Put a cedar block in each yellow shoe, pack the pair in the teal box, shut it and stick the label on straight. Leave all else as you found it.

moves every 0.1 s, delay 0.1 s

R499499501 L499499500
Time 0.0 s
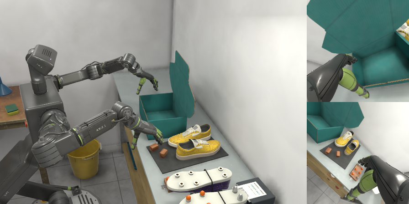C530 R493697507500600500590500545096t515488623i521606624m504606625r487607622l472604602e412661451 L493699636500600501411500455096t515512623i521394624m504394625r487393622l472396602e413683664

R499496501 L499496500
R499489500e500491500 L498489501e500491499
R498481500e499482500 L498481501e500482500
R498475501e500479500 L498475501e500477499
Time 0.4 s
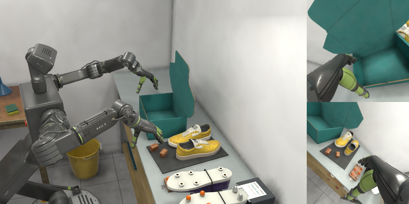C530 R494694507500600500590500545096t515488623i521606624m504606625r487607622l472604602e412660451 L493696636500600501411500455096t515512623i521394624m504394625r487393622l472396602e413681664

R498475501e501480500 L499476501e501478498
R499476500e501480500 L499477500e501478498
R499478500e500480500 L499478500e500479499
R499481501e500481500 L498481500e500482500
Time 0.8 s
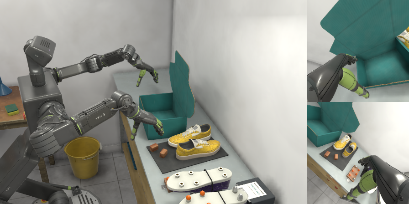C530 R494683507500600500590500544096t515488623i521606624m504606625r487607622l472604602e412650451 L493686636500600501411500455096t515512623i521394624m504394625r487393622l472396602e413671664

R498488501e499483499 L498488500e500487501
L498496501
hold
hold
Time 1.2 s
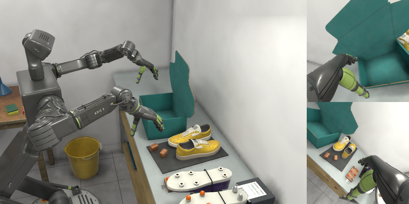C530 R493680507500600500590500545096t515488623i521606624m504606625r487607622l472604602e412643451 L493682636500600501411500455096t515512623i521394624m504394625r487393622l472396602e413665664

hold
hold
Rm500499500
Ri498500500m500485500r500492501l500499501
Ri496500500m500453485r500462496l502480507
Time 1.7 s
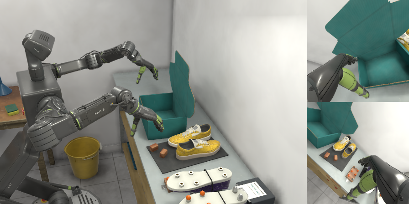C530 R493680507500600500590500545096t515488623i521606624m504606625r487607622l472604602e412644451 L493682636500600501411500455096t515512623i521394624m504394625r487393622l472396602e413666664

Ri495500500m501445465r502437471l505448498
Rm502459453r502447450l507438471
Ri498500500m502483465r502474452l505459452
Rm501495483r501496473l502487464
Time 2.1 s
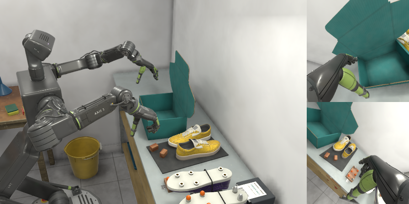C530 R493680507500600500590500545074t515488623i516604624m505548592r489544594l477551599e412644451 L493682636500600501411500455096t515512623i521394624m504394625r487393622l472396602e413666664

Rl500500483
Rr500501497
Rt500511501i500489501m500500499r500500499l501501497 L495499503t500489501i500511501m500512500r500512500l500509504
L490500509500499499500
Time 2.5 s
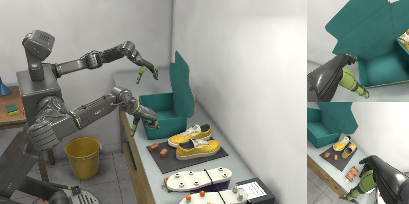C530 R493680507500600500590500545072t515488623i515605624m506543575r490540567l478538562e412644451 L493682636500600501411500455096t515512623i521394624m504394625r487393622l472396602e413666664

Rt500514501i500487501 L480502517501498498500t500486501i500513500m500512500r500511500l500507503e484498523
Rt500512500i500487500l500500499 L470504526501498498500t500488500i500511500m500512500r500512500l501507503e476499532
Rt500513500i500487500 L463505532501498498500t500488500i500512500m500512500r500512500l501518503e470507535
Rt500513500i500488500 L460507533501497497500t500488500i500512500m500512500r500512500l500519502e467513534
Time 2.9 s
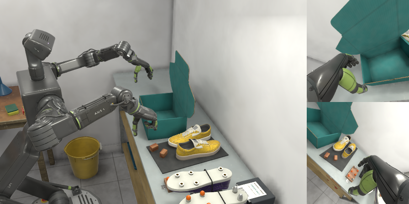C530 R494680507500600500590500545051t515501624i515592625m506544574r490540566l479539560e412643451 L487683641502600502412503454076t515498625i521408625m504407625r488406622l472405606e406666674

Rt500512500i500489500 L459506534501497497500t500489500i500512500m500512500r500512500e463511533
Rt500509500i500495500 L460505534502497497500t500490500i500512500m500512500r500512500l500512500
Rt500502500i500496500 L460507534502497498500t500491500i500512500m500512500r500512500l500506500
Rt500502500 L460506534501497498500t500491500i500505500m500511500r500511500l500506500
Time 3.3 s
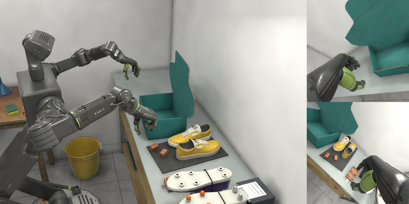C530 R493679507500600500590500545026t515518624i516575625m506543574r490540566l479539560e412644451 L468686657507600504414508450042t515482625i521426625m504425625r488425622l472426609e390671689

Ri500496500r500500499 L461506534501497498500t500491500i500505500m500505500r500505500l500503500
Rt500509498i500490498m500500498r500500498l500500498 L462506533501497498500t500496500i500504500m500503500r500503500
Rt500503500i500497500m500501500r500500499l501500500 L467504527501498498500t500500499i500501500
Rt500499500i500503500m500500501r500500501l500500501 L477503519501499499500t500495498i500503499m500503499e468498508
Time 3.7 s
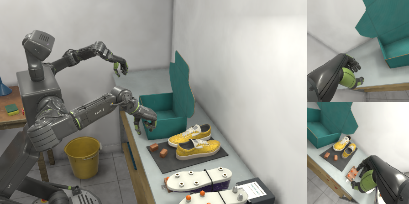C530 R493679507500600500590500545021t515521624i516570625m506543574r490540565l479539559e412644451 L451690672510599507417512446024t515473625i521434626m504434626r488434622l472432609e369675698

L487502511501499500500t500499500i500501500m500501500r500501500e482497504
Ri499503500 L495500505t500496500i500503500m500501500
Lt501492498i500505499m500502499
Lt500500501i500499500m500499500
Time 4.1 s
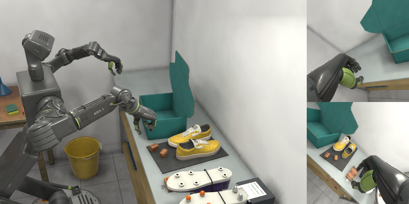C530 R493679507500600500590500545022t515521624i516573625m506543574r490540566l478539560e412644451 L445691678512599508418514445020t515471624i521436625m504436625r488435622l472433609e360675700

Li500498500m500499500
hold
hold
R499498501 L498499501
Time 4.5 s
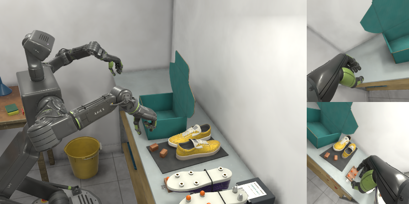C530 R493679507500600500590500545023t515520624i515573625m506543574r490540566l478539560e412644451 L445691678511599508418514445020t515471625i521436625m504436625r488435622l472433609e360675700

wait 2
L499499500
hold
B501500500
B508499499
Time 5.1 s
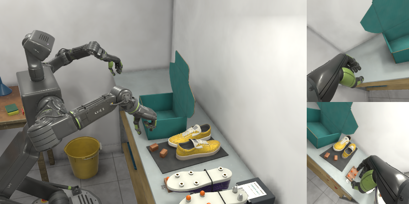C530 R493679507500600500590500545023t515520624i515573625m506543574r490540566l478539560e412644451 L444690678511599508418514445020t515471625i521436625m504436625r488435622l472433609e360675700

B521497496
R502500502 B534496493
B545495492
B551493491
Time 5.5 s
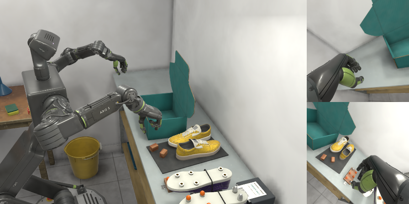C530 R501679509500600500590500543023t515520624i515573625m506543574r490540566l478539560e419644453 L455690680512599508417514446020t515471625i521436625m504436625r488435622l472433609e369675703

B551493491
R498498498 B547494491
L496497499500500499500 B537495493
B524497495
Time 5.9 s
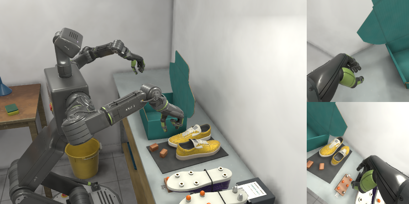C530 R523680512499600500591501541023t515520624i515573625m506543574r490540566l478539560e436644459 L481691685511599507415513448020t515471625i521436625m504436625r488435622l472433609e394675710

B511499498
hold
hold
hold
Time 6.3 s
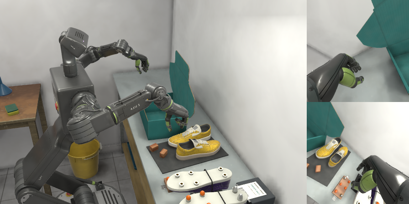C530 R525679512500600500592500540023t515520624i515573625m506543574r490540566l478539560e441644460 L484690685512599507415514449020t515471625i521436625m504436625r488435622l472433609e401675712

hold
hold
hold
hold
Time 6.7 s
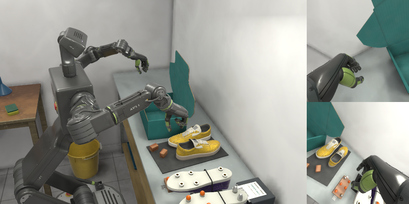C530 R525679513500600500592500540023t515520624i515573625m506543574r490540566l478539560e442644460 L485691685512599507415514449020t515471625i521436625m504436625r488435622l472433609e401675712

hold
hold
R499501501500499500500
R499507501500497502500
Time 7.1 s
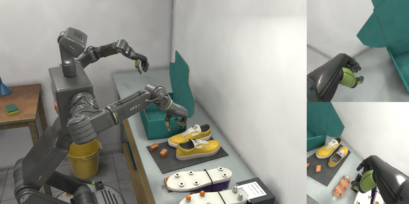C530 R525679513500600500591500540023t515520624i515573625m506543574r490540566l478539560e442644460 L485690685512599507415514449020t515471625i521436625m504436625r488435622l472433609e401675712

R499515503500493504500e509513498
R499523505501489506500e514521497
R498530509501485508500e519528497
R496536514501480509500e525532500
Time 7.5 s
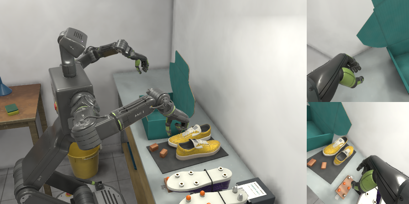C530 R525687514493600500585506552023t515520624i515573625m506543574r490540566l478539560e445650459 L485690685512599507415514449020t515471625i521436625m504436625r488435622l472433609e401675712

R494541521502475509500e529533504
R492542529503471509500e532535507
R489542535503467508500
R487539540503463507500
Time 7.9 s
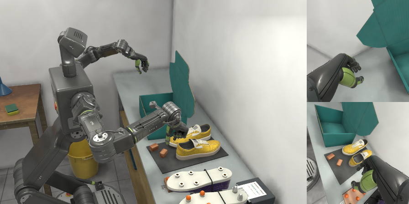C530 R521706525479598498556514581023t515520624i515573625m506543574r490540566l478539560e457664461 L485690685512599507415514449020t515471625i521436625m504436625r488435622l472433609e401675712

R484536544504461506500e540532524
R483531545505461505500e539523528
R482525544506461503500e537519531
R481520540506462502500e534518533
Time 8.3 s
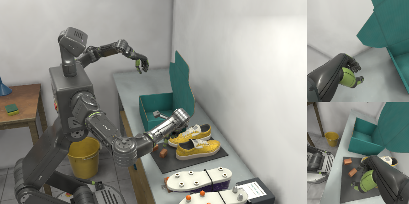C530 R515721543474596490500511599023t515520624i515573625m506543574r490540566l478539560e475678471 L485691685512599507415514449020t515471625i521436625m504436625r488435622l472433609e401675712

R481515535505465502500e529513532
R484511530505470502500e525507530
R486508524504475501500e520504526
R489505517503481500500e515502521
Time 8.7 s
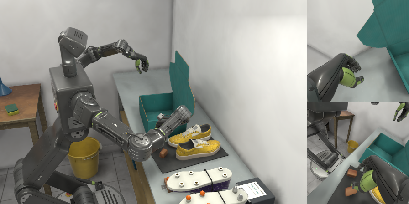C530 R508728558478596485451502587023t515520624i515573625m506543574r490540566l478539560e488683485 L485691685512599507415514449020t515471625i521436625m504436625r488435622l472433609e401675712

R492503512502488501500e509500513
R496501505501494501500
hold
hold
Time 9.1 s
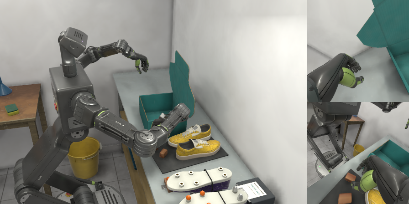C530 R505729563479596483437500578023t515520624i515573625m506543574r490540566l478539560e493684491 L485691685512599507415514449020t515471625i521436625m504436625r488435622l472433609e401675712

R499499500
R499500500
R499506501
R500514502501501499500
R500522502501502499500
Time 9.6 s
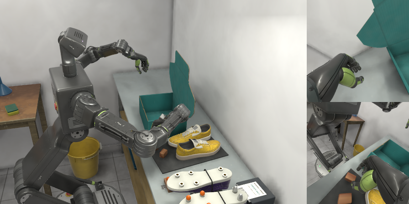C530 R505731563479597484438500578023t515520624i515573625m506543574r490540566l478539560e493684491 L485690685512599507415514449020t515471625i521436625m504436625r488435622l472433609e401675712

R500527502500502500500t500504500i500497500
R500525502t500505500i500496500
R499519501500501500500t500505500i500496500
R499510500t500504500i500496500
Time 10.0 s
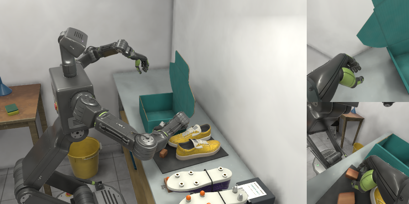C530 R506742564479597484440500580018t515524624i515570625m506543574r490540566l478539560e492689492 L485690685512599507415514449020t515471625i521436625m504436625r488435622l472433609e401675712

R499503499t500504500i500496500
Ri500496500
Rt500504500i500496500
Rt500501500i500499500
Rt500507498i501493498m500500498r500500498l501500499
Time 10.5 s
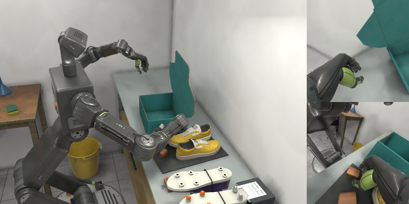C530 R506744564479597485440500580012t515528624i515567626m506543574r490540566l478539560e492690492 L485690685512599507415514449020t515471625i521436625m504436625r488435622l472433609e401675712

Rt501513496i502487496m500500497r500500497l501500497
Rt501516495i502484495m500500497
Rm500500497r500500497l501500497
Rt501516495i502484495m500500497r500500497l501500497
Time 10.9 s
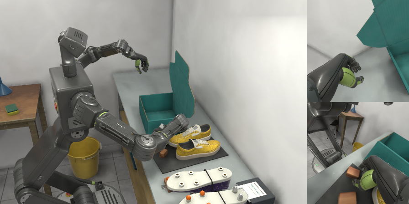C530 R506744564479597485440500580010t515530624i515565625m506544571r490540564l479539557e492690492 L485690685512599507415514449020t515471625i521436625m504436625r488435622l472433609e401675712

R500499499m500500497r500500497
Rm500500497r500500497l500500498
Rm500500497r500501497l500500498
R499499500
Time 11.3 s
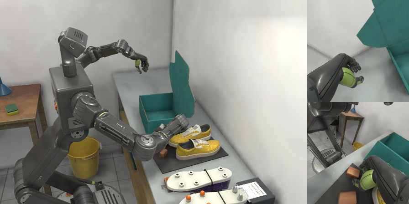C530 R506744564479597485440500580010t515530624i515565625m506544568r490540560l479539554e492690492 L485690685512599507415514449020t515471625i521436625m504436625r488435622l472433609e401675712

R499496500m500500497r500501498l500501498
R499488500500500499500
R502479498501501497500
R509472495504502493500m500501498r499501499l500501499
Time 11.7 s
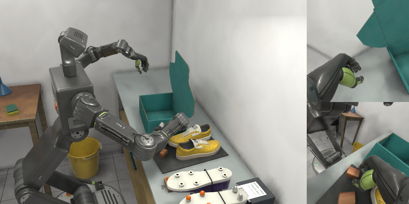C530 R506741564480597485440500580010t515530624i515565625m506544564r490541558l479540552e492689492 L485691685512599507415514449020t515471625i521436625m504436625r488435622l472433609e401675712

R515468492506504490500
R519470490508505487500
R521474489508505486500r500501499l500501499
R523476489508506485500
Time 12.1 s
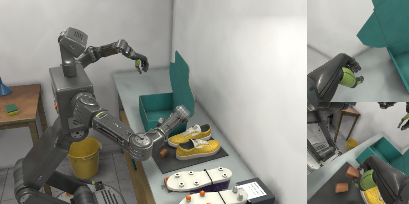C530 R514729560496600495445502584010t515530624i515565625m506545563r490541557l478541551e488683485 L485690685512599507415514449020t515471625i521436625m504436625r488435622l472433609e401675712

R524478488509506485500
R525480488509505485500
R525482488508505485500e487488485
R526484488508506484500e486491486
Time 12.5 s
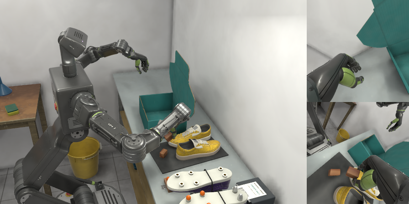C530 R526719556519598508453502588010t515530624i515565625m506545563r490542556l478542551e483679478 L485690685512599507415514449020t515471625i521436625m504436625r488435622l472433609e401675712

R527486488508506484500e486496487
R527489488508505485500e489495490
R524490489507505487500e491496492
R518492491505504491500
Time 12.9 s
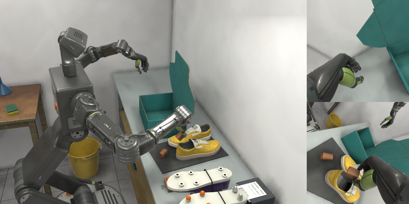C530 R539714551541590516461501592010t515530624i515565625m506545563r490542556l478542551e477676472 L485691685512599507415514449020t515471625i521436625m504436625r488435622l472433609e401675712

R510496495503502494500
R504497498
hold
hold
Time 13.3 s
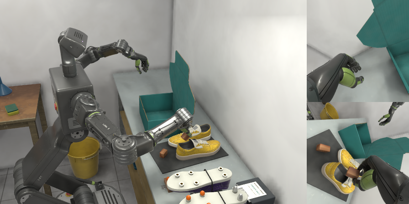C530 R544712549548586519464500593010t515530624i515565625m506545563r490542556l478542551e475675471 L485690685512599507415514449020t515471625i521436625m504436625r488435622l472433609e401675712

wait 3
R498499501
R498500502
hold
R499499501501500500500
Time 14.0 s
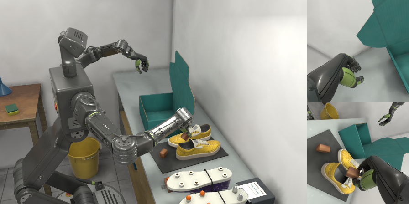C530 R544712549548586518464500593010t515530624i515565625m506545563r490542556l478542551e475675471 L485690685512599507415514449020t515471625i521436625m504436625r488435622l472433609e401675712

R499498500
hold
R499504501
R499510502500501500500
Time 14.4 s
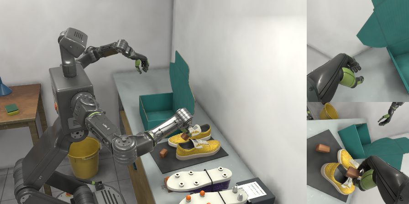C530 R544712549548585519464499593010t515530624i515565625m506545563r490542556l478542551e475676471 L485690685512599507415514449020t515471625i521436625m504436625r488435622l472433609e401675712

R500515503
R500518503500501500500
R499517502
R499515501
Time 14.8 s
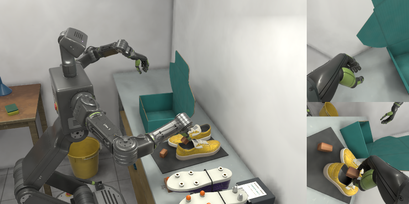C530 R544720550548586519465499594010t515530624i515565625m506545563r490542556l478542551e475677471 L485690685512599507415514449020t515471625i521436625m504436625r488435622l472433609e401675712

R499513500
R499513500
R499512500
R499510500t501513496i503486496r500501500
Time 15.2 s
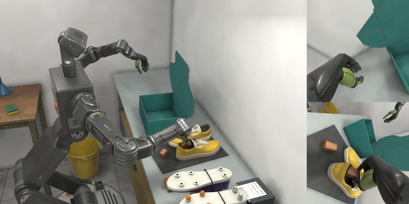C530 R544726550548586519465499594010t515530624i515565625m506545563r490542556l478542551e475678471 L485690685512599507415514449020t515471625i521436625m504436625r488435622l472433609e401675712

R499506500499501500500t500505499i501494499
R498504500t500499500i500501500r500499500
Rt500497500i499503500r500499500
Rt501496500i500504500
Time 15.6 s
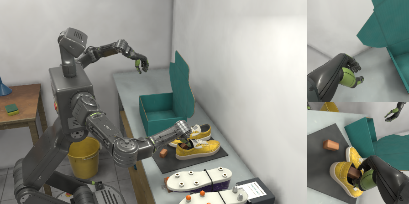C530 R544728550549585518466500594011t514529624i515566625m506545563r490542556l478542551e475679471 L485690685512599507415514449020t515471625i521436625m504436625r488435622l472433609e401675712

Ri500504500
hold
Rt501496501i500504501
Rt501495501i500505501
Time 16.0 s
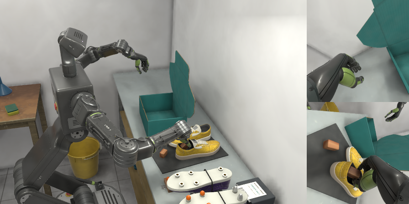C530 R544729550549586518466500594012t515529623i515567624m506545563r490542556l478542551e475679471 L485690685512599507415514449020t515471625i521436625m504436625r488435622l472433609e401675712

hold
Rt501494501i500506501
Rt501493501
Ri500507501
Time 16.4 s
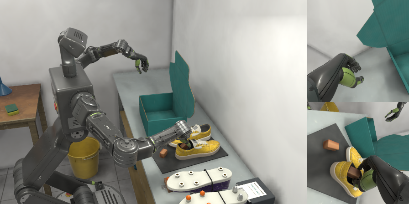C530 R544729550549586518466500594012t515529623i515567625m506545563r490542556l478542551e475679471 L485690685512599507415514449020t515471625i521436625m504436625r488435622l472433609e401675712

R499500500t501489501i499510501m500500501l500500501
R499494500t501487502i499512501m500499505r500498503l500499501
R498486500t501485502i499513501m500500506r500499506l501498505
R493478500499498501500t501487501i500511500m500500506r500499505l501497505
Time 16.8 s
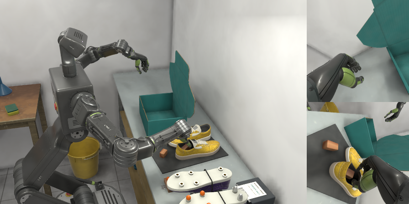C530 R544727550548586518466500594022t516522624i515574625m506544566r490541558l478541552e475679471 L485690685512599507415514449020t515471625i521436625m504436625r488435622l472433609e401675712

R485473501497495504500t499498500i500499500m500500506l501499505
R474481503494493507500t499505500i500494500m500499505r500500502l500500504
R466496505492490509500t499506500r500500502
R467505505491489510500m500500502r500500502
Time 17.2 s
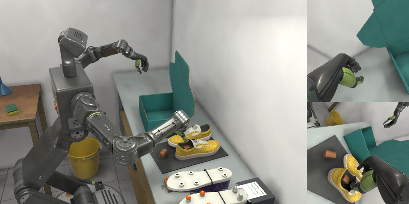C530 R535719551540590516458503591028t515517625i515576626m506543573r490540563l478539558e475677471 L485690685512599507415514449020t515471625i521436625m504436625r488435622l472433609e401675712

R472507504491489511500i500498500r500500502
R479507504491488511500t500501500r500500502l501500501
R484506503491488510500r500500502
R488506503491489510500
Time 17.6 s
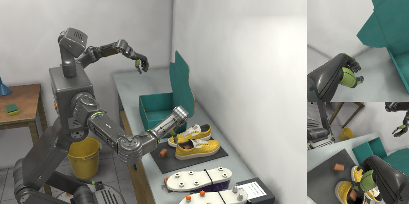C530 R524723553523597509442507581024t515520625i515573626m507543574r490540565l479539559e479678475 L485690685512599507415514449020t515471625i521436625m504436625r488435622l472433609e401675712

R491506502491489511500e519502520
R494506502491489511500e520502523
R496506502491489510500e519507525
R496507502491488510500e518508526
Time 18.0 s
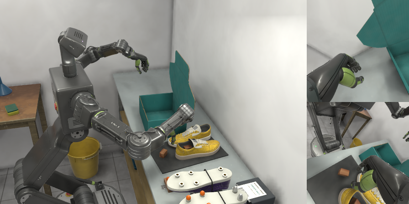C530 R520726553509600499430507571024t515520625i515573626m507544574r490540566l479540560e487680483 L485690685512599507415514449020t515471625i521436625m504436625r488435622l472433609e401675712

R496507502491488510500e517505526
R496506502491489510500
R496505502492490510500
R496505502493492507500
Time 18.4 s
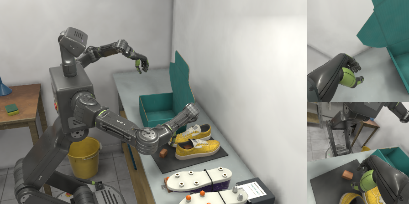C530 R518730553493598484416502555024t515520625i515573626m507544574r490540566l479540560e495683494 L485690685512599507415514449020t515471625i521436625m504436625r488435622l472433609e401675712

R497503501495495504500
R498501500498497502500
R499500500499499501500
hold
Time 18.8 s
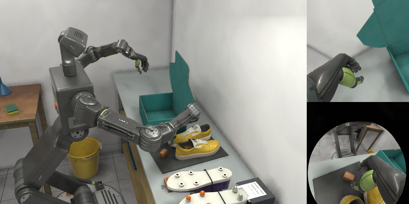C530 R517731554488597478412500548024t515520625i515573626m507544574r490540566l479540560e497684500 L485691685512599507415514449020t515471625i521436625m504436625r488435622l472433609e401675712

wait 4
R499499499
hold
hold
R499506499
R499513499
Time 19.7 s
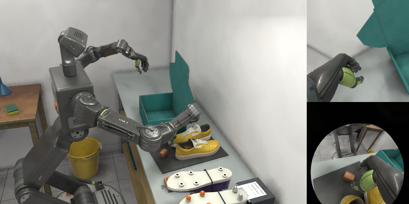C530 R517731554488597477413500549024t515520625i515573626m507544574r490540566l479540560e498684501 L485690685512599507415514449020t515471625i521436625m504436625r488435622l472433609e401675712

R499520500
R500522500t500506500i500494500
R499520500
R499514500t500506500i500494500
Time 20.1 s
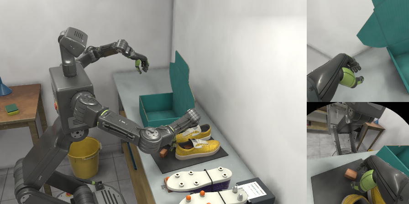C530 R518739553487597477413500549022t515521625i515572626m507544574r490540566l479540560e497688501 L485690685512599507415514449020t515471625i521436625m504436625r488435622l472433609e401675712

R499507500t500506500i500494500
Rt500506500i501494500
Rt500503500
Rt500507498i501493498m500500499r500500499l500500499
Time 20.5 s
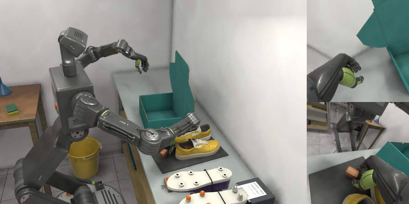C530 R518743553488597477413500549012t515528625i515566626m507544574r490540566l479540560e497689502 L485690685512599507415514449020t515471625i521436625m504436625r488435622l472433609e401675712

Rt501513496i502487496m500500497r500500497l500500497
Rt501518494i502482494
R499498499t502518494m500500497r500500497
R499491499t502519494i503482494m500500497r500500497l501500498
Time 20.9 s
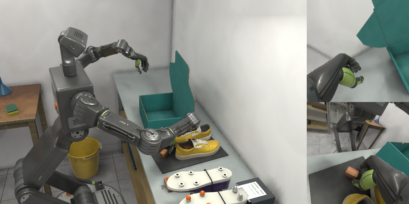C530 R518743553488597477413500549010t515529625i515564626m507544572r490540563l479540557e497689502 L485690685512599507415514449020t515471625i521436625m504436625r488435622l472433609e401675712

R500480499501501499500m500500497l501501498
R504469495504504497500t502518495m500500497r500500497l501501498
R508461490507507495500m500500497r500500497l500500498e494482480
R511459487509510493500e491480476
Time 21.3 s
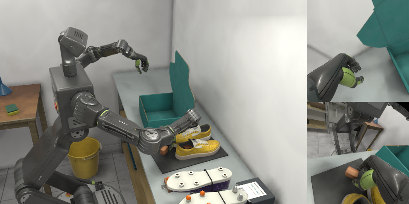C530 R519736553489597480414501551010t515529624i516564626m507544568r490540560l479540555e496687499 L485691686512599507415514449020t515471625i521436625m504436625r488435622l472433609e401675712

R514462487510512491500m500500497r500501498l500500498
R520469491510513491500
R526476497511512491500m500500497r500501498l500501498
R532482502511512491500
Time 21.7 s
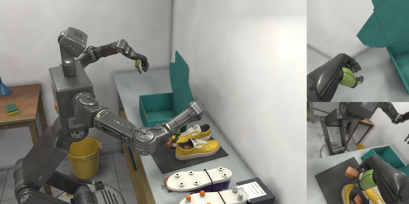C530 R526720548499600496424502565010t515529624i516564626m507544565r490541558l479540553e492679489 L485690685512599507415514449020t515471625i521436625m504436625r488435622l472433609e401675712

R536487506510512491500
R538491509510512491500m500501499r499502499l500501499
R540494512511512490500
R542496513511513490500e508500511
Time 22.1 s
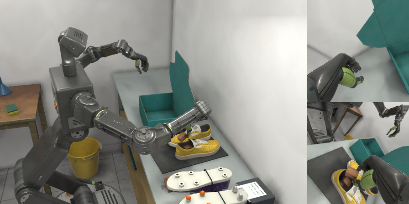C530 R542714551513599511438500578010t515529624i516564626m507544563r490541556l478541551e493679490 L485691685512599507415514449020t515471625i521436625m504436625r488435622l472433609e401675712

R543497516510513490500
R543498522510512490500
R540498528510511491500
R534498536509510492500
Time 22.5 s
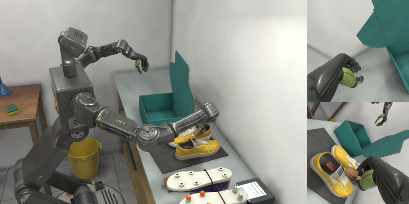C530 R562713559530593522453494588011t515529624i516564626m507545562r490543556l478542551e496680497 L485690685512599507415514449020t515471625i521436625m504436625r488435622l472433609e401675712

R526498543507509493500
R515498548505506495500
R506496548503503497500e509499527
R500496538t503518495e506497521
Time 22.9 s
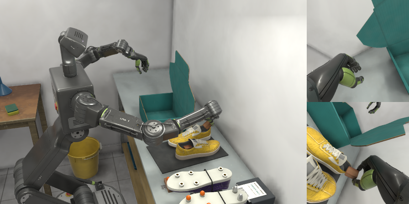C530 R575712577541587527464488592011t515529624i516564626m507545562r490543556l478542551e501682509 L485690685512599507415514449020t515471625i521436625m504436625r488435622l472433609e401675712

R497497525e503499514
R497499512e502500508
hold
hold
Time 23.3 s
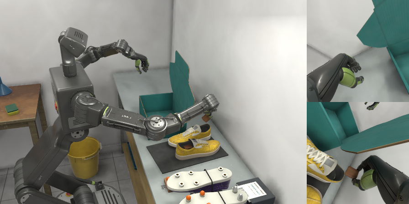C530 R575711589543586528465488593011t516529625i516564626m507545562r490543556l478542551e503681515 L485690686512599507415514449020t515471625i521436625m504436625r488435622l472433609e401675712

hold
R497506499
R495513499
R494517498
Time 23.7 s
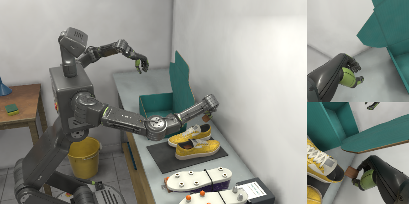C530 R575712589543586528465488593011t516529625i516564626m507545562r490543556l478542551e503682515 L485690685512599507415514449020t515471625i521436625m504436625r488435622l472433609e401675712

R494518498
R494517498
R494515498
R495513498
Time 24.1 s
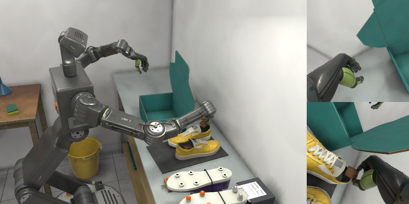C530 R573721588543586528465488593011t516529625i516564626m507545562r490543556l478542551e502686512 L485690685512599507415514449020t515471625i521436625m504436625r488435622l472433609e401675712

R495513498
R495512498
R496510499t502514496i501486496
R497505499t500505499i500495499
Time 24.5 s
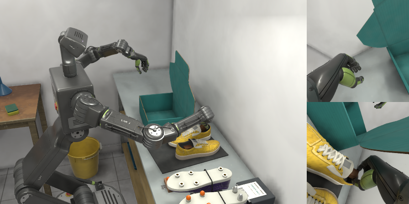C530 R571727587543586528465488593011t516529625i516564626m507545562r490543556l478542551e500690510 L485690685512599507415514449020t515471625i521436625m504436625r488435622l472433609e401675712

Rt500499500i500501500
Rt501496500i501503500
Rt502494500i501504500
Rt501492500i500506499m500499505r500498504l500498504
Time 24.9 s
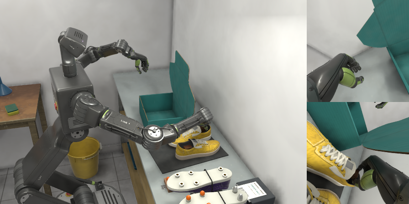C530 R570728587543586528464488593012t515529624i515567626m507545562r490543556l478542551e500691510 L485690686512599507415514449020t515471625i521436625m504436625r488435622l472433609e401675712

Rt500492500m500499506r500499504l500499503
Rt500491501i499506500m499500507r500498507l501498506
Ri499506501m499500506l501500503
Rt500491501m500500502r500500504l500500503
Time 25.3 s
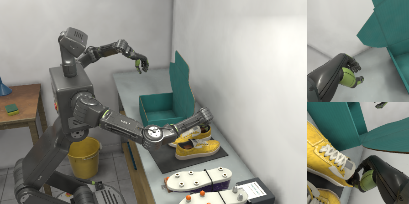C530 R570728587543586528465487593015t515526623i516568624m507544568r490541560l478540555e500691510 L485690686512599507415514449020t515471625i521436625m504436625r488435622l472433609e401675712

Rt500491501i499507501m500500502r500500502l500500502
Rt500490501m500500502r500500502
Ri499508501r500500502
R500500500t500489501m500500502l501500501
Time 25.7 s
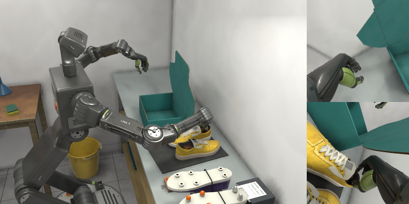C530 R570728587543586528464487593020t514523624i515572625m506544572r490540565l478540558e500690510 L485690686512599507415514449020t515471625i521436625m504436625r488435622l472433609e401675712

R502493500t501494501i500498500r500500501
R504485500t501486500i500505500m500500501l500499501
R504474496501499501500t501476498i500514500e505486504
R503468488502498504500t501482499e504481501
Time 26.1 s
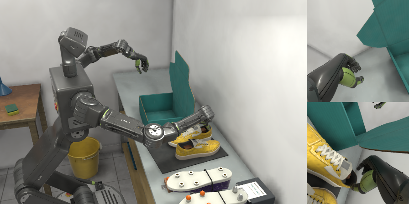C530 R572724587542586528464487593035t515511625i515577625m506544574r490540566l479539559e501689511 L485691685512599507415514449020t515471625i521436625m504436625r488435622l472433609e401675712

R498474471502498508500t500496500e501487494
R492485458503497512500t499505501l501500500e498494489
R488490452504496515500
R484490453504496515500t500503500
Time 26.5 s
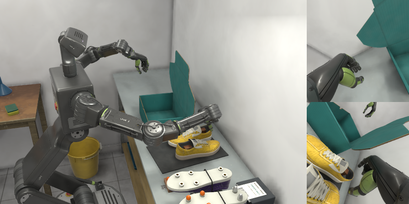C530 R570715574529590533463479590049t515502624i515589625m506544574r490540566l479539560e501684508 L485691685512599507415514449020t515471625i521436625m504436625r488435622l472433609e401675712

R476491458504497515500t500502500
R467492466504497515500
R459497482503497512500
R454503499502497510500e481506469
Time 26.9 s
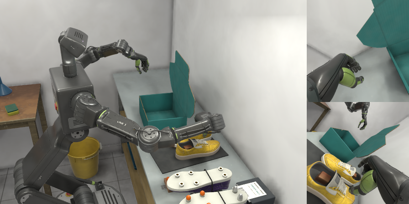C530 R558712557507591540465465587047t515504625i515589625m506544574r490540566l479539560e497684498 L485690685512599507415514449020t515471625i521436625m504436625r488435622l472433609e401675712

R454510512502498508500
R458515520501498506500
R462518524501498504500
R466517525501499503500
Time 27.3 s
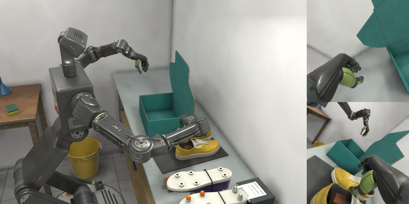C530 R538717563496591542466460585047t515504625i515589625m506544574r490540566l479539560e488687487 L485690685512599507415514449020t515471625i521436625m504436625r488435622l472433609e401675712

R474513519501500503500
R483508512
R492503506
hold
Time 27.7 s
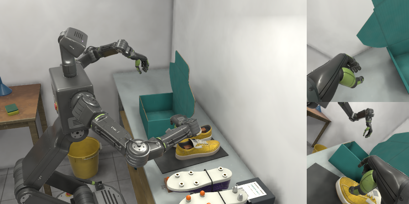C530 R529723570493590542467458585047t515504625i515589625m506544574r490540566l479539560e485690484 L485690685512599507415514449020t515471625i521436625m504436625r488435622l472433609e401675712

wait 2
Ri501501500m500500501
Rt500496500i502505500m499501511r500500503l500500501
Rt500490500i504509500m498511532r499501525l501498514
Rt500486499i505510500m498539546r497527550l499510538
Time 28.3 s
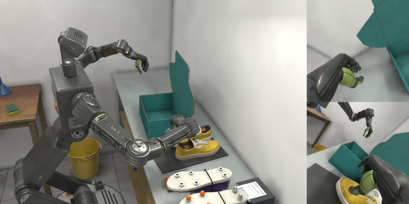C530 R529723571493590543467458585049t515504625i516591625m506543577r490540567l479539560e485690484 L485690685512599507415514449020t515471625i521436625m504436625r488435622l472433609e401675712

Rt500488498i504511499m499559537r497556550l494540546
Ri502508499m500550518r499557529l490562528
Ri501504499m500524502r500539506l494553505
Rm500509499r500518498l500524495
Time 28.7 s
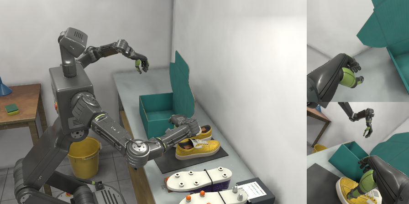C530 R529723571493590543467458585096t515489623i521605624m504597626r487588624l473575610e485690484 L485690685512599507415514449020t515471625i521436625m504436625r488435622l472433609e401675712

Rr500509498l502508496
Rl500505497
Rl500503499
Rl500501500
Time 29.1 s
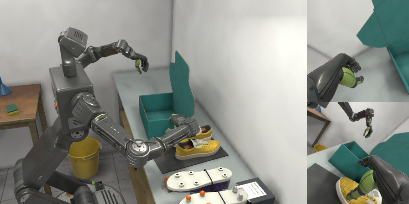C530 R529723571493590543467458584096t515488623i521605624m504606625r488606622l473602603e485690484 L485690685512599507415514449020t515471625i521436625m504436625r488435622l472433609e401675712

Rl500501500
hold
hold
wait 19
R504504501t500511502i500490501m500490500r500491500l500496502
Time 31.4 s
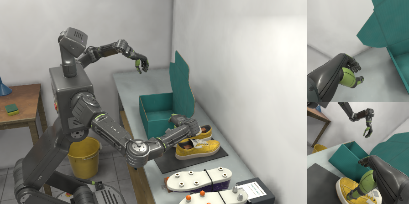C530 R529723571493590543467458585096t515488623i521605624m504606625r488606622l472603603e485690484 L485690685512599507415514449020t515471625i521436625m504436625r488435622l472433609e401675712

R510510503499501500500i500489501m500488500r500488500
R514515504499502501500i500494500m500495500l500496502
R517517505499503501500t500504500i500497499m500495500l499497502e509505514
R518517506498502500500t500506500i500498500m500498500r500498500l499498501
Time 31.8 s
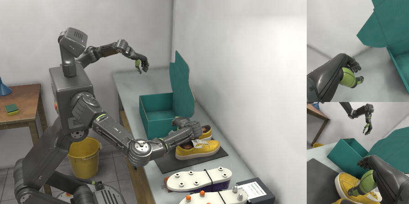C530 R534728572493591542470458586083t515498625i521595625m504597625r488595622l473596606e487692487 L485690685512599507415514449020t515471625i521436625m504436625r488435622l472433609e401675712

R519515506497501500500t500503500i500497500m500495500r500498500l500498501
R520513507496500500500t500507500i500495500m500498500r500498500
R521511507495500500500t501513500i500491500m500496500
R521510508495500501500t499498499i500501500m500499500
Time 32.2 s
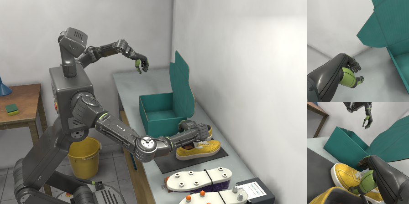C530 R543735575493593537471462588072t516504625i521590625m504593625r488593622l472594607e493694496 L485690685512599507415514449020t515471625i521436625m504436625r488435622l472433609e401675712

R519509509495499501500t499496499i500495500m500494500r500494500l500495502
R517508508496499501500t499504500m500498500r500499500l500492502
R514507506496500501500t500510500i500491500m500498500r500499500l499499500
R509506503t499512500i500494500r500499500l498498501
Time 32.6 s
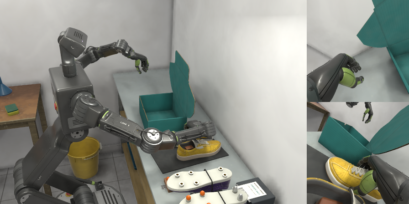C530 R550738578491594532470467590070t517504624i521589625m504589625r488590622l474590608e499694509 L485690686512599507415514449020t515471625i521436625m504436625r488435622l472433609e401675712

Rt498511500i499493500r500499500l498498501
Rt497510500i499491500m500499500r500499500l500496501
Rt497511500i499489500m500498500r500499500l501497501
hold
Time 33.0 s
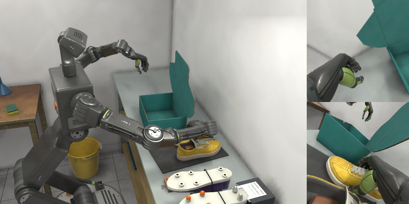C530 R552738579491595530470469590067t516507624i522589625m504589625r488589622l473590609e500693513 L485691685512599507415514449020t515471625i521436625m504436625r488435622l472433609e401675712

Rt498513499i499488500m500498500l501498501
R498503498t499515499i499488500m500498500r500498500l501498501
R493498496501500501500t499516499i499488500m500498500l501499500
R485493493502500501500t500517499i499487500m500498500r500498500
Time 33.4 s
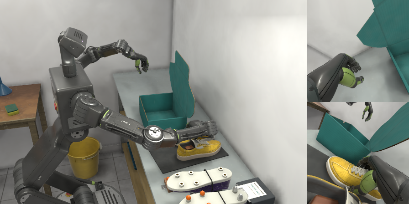C530 R552738579491595530470468590065t514508624i521588625m504587625r488588622l473592608e500693513 L485691686512599507415514449020t515471625i521436625m504436625r488435622l472433609e401675712

R473491488503500501500t502518499i500487500m500498500r500498500l501498501e487500464
R463489484t502521499i500487500m500497500r500498500
R457485483501502501500t503521498i500487499r500498500l499500500
R456478485500505500500t503522498i500485499m500497500r500497500
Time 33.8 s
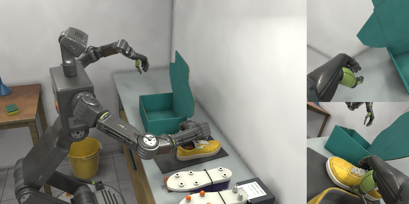C530 R540735574490594533471466589061t514510625i521586625m504585625r488586622l474590609e494693499 L485690685512599507415514449020t515471625i521436625m504436625r488435622l472433609e401675712

R461469489500511500500
R465463493500516501500t502523497i499483499m500496499r500497500l499499501
R467461495500518501500t502524496i499482498m500495499r500497500
R469462497500518501500t502525496i499481498m500494499r500497500
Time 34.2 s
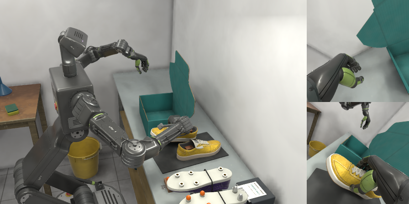C530 R524722569496594533489466594059t515511625i521586625m504585625r488583622l473589609e482686478 L485690685512599507415514449020t515471625i521436625m504436625r488435622l472433609e401675712

R473466501500519500500t502526495i499480498r500497500l500501500
R477471506500519500500t502528495r500497500
R481476511500519501500
R485479516500519501500t501529494i500479498m500494499r500496499
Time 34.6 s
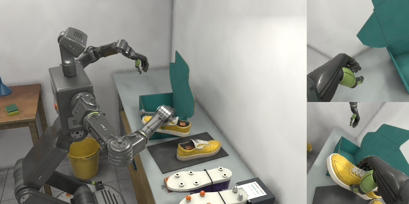C530 R513708570506594533516467593058t516512625i521585625m504584625r488581622l473589609e471675468 L485690685512599507415514449020t515471625i521436625m504436625r488435622l472433609e401675712

R489483520500518501500t502532493i500477497m500492499
R492487523500519501500t502533493i499476497l500499500
R496490526500519500500e526508521
R499492529500520500500
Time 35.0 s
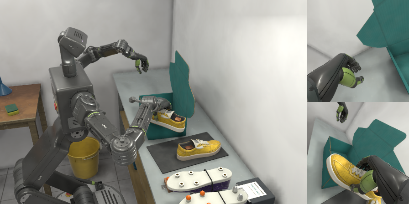C530 R509702579513595530542468585056t516512625i521584625m504582625r488580621l473588609e474675470 L485691685512599507415514449020t515471625i521436625m504436625r488435622l472433609e401675712

R501493531500520500500t501534492i500478497r500497500l500499500
R502495532500520500500
R503496533500520500500
R504497534500520500500
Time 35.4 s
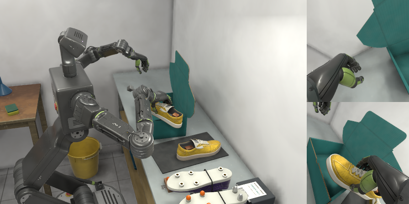C530 R511700593521595524565468569056t515512625i521584625m504582625r487580621l473587609e490681486 L485690685512599507415514449020t515471625i521436625m504436625r488435622l472433609e401675712

R505499535499519500500l500499500
R506501537499519500500
R508502538499519500500
R509503538499519500500
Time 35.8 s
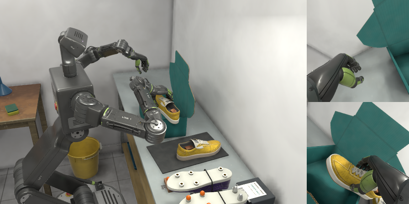C530 R514701609527595517582469547056t515512625i521584625m504582625r487580621l473586609e503685514 L485691686512599507415514449020t515471625i521436625m504436625r488435622l472433609e401675712

R508503537499519500500e504497561
R508503535500517499500e499495555
R506502527500513499500
R504502517500509500500
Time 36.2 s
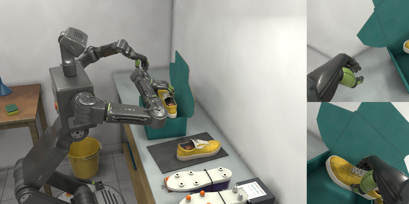C530 R518702625530595508592469524056t514512625i521584626m504582625r487580621l473586609e505684541 L485691686512599507415514449020t515471625i521436625m504436625r488435622l472433609e401675712

R502500507
hold
hold
hold
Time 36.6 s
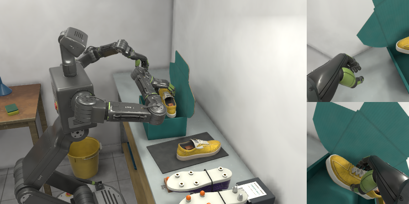C530 R519703628530595506593469519056t515512625i521584625m504582625r487580622l473586609e504684549 L485691686512599507415514449020t515471625i521436625m504436625r488435622l472433609e401675712

hold
hold
hold
R499498498500501500500
Rt504533492l499499500
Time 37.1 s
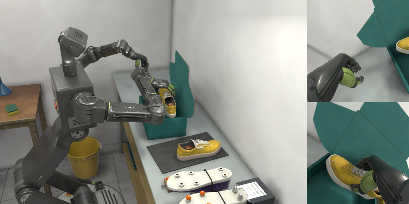C530 R519703628530595507593469519056t515512625i521584625m504582625r487580622l473586609e504684548 L485691686512599507415514449020t515471625i521436625m504436625r488435622l472433609e401675712

hold
hold
R500500500498499498500
R501503502495499497500t502533492l500499500
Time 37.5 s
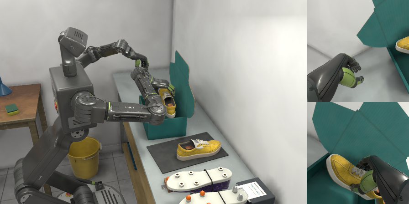C530 R519703628530595506593469518056t516512625i521584625m504582625r487580622l472585609e504684549 L485691686512599507415514449020t515471625i521436625m504436625r488435622l472433609e401675712

R501506504493498496500
R501509504493498495500
R501515504493498495500
R502522503494498495500
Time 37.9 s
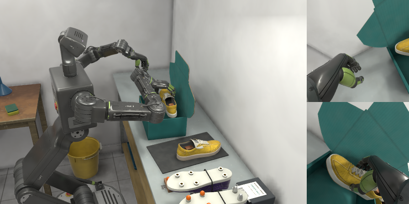C530 R520706630536593499591465523056t516512625i521584625m504582625r487580622l472584609e503684552 L485691686512599507415514449020t515471625i521436625m504436625r488435622l472433609e401675712

R502530502497499497500e497512502
R502535500e497515499
R502536499e496518498
R502534499t501533492l500499500e496517498
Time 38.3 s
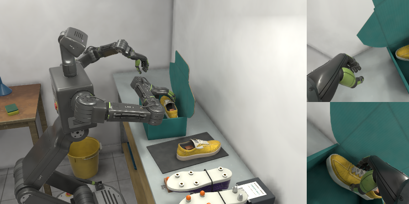C530 R521719631540591494589463527056t516512625i521584625m504582625r487580622l472584609e502689553 L485691686512599507415514449020t515471625i521436625m504436625r488435622l472433609e401675712

R501527499e496513499
R500520499e497510499
R499515499
R499512498t500525495i499483498m501495499l500499500
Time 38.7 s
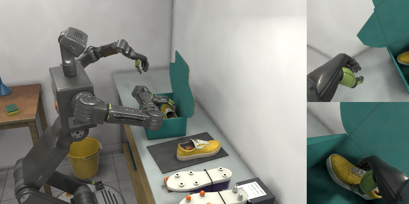C530 R522732631540592494589463527056t516512625i521584625m504582625r487580622l472583609e500695552 L485690686512599507415514449020t515471625i521436625m504436625r488435622l472433609e401675712

R499505498t500509499i500494500m500498500r500499500l500499500
Rt500499500i500501500m500501500r500501500l500501500
Rt501497500i500503500m500503500r500503500l500502500
R499500499t501496500i500505500m500505500r500505500l500506500
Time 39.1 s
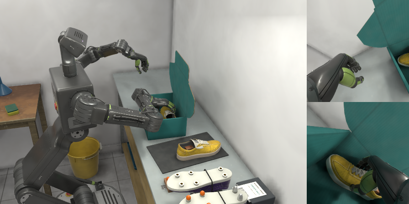C530 R522736631540592494589463527059t515510624i521585626m504583626r487580622l472582609e500697552 L485690686512599507415514449020t515471625i521436625m504436625r488435622l472433609e401675712

Rt500494500i500506500m500506500r500508500l500504500
Rm500505500r500507500
Rt499499500i499500500m500503499l501500500
Ri500496500m500500499r501500500
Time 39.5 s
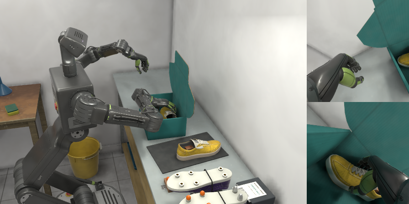C530 R522736631540592494589463527071t516504624i521592626m504590626r487588622l472588609e500697552 L485691686512599507415514449020t515471625i521436625m504436625r488435622l472433609e401675712

Rm500497500r500498500
R499499499t500501500i500497500l500501500
R498499498t500501500
Rm500498500
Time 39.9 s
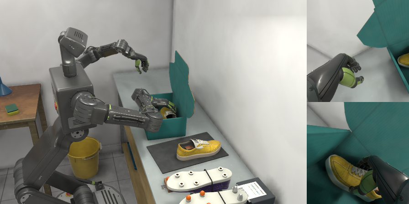C530 R522736631540591494589463527069t515505624i521589625m504589625r487588622l473589609e500697552 L485691686512599507415514449020t515471625i521436625m504436625r488435622l472433609e401675712

Ri500497500
Rt500503500i500498500m500499500r500496500l500496500
Rt500508500i500496500m500498500
Rt500510500i500496500m500497500
R499498499t500507500i500497500m500498500r501500500l500501500
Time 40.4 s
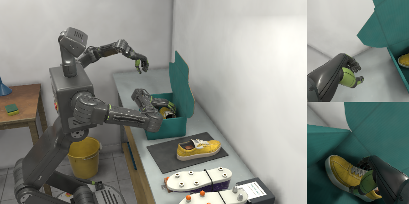C530 R521736631540592494589463527067t515506624i521588625m504589625r487586622l473587609e500697551 L485691686512599507415514449020t515471625i521436625m504436625r488435622l472433609e401675712

R499491499t500502500i500499500m500499500r500501500l500499501
R498481499t500499500i500501500m500501500
R497467499i500501500l500499500
R497457498t500498500m500501500r500502500l500501500e506478503
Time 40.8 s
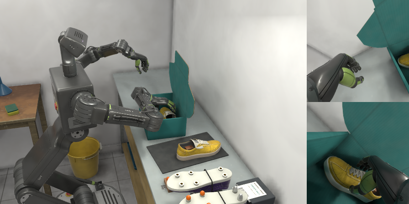C530 R521732631540592494589463527065t515508624i521587625m504588625r487587622l473586610e500696552 L485691686512599507415514449020t515471625i521436625m504436625r488435622l472433609e401675712

R497452496500499500500l500502500e507474501
R498454490499498501500t500495500i500504500m500504500r500506500l500505499e507476494
R502468474498492502500l500506498e509483470
R506483457497486503500e509490445
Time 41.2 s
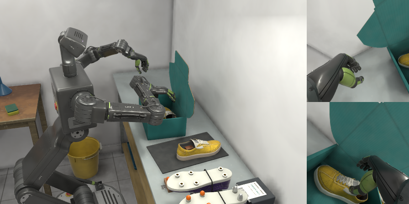C530 R520713629540592494589464528069t515505624i521589625m504589625r487589622l473589609e503686551 L485691686512599507415514449020t515471625i521436625m504436625r488435622l472433609e401675712

R508493447496484504500e505494430
R508497446496484505500e498494426
R508499447496483505500e489494426
R508499448496483504500e481493427
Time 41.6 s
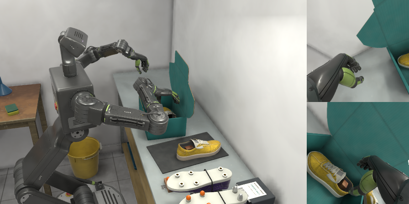C530 R523709608535594498582471550076t515502624i521592625m504592625r487593622l473594608e505682523 L485691685512599507415514449020t515471625i521436625m504436625r488435622l472433609e401675712

R509499448496483504500e474491428
R509500447496483505500e468488434
R509499447496483505500
R509497448496483505500
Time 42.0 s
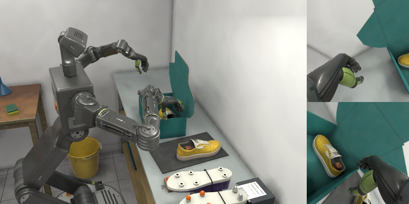C530 R527710586529596500567480571076t515502624i521592625m504593625r487593622l473594608e494678491 L485691686512599507415514449020t515471625i521436625m504436625r488435622l472433609e401675712

R509498451496483505500
R509499454496483504500
R509500457496483504500
R509501462496483504500
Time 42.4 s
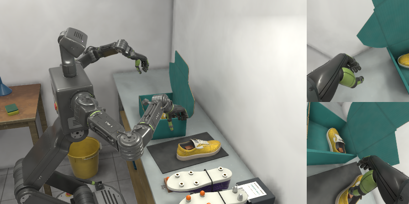C530 R531709564522597500548489587076t515502624i521592625m504593625r487593622l473594608e478673473 L485690685512599507415514449020t515471625i521436625m504436625r488435622l472433609e401675712

R509502471495482504500
R510504480495482505500
R513506491496483505500
R517507498496483504500
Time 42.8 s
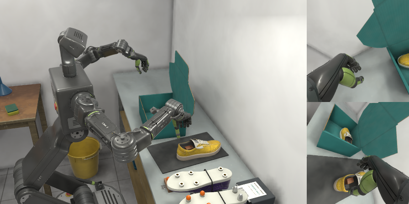C530 R535711550516599499524497597076t515502624i521592625m504593625r487593622l473594608e475673471 L485690685512599507415514449020t515471625i521436625m504436625r488435622l472433609e401675712

R520509502495482504500
R522510503495482504500e527503528
R523510504496483503500
R523510505496484503500
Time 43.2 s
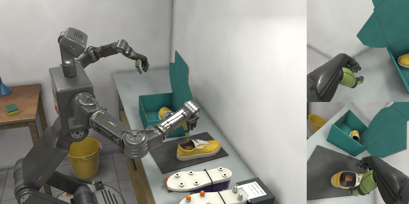C530 R544715550509600496497504600076t515502624i521592625m504593625r487593622l473594608e486675481 L485690685512599507415514449020t515471625i521436625m504436625r488435622l472433609e401675712

R522511506496484504500
R522509505496485503500
R517507504497488502500
R510504502498492501500
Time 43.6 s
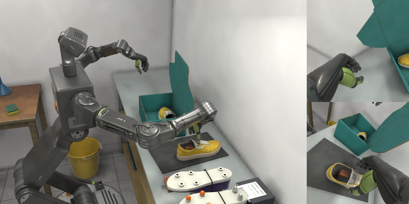C530 R554720552505600492473509596076t515502624i521592625m504593625r487593622l473594608e497677497 L485691685512599507415514449020t515471625i521436625m504436625r488435622l472433609e401675712

R504501500
R500499500499499500500
hold
R499499500
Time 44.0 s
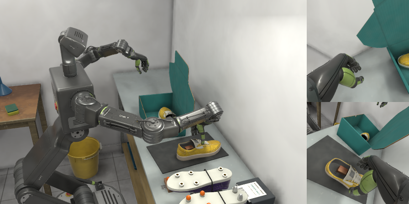C530 R557721553504599491466510593076t515502624i521592625m504593625r487593622l473594608e500676504 L485690685512599507415514449020t515471625i521436625m504436625r488435622l472433609e401675712

R500500500
R502506501
R503513501t500501500i500499500r500498500l499499501
R504520501500499500500t500505500i500497500m500499500
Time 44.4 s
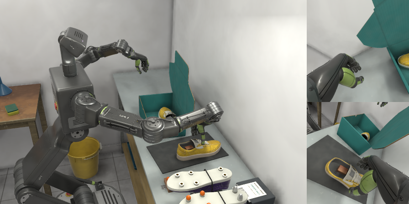C530 R558723553504599490466510593076t515502624i521592625m504593625r487593622l473594608e501677505 L485690685512599507415514449020t515471625i521436625m504436625r488435622l472433609e401675712

R504524500t500501500i500499500m501500500
R502525500t500505500i500497500m500498500
R500524500t500505500i500499500m500494500r500494500l500493501
R499520499t500511500i500499500m500488500r500488500l500485501
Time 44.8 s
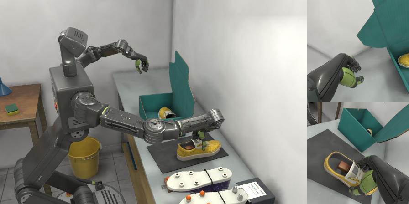C530 R560733553503599490465510593072t515504624i521591625m504592625r487591622l472593608e501681508 L485691685512599507415514449020t515471625i521436625m504436625r488435622l472433609e401675712

R499516499t500511500i500501500m500488500r500501500l500486501
R499509499t500511500m500488500r500504500l500501500
R499505498t500504500i500497500m500500499r500499500l501500500
Rt500516498i499490500m500498499r500498500l501498500
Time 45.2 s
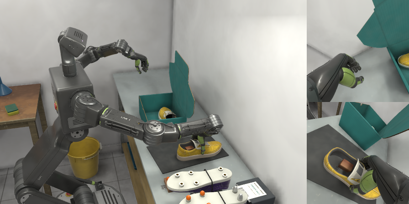C530 R559739554504600491464510593061t515510625i521590625m504581626r487590622l472583609e501684509 L484690686512599507415514449020t515471625i521436625m504436625r488435622l472433609e401675712

Rt501528495i499484499m500494498r500497500
Rt502531494i500485499m500492499r500496500l500495501
Rt502532493i500487499m500487499l500494501
R499500499t501531493i500486499m500486499
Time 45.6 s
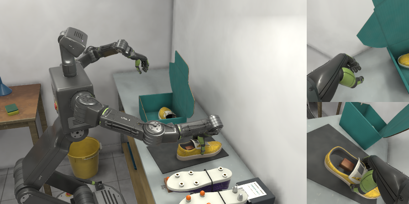C530 R560740553504600491464510593053t516514624i521582625m504583624r487587622l472585609e501684509 L485691685512599507415514449020t515471625i521436625m504436625r488435622l472433609e401675712

R498493499i500486498r500496500
R496484499499502500500r500496499e498489491
R486472498500508500500r500496499l500496500e492487473
R474465496500513500500
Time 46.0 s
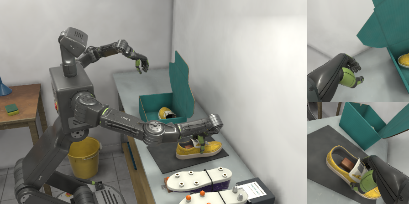C530 R559737553504599490465511593048t517517624i521578625m503581626r487584622l472582609e501682507 L485691685512599507415514449020t515471625i521436625m504436625r488435622l472433609e401675712

R466463494500516500500t499529493i500490499m501488497r501496500l501496500
R463466495500518500500
R464469497501519500500
R465471499501519500500t497529492l501495500
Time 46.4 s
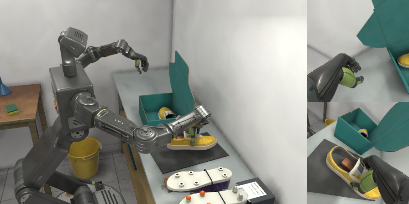C530 R546723551502599489488511599047t518517624i521578625m503580626r488583621l472581609e492677488 L485690685512599507415514449020t515471625i521436625m504436625r488435622l472433609e401675712

R467473503500518501500
R469476508500518501500
R471479514500519501500
R473482519500519501500
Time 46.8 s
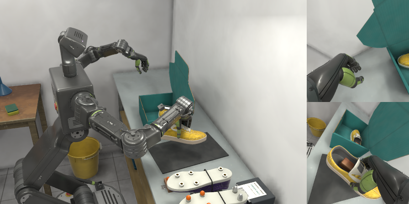C530 R532712552499599490516510598047t518517624i521578625m503580625r488582622l472580609e482673477 L485690685512599507415514449020t515471625i521436625m504436625r488435622l472433609e401675712

R476486524500519500500
R479489529500519500500t496528492l502495500
R481492535500519501500e517495516
R483495539500519501500e522494524
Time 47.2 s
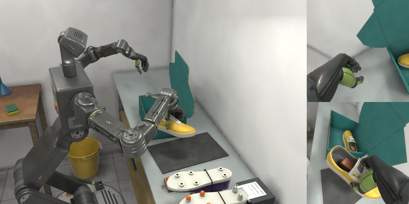C530 R521706562496599490543510590047t517517624i521578625m503580625r488582622l472580609e483672477 L485690685512599507415514449020t515471625i521436625m504436625r488435622l472433609e401675712

R485496542500519500500
R485497543501519500500t495529492
R485497544501519500500
R485497544500519500500
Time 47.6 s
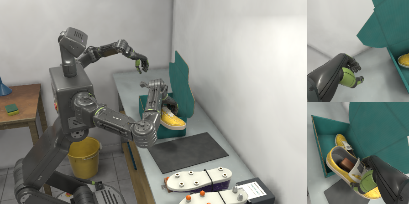C530 R515705580493599492567510574047t517517624i521577625m503580625r488582622l472580609e494670491 L485691685512599507415514449020t515471625i521436625m504436625r488435622l472433609e401675712

R485497544500519500500
R485497543500519500500e518490557
R485498543500518500500
R485497543500518500500
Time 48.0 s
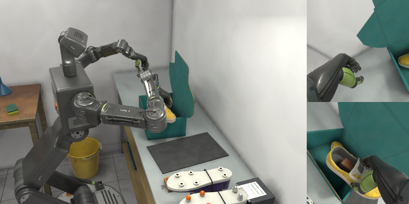C530 R509705600491599494585510552047t516516624i521577625m503580625r488582622l472580609e504667514 L485691686512599507415514449020t515471625i521436625m504436625r488435622l472433609e401676712

R486496542501518500500
R487498538501517500500t495529492m502488497
R490498529500513500500
R493498518500509500500e496490528
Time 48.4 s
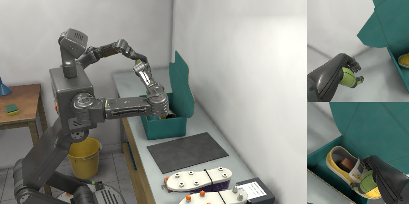C530 R503704619490599497596510528047t516516624i521577625m504580625r488582622l472580609e506664539 L485690686512599507415514449020t515471625i521436625m504436625r488435622l472433609e401676712

R496498508e498490511
hold
hold
hold
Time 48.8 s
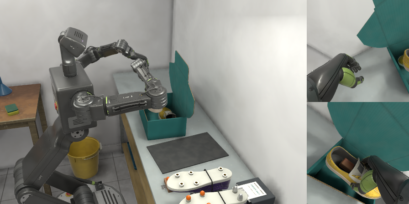C530 R501704624490599498598510520047t516516624i521577625m505580625r488583622l472581609e505662547 L485691686512599507415514449020t515471625i521436625m504436625r488435622l472433609e401675712

R499506497502499500500
R499517496503498500500
R499531496502498500500
R500540497
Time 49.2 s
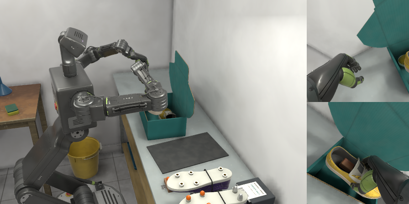C530 R501708624490599500597510522047t516516624i521577625m505580625r488583622l472581609e505664545 L485691686512599507415514449020t515471625i521436625m504436625r488435622l472433609e401675712

R500545498501500500500
R499545499e499523500
R499538499e499519499
R500530499e498517501
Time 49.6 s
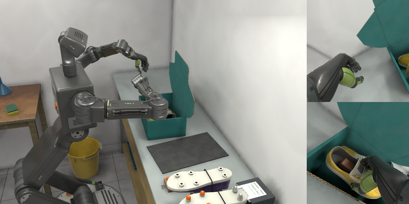C530 R501728623490599501597510523047t516516624i521577625m505580625r488583622l472581609e506675543 L485691686512599507415514449020t515471625i521436625m504436625r488435622l472433609e401675712

R500522499e499511500
R500516499t496522495i500494499m500492498r500497500l501496501
R499508498t498508499i500498500m500497500r500499500l500499500
R500501499t500499500i500501500m500501500r500501500l500501500
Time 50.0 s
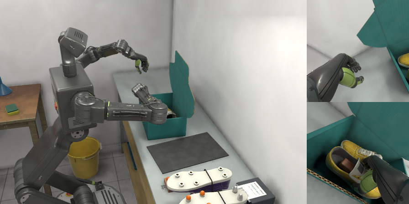C530 R501739623490599501597510523047t515516624i521577625m505580625r488583622l472581609e505681543 L485691686512599507415514449020t515471625i521436625m504436625r488435622l472433609e401675712

Rt500497500i500503500m500503500r500503500l500503500
Rt500497500i500506500m500505500r500505500l501502500
Rt500493500i500508500m500509500r500508500l500507500
Rt499494500i500507500m500509500r500504500l500504500
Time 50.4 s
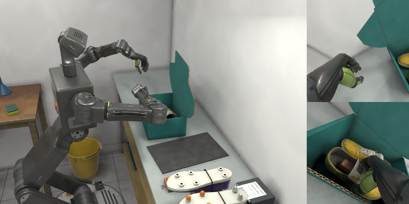C530 R501740623490600501597509523054t516511624i521580625m505582625r488586622l472584609e505681543 L485690686512599507415514449020t515471625i521436625m504436625r488435622l472433609e401675712

Rt499497500i500503500m499509500r500498500
Rt500501500m499506500
Rt500502500i500499500m499504499
hold
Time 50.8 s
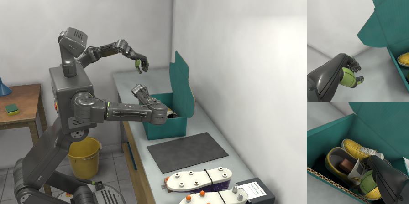C530 R501740624490599501597509523067t515507624i521586625m504591625r488587622l472588609e505681543 L485691686512599507415514449020t515471625i521436625m504436625r488435622l472433609e401675712

Rm500501499
R501499499m500499500
hold
Rm500499500
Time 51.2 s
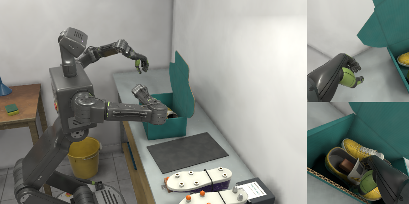C530 R501740623490599501597509523066t515508624i521585625m504591625r488586622l472588609e505681543 L485691686512599507415514449020t515471625i521436625m504436625r488435622l472433609e401675712

Rm500499500
hold
R500498499
R499491498t500499500i500501500m500497500r500501500l500499501
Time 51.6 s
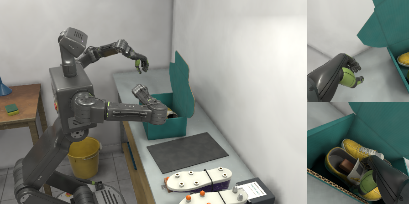C530 R501740624490599501597509523065t515508624i521585625m504589625r488586622l472588609e505681543 L485691686512599507415514449020t515471625i521436625m504436625r488435622l472433609e401675712

R499483498
R499472499l500501500
R499462499
R499456499
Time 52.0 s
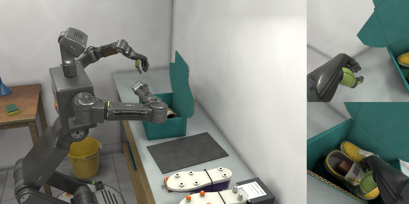C530 R501733623490599502597509522064t515507624i521586625m504586625r488587622l473588610e506678543 L485691686512599507415514449020t515471625i521436625m504436625r488435622l472433609e401675712

R498455499e501474501 Le500499500
R498455499
R499458499
R499469498
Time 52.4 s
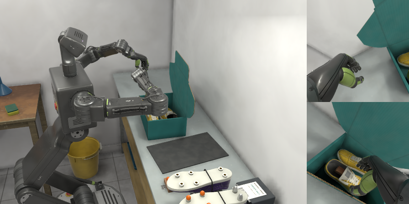C530 R501714623490600502597509522064t515507624i521587625m504586625r488587622l473589609e506667543 L485690686512599507415514449020t515471625i521436625m504436625r488435622l472433609e401675712

R499479499
R499489499
hold
hold
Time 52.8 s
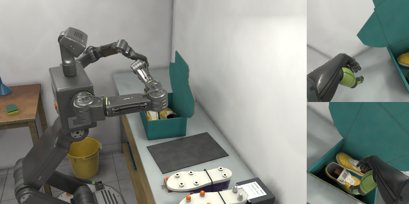C530 R501704623490599501597510522064t515507624i521587625m504586625r488587622l472589609e505663544 L485691686512599507415514449020t515471625i521436625m504436625r488435622l472433609e401675712

hold
B500503495
B500513481
B500525463
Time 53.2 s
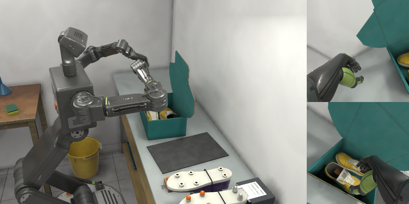C530 R501704623490599502597510521064t515507624i521587625m504586625r488587622l473589609e505663544 L486690685512599507415514450020t515471625i521436625m504436625r488435622l472433609e401675712

B500534450
B500536447
B500533453
B500523466
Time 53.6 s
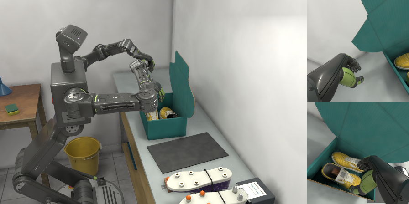C530 R500704621490600503599509507064t515507624i521587625m504586625r488587622l472589609e494663542 L494691685513599505408514463020t515471625i521436625m504436625r488435622l472433609e414675722

B500510484
hold
hold
hold
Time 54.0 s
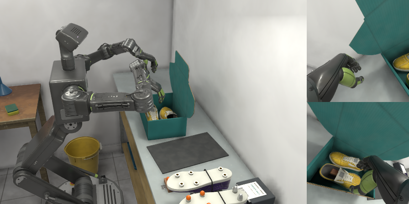C530 R501704620490599503600510502064t515507624i521587625m504586625r488587622l473589609e489663540 L498691684513599504407514467020t515471625i521436625m504436625r488435622l472433609e422675726

hold
hold
hold
hold
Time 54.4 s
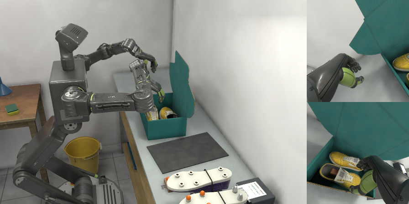C530 R500704620490599503600509502064t515507624i521587625m504586625r488587622l473589609e489663541 L497691684513599504407514467020t515471625i521436625m504436625r488435622l472433609e421675726

hold
hold
R504494493502500500500t500505500i500495500m500495500r500495500l500495500 L502495500498501500500t500499499i500501500m500501500r500501500l500501500
R509488485504499500500t500512500i500488500m500488500r500488500l500487500 L505491501496501500500
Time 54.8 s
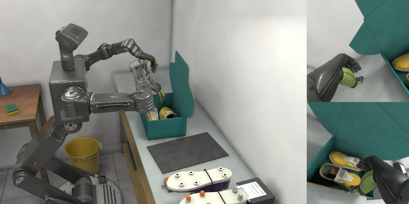C530 R501704619490599504600510503064t515507624i521586625m504586625r488587622l473589609e489663541 L498690684513599504407514467020t515471625i521436625m504436625r488435622l472433609e421675726

R517481475506498499500t500512500i500488500m500488500r500488500l500488500 L509487501494502499500
R523475466508497499500t500511500i500488500m500488500r500488500l500489500 L512484500493503499500
R526471462509497499500t500510500i500488500m500488500r500488500l500488500 L515481501491503500500
R528470461510498499500t500509500i500494500m500490500r500493500l500495500 L518479502490503500500
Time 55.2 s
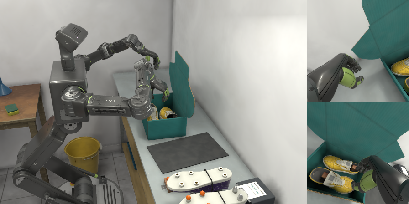C530 R509695608491599513599508507036t515521624i521572626m504571625r488572622l473573609e487662527 L502685685514599494406511469018t515470624i521437625m504437625r488436622l472434609e422674726

R528470461510498499500t500508500i500494500m500495500r500495500l500495500e483499459 L520479503489503499500
R528470461509497499500t500504500m500498500r500497500 L521479503488504499500
R528470462509497499500t500501500i500498500 L521480503488504499500
R530471463510497499500t500506498i500496499m500497500 L522482504489504499500
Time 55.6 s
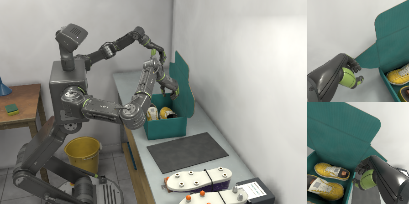C530 R522682592492596527599506512020t515529625i521564626m504564625r488565622l473567609e480662509 L512676685513596476404506473018t515470624i521437625m504437625r488436622l472434609e426673724

R533473464511497499500t500501500i500499500m500499500 L523484504489503500500
R536476466511497499500 L523486503489503500500
R540480471510498499500m500501500 L521489503490503499500
R541484477509498499500 L518491503492503499500
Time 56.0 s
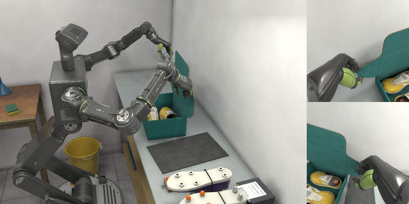C530 R538670577491591541599502517017t515530624i521563626m504562625r488564622l473566609e475664501 L522670686511591459403502477018t515470624i521437625m504437625r488436622l472434609e433671720

R532491486507498499500 L514492503494502499500
R522496493504499499500e505497508 L510495502496501499500
R510498498502500499500 L504497500
L499498500499500500500
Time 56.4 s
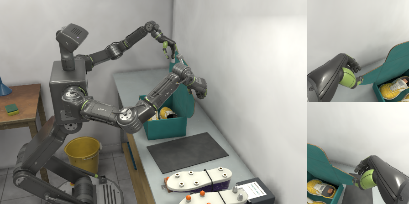C530 R551667572490587549598500519018t515530625i521563626m504563625r488564622l473566609e477664504 L529667687510587452402501480018t515470624i521437625m504437625r488436622l472434609e438670716

hold
hold
hold
hold
hold
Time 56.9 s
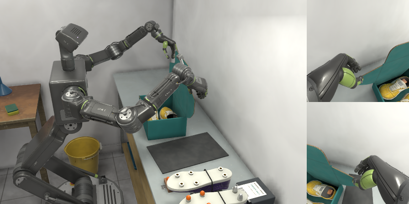C530 R551667572491586549598500519018t515530625i521563626m504563625r488564622l473566609e477664504 L528667687510587451402500480018t515470624i521437625m504437625r488436622l472434609e438670716

R499499501
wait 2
L499499500
hold
R498502502 L499502497
R497509506 L500508493
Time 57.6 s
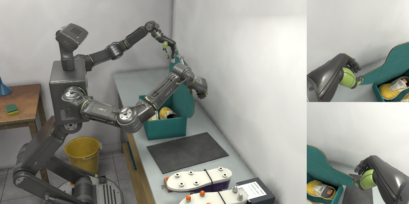C530 R551667572491586549598500519018t515530625i521563626m504563625r488564622l473566609e477664504 L528667687510587451402500480018t515470624i521437625m504437625r488436622l472434609e438670716

R497517509t500501500i500499500m500499500r500499500l500499500 L501514490500499500500t500498500r500501500l500502500
R496521511 L502519487t500494498i500503499m500501499
R496520511t500506500i500494500m500495500r500495500l500495500 L502519487t500497500i500504500m500504500r500505500l500505500
R497516510m500495500r500495500l500495500 L501516489t500498501r500505500l500505500
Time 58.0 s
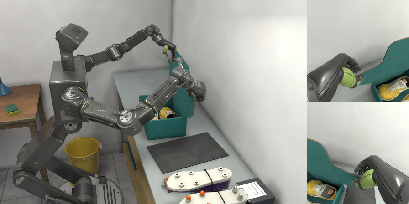C530 R550674576491586549598500519017t515531625i521562626m504562625r488563622l473566609e477667504 L529673683511587451402500479016t515468624i521438625m504437625r488437622l472435609e438674716

R497511507t500505500i500494500m500495500r500495500l500495500 L500510493i500502501m500504501r500505500l500505500
Rt500505500i500494500m500495500r500494500l500495500 L499504497t500497500i500504500m500504500r500506500l501505500
Rt500505500i500494500m500495500r500495500l500495500 Lt500495500i500505500m500505500r500505500l501505500
R499498500t500505500i500495499m500495500r500494500l500495500 Li500505500m500505500r500506500l500505500
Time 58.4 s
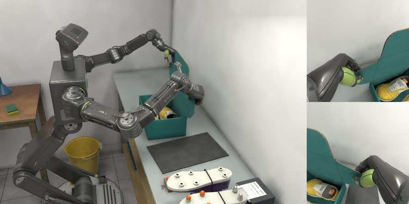C530 R550680579491586549598500519004t515537625i521556626m504556625r488557622l473559609e477670503 L530678680511587451402500479009t515465624i521442625m504442625r488443622l472441609e438677716

Rt500502499m500499500r500493500l500492500 Lt500496500i500505500m500505500l500504500
Rt501514494i499492496m500498498 Lt500499500i500503500m500501500r500502499l500504500
Rt503527487i499486494m500495496r500496498 Lt501486495i500506497m500502498r500503498
Rt505535482i498483492m501492496r501494497 Lt503474488i499511494m500505496r501504498
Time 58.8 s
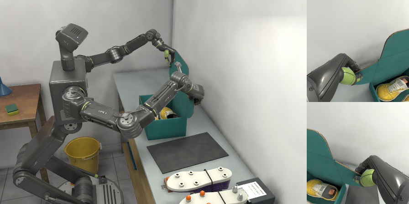C530 R550680579491586549598500519000t515538625i521552625m504553625r487551623l472551610e477670503 L530678680511587451402500479001t515463625i521447626m504447626r487448622l472447609e438677716

R497498500500503500500t504533483m501493497l500498499 L498499500500497500500t504468483i499515492m500508495e498497502
R496498500500506500500i496482492r501495498 L496498500500494500500t504470484r501504498
R494498500499509501500 L494498499500490501500i497516492l501502499
R493498500499512502500l501499500 L493498498500488502500m501507497
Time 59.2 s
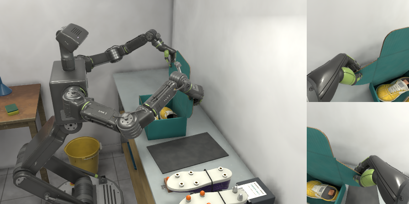C530 R549680579493587550599500515000t516539624i524551625m505552624r487550622l472549609e476670503 L530678680512587452403500475000t516460624i525448625m503447624r488448622l473448609e437676717

R493498500499513502500l502499500 L493497497500487502500t502470485i493515493
R493499499499514501500 L494498496500487501500t502469484
R492499500499514501500 L493498496500487501500
R491499500500513501500m500494497r501494497l502497499 L492498495500487501500
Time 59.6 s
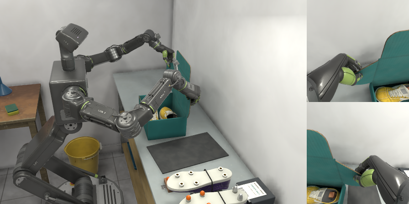C530 R547680579500587549600502496000t515539624i522551625m505552624r487551623l472551610e476668502 L527678679519587455410498457000t516461624i527449624m503448624r488448621l473448609e436676718

R490499501500513501500 L491498494500487501500i492516492l501502499
R489500502500514502500 L490498493500487501500
R489500502500514502500e503493505 L490499493500486501500
R489500502499514501500 L490499493500486501500
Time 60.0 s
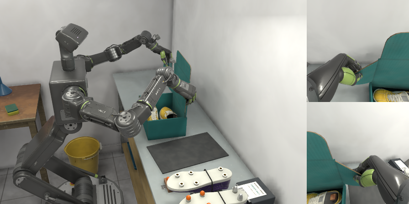C530 R544679579509587548597503476000t515539624i522551625m504552624r487551622l472550610e476667502 L524678677527587460420497440000t516460624i524448625m503448624r488448621l473448609e436675718

R488500503499514501500 L490499492500487501500
R487500505500514502500i497484492m500495497r501493497l503498499 L490499490500487502500
R486500508499513503500 L490499487500487503500
R485499511499513503500 L490499483500488504500
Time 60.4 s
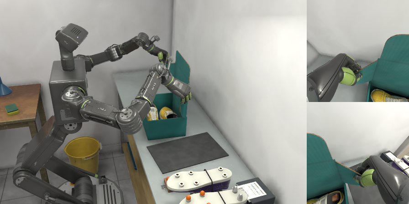C530 R539679580517588545590504457000t515539624i523551625m504552624r487551622l472550610e477664504 L521678674534588466434496425000t516460623i524448625m503448624r488448621l473449609e438674716

R484499516500512504500 L491499479499488504500t504470485i496518490m501507496l500499500e516488487
R484499521501511505500i494482491l499499499 L493500475497489504500
R483501527503509507500 L494501471495491505500e514481485
R482503530505507507500e509491524 L494504468493494505500e510477489
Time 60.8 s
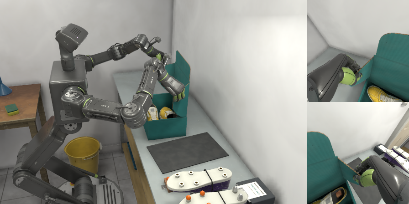C530 R533679585521589541580509440000t517540624i525553626m504551624r487547621l474548609e481662512 L517678666536589471450492414000t516459623i520445625m504449624r488452620l473449608e444670710

R477511521505503503500e502493507 L485512475494498502500t502472486i501520492m501506498e499484499
R470520509504498499500i496477489m500498499e496504491 L473521483496501498500e488494512
R467525503504496498500t499530485i496475489e494513483 L468526489497503496500t497475487i502525489e483505518
R467528501504495498500 L469529491497503496500t496476488m501508496e485513515
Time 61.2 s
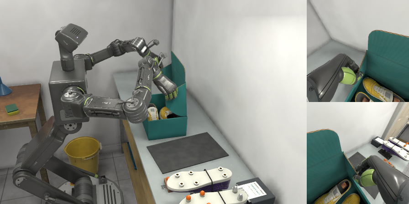C530 R524683591524587544573513433000t519541623i523559627m504552624r488545619l473548608e482660515 L511681657539587469457487411000t520457623i516441626m504447625r488452620l473449608e444662710

R471531500504495498500t499528486m501494497 L473533493497503496500t495475488i503523491
R475534498504495498500 L478535492496504496500t492473487i499524490m500503498
R478537497505496499500 L481538493496505497500i500526488
R480537498505496499500t498527487m501491496 L483539495496504497500i503521491m501506497
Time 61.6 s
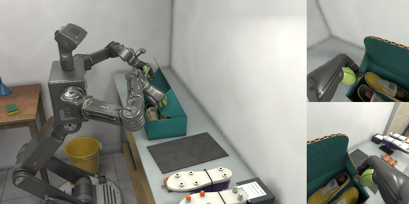C530 R512694590530582548576510435000t518542623i519560628m504555625r488545619l473548608e480667509 L499693655546582467455490411000t520459623i516443626m504448624r488452620l473449608e438668716

R483532499504495500500 L487533495496504497500t492472486i500523490m501502499
R486525499504495501500t498522490i500477492m500493497 L490526494t496476489i498519492
R491515499t499510497i500491498m500497499 L494515494497505500500t495490497i497509497m500499501
R496507499t501500500i500501500m500500499r500501500l500501500 L498507498t500501500i499500500m500499500r500499500l500499500
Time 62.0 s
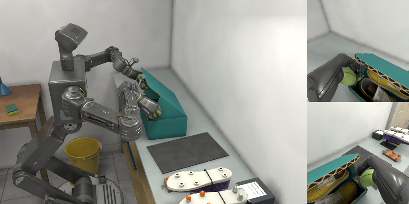C530 R505707589534579552577508437003t517540624i519561628m504556626r488545619l473548608e477675505 L492705654550579466454491412000t520461624i522440627m505451623r488452620l473449608e434677719

R498502498t501499499i500502499m500503499r500503500l500503500 L499503501t500503500i499498500m499497500r500497500l500497500
R499500497t500498499i500503499m500505499r500506500l500505500 Lt501504499i499496499m499495500r500494500l500495500
R500500497t498494499i501505498m500507500r500512501l499512501e496495493 L499500501t498506500i500496499m499490502r500492501l499491500
R500499496t496492500i501502498m500504500l499512501e497496495 L499500502t496506500i500498499m500491502r499490502l499490501e494496504
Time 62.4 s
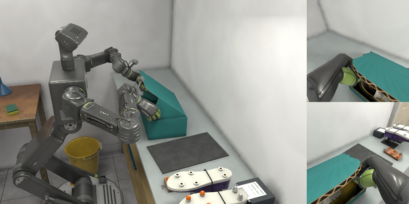C530 R505709588531579554579511439009t519537624i519564627m504558625r488547619l473551608e476676503 L492707654549579463452489413007t521464624i521438627m504448623r488449619l473446608e432678720

Rt496492500i501499498r500510502 L498499501t495503500i500500499r499492502
R499499499t497496501i501496500r499507501l501505500 Lr499494501
Rt499501501i501497500l501503500 Li500502499m500499500r500497500l500498500
Li500503499m500499500
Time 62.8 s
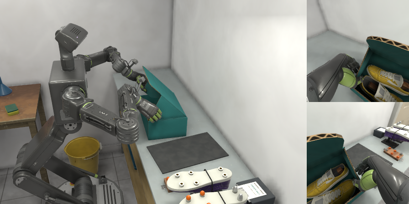C530 R505709587530579554579512440020t515528624i520565625m504562625r488560621l472563609e475675501 L492707655549579462451489414017t516469624i521435625m504439625r487438622l472436609e430677721

R499498499t501499500i500503500m500504500r500505500l500505500 L499499500t499506500i500497499m500493500r500494500l500493500
R497493496 L496493502t499518500i500482499m500483500r500486500l501486500
R495486491 L493486506t500529501i500469500m500476501r500472500l500474499
R493479485t500499500 L489480512t500528501i500473501m500473501r500474501l499476497
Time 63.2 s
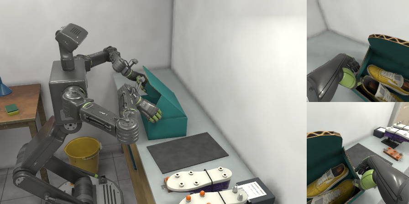C530 R504708587530579554579512440022t515528624i521566626m504565625r487566621l472568609e475675500 L491706655548579462451488414030t515475624i521430624m504431625r487431621l472429609e430676721

R492475478 L486477518t500519500i500486501m500481500r500482500l500485497
R493476470499499500500 L489481526500502501500t500509499i500494500m500488499r500490499l500492497
R494480468498497501500 L494487531499504502500
R488479488495492503500 L505494529498507504500l500496498
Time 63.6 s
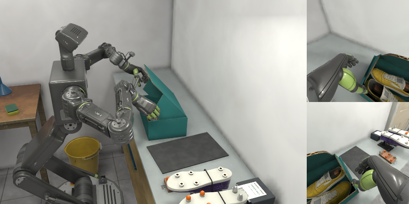C530 R502699577529579554579511440024t515527624i521567626m504566625r487567621l472569609e467670492 L487698663548579461450488414085t515503625i521404626m504404626r487404622l472405607e420672727

R477477515492488504500e513480514 L515499522497510507500
R471476529490486504500 L523502516497512508500
R469476532490485504500 L527503511496513509500e506498499
R469476532491485504500e520462536 L528503507496514509500
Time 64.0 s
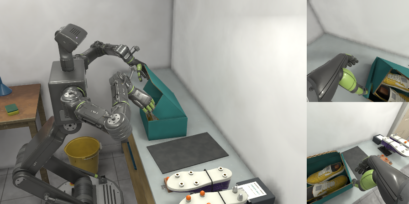C530 R492689579517586549587510452024t515527624i521567626m504566625r487567621l472569609e469662494 L491697673534581452440480423088t515504624i521402625m504402625r487402621l473403606e410672731

R469476531491485505500e511452535 L527502504496514508500
R469475531490485505500e505450535 L526502502496513508500
R469475531490485504500e501453537 L526502500496513509500
R473476532491486504500e502464538 L527504498497514509500
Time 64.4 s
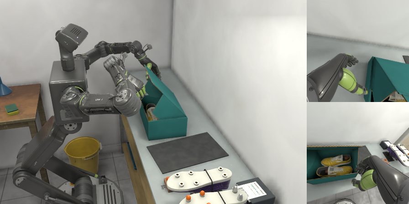C530 R479679593502593537595510471024t515527624i521567626m504566625r487567621l472569609e475643510 L503699675512580442429465438088t515504624i521402625m504402625r487402621l473403606e418672728

R477477532491486505500e500469538 L527504495497514508500
R481478533491485505500e496470537 L526504493496514509500
R486478534491485504500e496476538 L526503491496513509500
R491479536491486504500 L525504490496513508500
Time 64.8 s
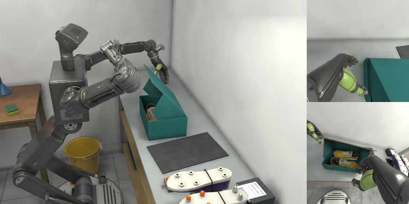C530 R468670607489597522599514490024t515527624i521567626m504566625r487567621l472569609e474628527 L514701673487577437424451457088t515504624i521402625m504402625r487402621l473403606e433672720

R497480537492486504500 L525504489496513508500
R504482537492486504500e495489537 L524503488497513508500
R509485535492487504500e488484533 L522503488497512507500
R509487527494490503500e487485526 L517503490498509506500
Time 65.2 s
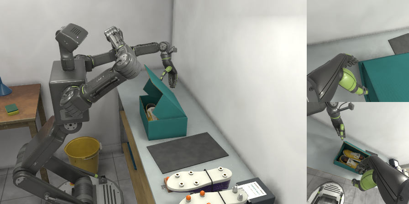C530 R467661623479598504598520509024t515527624i521567626m504566625r487567621l472569609e473621545 L525703669464569438424439476088t515504624i521402625m504402625r487402621l473403606e450670704

R507491519497493502500e492492518 L511502493499506504500
R504495509e498498510 L505500496499503502500
hold
hold
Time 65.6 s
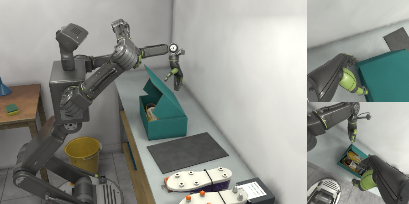C530 R470658632476597495595525518024t515527624i521567626m504566625r487567621l472569609e469617554 L530704666452564440427433486088t515504624i521402625m504402625r487402621l473403606e460667689

R499499499
hold
hold
R499499498
R499499497 L498498498
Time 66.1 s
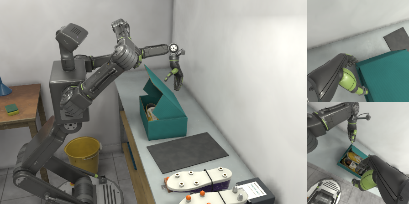C530 R470658632476597496595524518024t515527624i521567626m504566625r487567621l472569609e469617554 L530704666453564440427433486088t515504624i521402625m504402625r487402621l473403606e460667688

hold
hold
hold
Rt502501500i500502500
Rt522508499i501518501m500510503r500503501
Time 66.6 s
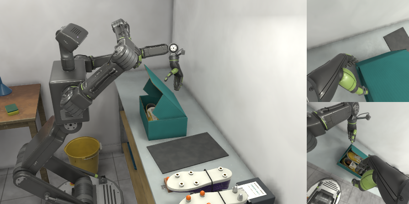C530 R470658632476597496595524518024t515527624i521567626m504566625r487567621l472569609e469617553 L530704666453564440427433486088t515504624i521402625m504402625r487402621l473403606e459667689

Rt543529488i503544494m499537504r499522503l497508500
Rt547547472i505562481m500567492r497542499l493524497 L498499498
Rt527558459i505554473m500566481r496565481l490539488
Rt499551460i503528481m501543479r496556473l490542479
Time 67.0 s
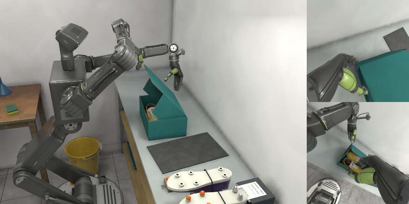C530 R470658632476597496595524518040t558552614i524610621m503605629r486589624l469579609e469617553 L530704666453564440427433486088t515504624i521402625m504402625r487402621l473403606e459667689

Rt488532474i501510491m501518486l495526484
Rt488513491i500506494m501509491l499511491
Rt493504499i500505495m500507493l501502497
R499502498t496501500m500505495l500502497
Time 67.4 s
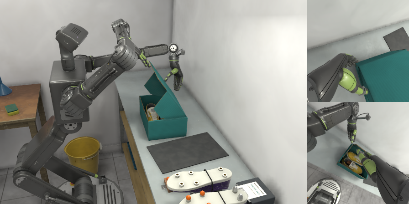C530 R470658632476597496595524518027t559603574i527640600m505648607r482644598l461619590e469617553 L530704666453564440427433486088t515504624i521402625m504402625r487402621l473403606e459667689

R498509498499499500500
R497518497499499501500l499503496
R494529496500499502500
R489537494500500502500
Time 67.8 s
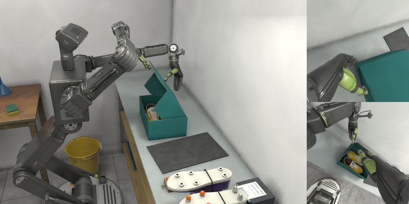C530 R470662632475597495595525519030t555604574i527643597m505653602r482645597l461621587e471619553 L530704666453564440427433486088t515504624i521402625m504402625r487402621l473403606e459667689

R481539493500500502500
R474539493 L499500496501500499500
R470539493e503506506 L499502490501500498500
R471539493e501504509 L501507481501499496500
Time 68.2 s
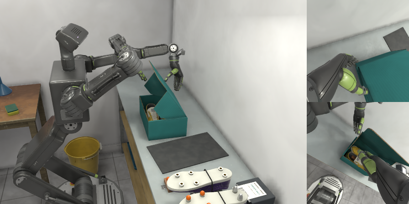C530 R462679629473596495594528520030t555604574i527643597m505653602r482645597l460622585e475624553 L530704665453565440427434486088t515504624i521402625m504402625r487402621l473403606e459667689

R474540494 L503512469501499494500
R477541494500500500500 L503516462502499492500t505496501
R482540494 L500517464502499491500t510492503
R486538494 L495516471502498490500t513490504
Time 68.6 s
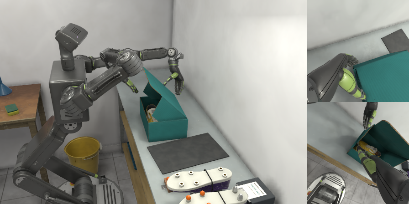C530 R451697628473596494594528520030t555604574i527643597m505653602r482645597l460622585e476627558 L531709656459569441422440485096t505512621i521402625m504402625r487402621l473403606e458672692

R488538495 L491515481503498490500t515488504
R490535497500500501500 L489513488503498489500t516485504e483510523
R495528498499500504500 L491510492503498486500t515484504e481507524
R500522499498500508500 L493508494504499484500t513484503
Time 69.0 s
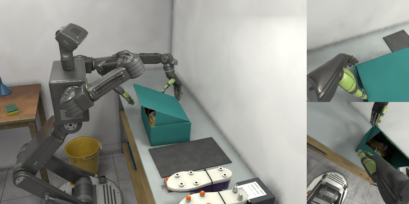C530 R445714626472596494594528520030t555604574i527643597m505653602r482645597l460622585e478633566 L529715648469576443414452483095t512511623i521402625m504402625r487402621l473403606e452678700

R503518499498500509500 L494507495504499483500t510484503
R501517498499500508500 L495506495503498485500t510484502
R496519498499500506500 L497505495502498490500t510484502m500501500
R496519498499500504500 Lt510485502
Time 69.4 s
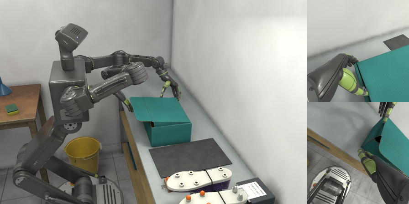C530 R445723626461592492590540519030t555604574i527643597m505653602r482645597l460622585e482642565 L527718648488584447405474481091t515507624i521402625m504401625r487402621l473403606e445680709

R503513499 L501501495500499501500
R512504501 L502499496500499505500t507488502m500502501
R518496502e501497492 L503496497499499509500m500503501
R519487503e500493490 L504495497498499512500t506491501
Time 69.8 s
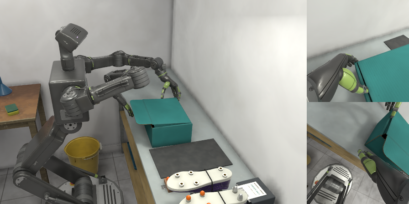C530 R446729626457590491588544519030t555604574i527643597m505653602r482645597l460622585e484647565 L527718648487584447405474481085t517501625i521401625m504400625r487402621l473403606e445681709

R517477503e499490489 L505494497497498515500t506494501m499503500
R514470502500500501500e498487488 L506493497496499517500t506496500m499503500
R511465501500500503500 L507493498496499518500t506497500
R511463501499500505500 L506493497497499517500t506498500m500503500
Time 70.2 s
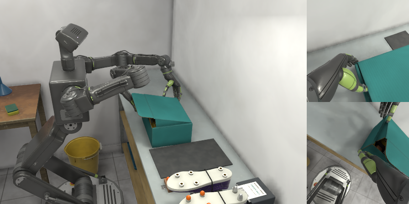C530 R454721628457590491588544518030t555604574i527643597m505653602r482645597l460622585e484642560 L529716648470577443413454483083t516498626i521402625m504401625r487402621l472403606e452678701

R512465501499500508500 L505494498497500516500t500503500m500503500
R514470502498500510500 L504495499497500513500t494507499
R516478503498500511500 L502497499498500509500t494507499
R516486503498500511500 L500497499499500506500t495505499m501504500
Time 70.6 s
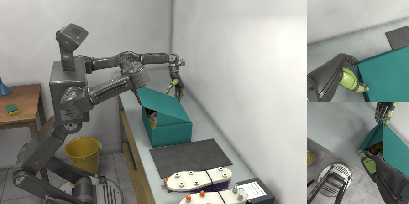C530 R460706629447584489582554517030t555604574i527643597m505653602r482645597l460622585e483640555 L531714648454565439426434485084t520500625i521402625m503401625r487402621l472402606e460674688

R514492502498500510500
R510495502498500508500 L497499499501500499500
R505498501 L495500499502500493500m500504501
L492501498502500488500m500504501
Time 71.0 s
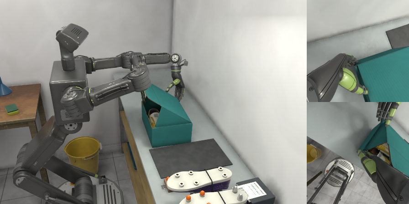C530 R466701630435575487573566515030t555604574i527643597m505653602r482645597l460622585e485644555 L532713648452563439429431485088t515504625i521402625m504401625r487402621l472402606e461673685

R500501499 L491503497503500486500
R500501499 L491505496503500486500
R499501498500500499500 L491508494504501486500t495498500m500499500e482507525
R497501498 L491509493504500485500t494497500m500497499
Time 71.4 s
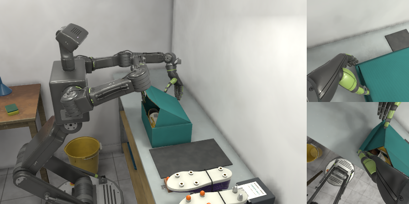C530 R466702630435575487573566515030t555604574i527643597m505653602r482645597l460622585e485644555 L530713649464572441418445483089t519507624i521402625m504405626r487402621l472402606e455676697

R496500498501499498500 L491510493504500486500t492495500
R495500498501499498500 L491511494504500487500t491493501
R495499498500500498500 L492511494504500489500t490492501
R496499498500501498500 L493511494504501492500t489492501
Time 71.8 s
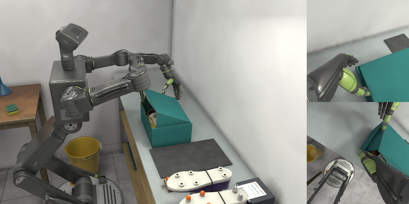C530 R464703630437577487575564516030t555604574i527643597m505653602r482645597l460622585e485644555 L529714648478579443410461481092t520509623i521402625m504402625r487402621l472402606e449678705

Lt489492501
Lt488492501
Lt488492501
hold
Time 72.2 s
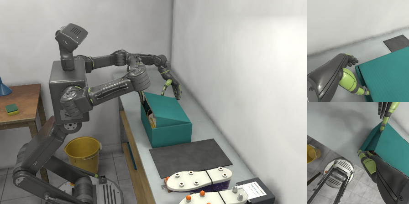C530 R462704629438577487576563516030t555604574i527643597m505653602r482645597l460622585e485643555 L528715648482581444408466482090t518507624i521402625m504402625r487402621l472402606e447678707

Lt488491500
L500499499501499497500t503502500
L499498500t507505500
R495500497501499499500 L499496501t507505500
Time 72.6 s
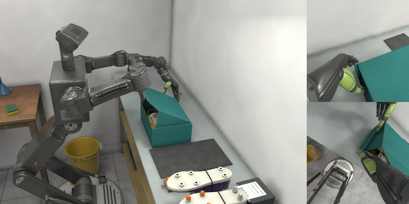C530 R463703629438578487576563515030t555604574i527643597m505653602r482645597l460622585e485643555 L527717647483582445407468481083t507499625i521402625m504402625r487402621l472402606e447679707

R489500494501499497500e498493496 L499489503
R482499489501499496500 L500479504
R474499485501498494500 L501473504t501501500
R470500481502498492500 L503469501
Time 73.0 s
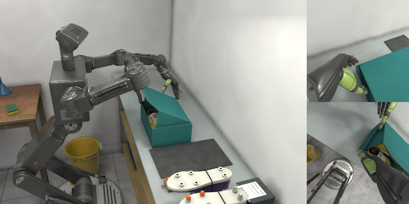C530 R459703627441580487578560517030t555604574i527643597m505653602r482645597l460622585e484641553 L527713649483582445407468481088t514504625i521402625m504402625r487402621l472402606e446677708

R471499475502498492500 L507469492499500502500
R475499469502499493500 L511475486499500506500
R480499464501500494500 L511489483498500510500
R484499465501500495500 L509501484497499512500
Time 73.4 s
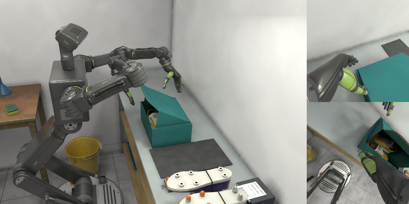C530 R447704617451587488584550521030t555604574i527643597m505653602r482645597l460622585e482635548 L531701647480581445409464481088t515505625i521402625m504402625r487402621l472402606e451671702

R487499472501500496500 L507506485497498513500
R491499482501500497500 L507507485497498513500
R496499492 L507507486497499513500
L506506487498499512500
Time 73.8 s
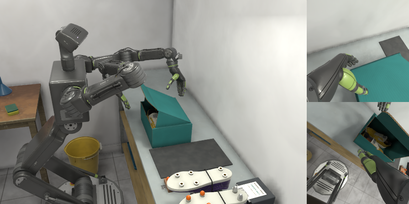C530 R442704605457590490587544522030t555604574i527643597m505653602r482645597l460622585e479631540 L534703640466573440418446481088t515505625i521402625m504402625r487402621l472402606e459670690

L505504489499499510500
L502502492499500507500
hold
R498499500 L498500500
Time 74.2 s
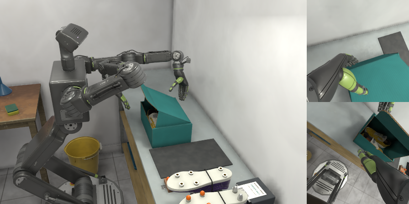C530 R442704605457590490587544522030t555604574i527643597m505653602r482645597l460622585e479631540 L536705635456565438427434482088t515505625i521402625m504402625r487402621l472402606e465668675

hold
hold
L499499500
hold
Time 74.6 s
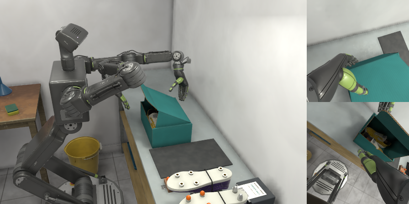C530 R442704605457590490587544522030t555604574i527643597m505653602r482645597l460622585e479631540 L536705635456565438428433482088t515505625i521402625m504402625r487402621l472402606e465668675

hold
R499500501
Re498497501
R499499500
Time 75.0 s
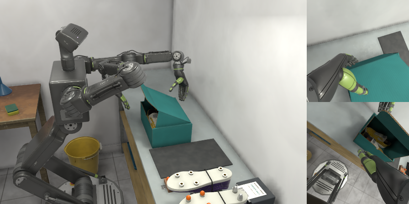C530 R442704605457590490587544522030t555604574i527643597m505653602r482645597l460622585e479631540 L536705635456565438428433482088t515505625i521402625m504402625r487402621l472402606e465668675

hold
hold
R499494500 L498504498500500498500
R499486500500500499500 L497510497501500496500
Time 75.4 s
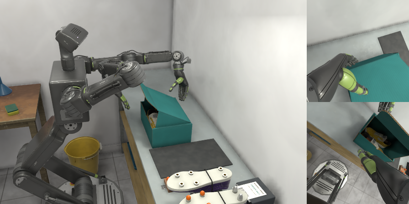C530 R442704605457590490587544522030t555604574i527643597m505653602r482645597l460622585e479630540 L536705635456565438427434482088t515505625i521402625m504402625r487402621l472402606e465668675

R500481500 L495515496502499494500e493510521
R499478500500500499500 L494516495502499491500
R499477500 L493514495502500491500
R500477500500500499500 L492508496502500491500
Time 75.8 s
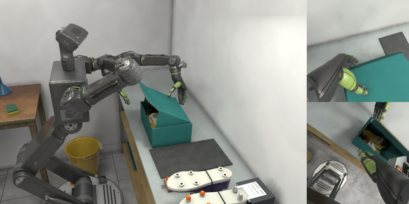C530 R442695605459590490588543522030t555604574i527643597m505653602r482645597l460622585e477627538 L535712633464571440421442480088t515505625i521402625m504402625r487402621l472402606e462672683

R501476500500499498500 L492505497502500492500
R502475501 L491505497502500492500
R506472502501500497500 L492505497501500493500
R511469503502500495500 L493505497501500494500
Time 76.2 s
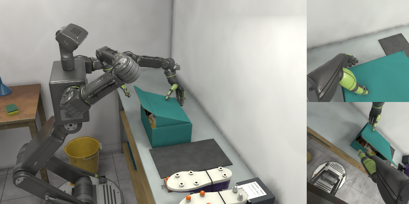C530 R443685605461591490589540522030t555604574i527643597m505653602r482645597l460622585e474623536 L532715632473577442414453479089t516505625i521402625m504402625r487402621l472402606e458675692

R520477505502500493500
R528491506502500492500 L497501498t498500499
R525511505501500494500
R515529504501500496500
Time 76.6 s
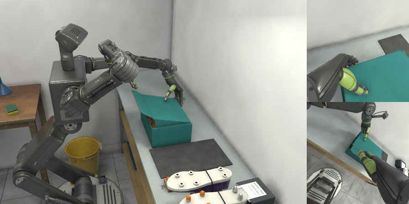C530 R454678608471595493592530523030t555604574i527643597m505653602r482645597l460622585e472621533 L531716632476578442413457478089t516505624i521402625m504402625r487401621l473402606e456677694

R502540501e509511508 Lt498499500
R493544498 Ll499498499
R487544497 Lt497498500l500499499
R485543496500501499500
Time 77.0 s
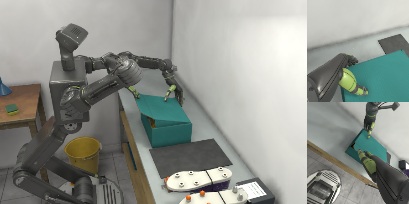C530 R455696608473596493593528524030t555604574i527643597m505654601r482645597l460622585e476627536 L531716631475578442413457478089t515505624i521402625m504402625r487401621l472402606e456677695

R485542496 Lt500500501r500500501
R486540497 Ll499498499
R491532498500500503500m499497503 L497500498501500496500t502500500
R497525498499500507500 L496501498502500492500t501500500l498497499
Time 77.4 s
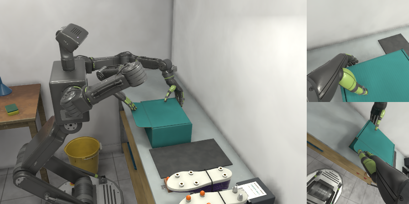C530 R449714607473596493593528523031t555604574i527643597m504657598r482645597l460622585e480633546 L531716631476578443412458478088t514505625i521402625m504402625r487401622l473402606e456677695

R500521499497500510500m500495506 L495503498503500489500
R501519499497500510500m500496506 L495505498503499486500
R498521499498500509500m500495506e507518497 L496504499503499488500
R495523498498500508500m500493508 L497502499501500494500
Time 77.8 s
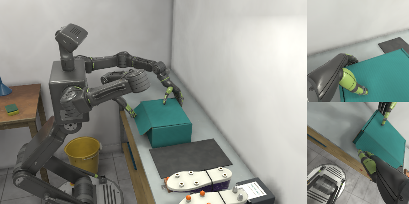C530 R448722607463593491590538522032t555604574i527643597m504658597r482645597l460622585e484641546 L530718631491584446406476477089t515505624i521402625m504402625r487401622l472399604e453678700

R500519500 L499501499500500500500l499502501
R509511502m500497504 L500501500499499504500
R516499503m501498502 L501498500498499507500t498499500l499503501
R521490504 L502496500498500511500l499503501
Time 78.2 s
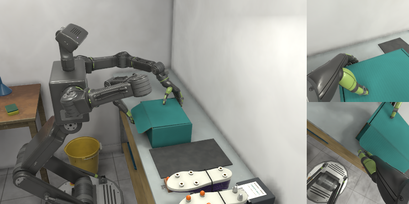C530 R449729607458590489587544522027t555604574i527643597m504649607r482644598l460622585e486647547 L530718631490584446406474477089t516506624i521402625m504402625r487401622l472399604e452679701

R522480505 L503495500497500514500t499499500l498501501
R520471505500500500500 L504494500496500517500l499502502
R517464505500500501500i500502498r500502498 L504494500495500518500m500501501r500502500l499500500
R514460504500500503500i500502497m500504496 L505494500496500518500t498498500m500502501r500503500l500504502
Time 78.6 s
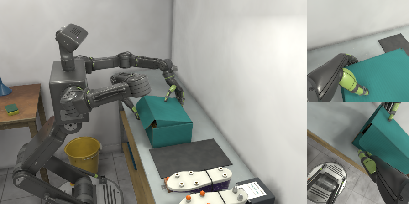C530 R457721609456589489587545521026t555604574i527642598m504646609r482644599l460622585e485644541 L532716632472577442414453479091t516506624i521402625m504400625r487398622l471400605e456677694

R514460503499500506500m500505495r501502498 L504495500496500516500t498497500r500505500l501504502
R515463504498500509500m500506494r501500499e495490491 L503496500496500514500t498496500l501501501
R518471505498500510500m500506493r500499500 L502497499497500511500m500504500r500506501
R519479505498499510500i500502498m500507492r500499501 L500497498498500508500t497495501r500507501
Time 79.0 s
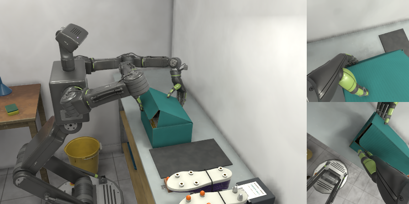C530 R463706610447584487581555520028t555604574i527643597m504650606r483645597l460622585e483639537 L534714632457565438427434482092t516507623i521402625m504400625r488398621l472402606e463674682

R517485504498499510500m500507492 L499498498t497494501
R514489504498500509500m500506492 Lt497493501r500508501l500499499
R509494503499500505500i500499501 L495500498502500496500r500508501l500498499
R505496501m500504495 L493501497503500490500t497492502e492503527
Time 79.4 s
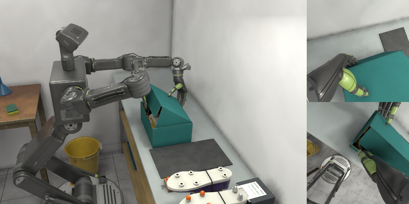C530 R469702612435574484572567518031t555604574i527644595m505654601r483645598l460622585e484642537 L534713632454563437430431483092t515508623i521402625m504402625r488400621l473404606e465673675

R502497500i500499501 L491504497503500487500t497490502m499500500r500506501
R501498500 L491505497503500486500m500499500
R500499500m500502497 L492506497504500486500t497490502
R498500500501500497500 L492506497504500486500m500499500
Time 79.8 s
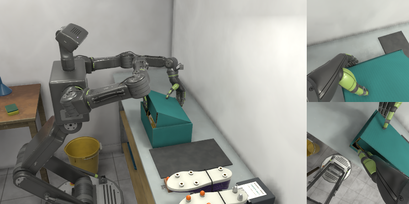C530 R469702612434574484572568518030t555604574i527643596m505654602r483645598l460622585e484643537 L533714632467573440418446480090t516507624i521402625m504403625r488403621l473402606e460674688

R496499499 L491508496504500487500t496490501r499502501
R496496498501500496500m500505493 L490511494504500487500t494489501r499499501
R496497498501500495500 L493508496503500488500t494490501r500499500
R497498499502500495500 L495509496503500492500r500499500
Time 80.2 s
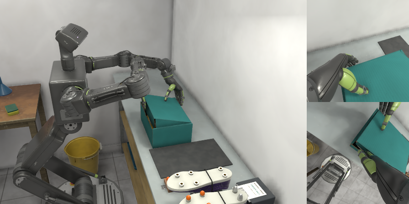C530 R467703611436575484573566518029t555604574i527643596m504653603r483645598l460622585e484643537 L531715632481580443410463478087t517504625i521402625m504402625r487403622l473402606e455676696

R499497499 L497509497502500495500t494493501
Rm500505494 Lt493494500r500499500
hold
Rm500506493
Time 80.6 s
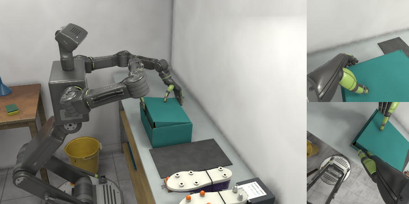C530 R466704611437577485574564518029t555604574i527643596m504652603r483645598l460622585e484642537 L531716632485581444408467478086t516503625i521402625m504402625r487402622l473402606e454677699

Rm500506492 Lt493495500
Lt493496500
R499497499501499497500m500507491 Lt493499500i500498500m500497500r500498500l499497499
R494497497501499495500 Lt493500500
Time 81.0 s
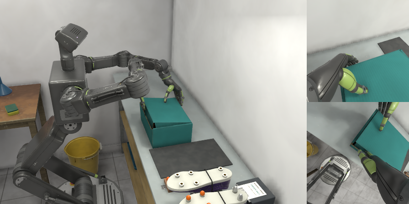C530 R465704611438577485575564518029t555604574i527643596m504651604r483645598l460622585e484642536 L531716632485581444408468478086t516502625i521401625m504402625r487401622l473401605e454677698

R490494492502499493500 L497507498t493506499i500493499m500492500r500493500l499495497
R489490483503499489500m500506492 L497509500501500499500t494508498i500495499r500493500l500496497
R491486476504500486500 L497512502t495509497l500497498
R494484474504500486500m500501499 L498515502501499500500t496506497i500499500
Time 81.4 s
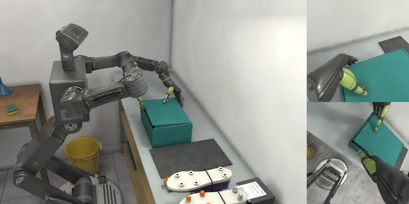C530 R462702606448584487582554521032t555604574i527643596m504658596r483645598l460622585e482639533 L530719632485582444408467477096t513509624i521395624m504394625r487394622l472396602e453678699

R497486476503500487500m500496506 L498515503t497504498
R498490483502500491500m500495507 L498515503500500500500t497503498l499498499
R498494490501500495500e492493488 L497515503t495500499e499504501
R499497496m500498502 L497512501l500502501
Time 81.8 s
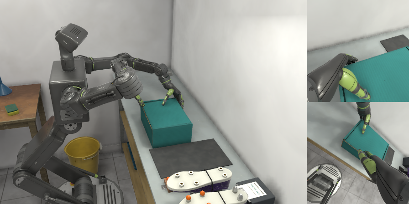C530 R462697597462592491589539523031t555604574i527643596m504655601r483645598l460622585e476634522 L531723633485581444409467477096t518517621i521394624m504394625r487393622l471394601e453680699

Lt495496501
Lt489494501
R499499499 Lt488492501l501502502
Lt487490501
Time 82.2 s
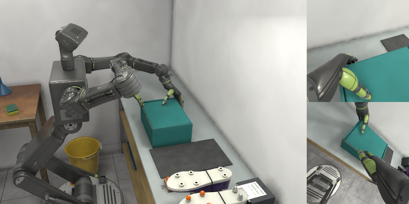C530 R462697597463593491590538523030t555604574i527643596m504653602r483645598l460622585e475632520 L530724633484581443409466477096t521517621i521394624m504394625r487393622l472396602e453680699

R499499499500500499500 Lt486490501
R500499500 Lt486490501l500500501
Lt487490501l500499500
Lt493491502l500499500
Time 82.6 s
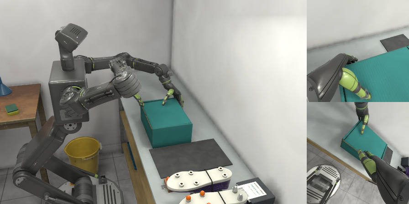C530 R462697596464593491590537523030t555604574i527643596m504653602r483645598l460622585e475632520 L530724633483581443409465477096t520516621i521394624m504394625r487393622l472396602e453680699

Lt489491501
Lt490491501
hold
Lt492491502
Lt491491502
L498509498502499498500t490491502
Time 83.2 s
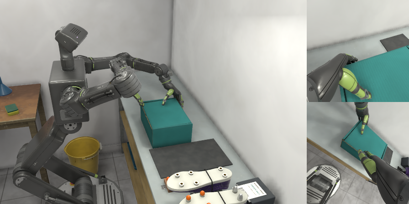C530 R462697597464593491590537523030t555604574i527643596m504653602r483645598l460622585e475632520 L530724633483581443409465478096t521516621i521394624m504394625r487393622l472395602e453680699

Ll499500500
hold
Lt489490502
hold
Lt489491501
Lt489491501
Lt489491501
hold
hold
hold
Ll501500500
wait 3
L498509499
hold
Ll500501501
Lt488492501
hold
Ll500501501
hold
hold
Lt488491501
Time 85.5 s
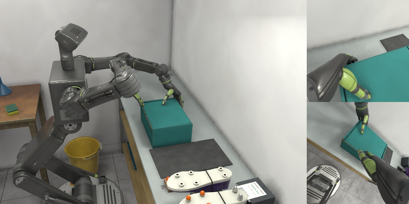C530 R462697597464593491590537523030t555604574i527643596m504653602r483645598l460622585e475632520 L530724633483580443409465478096t520516621i521394624m504394625r487393622l472396602e453680699

hold
hold
Ll499501501
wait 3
Ll501501500
Lt487491501
Ll501501501
Ll500499500
Ll500498499
Ll501500500
Ll500502501
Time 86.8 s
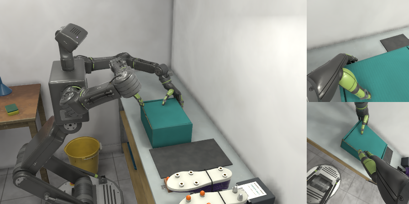C530 R462697597464593491590537523030t555604574i527643596m504653602r483645598l460622585e475632520 L530724633483580443409465477096t520516621i521394624m504394625r487393622l472395602e453680699

Ll500502501
hold
Lt487491501
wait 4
Lt486491501l500499500
hold
hold
hold
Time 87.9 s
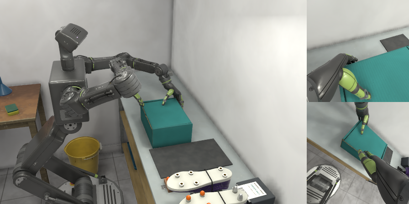C530 R462697596464593491590537523030t555604574i527643596m504653602r483645598l460622585e475632520 L530724633483580443409465477096t519515621i521394624m504394625r487393622l472395602e453680699

Lt487491501l500501501
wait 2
Ll500501501
hold
Lt487490501
hold
Ll501501500
Lt487491501
hold
Ll500498499
Ll500499500
hold
Ll499500500
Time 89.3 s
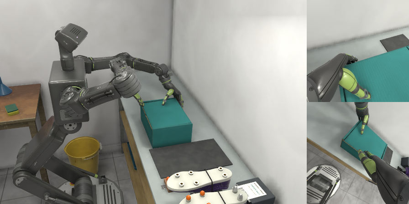C530 R462697596464593491590537523030t555604574i527643596m504653602r483645598l460622585e475632520 L530723633483580443409465477096t519515622i521394624m504394625r487393622l472395601e453680699

Ll500501501
Ll500502501
hold
hold
Lt488491501
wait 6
Lt489492501
hold
hold
hold
Ll501501500
hold
Ll501501500
Ll500499500
Lt489492501
Ll499497499
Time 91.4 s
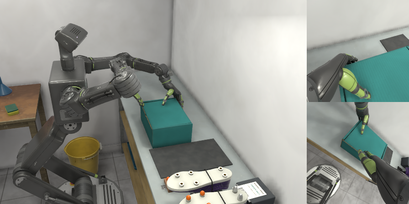C530 R462697596464593491590537523030t555604574i527643596m504653602r483645598l460622585e475632520 L530723633483580443409465477096t519515622i521394624m504394625r487393622l473396602e453680699

Lt489492501l499500500
hold
Lt490492501l500502501
Ll500502502
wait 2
Ll500501500
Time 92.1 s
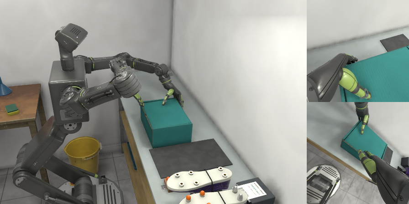C530 R462697597464593491590537523030t555604574i527643596m504653602r483645598l460622585e475632520 L530724633483580443409465478096t520515622i521394624m504394625r487393622l472396603e453680699

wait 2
Ll500499499
hold
Rt503499501i500499502
Rt518484510i499492510m500494506r500494506l500499501 Ll500498499
Rt522456528i499482517m501483514r501461522l502485513
Rt502427543i498473521m502468520r505414510l510441516
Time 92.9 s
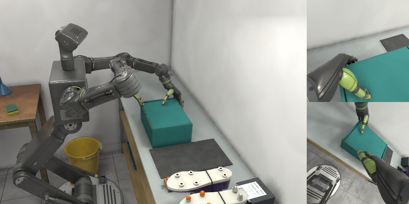C530 R462697597464593491590537523032t561600576i526642599m504652603r483643599l460622585e475632520 L530724633483580443409465478096t521516622i521394624m504394625r487393622l472396603e453680699

Rt461411541i498475516m502466516r507406467l517421488 Ll499500500
Rt441425522i499482509m501471509r506440448l514438462 Lt489491501
Rt457456505r502482460l512476463
Rt476480497i500498501l505498481
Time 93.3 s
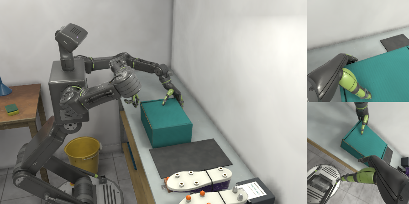C530 R462697597464593491590537523088t540508626i524608623m506613624r490541581l474541580e475632520 L530724633483580443409465478096t520515622i521394624m504394625r487393622l472395602e453680699

Rt491493498r500500495l502500493 Lt489492501
R500500499t494503500i500497500m500496500r500500498l501500496
R501499493t498515501i500488501m500488500 L497509504l500501500
R502498484i500487501m500488500 L495509510
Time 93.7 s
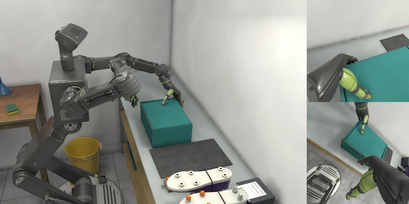C530 R462697596464593491590537523096t516490624i524604625m506606625r490540566l479539560e475632520 L530724633483580443409465478096t521516621i521394624m504394625r487393622l472395602e453680699

R504496470t500512500i500488500m500488500 L494508515t487492501
R507495459t500510500i500489500m500488500 L494507520t486492501
R510495453t500506500i500491500m500489500 L494507523
R513497451t500505500i500496500m500495500 L494507523
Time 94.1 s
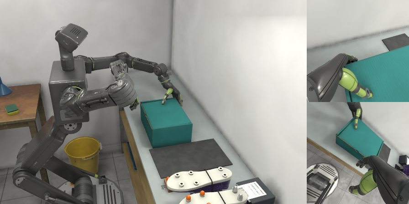C530 R464695584464593491590537523067t515507625i524587626m506590625r490540566l479539559e470637506 L529724637484581443409465477096t526514622i521394624m504394625r487393622l473398604e450680703

R519501453500500499500t500501500i500500499m500499500 L494507524
R526505457500500498500t500507500i500498500m500498500r500500499l500501499 L494506524
R532508462500501497500t500501500i500499500m500499500r500501500l500501500e472525472 L495500521
R536512467500501496500t500506499i500495500m500495499r500500499l500500499e477521480 L497491517
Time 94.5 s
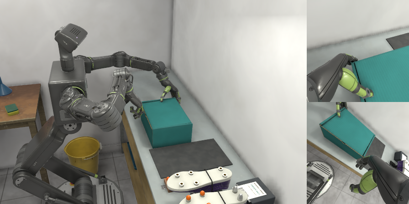C530 R473696563465593492590536523057t515512625i524583625m506584625r490540566l479539559e456650485 L527724645484581443409466476096t527514622i521394624m504394625r487393622l472399604e446681707

R540515473500501495500t500497500i500501500m500499500r500500501l500500501e485518487 L499477511t482494501
R542518478500502494500i500501500 L501463507t487491503i500505501m500504500r500504500l500504502
R543519480500502494500 L500462502502504497500t499481502i500515501m500512500r500512500l500511505
R543519481501502494500l501500500 L499469498504508496500t505486501i500515501m500512500l500511505e503482498
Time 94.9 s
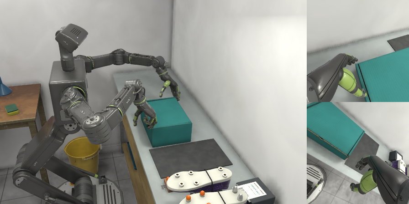C530 R491703550470595493593530521054t515513625i524582625m506582625r490540566l478539560e449658478 L526715650485582444409467476096t509507623i521396625m504394625r487394622l473400605e445677709

R543520481501502494500 L499481497505511495500t506493499i500512500m500512500r500510499l500512502
R544520482501502493500 L499490498506513494500t503494499i500512500m500512500r500511500l500512501
R545520483501501494500 L498496498507514494500t501488500i500512500m500512500r500512500l500511500
R545519483501501494500 L497496497507514493500t500487500i500512500m500512500r500512500l500511500
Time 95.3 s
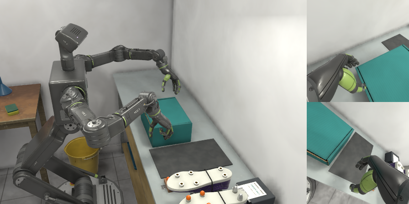C530 R510712541478597495596523519056t515511625i524582625m506582625r490540567l479539560e449662478 L526707649483587453404475488065t515492624i521414626m504411625r487409622l473417609e446671709

R544519483501502494500 L497496497506513493500t500489500i500512500m500512500r500512500l500511500
R544518483501502494500e514501509 L497496497506513494500t500491500i500512500m500512500r500512500l500510500
R545518483501502493500e515501510 L497496497506514494500t500491500i500506500m500512500r500512500l500504500
R545518483501502493500e517503512 L496497497506514494500t500497500i500506500m500505500l500503500
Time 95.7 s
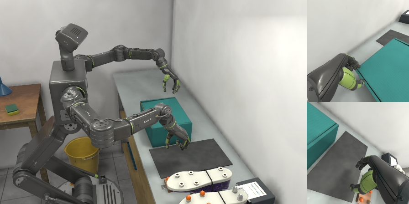C530 R530721532485599497597516517056t515511625i524582625m506582625r490540567l479539560e454664481 L526706648483593466401484506035t515478624i521430626m504426625r487425622l473431609e447671708

R545519483501502494500 L496497497507513493500t500496500m500505500r500505500
R545518484502501494500 L497497497507513493500t501496499i500504499m500502499r500504500
R543518485502501493500 L497497498506514494500t500498500i500501500m500503500
R541517485501502493500 L496497498506514494500t501495499i500503500m500501500
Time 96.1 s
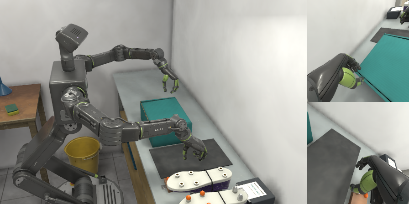C530 R550730523492600499599508515056t515511625i524582625m506582625r490540567l479539560e462666487 L525705647487597479404492526022t515472624i521436625m504434625r487434622l473433609e447670708

R533513489501502495500 L496497498507513494500t500500501i500499500m500501500
R523508494501501496500 L496496498507513493500
R512503499 L496496497506513493500t500502500
L496497498506513494500
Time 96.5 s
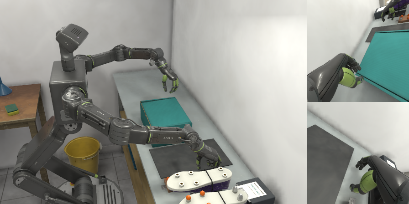C530 R565737517499600500599501513056t515511625i524582625m506582625r490540567l479539560e469671494 L524704646493599492411498545020t515470625i521436625m504435625r487435622l473433609e447670707

L496497499505511495500
L497497499503507497500e500495499
L498498500502503498500
R499498501
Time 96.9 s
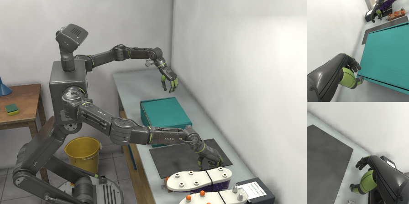C530 R566738517500600500599500513056t515511625i524582625m506582625r490540567l479539560e470672494 L523703645500600500419500558021t515471624i521435625m504435625r487435622l473433609e447669707

hold
hold
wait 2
Re502497502
R499498502 L499499502
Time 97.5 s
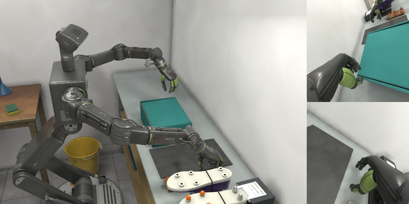C530 R566737517500600500599500513056t515511625i524582625m506582625r490540567l479539560e470672494 L523703646500600500419500559021t515471624i521435625m504435625r487435622l473433609e447669708

hold
hold
R498498501
hold
R498501501
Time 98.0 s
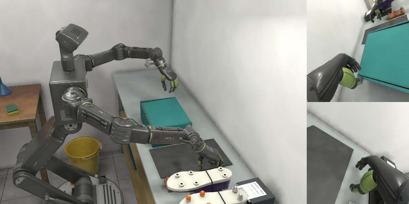C530 R566737518500600500599500513056t515511625i524582625m506582625r490540567l479539560e470671495 L523703646500600500419500559021t515471624i521435625m504435625r487435622l473433609e447668708

R497508501501500500500
R496515501503500500500
R496519500503500500500
R495520501503500501500
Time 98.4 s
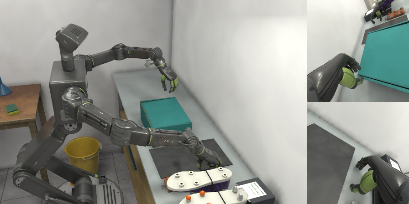C530 R565742518500600503599500513056t515511625i524582625m506582625r490540567l479539560e470673494 L523703646500600500419500559021t515471624i521435625m504435625r487435622l473433609e447668708

R494518504503500501500
R494513508502500500500
R492514513 L499500501
R492514516m501501501
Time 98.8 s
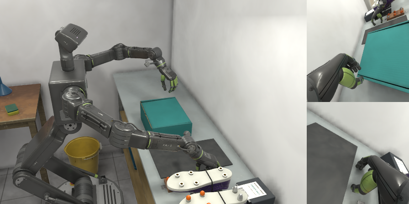C530 R564746519500600507599499513054t510513624i524582625m506582625r490540567l479539560e470676494 L523703646501600500419500559021t515471624i521435625m504435625r487435622l473433609e447668708

R492514518t507498501
R492514520t509498501
R491514521t511498501e504498504
R491514523t512499501m501502502e503500504
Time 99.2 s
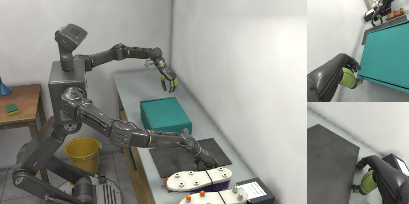C530 R563746524500600506599499512055t508512624i522583625m506582624r490540567l479539560e470675495 L523703646501600500419500559021t515471624i521435625m504435625r487435622l473433609e447669707

R491514524t514499501e503503504
R490514525t515499501i502499500e503503504
R490514523t515499501i502499500e503502504
R492511519t508509501i501491500m500491501
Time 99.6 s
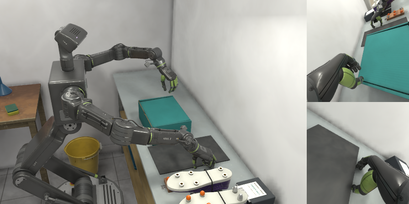C530 R561746531501600506599499513056t510511624i523583625m506582625r490540567l479539560e471673496 L523703646501600500419500559021t515471624i521435625m504435625r487435622l473433609e447668708

R493504511t505512501i500488500m500489501
R495492503502499501500i500488500m500488500
R496477496502498501500t504510500i500495500m500495500
R495464493503495498500i500495500m500496500
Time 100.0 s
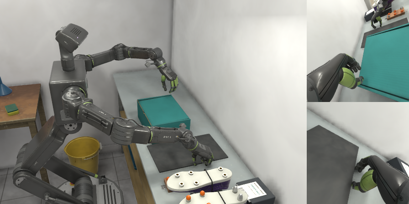C530 R560744534499600507599500514035t514521625i524572626m506571625r490540567l479539560e471672495 L524703646500600500419500559021t515471624i521435625m504435625r487435622l473433609e447668708

R489464490504490496500t501508498i499495499m500495499r500500499
R484469490506487494500t500501500i500497500m500498500
R484473491507485494500
R484474492507484494500
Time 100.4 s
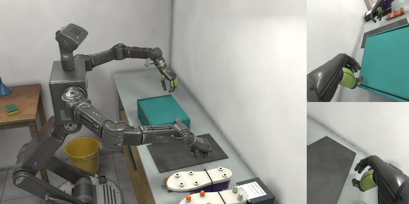C530 R556730530504599514595492529026t515527624i523568625m506567625r490540566l479539560e463670487 L523703646501600500419500559021t515471624i521435625m504435625r487435622l473433609e447668708

R485474492506484493500
R485474492506484493500
R484474493507484494500
R484474492507484494500
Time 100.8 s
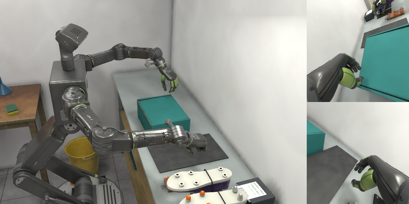C530 R550719526509596526584479550028t515525625i524568626m506568625r490540566l479539560e454671481 L523703646500600500419500559021t515471624i521435625m504435625r487435622l473433609e447668708

R485474492506484494500
R485474492506484494500
R484475492507485493500
R484475492507485493500
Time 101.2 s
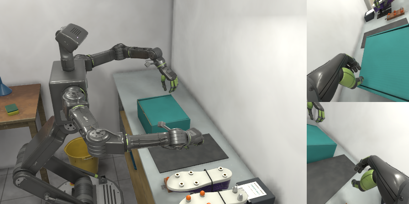C530 R543708523510592537568466565028t515525625i524568626m506568625r490540566l479539560e450672478 L523703646500600500419500559021t515471624i521435625m504435625r487435622l473433609e447668708

R485475492506484494500
R486475493506484494500e506496502
R486476493506485494500
R487478494506487495500
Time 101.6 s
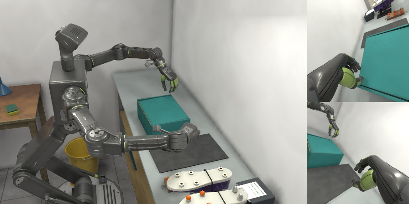C530 R537697519509587548547453575028t515525625i524568626m506568625r490540566l479539560e449671478 L523703646500600500419500559021t515471624i521435625m504435625r487435622l473433609e447668708

R490484496504490497500
R494490498502494498500
hold
R498498500
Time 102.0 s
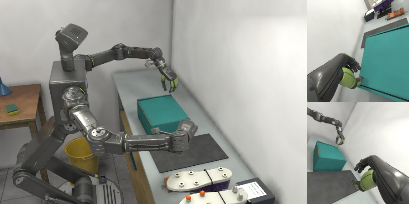C530 R534691518507584554535447577028t515525625i524568626m506568625r490540566l479539560e451671479 L523703646500600500419500559021t515471624i521435625m504435625r487435622l473433609e447668708

R498499501500500500500
hold
B500499501
B499496502
B497490505
B495484509
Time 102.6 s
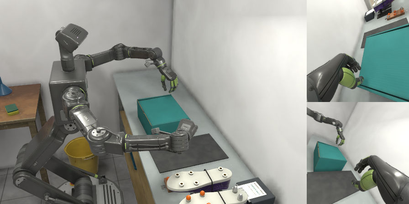C530 R534691518506584554535447577028t515525625i524568626m506568625r490540566l479539560e451671478 L523703646500600500419500559021t515471624i521435625m504435625r487435622l473433609e446668707

L498498498500501500500 B494478512
B492473515
B491468518
B490463521
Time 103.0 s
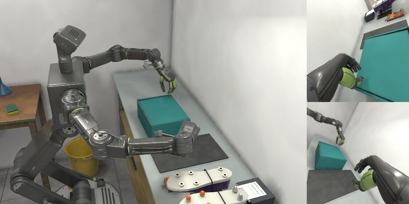C530 R536691513505584554532447579028t515525625i524568626m506568625r490540566l479539560e455671471 L521703641500600500417500556021t515471624i521435625m504435625r487435622l473433609e442668700

B488458523
B487454525
B486450528
B486447530
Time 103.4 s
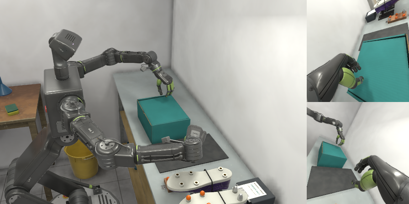C530 R540691505501584554527447581028t515525625i524568626m506568625r490540566l479539560e463671457 L516703631500600500414500550021t515471624i521435625m504435625r487435622l473433609e434668684

B485443531
B484441532
B483439534
L499499500 B483438535
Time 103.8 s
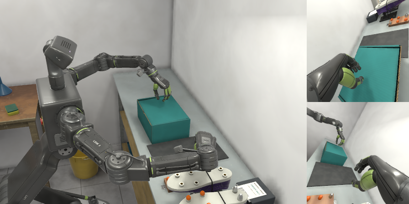C530 R548692494495584554519447583028t515525625i524568626m506568625r490540566l479539560e475671439 L512703618500600500409500542021t515471624i521435625m504435625r487435622l473433609e424668663

B483437535
B483436535
B483435535
B483436535
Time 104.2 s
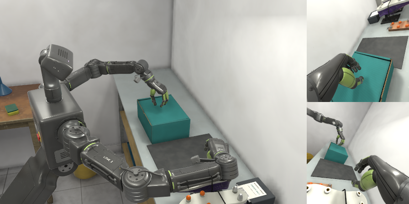C530 R557691483490584554510447584028t515525625i524568626m506568625r490540566l479539560e490671421 L508703602500600500405500532021t515471624i521435625m504435625r487435622l473433609e416669637

B484438535
B484440534
B484442532
B485444531
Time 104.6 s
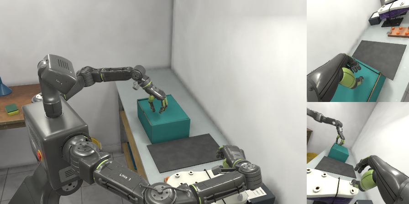C530 R568692473484584552501447585028t515525625i524568626m506568625r490540566l479539560e508671404 L506703586500600500402500522021t515471624i521435625m504435625r487435622l473433609e411669611

B486448529
B487452527
B488455524
R498498501 B489460522
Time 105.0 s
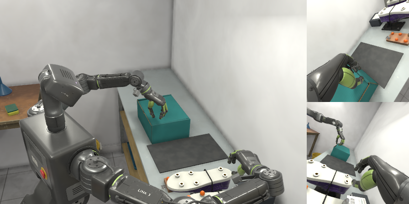C530 R577692465479584551493447585028t515525625i524568626m506568625r490540566l479539560e524671391 L506703572500600500401500513021t515471624i521435625m504435625r487435622l473433609e409669589

B490465520
B491470517
B492475514
B494481511
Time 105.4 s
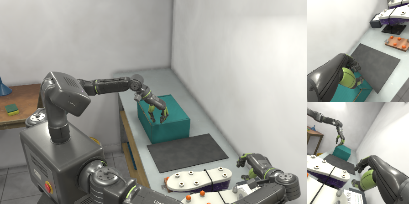C530 R584692460476584549488447584028t515525625i524568626m506568625r490540566l479539560e536671383 L506703563500600500400500507021t515471624i521435625m504435625r487435622l473433609e408669574

B496486507
B498492504
hold
B500499501
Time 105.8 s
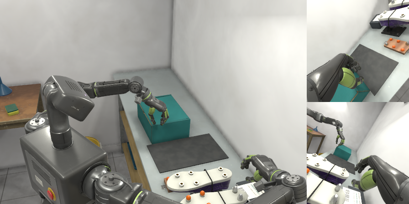C530 R587692458475584549486447584028t515525625i524568626m506568625r490540566l479539560e541671380 L507703559500600500400500504021t515471624i521435625m504435625r487435622l473433609e408669567

B500498501
B499497501
B499497502
B498496503
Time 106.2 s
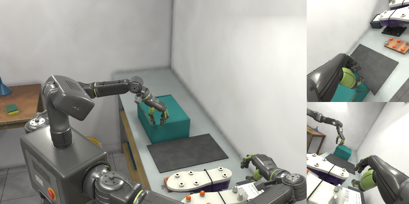C530 R587691459475584548486447584028t515525625i524568626m506568625r490540566l479539560e541671380 L507703559500600500400500504021t515471624i521435625m504435625r487435622l473433609e409669567

B498494503
B498493503
B498493504
B498493504
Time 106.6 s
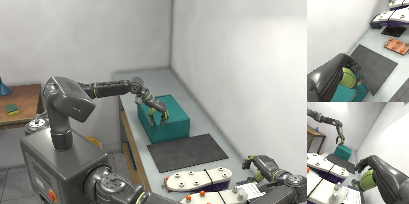C530 R588691458475584548485447584028t515525625i524568626m506568625r490540566l479539560e543671379 L507703557500600500400500503021t515471624i521435625m504435625r487435622l473433609e409668564

B498492504
B497491505
B497491506
B497490506
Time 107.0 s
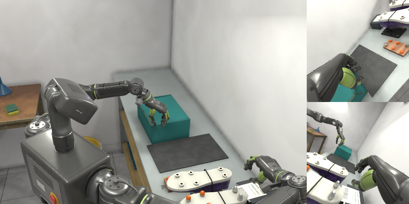C530 R590692457474584548484447583028t515525625i524568626m506568625r490540566l479539560e546671377 L507703555500600500400500502021t515471624i521435625m504435625r487435622l473433609e409668561

B497490505
B497490505
B497490505
B497490506
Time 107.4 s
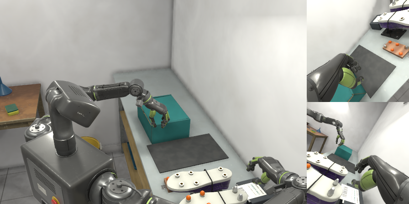C530 R592692456473584547482447583028t515525625i524568626m506568625r490540566l479539560e549671375 L508703553500600500400500500021t515471624i521435625m504435625r487435622l473433609e409669557

B497490506
B497490506
B497490505
B498491505
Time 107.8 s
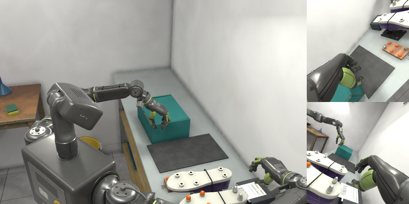C530 R594691455472584547481447583028t515525625i524568626m506568625r490540566l479539560e552671374 L508703550500600500400500498021t515471624i521435625m504435625r487435622l473433609e409669552

B498492505
B498492504
B498493504
B498493504
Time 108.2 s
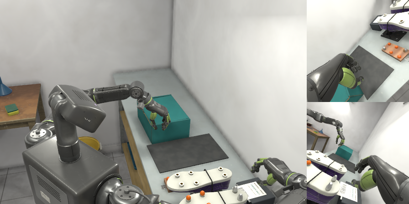C530 R596692454471584547480447583028t515525625i524568626m506568625r490540566l479539560e556671372 L508703548500600500400500497021t515471624i521435625m504435625r487435622l473433609e410669549

B498494503
B498495502
B499496502
B499497502
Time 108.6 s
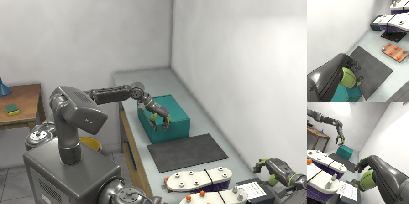C530 R597692453471584546479447582028t515525625i524568626m506568625r490540566l479539560e558671371 L509703546500600500400500496021t515471624i521435625m504435625r487435622l473433609e410669546

hold
B500499501
hold
B500499501
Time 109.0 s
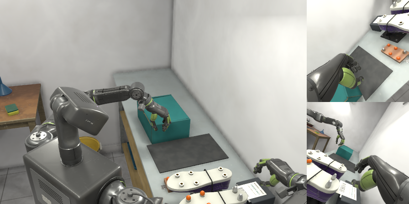C530 R598691453471584546479447582028t515525625i524568626m506568625r490540566l479539560e558671371 L509703546500600500400500495021t515471624i521435625m504435625r487435622l473433609e410669545

B499498501
B499497501
B499497502
B499496502
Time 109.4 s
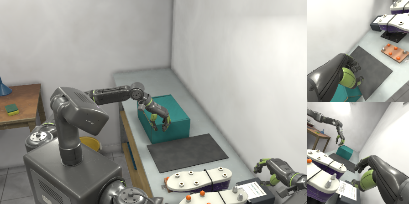C530 R598691453471584546478447582028t515525625i524568626m506568625r490540566l479539560e559671370 L509703546500600500400500495021t515471624i521435625m504435625r487435622l473433609e410669545

B498495502
B498495503
B499496503
B499496502
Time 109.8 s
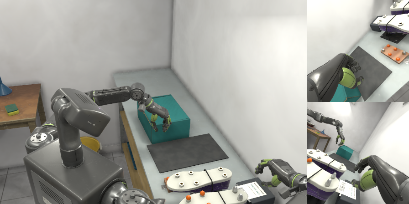C530 R599692452470584546478447582028t515525625i524568626m506568625r490540566l479539560e560671370 L509703544500600500400500494021t515471624i521435625m504435625r487435622l473433609e411668543

B499496502
B499496502
hold
B499498501
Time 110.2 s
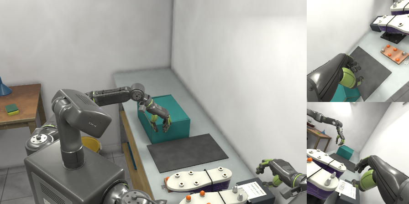C530 R600692452470584546477447582028t515525625i524568626m506568625r490540566l479539560e562671369 L509703543500600500400500494021t515471624i521435625m504435625r487435622l473433609e411669541

hold
hold
hold
hold
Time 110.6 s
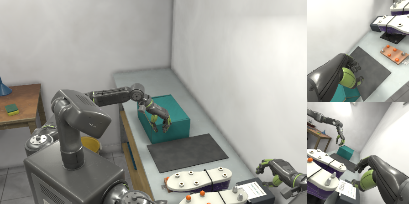C530 R600691452470584545477447582028t515525625i524568626m506568625r490540566l479539560e562671369 L509703543500600500400500493021t515471624i521435625m504435625r487435622l473433609e411668541

R499499499 B503504497
B506509494
R499499501 B506507495
hold
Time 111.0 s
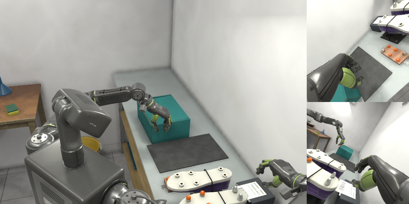C530 R600692452470584546478447582028t515525625i524568626m506568625r490540566l479539560e561671370 L510703544500600500400500495021t515471624i521435625m504435625r487435622l473433609e412668543

hold
hold
hold
hold
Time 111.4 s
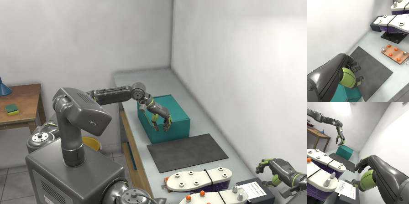C530 R600692453470584546478447582028t515525625i524568626m506568625r490540566l479539560e561671370 L510703545500600500400500495021t515471624i521435625m504435625r487435622l473433609e412668544

hold
hold
hold
hold
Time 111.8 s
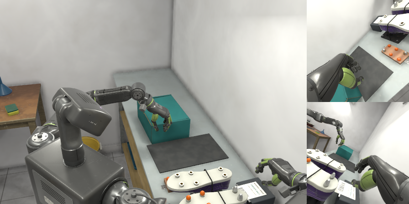C530 R600692453470584546478447582028t515525625i524568626m506568625r490540566l479539560e561671370 L510703545500600500400500494021t515471624i521435625m504435625r487435622l473433609e412669544

hold
hold
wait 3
R496505501502502501500
R495513503503505502500
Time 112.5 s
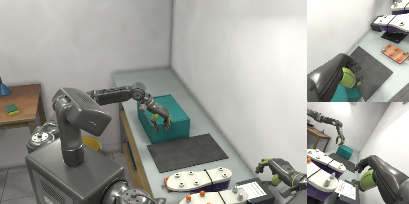C530 R600692453470584546478447582028t515525625i524568626m506568625r490540566l479539560e561671370 L510703545500600500400500494021t515471624i521435625m504435625r487435622l473433609e412669544

R495522502505506503500
R495527502508506504500
R496525501508504504500
R498520499506502503500
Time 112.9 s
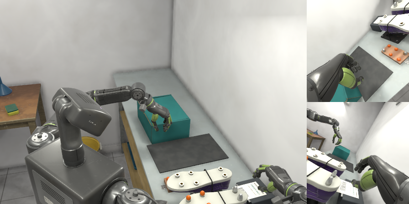C530 R598701455471578555487440579028t515525625i524568626m506568625r490540566l479539560e559674365 L510703545500600500400500494021t515471624i521435625m504435625r487435622l473433609e412669544

R499519499506501503500
R499521498506501503500
R499526498506501503500
R498528498505501503500
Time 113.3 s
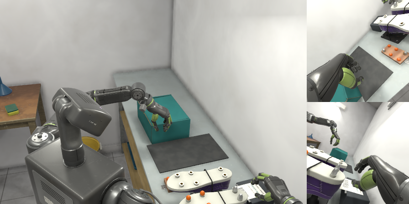C530 R598710455468571563492432573028t515525625i524568626m506568625r490540566l479539560e558684365 L510703545500600500400500494021t515471624i521435625m504435625r487435622l473433609e412669544

R497527498504500502500
R497524499503499501500e497523510
R497523499502499501500e498523512
R497522499502499501500e496521512
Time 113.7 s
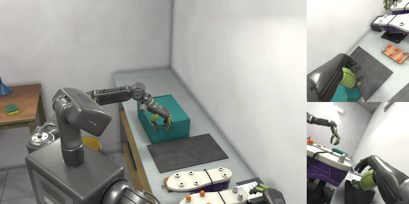C530 R597722454466565568495427568028t515525625i524568626m506568625r490540566l479539560e556694368 L510703545500600500400500494021t515471624i521435625m504435625r487435622l473433609e412669544

R497518499502499501500e496519512
R497514500e497515509
R498506500
R498500500500500500500
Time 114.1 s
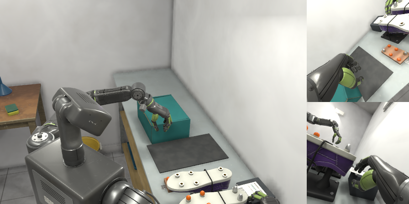C530 R597731454464563569495425566028t515525625i524568626m506568625r490540566l479539560e554702372 L510703545500600500400500494021t515471624i521435625m504435625r487435622l473433609e412669544

hold
hold
R495498503500499500500
R492498507
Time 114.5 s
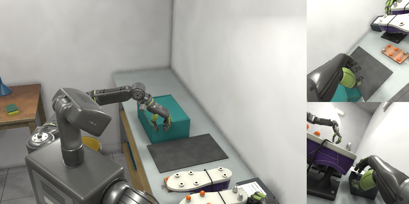C530 R596731454464563569495425566028t515525625i524568626m506568625r490540566l479539560e554703372 L510703545500600500400500494021t515471624i521435625m504435625r487435622l473433609e412669544

R491498510500499500500e497507503
R491498512500499500500e496511506
R491498513500498500500e497511509
R493499513t500505500i500494500m500495500e498510510
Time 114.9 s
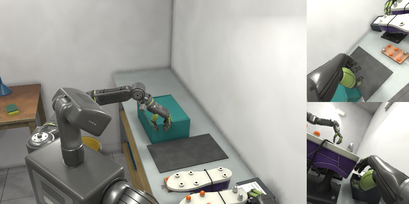C530 R593731458463563568494425566028t515525625i524568626m506568625r490540566l479539560e553705373 L510703545500600500400500494021t515471624i521435625m504435625r487435622l473433609e412668544

R495498512e499508510
R496498510t500505500i500494500m500495500e499507509
R497497506t500505500i500494500m500495500e499505506
Rt500505500i500494500m500495500e499504503
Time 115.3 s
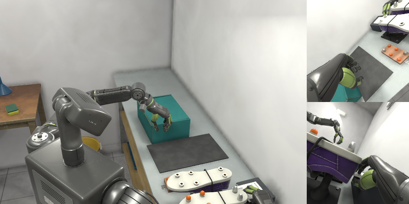C530 R591731463462563568493425566018t515530625i524562626m506564625r490540566l479539560e552709377 L510703545500600500400500494021t515471624i521435625m504435625r487435622l473433609e412668544

R498497499500500500500t500505500i500494500m500495500
R498497499t500505500i500494500m500495500
Rt500505500i500494500m500500499e499503503
Rt500505499m500501499
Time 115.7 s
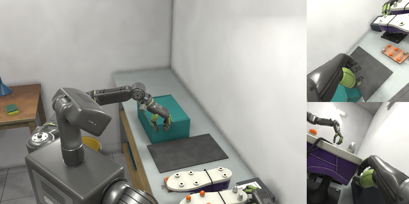C530 R591730464462563568493425566006t515536625i524555626m506558626r490540566l479539560e552710377 L510703545500600500400500494021t515471624i521435625m504435625r487435622l473433609e412668544

R499499500t500506500
Rt500505498i499496498m500497499
Rt500512496i497491497m500493498r500500498l500500498
Rt501518491i496487494m500490496r500500497
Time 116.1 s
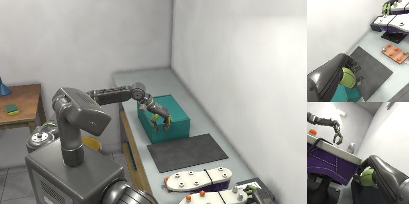C530 R591730463462563568493425566001t516540625i525553626m506558625r490540566l479539560e552711377 L510703545500600500400500494021t515471624i521435625m504435625r487435622l473433609e412668544

Rt501519491i496486494r500500497l501500497
R499499500t502519492i497486494m499491496r500500497
R500498499r500500497l501501498 L499499500
R500496499t502517493r500500497l500500498
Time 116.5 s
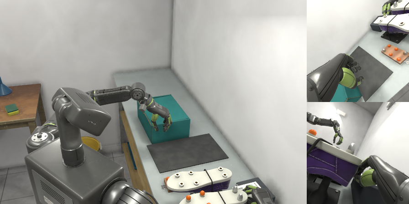C530 R591730464462563568493425566000t516543623i524552626m507555624r490540562l479539556e552711378 L510703545500600500400500494021t515471624i521435625m504435625r487435622l473433609e412668544

R500494499r500500497l500500498
R500487499l500500498
R501480499r500501497l500501498
R502475499
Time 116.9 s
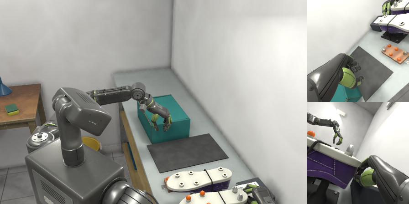C530 R591727464462563568494425566000t516542623i526551626m506555624r490540559l479540554e552710377 L510703545500600500400500494021t515471624i521435625m504435625r487435622l473433609e412668544

R502471500t502515494i495490496m500494497l500501498
R500467501t501512495i496491496m500495498r500501499
R499462501l500501499
R497459502500499499500t502512496r500501499l500501499e507483495
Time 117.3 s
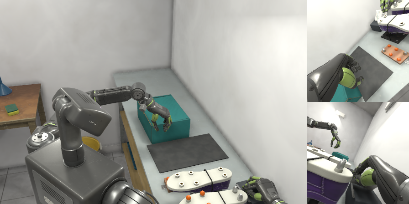C530 R593716464462563568493425566000t515542623i524551626m506555624r490541557l478541552e554706376 L510703545500600500400500495021t515471624i521435625m504435625r487435622l473433609e412668544

R495457504499500498500r499501499
R492457508498500497500
R489461511497500496500
R490470510498501496500
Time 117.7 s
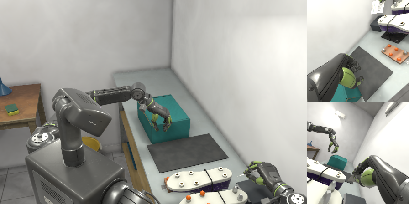C530 R591698466463565566491426567000t515542624i525550625m506555625r490542556l478542551e557698374 L510703545500600500400500494021t515471624i521435625m504435625r487435622l473433609e412669544

R493479507499501497500
R496489503
hold
hold
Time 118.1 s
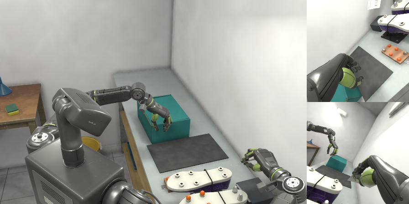C530 R589689470467568565488429569000t515542624i525550625m506555625r490542556l478542551e558695374 L510703545500600500400500494021t515471624i521435625m504435625r487435622l473433609e412669544

R498499500
hold
Re501494498
Rt503512496m499493497r500501500e502487494
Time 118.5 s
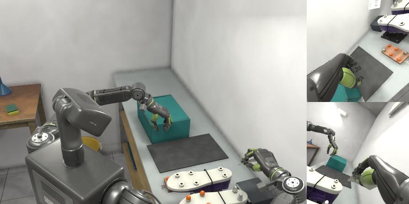C530 R589689470467568565489429569000t515542624i525550625m506555625r490542556l478542551e558695374 L510703545500600500400500494021t515471624i521435625m504435625r487435622l473433609e412669544

Re503485494
Re503485495
Re502485495
Re502486496
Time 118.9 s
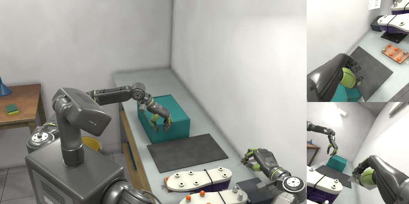C530 R589689470466568565488429569000t515542624i525550625m506555625r490543556l478542551e559689371 L510703545500600500400500494021t515471624i521435625m504435625r487435622l473433609e412668544

Re502487497
Re502488498
Re502489499
hold
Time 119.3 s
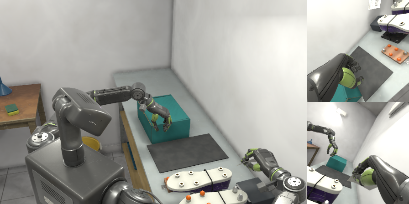C530 R589689470466568565488429569000t515542624i525550625m506555625r490543556l478542551e559683369 L510703545500600500400500494021t515471624i521435625m504435625r487435622l473433609e412669544

hold
hold
B501501500
B503506498
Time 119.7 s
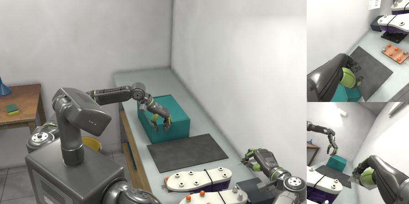C530 R589689470467568565488429569000t515542624i525550625m506555625r490543556l478542551e560681368 L510703545500600500400500494021t515471624i521435625m504435625r487435622l473433609e412668544

B506513495
B509520491
B513526489
B516533486
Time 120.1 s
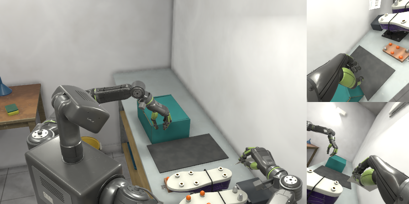C530 R586689473468568566490429569000t515542624i525550625m506555625r490543556l478542551e556681372 L509703550500600500400500496021t515471624i521435625m504435625r487435622l473433609e411669549

R499499500 B519539484
B522544482
B524548480
B526552478
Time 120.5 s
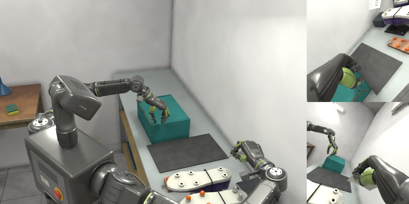C530 R580689484471568567493429570000t515542624i525550625m506555625r490543556l478542551e546681383 L507703564500600500400500501021t515471624i521435625m504435625r487435622l473433609e409669567

B528556476
B530559475
Rt504513495i496491496m500493496 B531561474
B531562474
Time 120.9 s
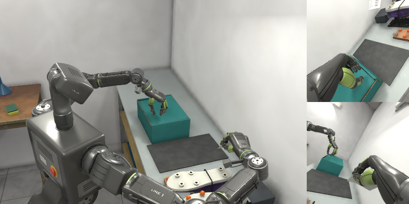C530 R573689498476568569499429570000t515542624i525550625m506555625r490543556l478542551e532681400 L506703585500600500400500509021t515471624i521435625m504435625r487435622l473433609e409669594

B532563473
B532563473
B531562474
B530560475
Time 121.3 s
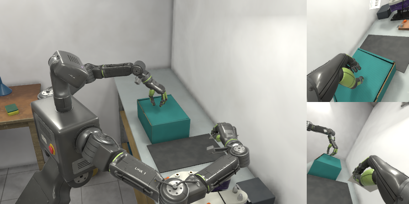C530 R566689515482568571504429570000t516542624i524551626m506554624r490543556l478542551e517681421 L507703607500600500401500517021t515471624i521435625m504435625r487435622l473433609e411669624

B529557476
B527554477
B525550479
B523545481
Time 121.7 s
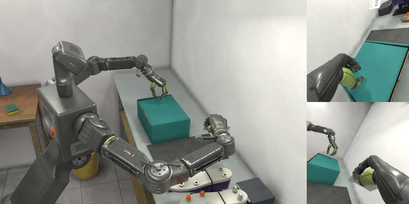C530 R561689531487568572509429569000t516542624i524551626m506554624r490543556l478542551e505681441 L509703627500600500403500524021t515471624i521435625m504435625r487435622l473433609e414668651

B520540483
B517535486
B514529488
B511522491
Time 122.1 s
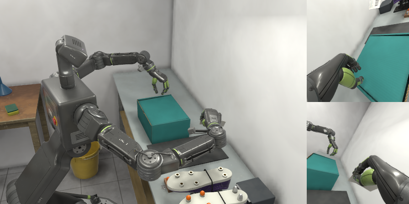C530 R559689543491568572513429569000t516542624i524551626m506554624r490543556l478542551e497681456 L511703641500600500404500529021t515471624i521435625m504435625r487435622l473433609e418668671

B507515494
B503508497
hold
hold
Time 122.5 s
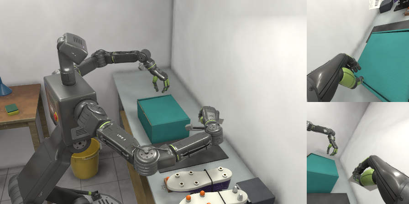C530 R558689546492568572514429569000t516542624i524551626m506554624r490543556l478542551e494681462 L512703645500600500405500531021t515471624i521435625m504435625r487435622l473433609e419668679

hold
hold
hold
hold
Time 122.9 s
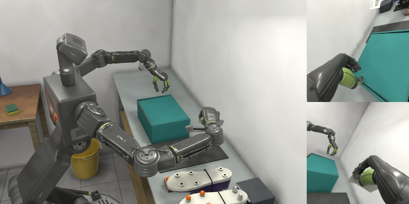C530 R558689545492568573514429569000t516542624i524551626m506554624r490543556l478542551e495681462 L512703644500600500405500531021t515471624i521435625m504435625r487435622l473433609e419668678

hold
hold
hold
hold
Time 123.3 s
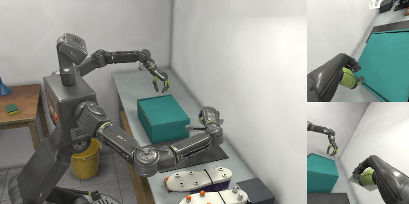C530 R558689546492568573514429569000t516542624i524551626m506554624r490543556l478542551e495681462 L512703644500600500405500531021t515471624i521435625m504435625r487435622l473433609e419669678

R493500507500499500500
R487501515501497500500e502509504
R479502524501494500500e502516507
R472504531501492500500e503521510
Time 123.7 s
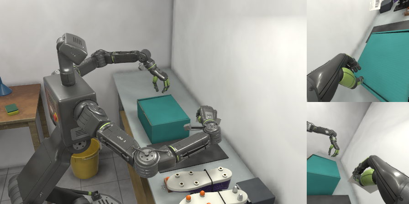C530 R554689550490568573512428568000t516542624i524551626m506554624r490543556l478542551e495683462 L512703644500600500405500531021t515471624i521435625m504435625r487435622l473433609e419668678

R469505536502492499500e503526513
R468505537502492499500t503512495i497491496e504527516
R468505537502492500500 L498499495500498500500
R468505537502491500500 L498499490500497500500
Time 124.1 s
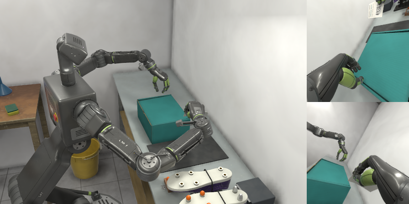C530 R541692566481566573503426567000t516542624i524551626m506554624r490543556l478542551e496693467 L512703644500600500405500530021t515471624i521435625m504435625r487435622l473433609e419669678

R468505537502491500500 L498499487500496500500
R468505537502492500500 L499499487500495500500
R468505537502492500500 L499499488500496500500
R469506536502492499500e507511522 L498498489500497500500
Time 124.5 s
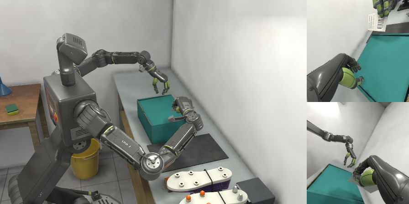C530 R527695582472564572494424565000t516542624i523551625m506554624r490543556l478542551e499700475 L512703639500600500403500524021t515471624i521435625m504435625r487435622l473433609e421668678

R469507535502493499500e506510522 L498498493
R470507534502493500500e505512524 L498499498500499499500
R471509533502494500500e504512525
R474509531501495500500 L499499501
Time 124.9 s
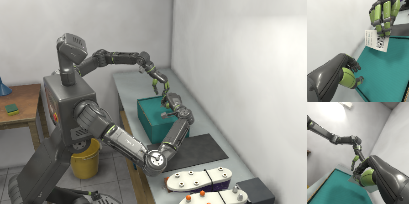C530 R514698597464562570487422562000t516542624i523551625m506554624r490543556l478542551e501705486 L511703636500600500402500521021t515471624i521435625m504435625r487435622l473433609e422667677

R479507524501496499500
R486504516501497500500
R492502507
R497500502
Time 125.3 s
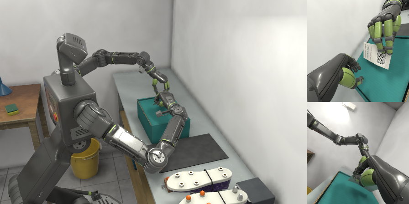C530 R506701607460561568483422560000t516542624i523551625m506554624r490543556l478542551e502709494 L511703637500600500402500521021t515471624i521435625m504435625r487435622l473433609e422667677

hold
hold
Rt502512496i498491497
hold
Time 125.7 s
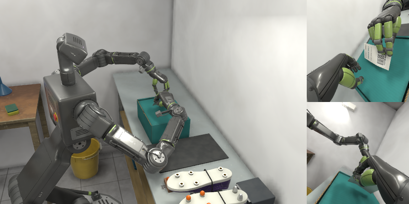C530 R506701607460561568483422560000t516542624i523551625m506554624r490543556l478542551e502709495 L511703636500600500402500521021t515471624i521435625m504435625r487435622l473433609e422667677

R499499499
R500499498
hold
hold
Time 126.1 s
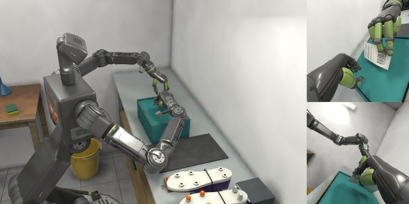C530 R506701607460561568483422560000t515542624i523551626m506554624r490543556l478542551e502709494 L511703636500600500402500521021t515471624i521435625m504435625r487435622l473433609e422667677

hold
R499504500500498499500
R499510500500496499500
R500515500500495500500
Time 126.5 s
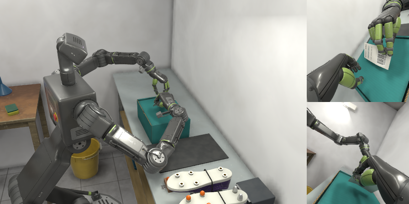C530 R506703607459561568481422560000t515542624i523551626m506554624r490543556l478542551e502710495 L511703636500600500402500521021t515471624i521435625m504435625r487435622l473433609e422667677

R500518500500495500500
R499517500
R499515500
R499512499500500500500
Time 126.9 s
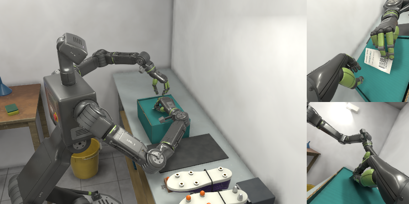C530 R506711607455561565479422558000t515542624i523551626m506554624r490543556l478542551e501713498 L511703637500600500402500521021t515471624i521435625m504435625r487435622l473433609e422667677

R499510499e499502500
R499505500
R499501500
hold
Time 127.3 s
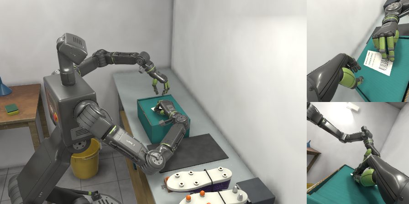C530 R507714607455561565479422558000t515542624i523551626m506554624r490543556l478542551e500715498 L511703636500600500402500521021t515471624i521435625m504435625r487435622l473433609e422667677

hold
R499498500500501500500 L501501493
R499498500500503500500 L504502485
R499499499500505500500 L508504475
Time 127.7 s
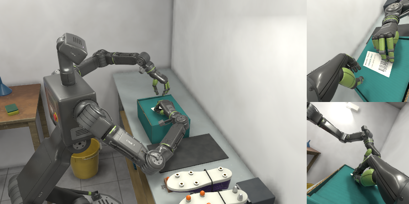C530 R506714607456561566479422559000t515542624i523551626m506554624r490543556l478542551e500715498 L512704635501600500402500521021t515471624i521435625m504435625r487435622l473433609e422667677

R498499498500506500500 L510507469
R498499499500505500500 L508513473
R498499500500504500500 L506518481
L502520491e507506495
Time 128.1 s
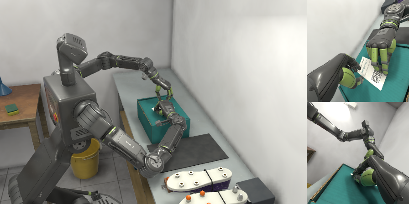C530 R506714606461561569484422560000t515542624i523551626m506554624r490543556l478542551e498715494 L516708623500600501402500522021t515471624i521435625m504435625r487435622l473433609e429669672

L499519498e501508499
L499515500e500507500
R499499500 L498511500e501507499
L498507501500500501500t500499500e501505499
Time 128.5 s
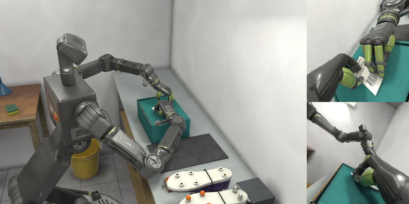C530 R506715607462561569485422560000t515541624i523551626m506552623r490543556l478542551e498715493 L517715621501600500402501522021t515472624i521436625m504435625r487435622l473433609e431672671

Rt502516494i498490496 L498507501t500495499i500501500m500501500
Rt502518492i498489495m500496497 Lt501490498i500503500m500502500
Rt503520492i497488495m500495497
Rt502515494i497491497m500496498
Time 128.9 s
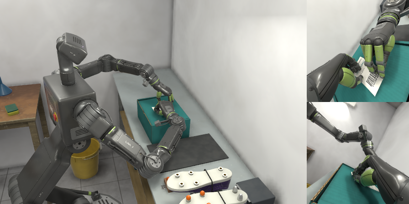C530 R506715607462561570485422560000t515541624i525551626m506551623r490543556l478542551e498715494 L517715621501600500402501522013t516465623i521438624m504437625r487435622l473433609e431672671

R498496500t500505498i498497499m499499499 L496506501t499507502i500497501m500498501
R498495500t500499500i500501500m500501500
Rt500497500i501507501m500504500 Lm500497501
Rt501496500i501507501m500506501 Li500496502
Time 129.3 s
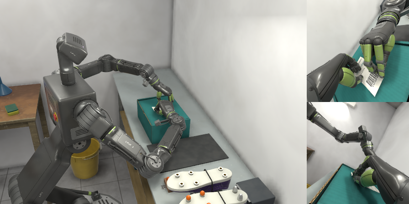C530 R506714607462561570485422560000t514537625i524550626m506552622r490543556l478542551e498715494 L517715621501600500402501522016t515467624i521437625m504437625r487435622l473433609e431672671

R499498499t501491499i500517499m500511502r500498504l501498504 Lt499505501
Rt501490499i500513499r500499504l500499503
Rt502492499i500508498r500498507l501498506 Lt500503500i500496501
Rt502494500m500502501l500499503
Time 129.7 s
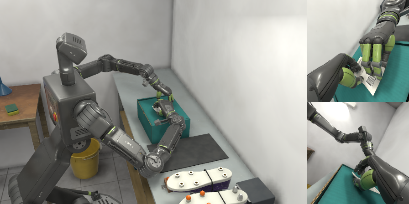C530 R506714607462561570485422560018t514530623i524564625m506563624r490541560l478540554e498715494 L517715621501600499402502522020t515471625i521437626m504435626r487435622l473433609e431672671

Rt502495501m500501501r500499505l500500503 Lt500502500i500496501
Rt503495501r500500502l500500502 Lt501500500
R499499500500500500500r500500502 L499499500500500500500t500499500i500495501
Rt502496501
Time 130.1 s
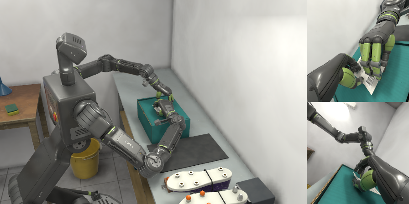C530 R506713607462561570485421560021t514528623i524564625m506564625r490540565l478540557e498715494 L517715621501600499402502522022t515472624i521437625m504435625r487435622l473433609e431672671

Rl501500501 Lt500499500
R499500500 Li500500499m500501500
Rt500497501 Li500501500
Rt500498502
R499500500t499498502 Li500502500
R499501500
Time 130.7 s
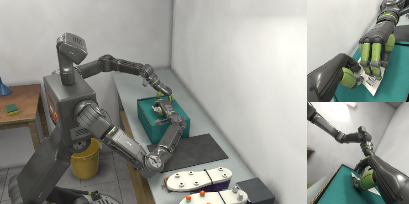C530 R506713607462561570485421560021t517528625i524564625m506564625r490540566l479540559e498715494 L517715621502600499402502522021t515471624i521434626m504436625r487435622l473433609e431672671

Li500502499
Rt498497500
hold
hold
hold
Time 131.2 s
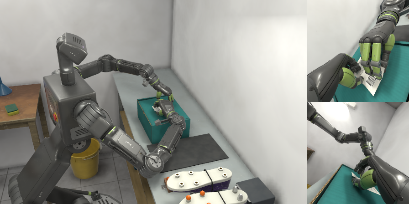C530 R506713606462561570485421560020t516529625i524564625m506564625r490540566l479540559e498715494 L517715621501600499402501522020t515471624i521436625m504436625r487435622l473433609e431672671

R500500499498500499500t497496500
R502499496496500497500
R503498494495500497500
R503497493494500497500
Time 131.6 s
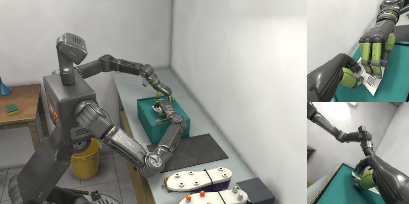C530 R507713606463563568483424562020t515529624i524564625m506564625r490540566l479540559e499713493 L517715621501600499402501522020t515471624i521436625m504436625r487435622l473433609e431672671

R503497492494500497500 Li500499500
R504495490495500496500
R506488486496500497500
R508483483t501501500 Lm500499500
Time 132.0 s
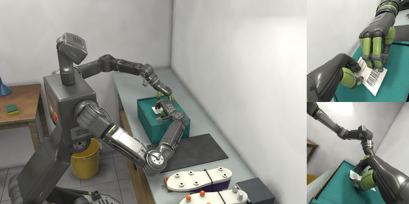C530 R509713602466571562480430569023t514526624i524564625m506564625r490540566l479540559e501708490 L517715621501600499402501522021t515471624i521436625m504436625r487435622l473433609e431672671

R505487488499500499500t501503500
hold
Rt501502500 L499499500
hold
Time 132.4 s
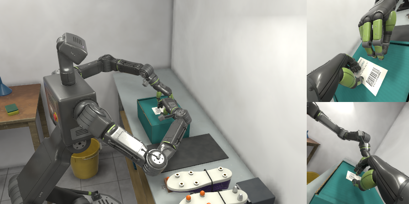C530 R512708597467573560479432570021t514528625i524564625m506564625r490540566l479540559e502705486 L517715621501600500402501522021t515471624i521435625m504435625r487435622l473433609e431672671

hold
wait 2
R498499501
hold
hold
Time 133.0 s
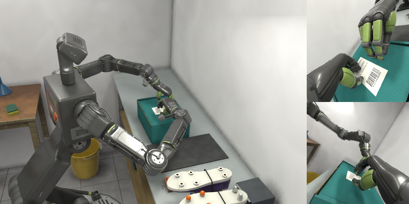C530 R512708597467573560479432570020t515529625i524564625m506564625r490540566l479540559e502705487 L517715621501600499402501522021t515471624i521435625m504435625r487435622l473433609e431672671

hold
R503485491t500489500i500512500m500512500 L499490499
R507470483t500477500i500523500m500524500e504483490 L500481497
R508458483t500467500i500533500m500530500e506478491 L504482489
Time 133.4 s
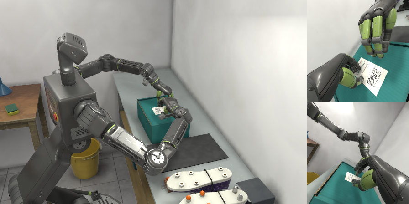C530 R513704595467573561479432570032t515523625i524571625m506571626r490540566l479540559e502704486 L517713621501600499402501522021t515471624i521435625m504435625r487435622l473433609e431672671

R506453487t500472499i499524500m500528499e508479497 L507492482
R505452489e508480500 L507502483
R504455490t500493499i500505500m500508500e507481501 L505508489
R502464493i500504499e506485502 L502510495
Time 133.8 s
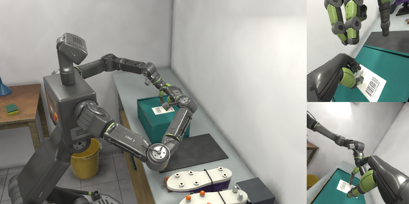C530 R516685588467573560479432570095t515492624i523600626m506602625r490540566l479540559e505694483 L521711614501600500402501522021t515471624i521435625m504435625r487435622l473433609e435670667

R501476496e504491502 L499509499
R500488498 L495498499
Ri500501500 L491487498
L477487493
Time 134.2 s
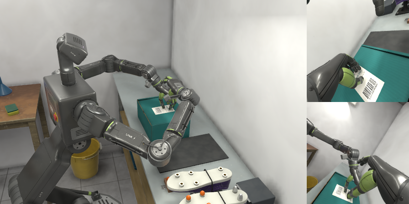C530 R517676587467573560479432570096t515490624i523603625m506603626r490540566l479540559e507689483 L520712613501600499402502522021t515471624i521435625m504435625r487435622l473433609e436671666

L464493488
L465502489
L475509492e492501507
L487512496e496503503
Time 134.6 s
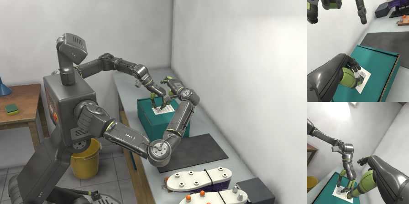C530 R517676587467573560479432570096t515490624i523604625m506603626r490540566l479540559e507690483 L507711609502600499402502522021t515471624i521435625m504435625r487435622l473433609e431670670

L496509499
L499498502
L499486505
L501485513
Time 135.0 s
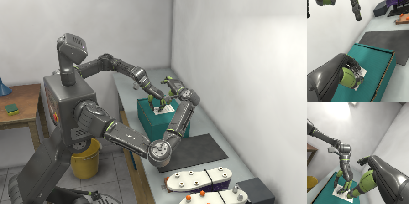C530 R517676587467573560479432570096t515490624i523603625m506603626r490540566l479540559e507690483 L506713609501600499402502522021t515471624i521435625m504435625r487435622l473433609e430671671

L502492521
L503502521
L502509515
L501511507
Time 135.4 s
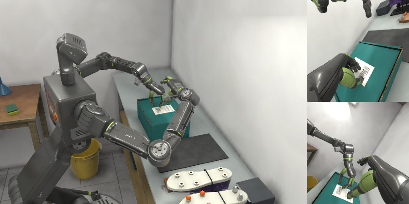C530 R517676587467573560479432570096t515490624i523603625m506603626r490540566l479540559e507690483 L507712616501600499402501522021t515471624i521435625m504435625r487435622l473433609e427670674

L499509502
hold
hold
L499498501
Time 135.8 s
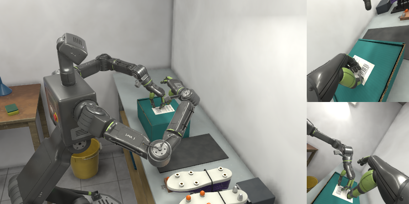C530 R517676587467573560479432570096t515490624i523603625m506603626r490540566l479540559e507690483 L507715617501600499402501522021t515471624i521435625m504435625r487435622l473433609e426672674

hold
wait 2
Rt500497499i500502499m500503499 L498491500
L498482501t500506500i500494500m500494500r500493500l500493500
Rm500502500 L495472506t500518500i500482500m500486500r500483500l499483500
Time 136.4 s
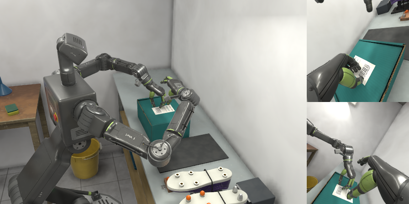C530 R517676587467573560479432570096t515489623i523604625m506605625r490540566l479540559e507690483 L507712617501600499402502522021t515471624i521435625m504435625r487435622l473433610e426672674

L490467515t500529500i500471500m500473500r500475501l499477499e490482506
L483469526t500532499i500466499m500466500r500466500l499475495e478485513
L478474535r500476500l501483495e471491516
L476477539t500514498m500485499r500485498l501488495e467492516
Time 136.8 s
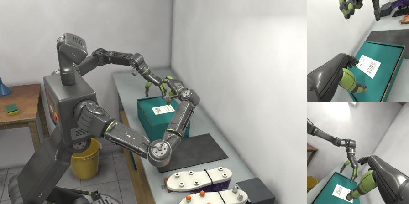C530 R517676587467573560479432570096t515487623i523605624m506606625r490540566l479540559e507690483 L502700626501600499402502521088t515503625i521400625m504402626r487402623l472405607e421665677

L477477538l500493496
L478478536m500498500
L480478534
L484484526
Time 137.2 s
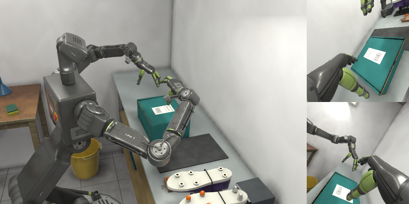C530 R517676587467573560479432570096t515487623i523605624m506606625r490540566l479540559e506690483 L493690642502600499402502522096t515513623i521394624m504393625r487393621l473399604e406662684

L489490517
L495494508
hold
hold
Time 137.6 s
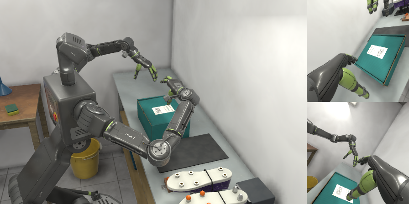C530 R517676587467573560479432570096t515487623i523605624m506606625r490540566l479540559e506690483 L489686649501600499402502521096t515513623i521394624m504393625r487393621l473399604e400662686

hold
hold
hold
hold
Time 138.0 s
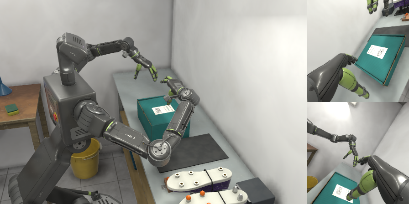C530 R517676587467573560479432570096t515487623i523605624m506606625r490540566l479540559e507690483 L489686649501600499402501521096t515513623i521394624m504393625r487393621l473399604e400662686

hold
hold
hold
hold
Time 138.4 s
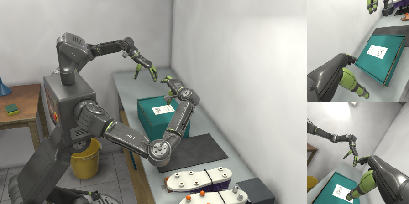C530 R517676587467573560479432570096t515487623i523605624m506606625r490540566l479540559e507690483 L489686649501600499402501521096t515513623i521394624m504393625r487393621l473399604e400662686

hold
hold
hold
hold
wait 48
done
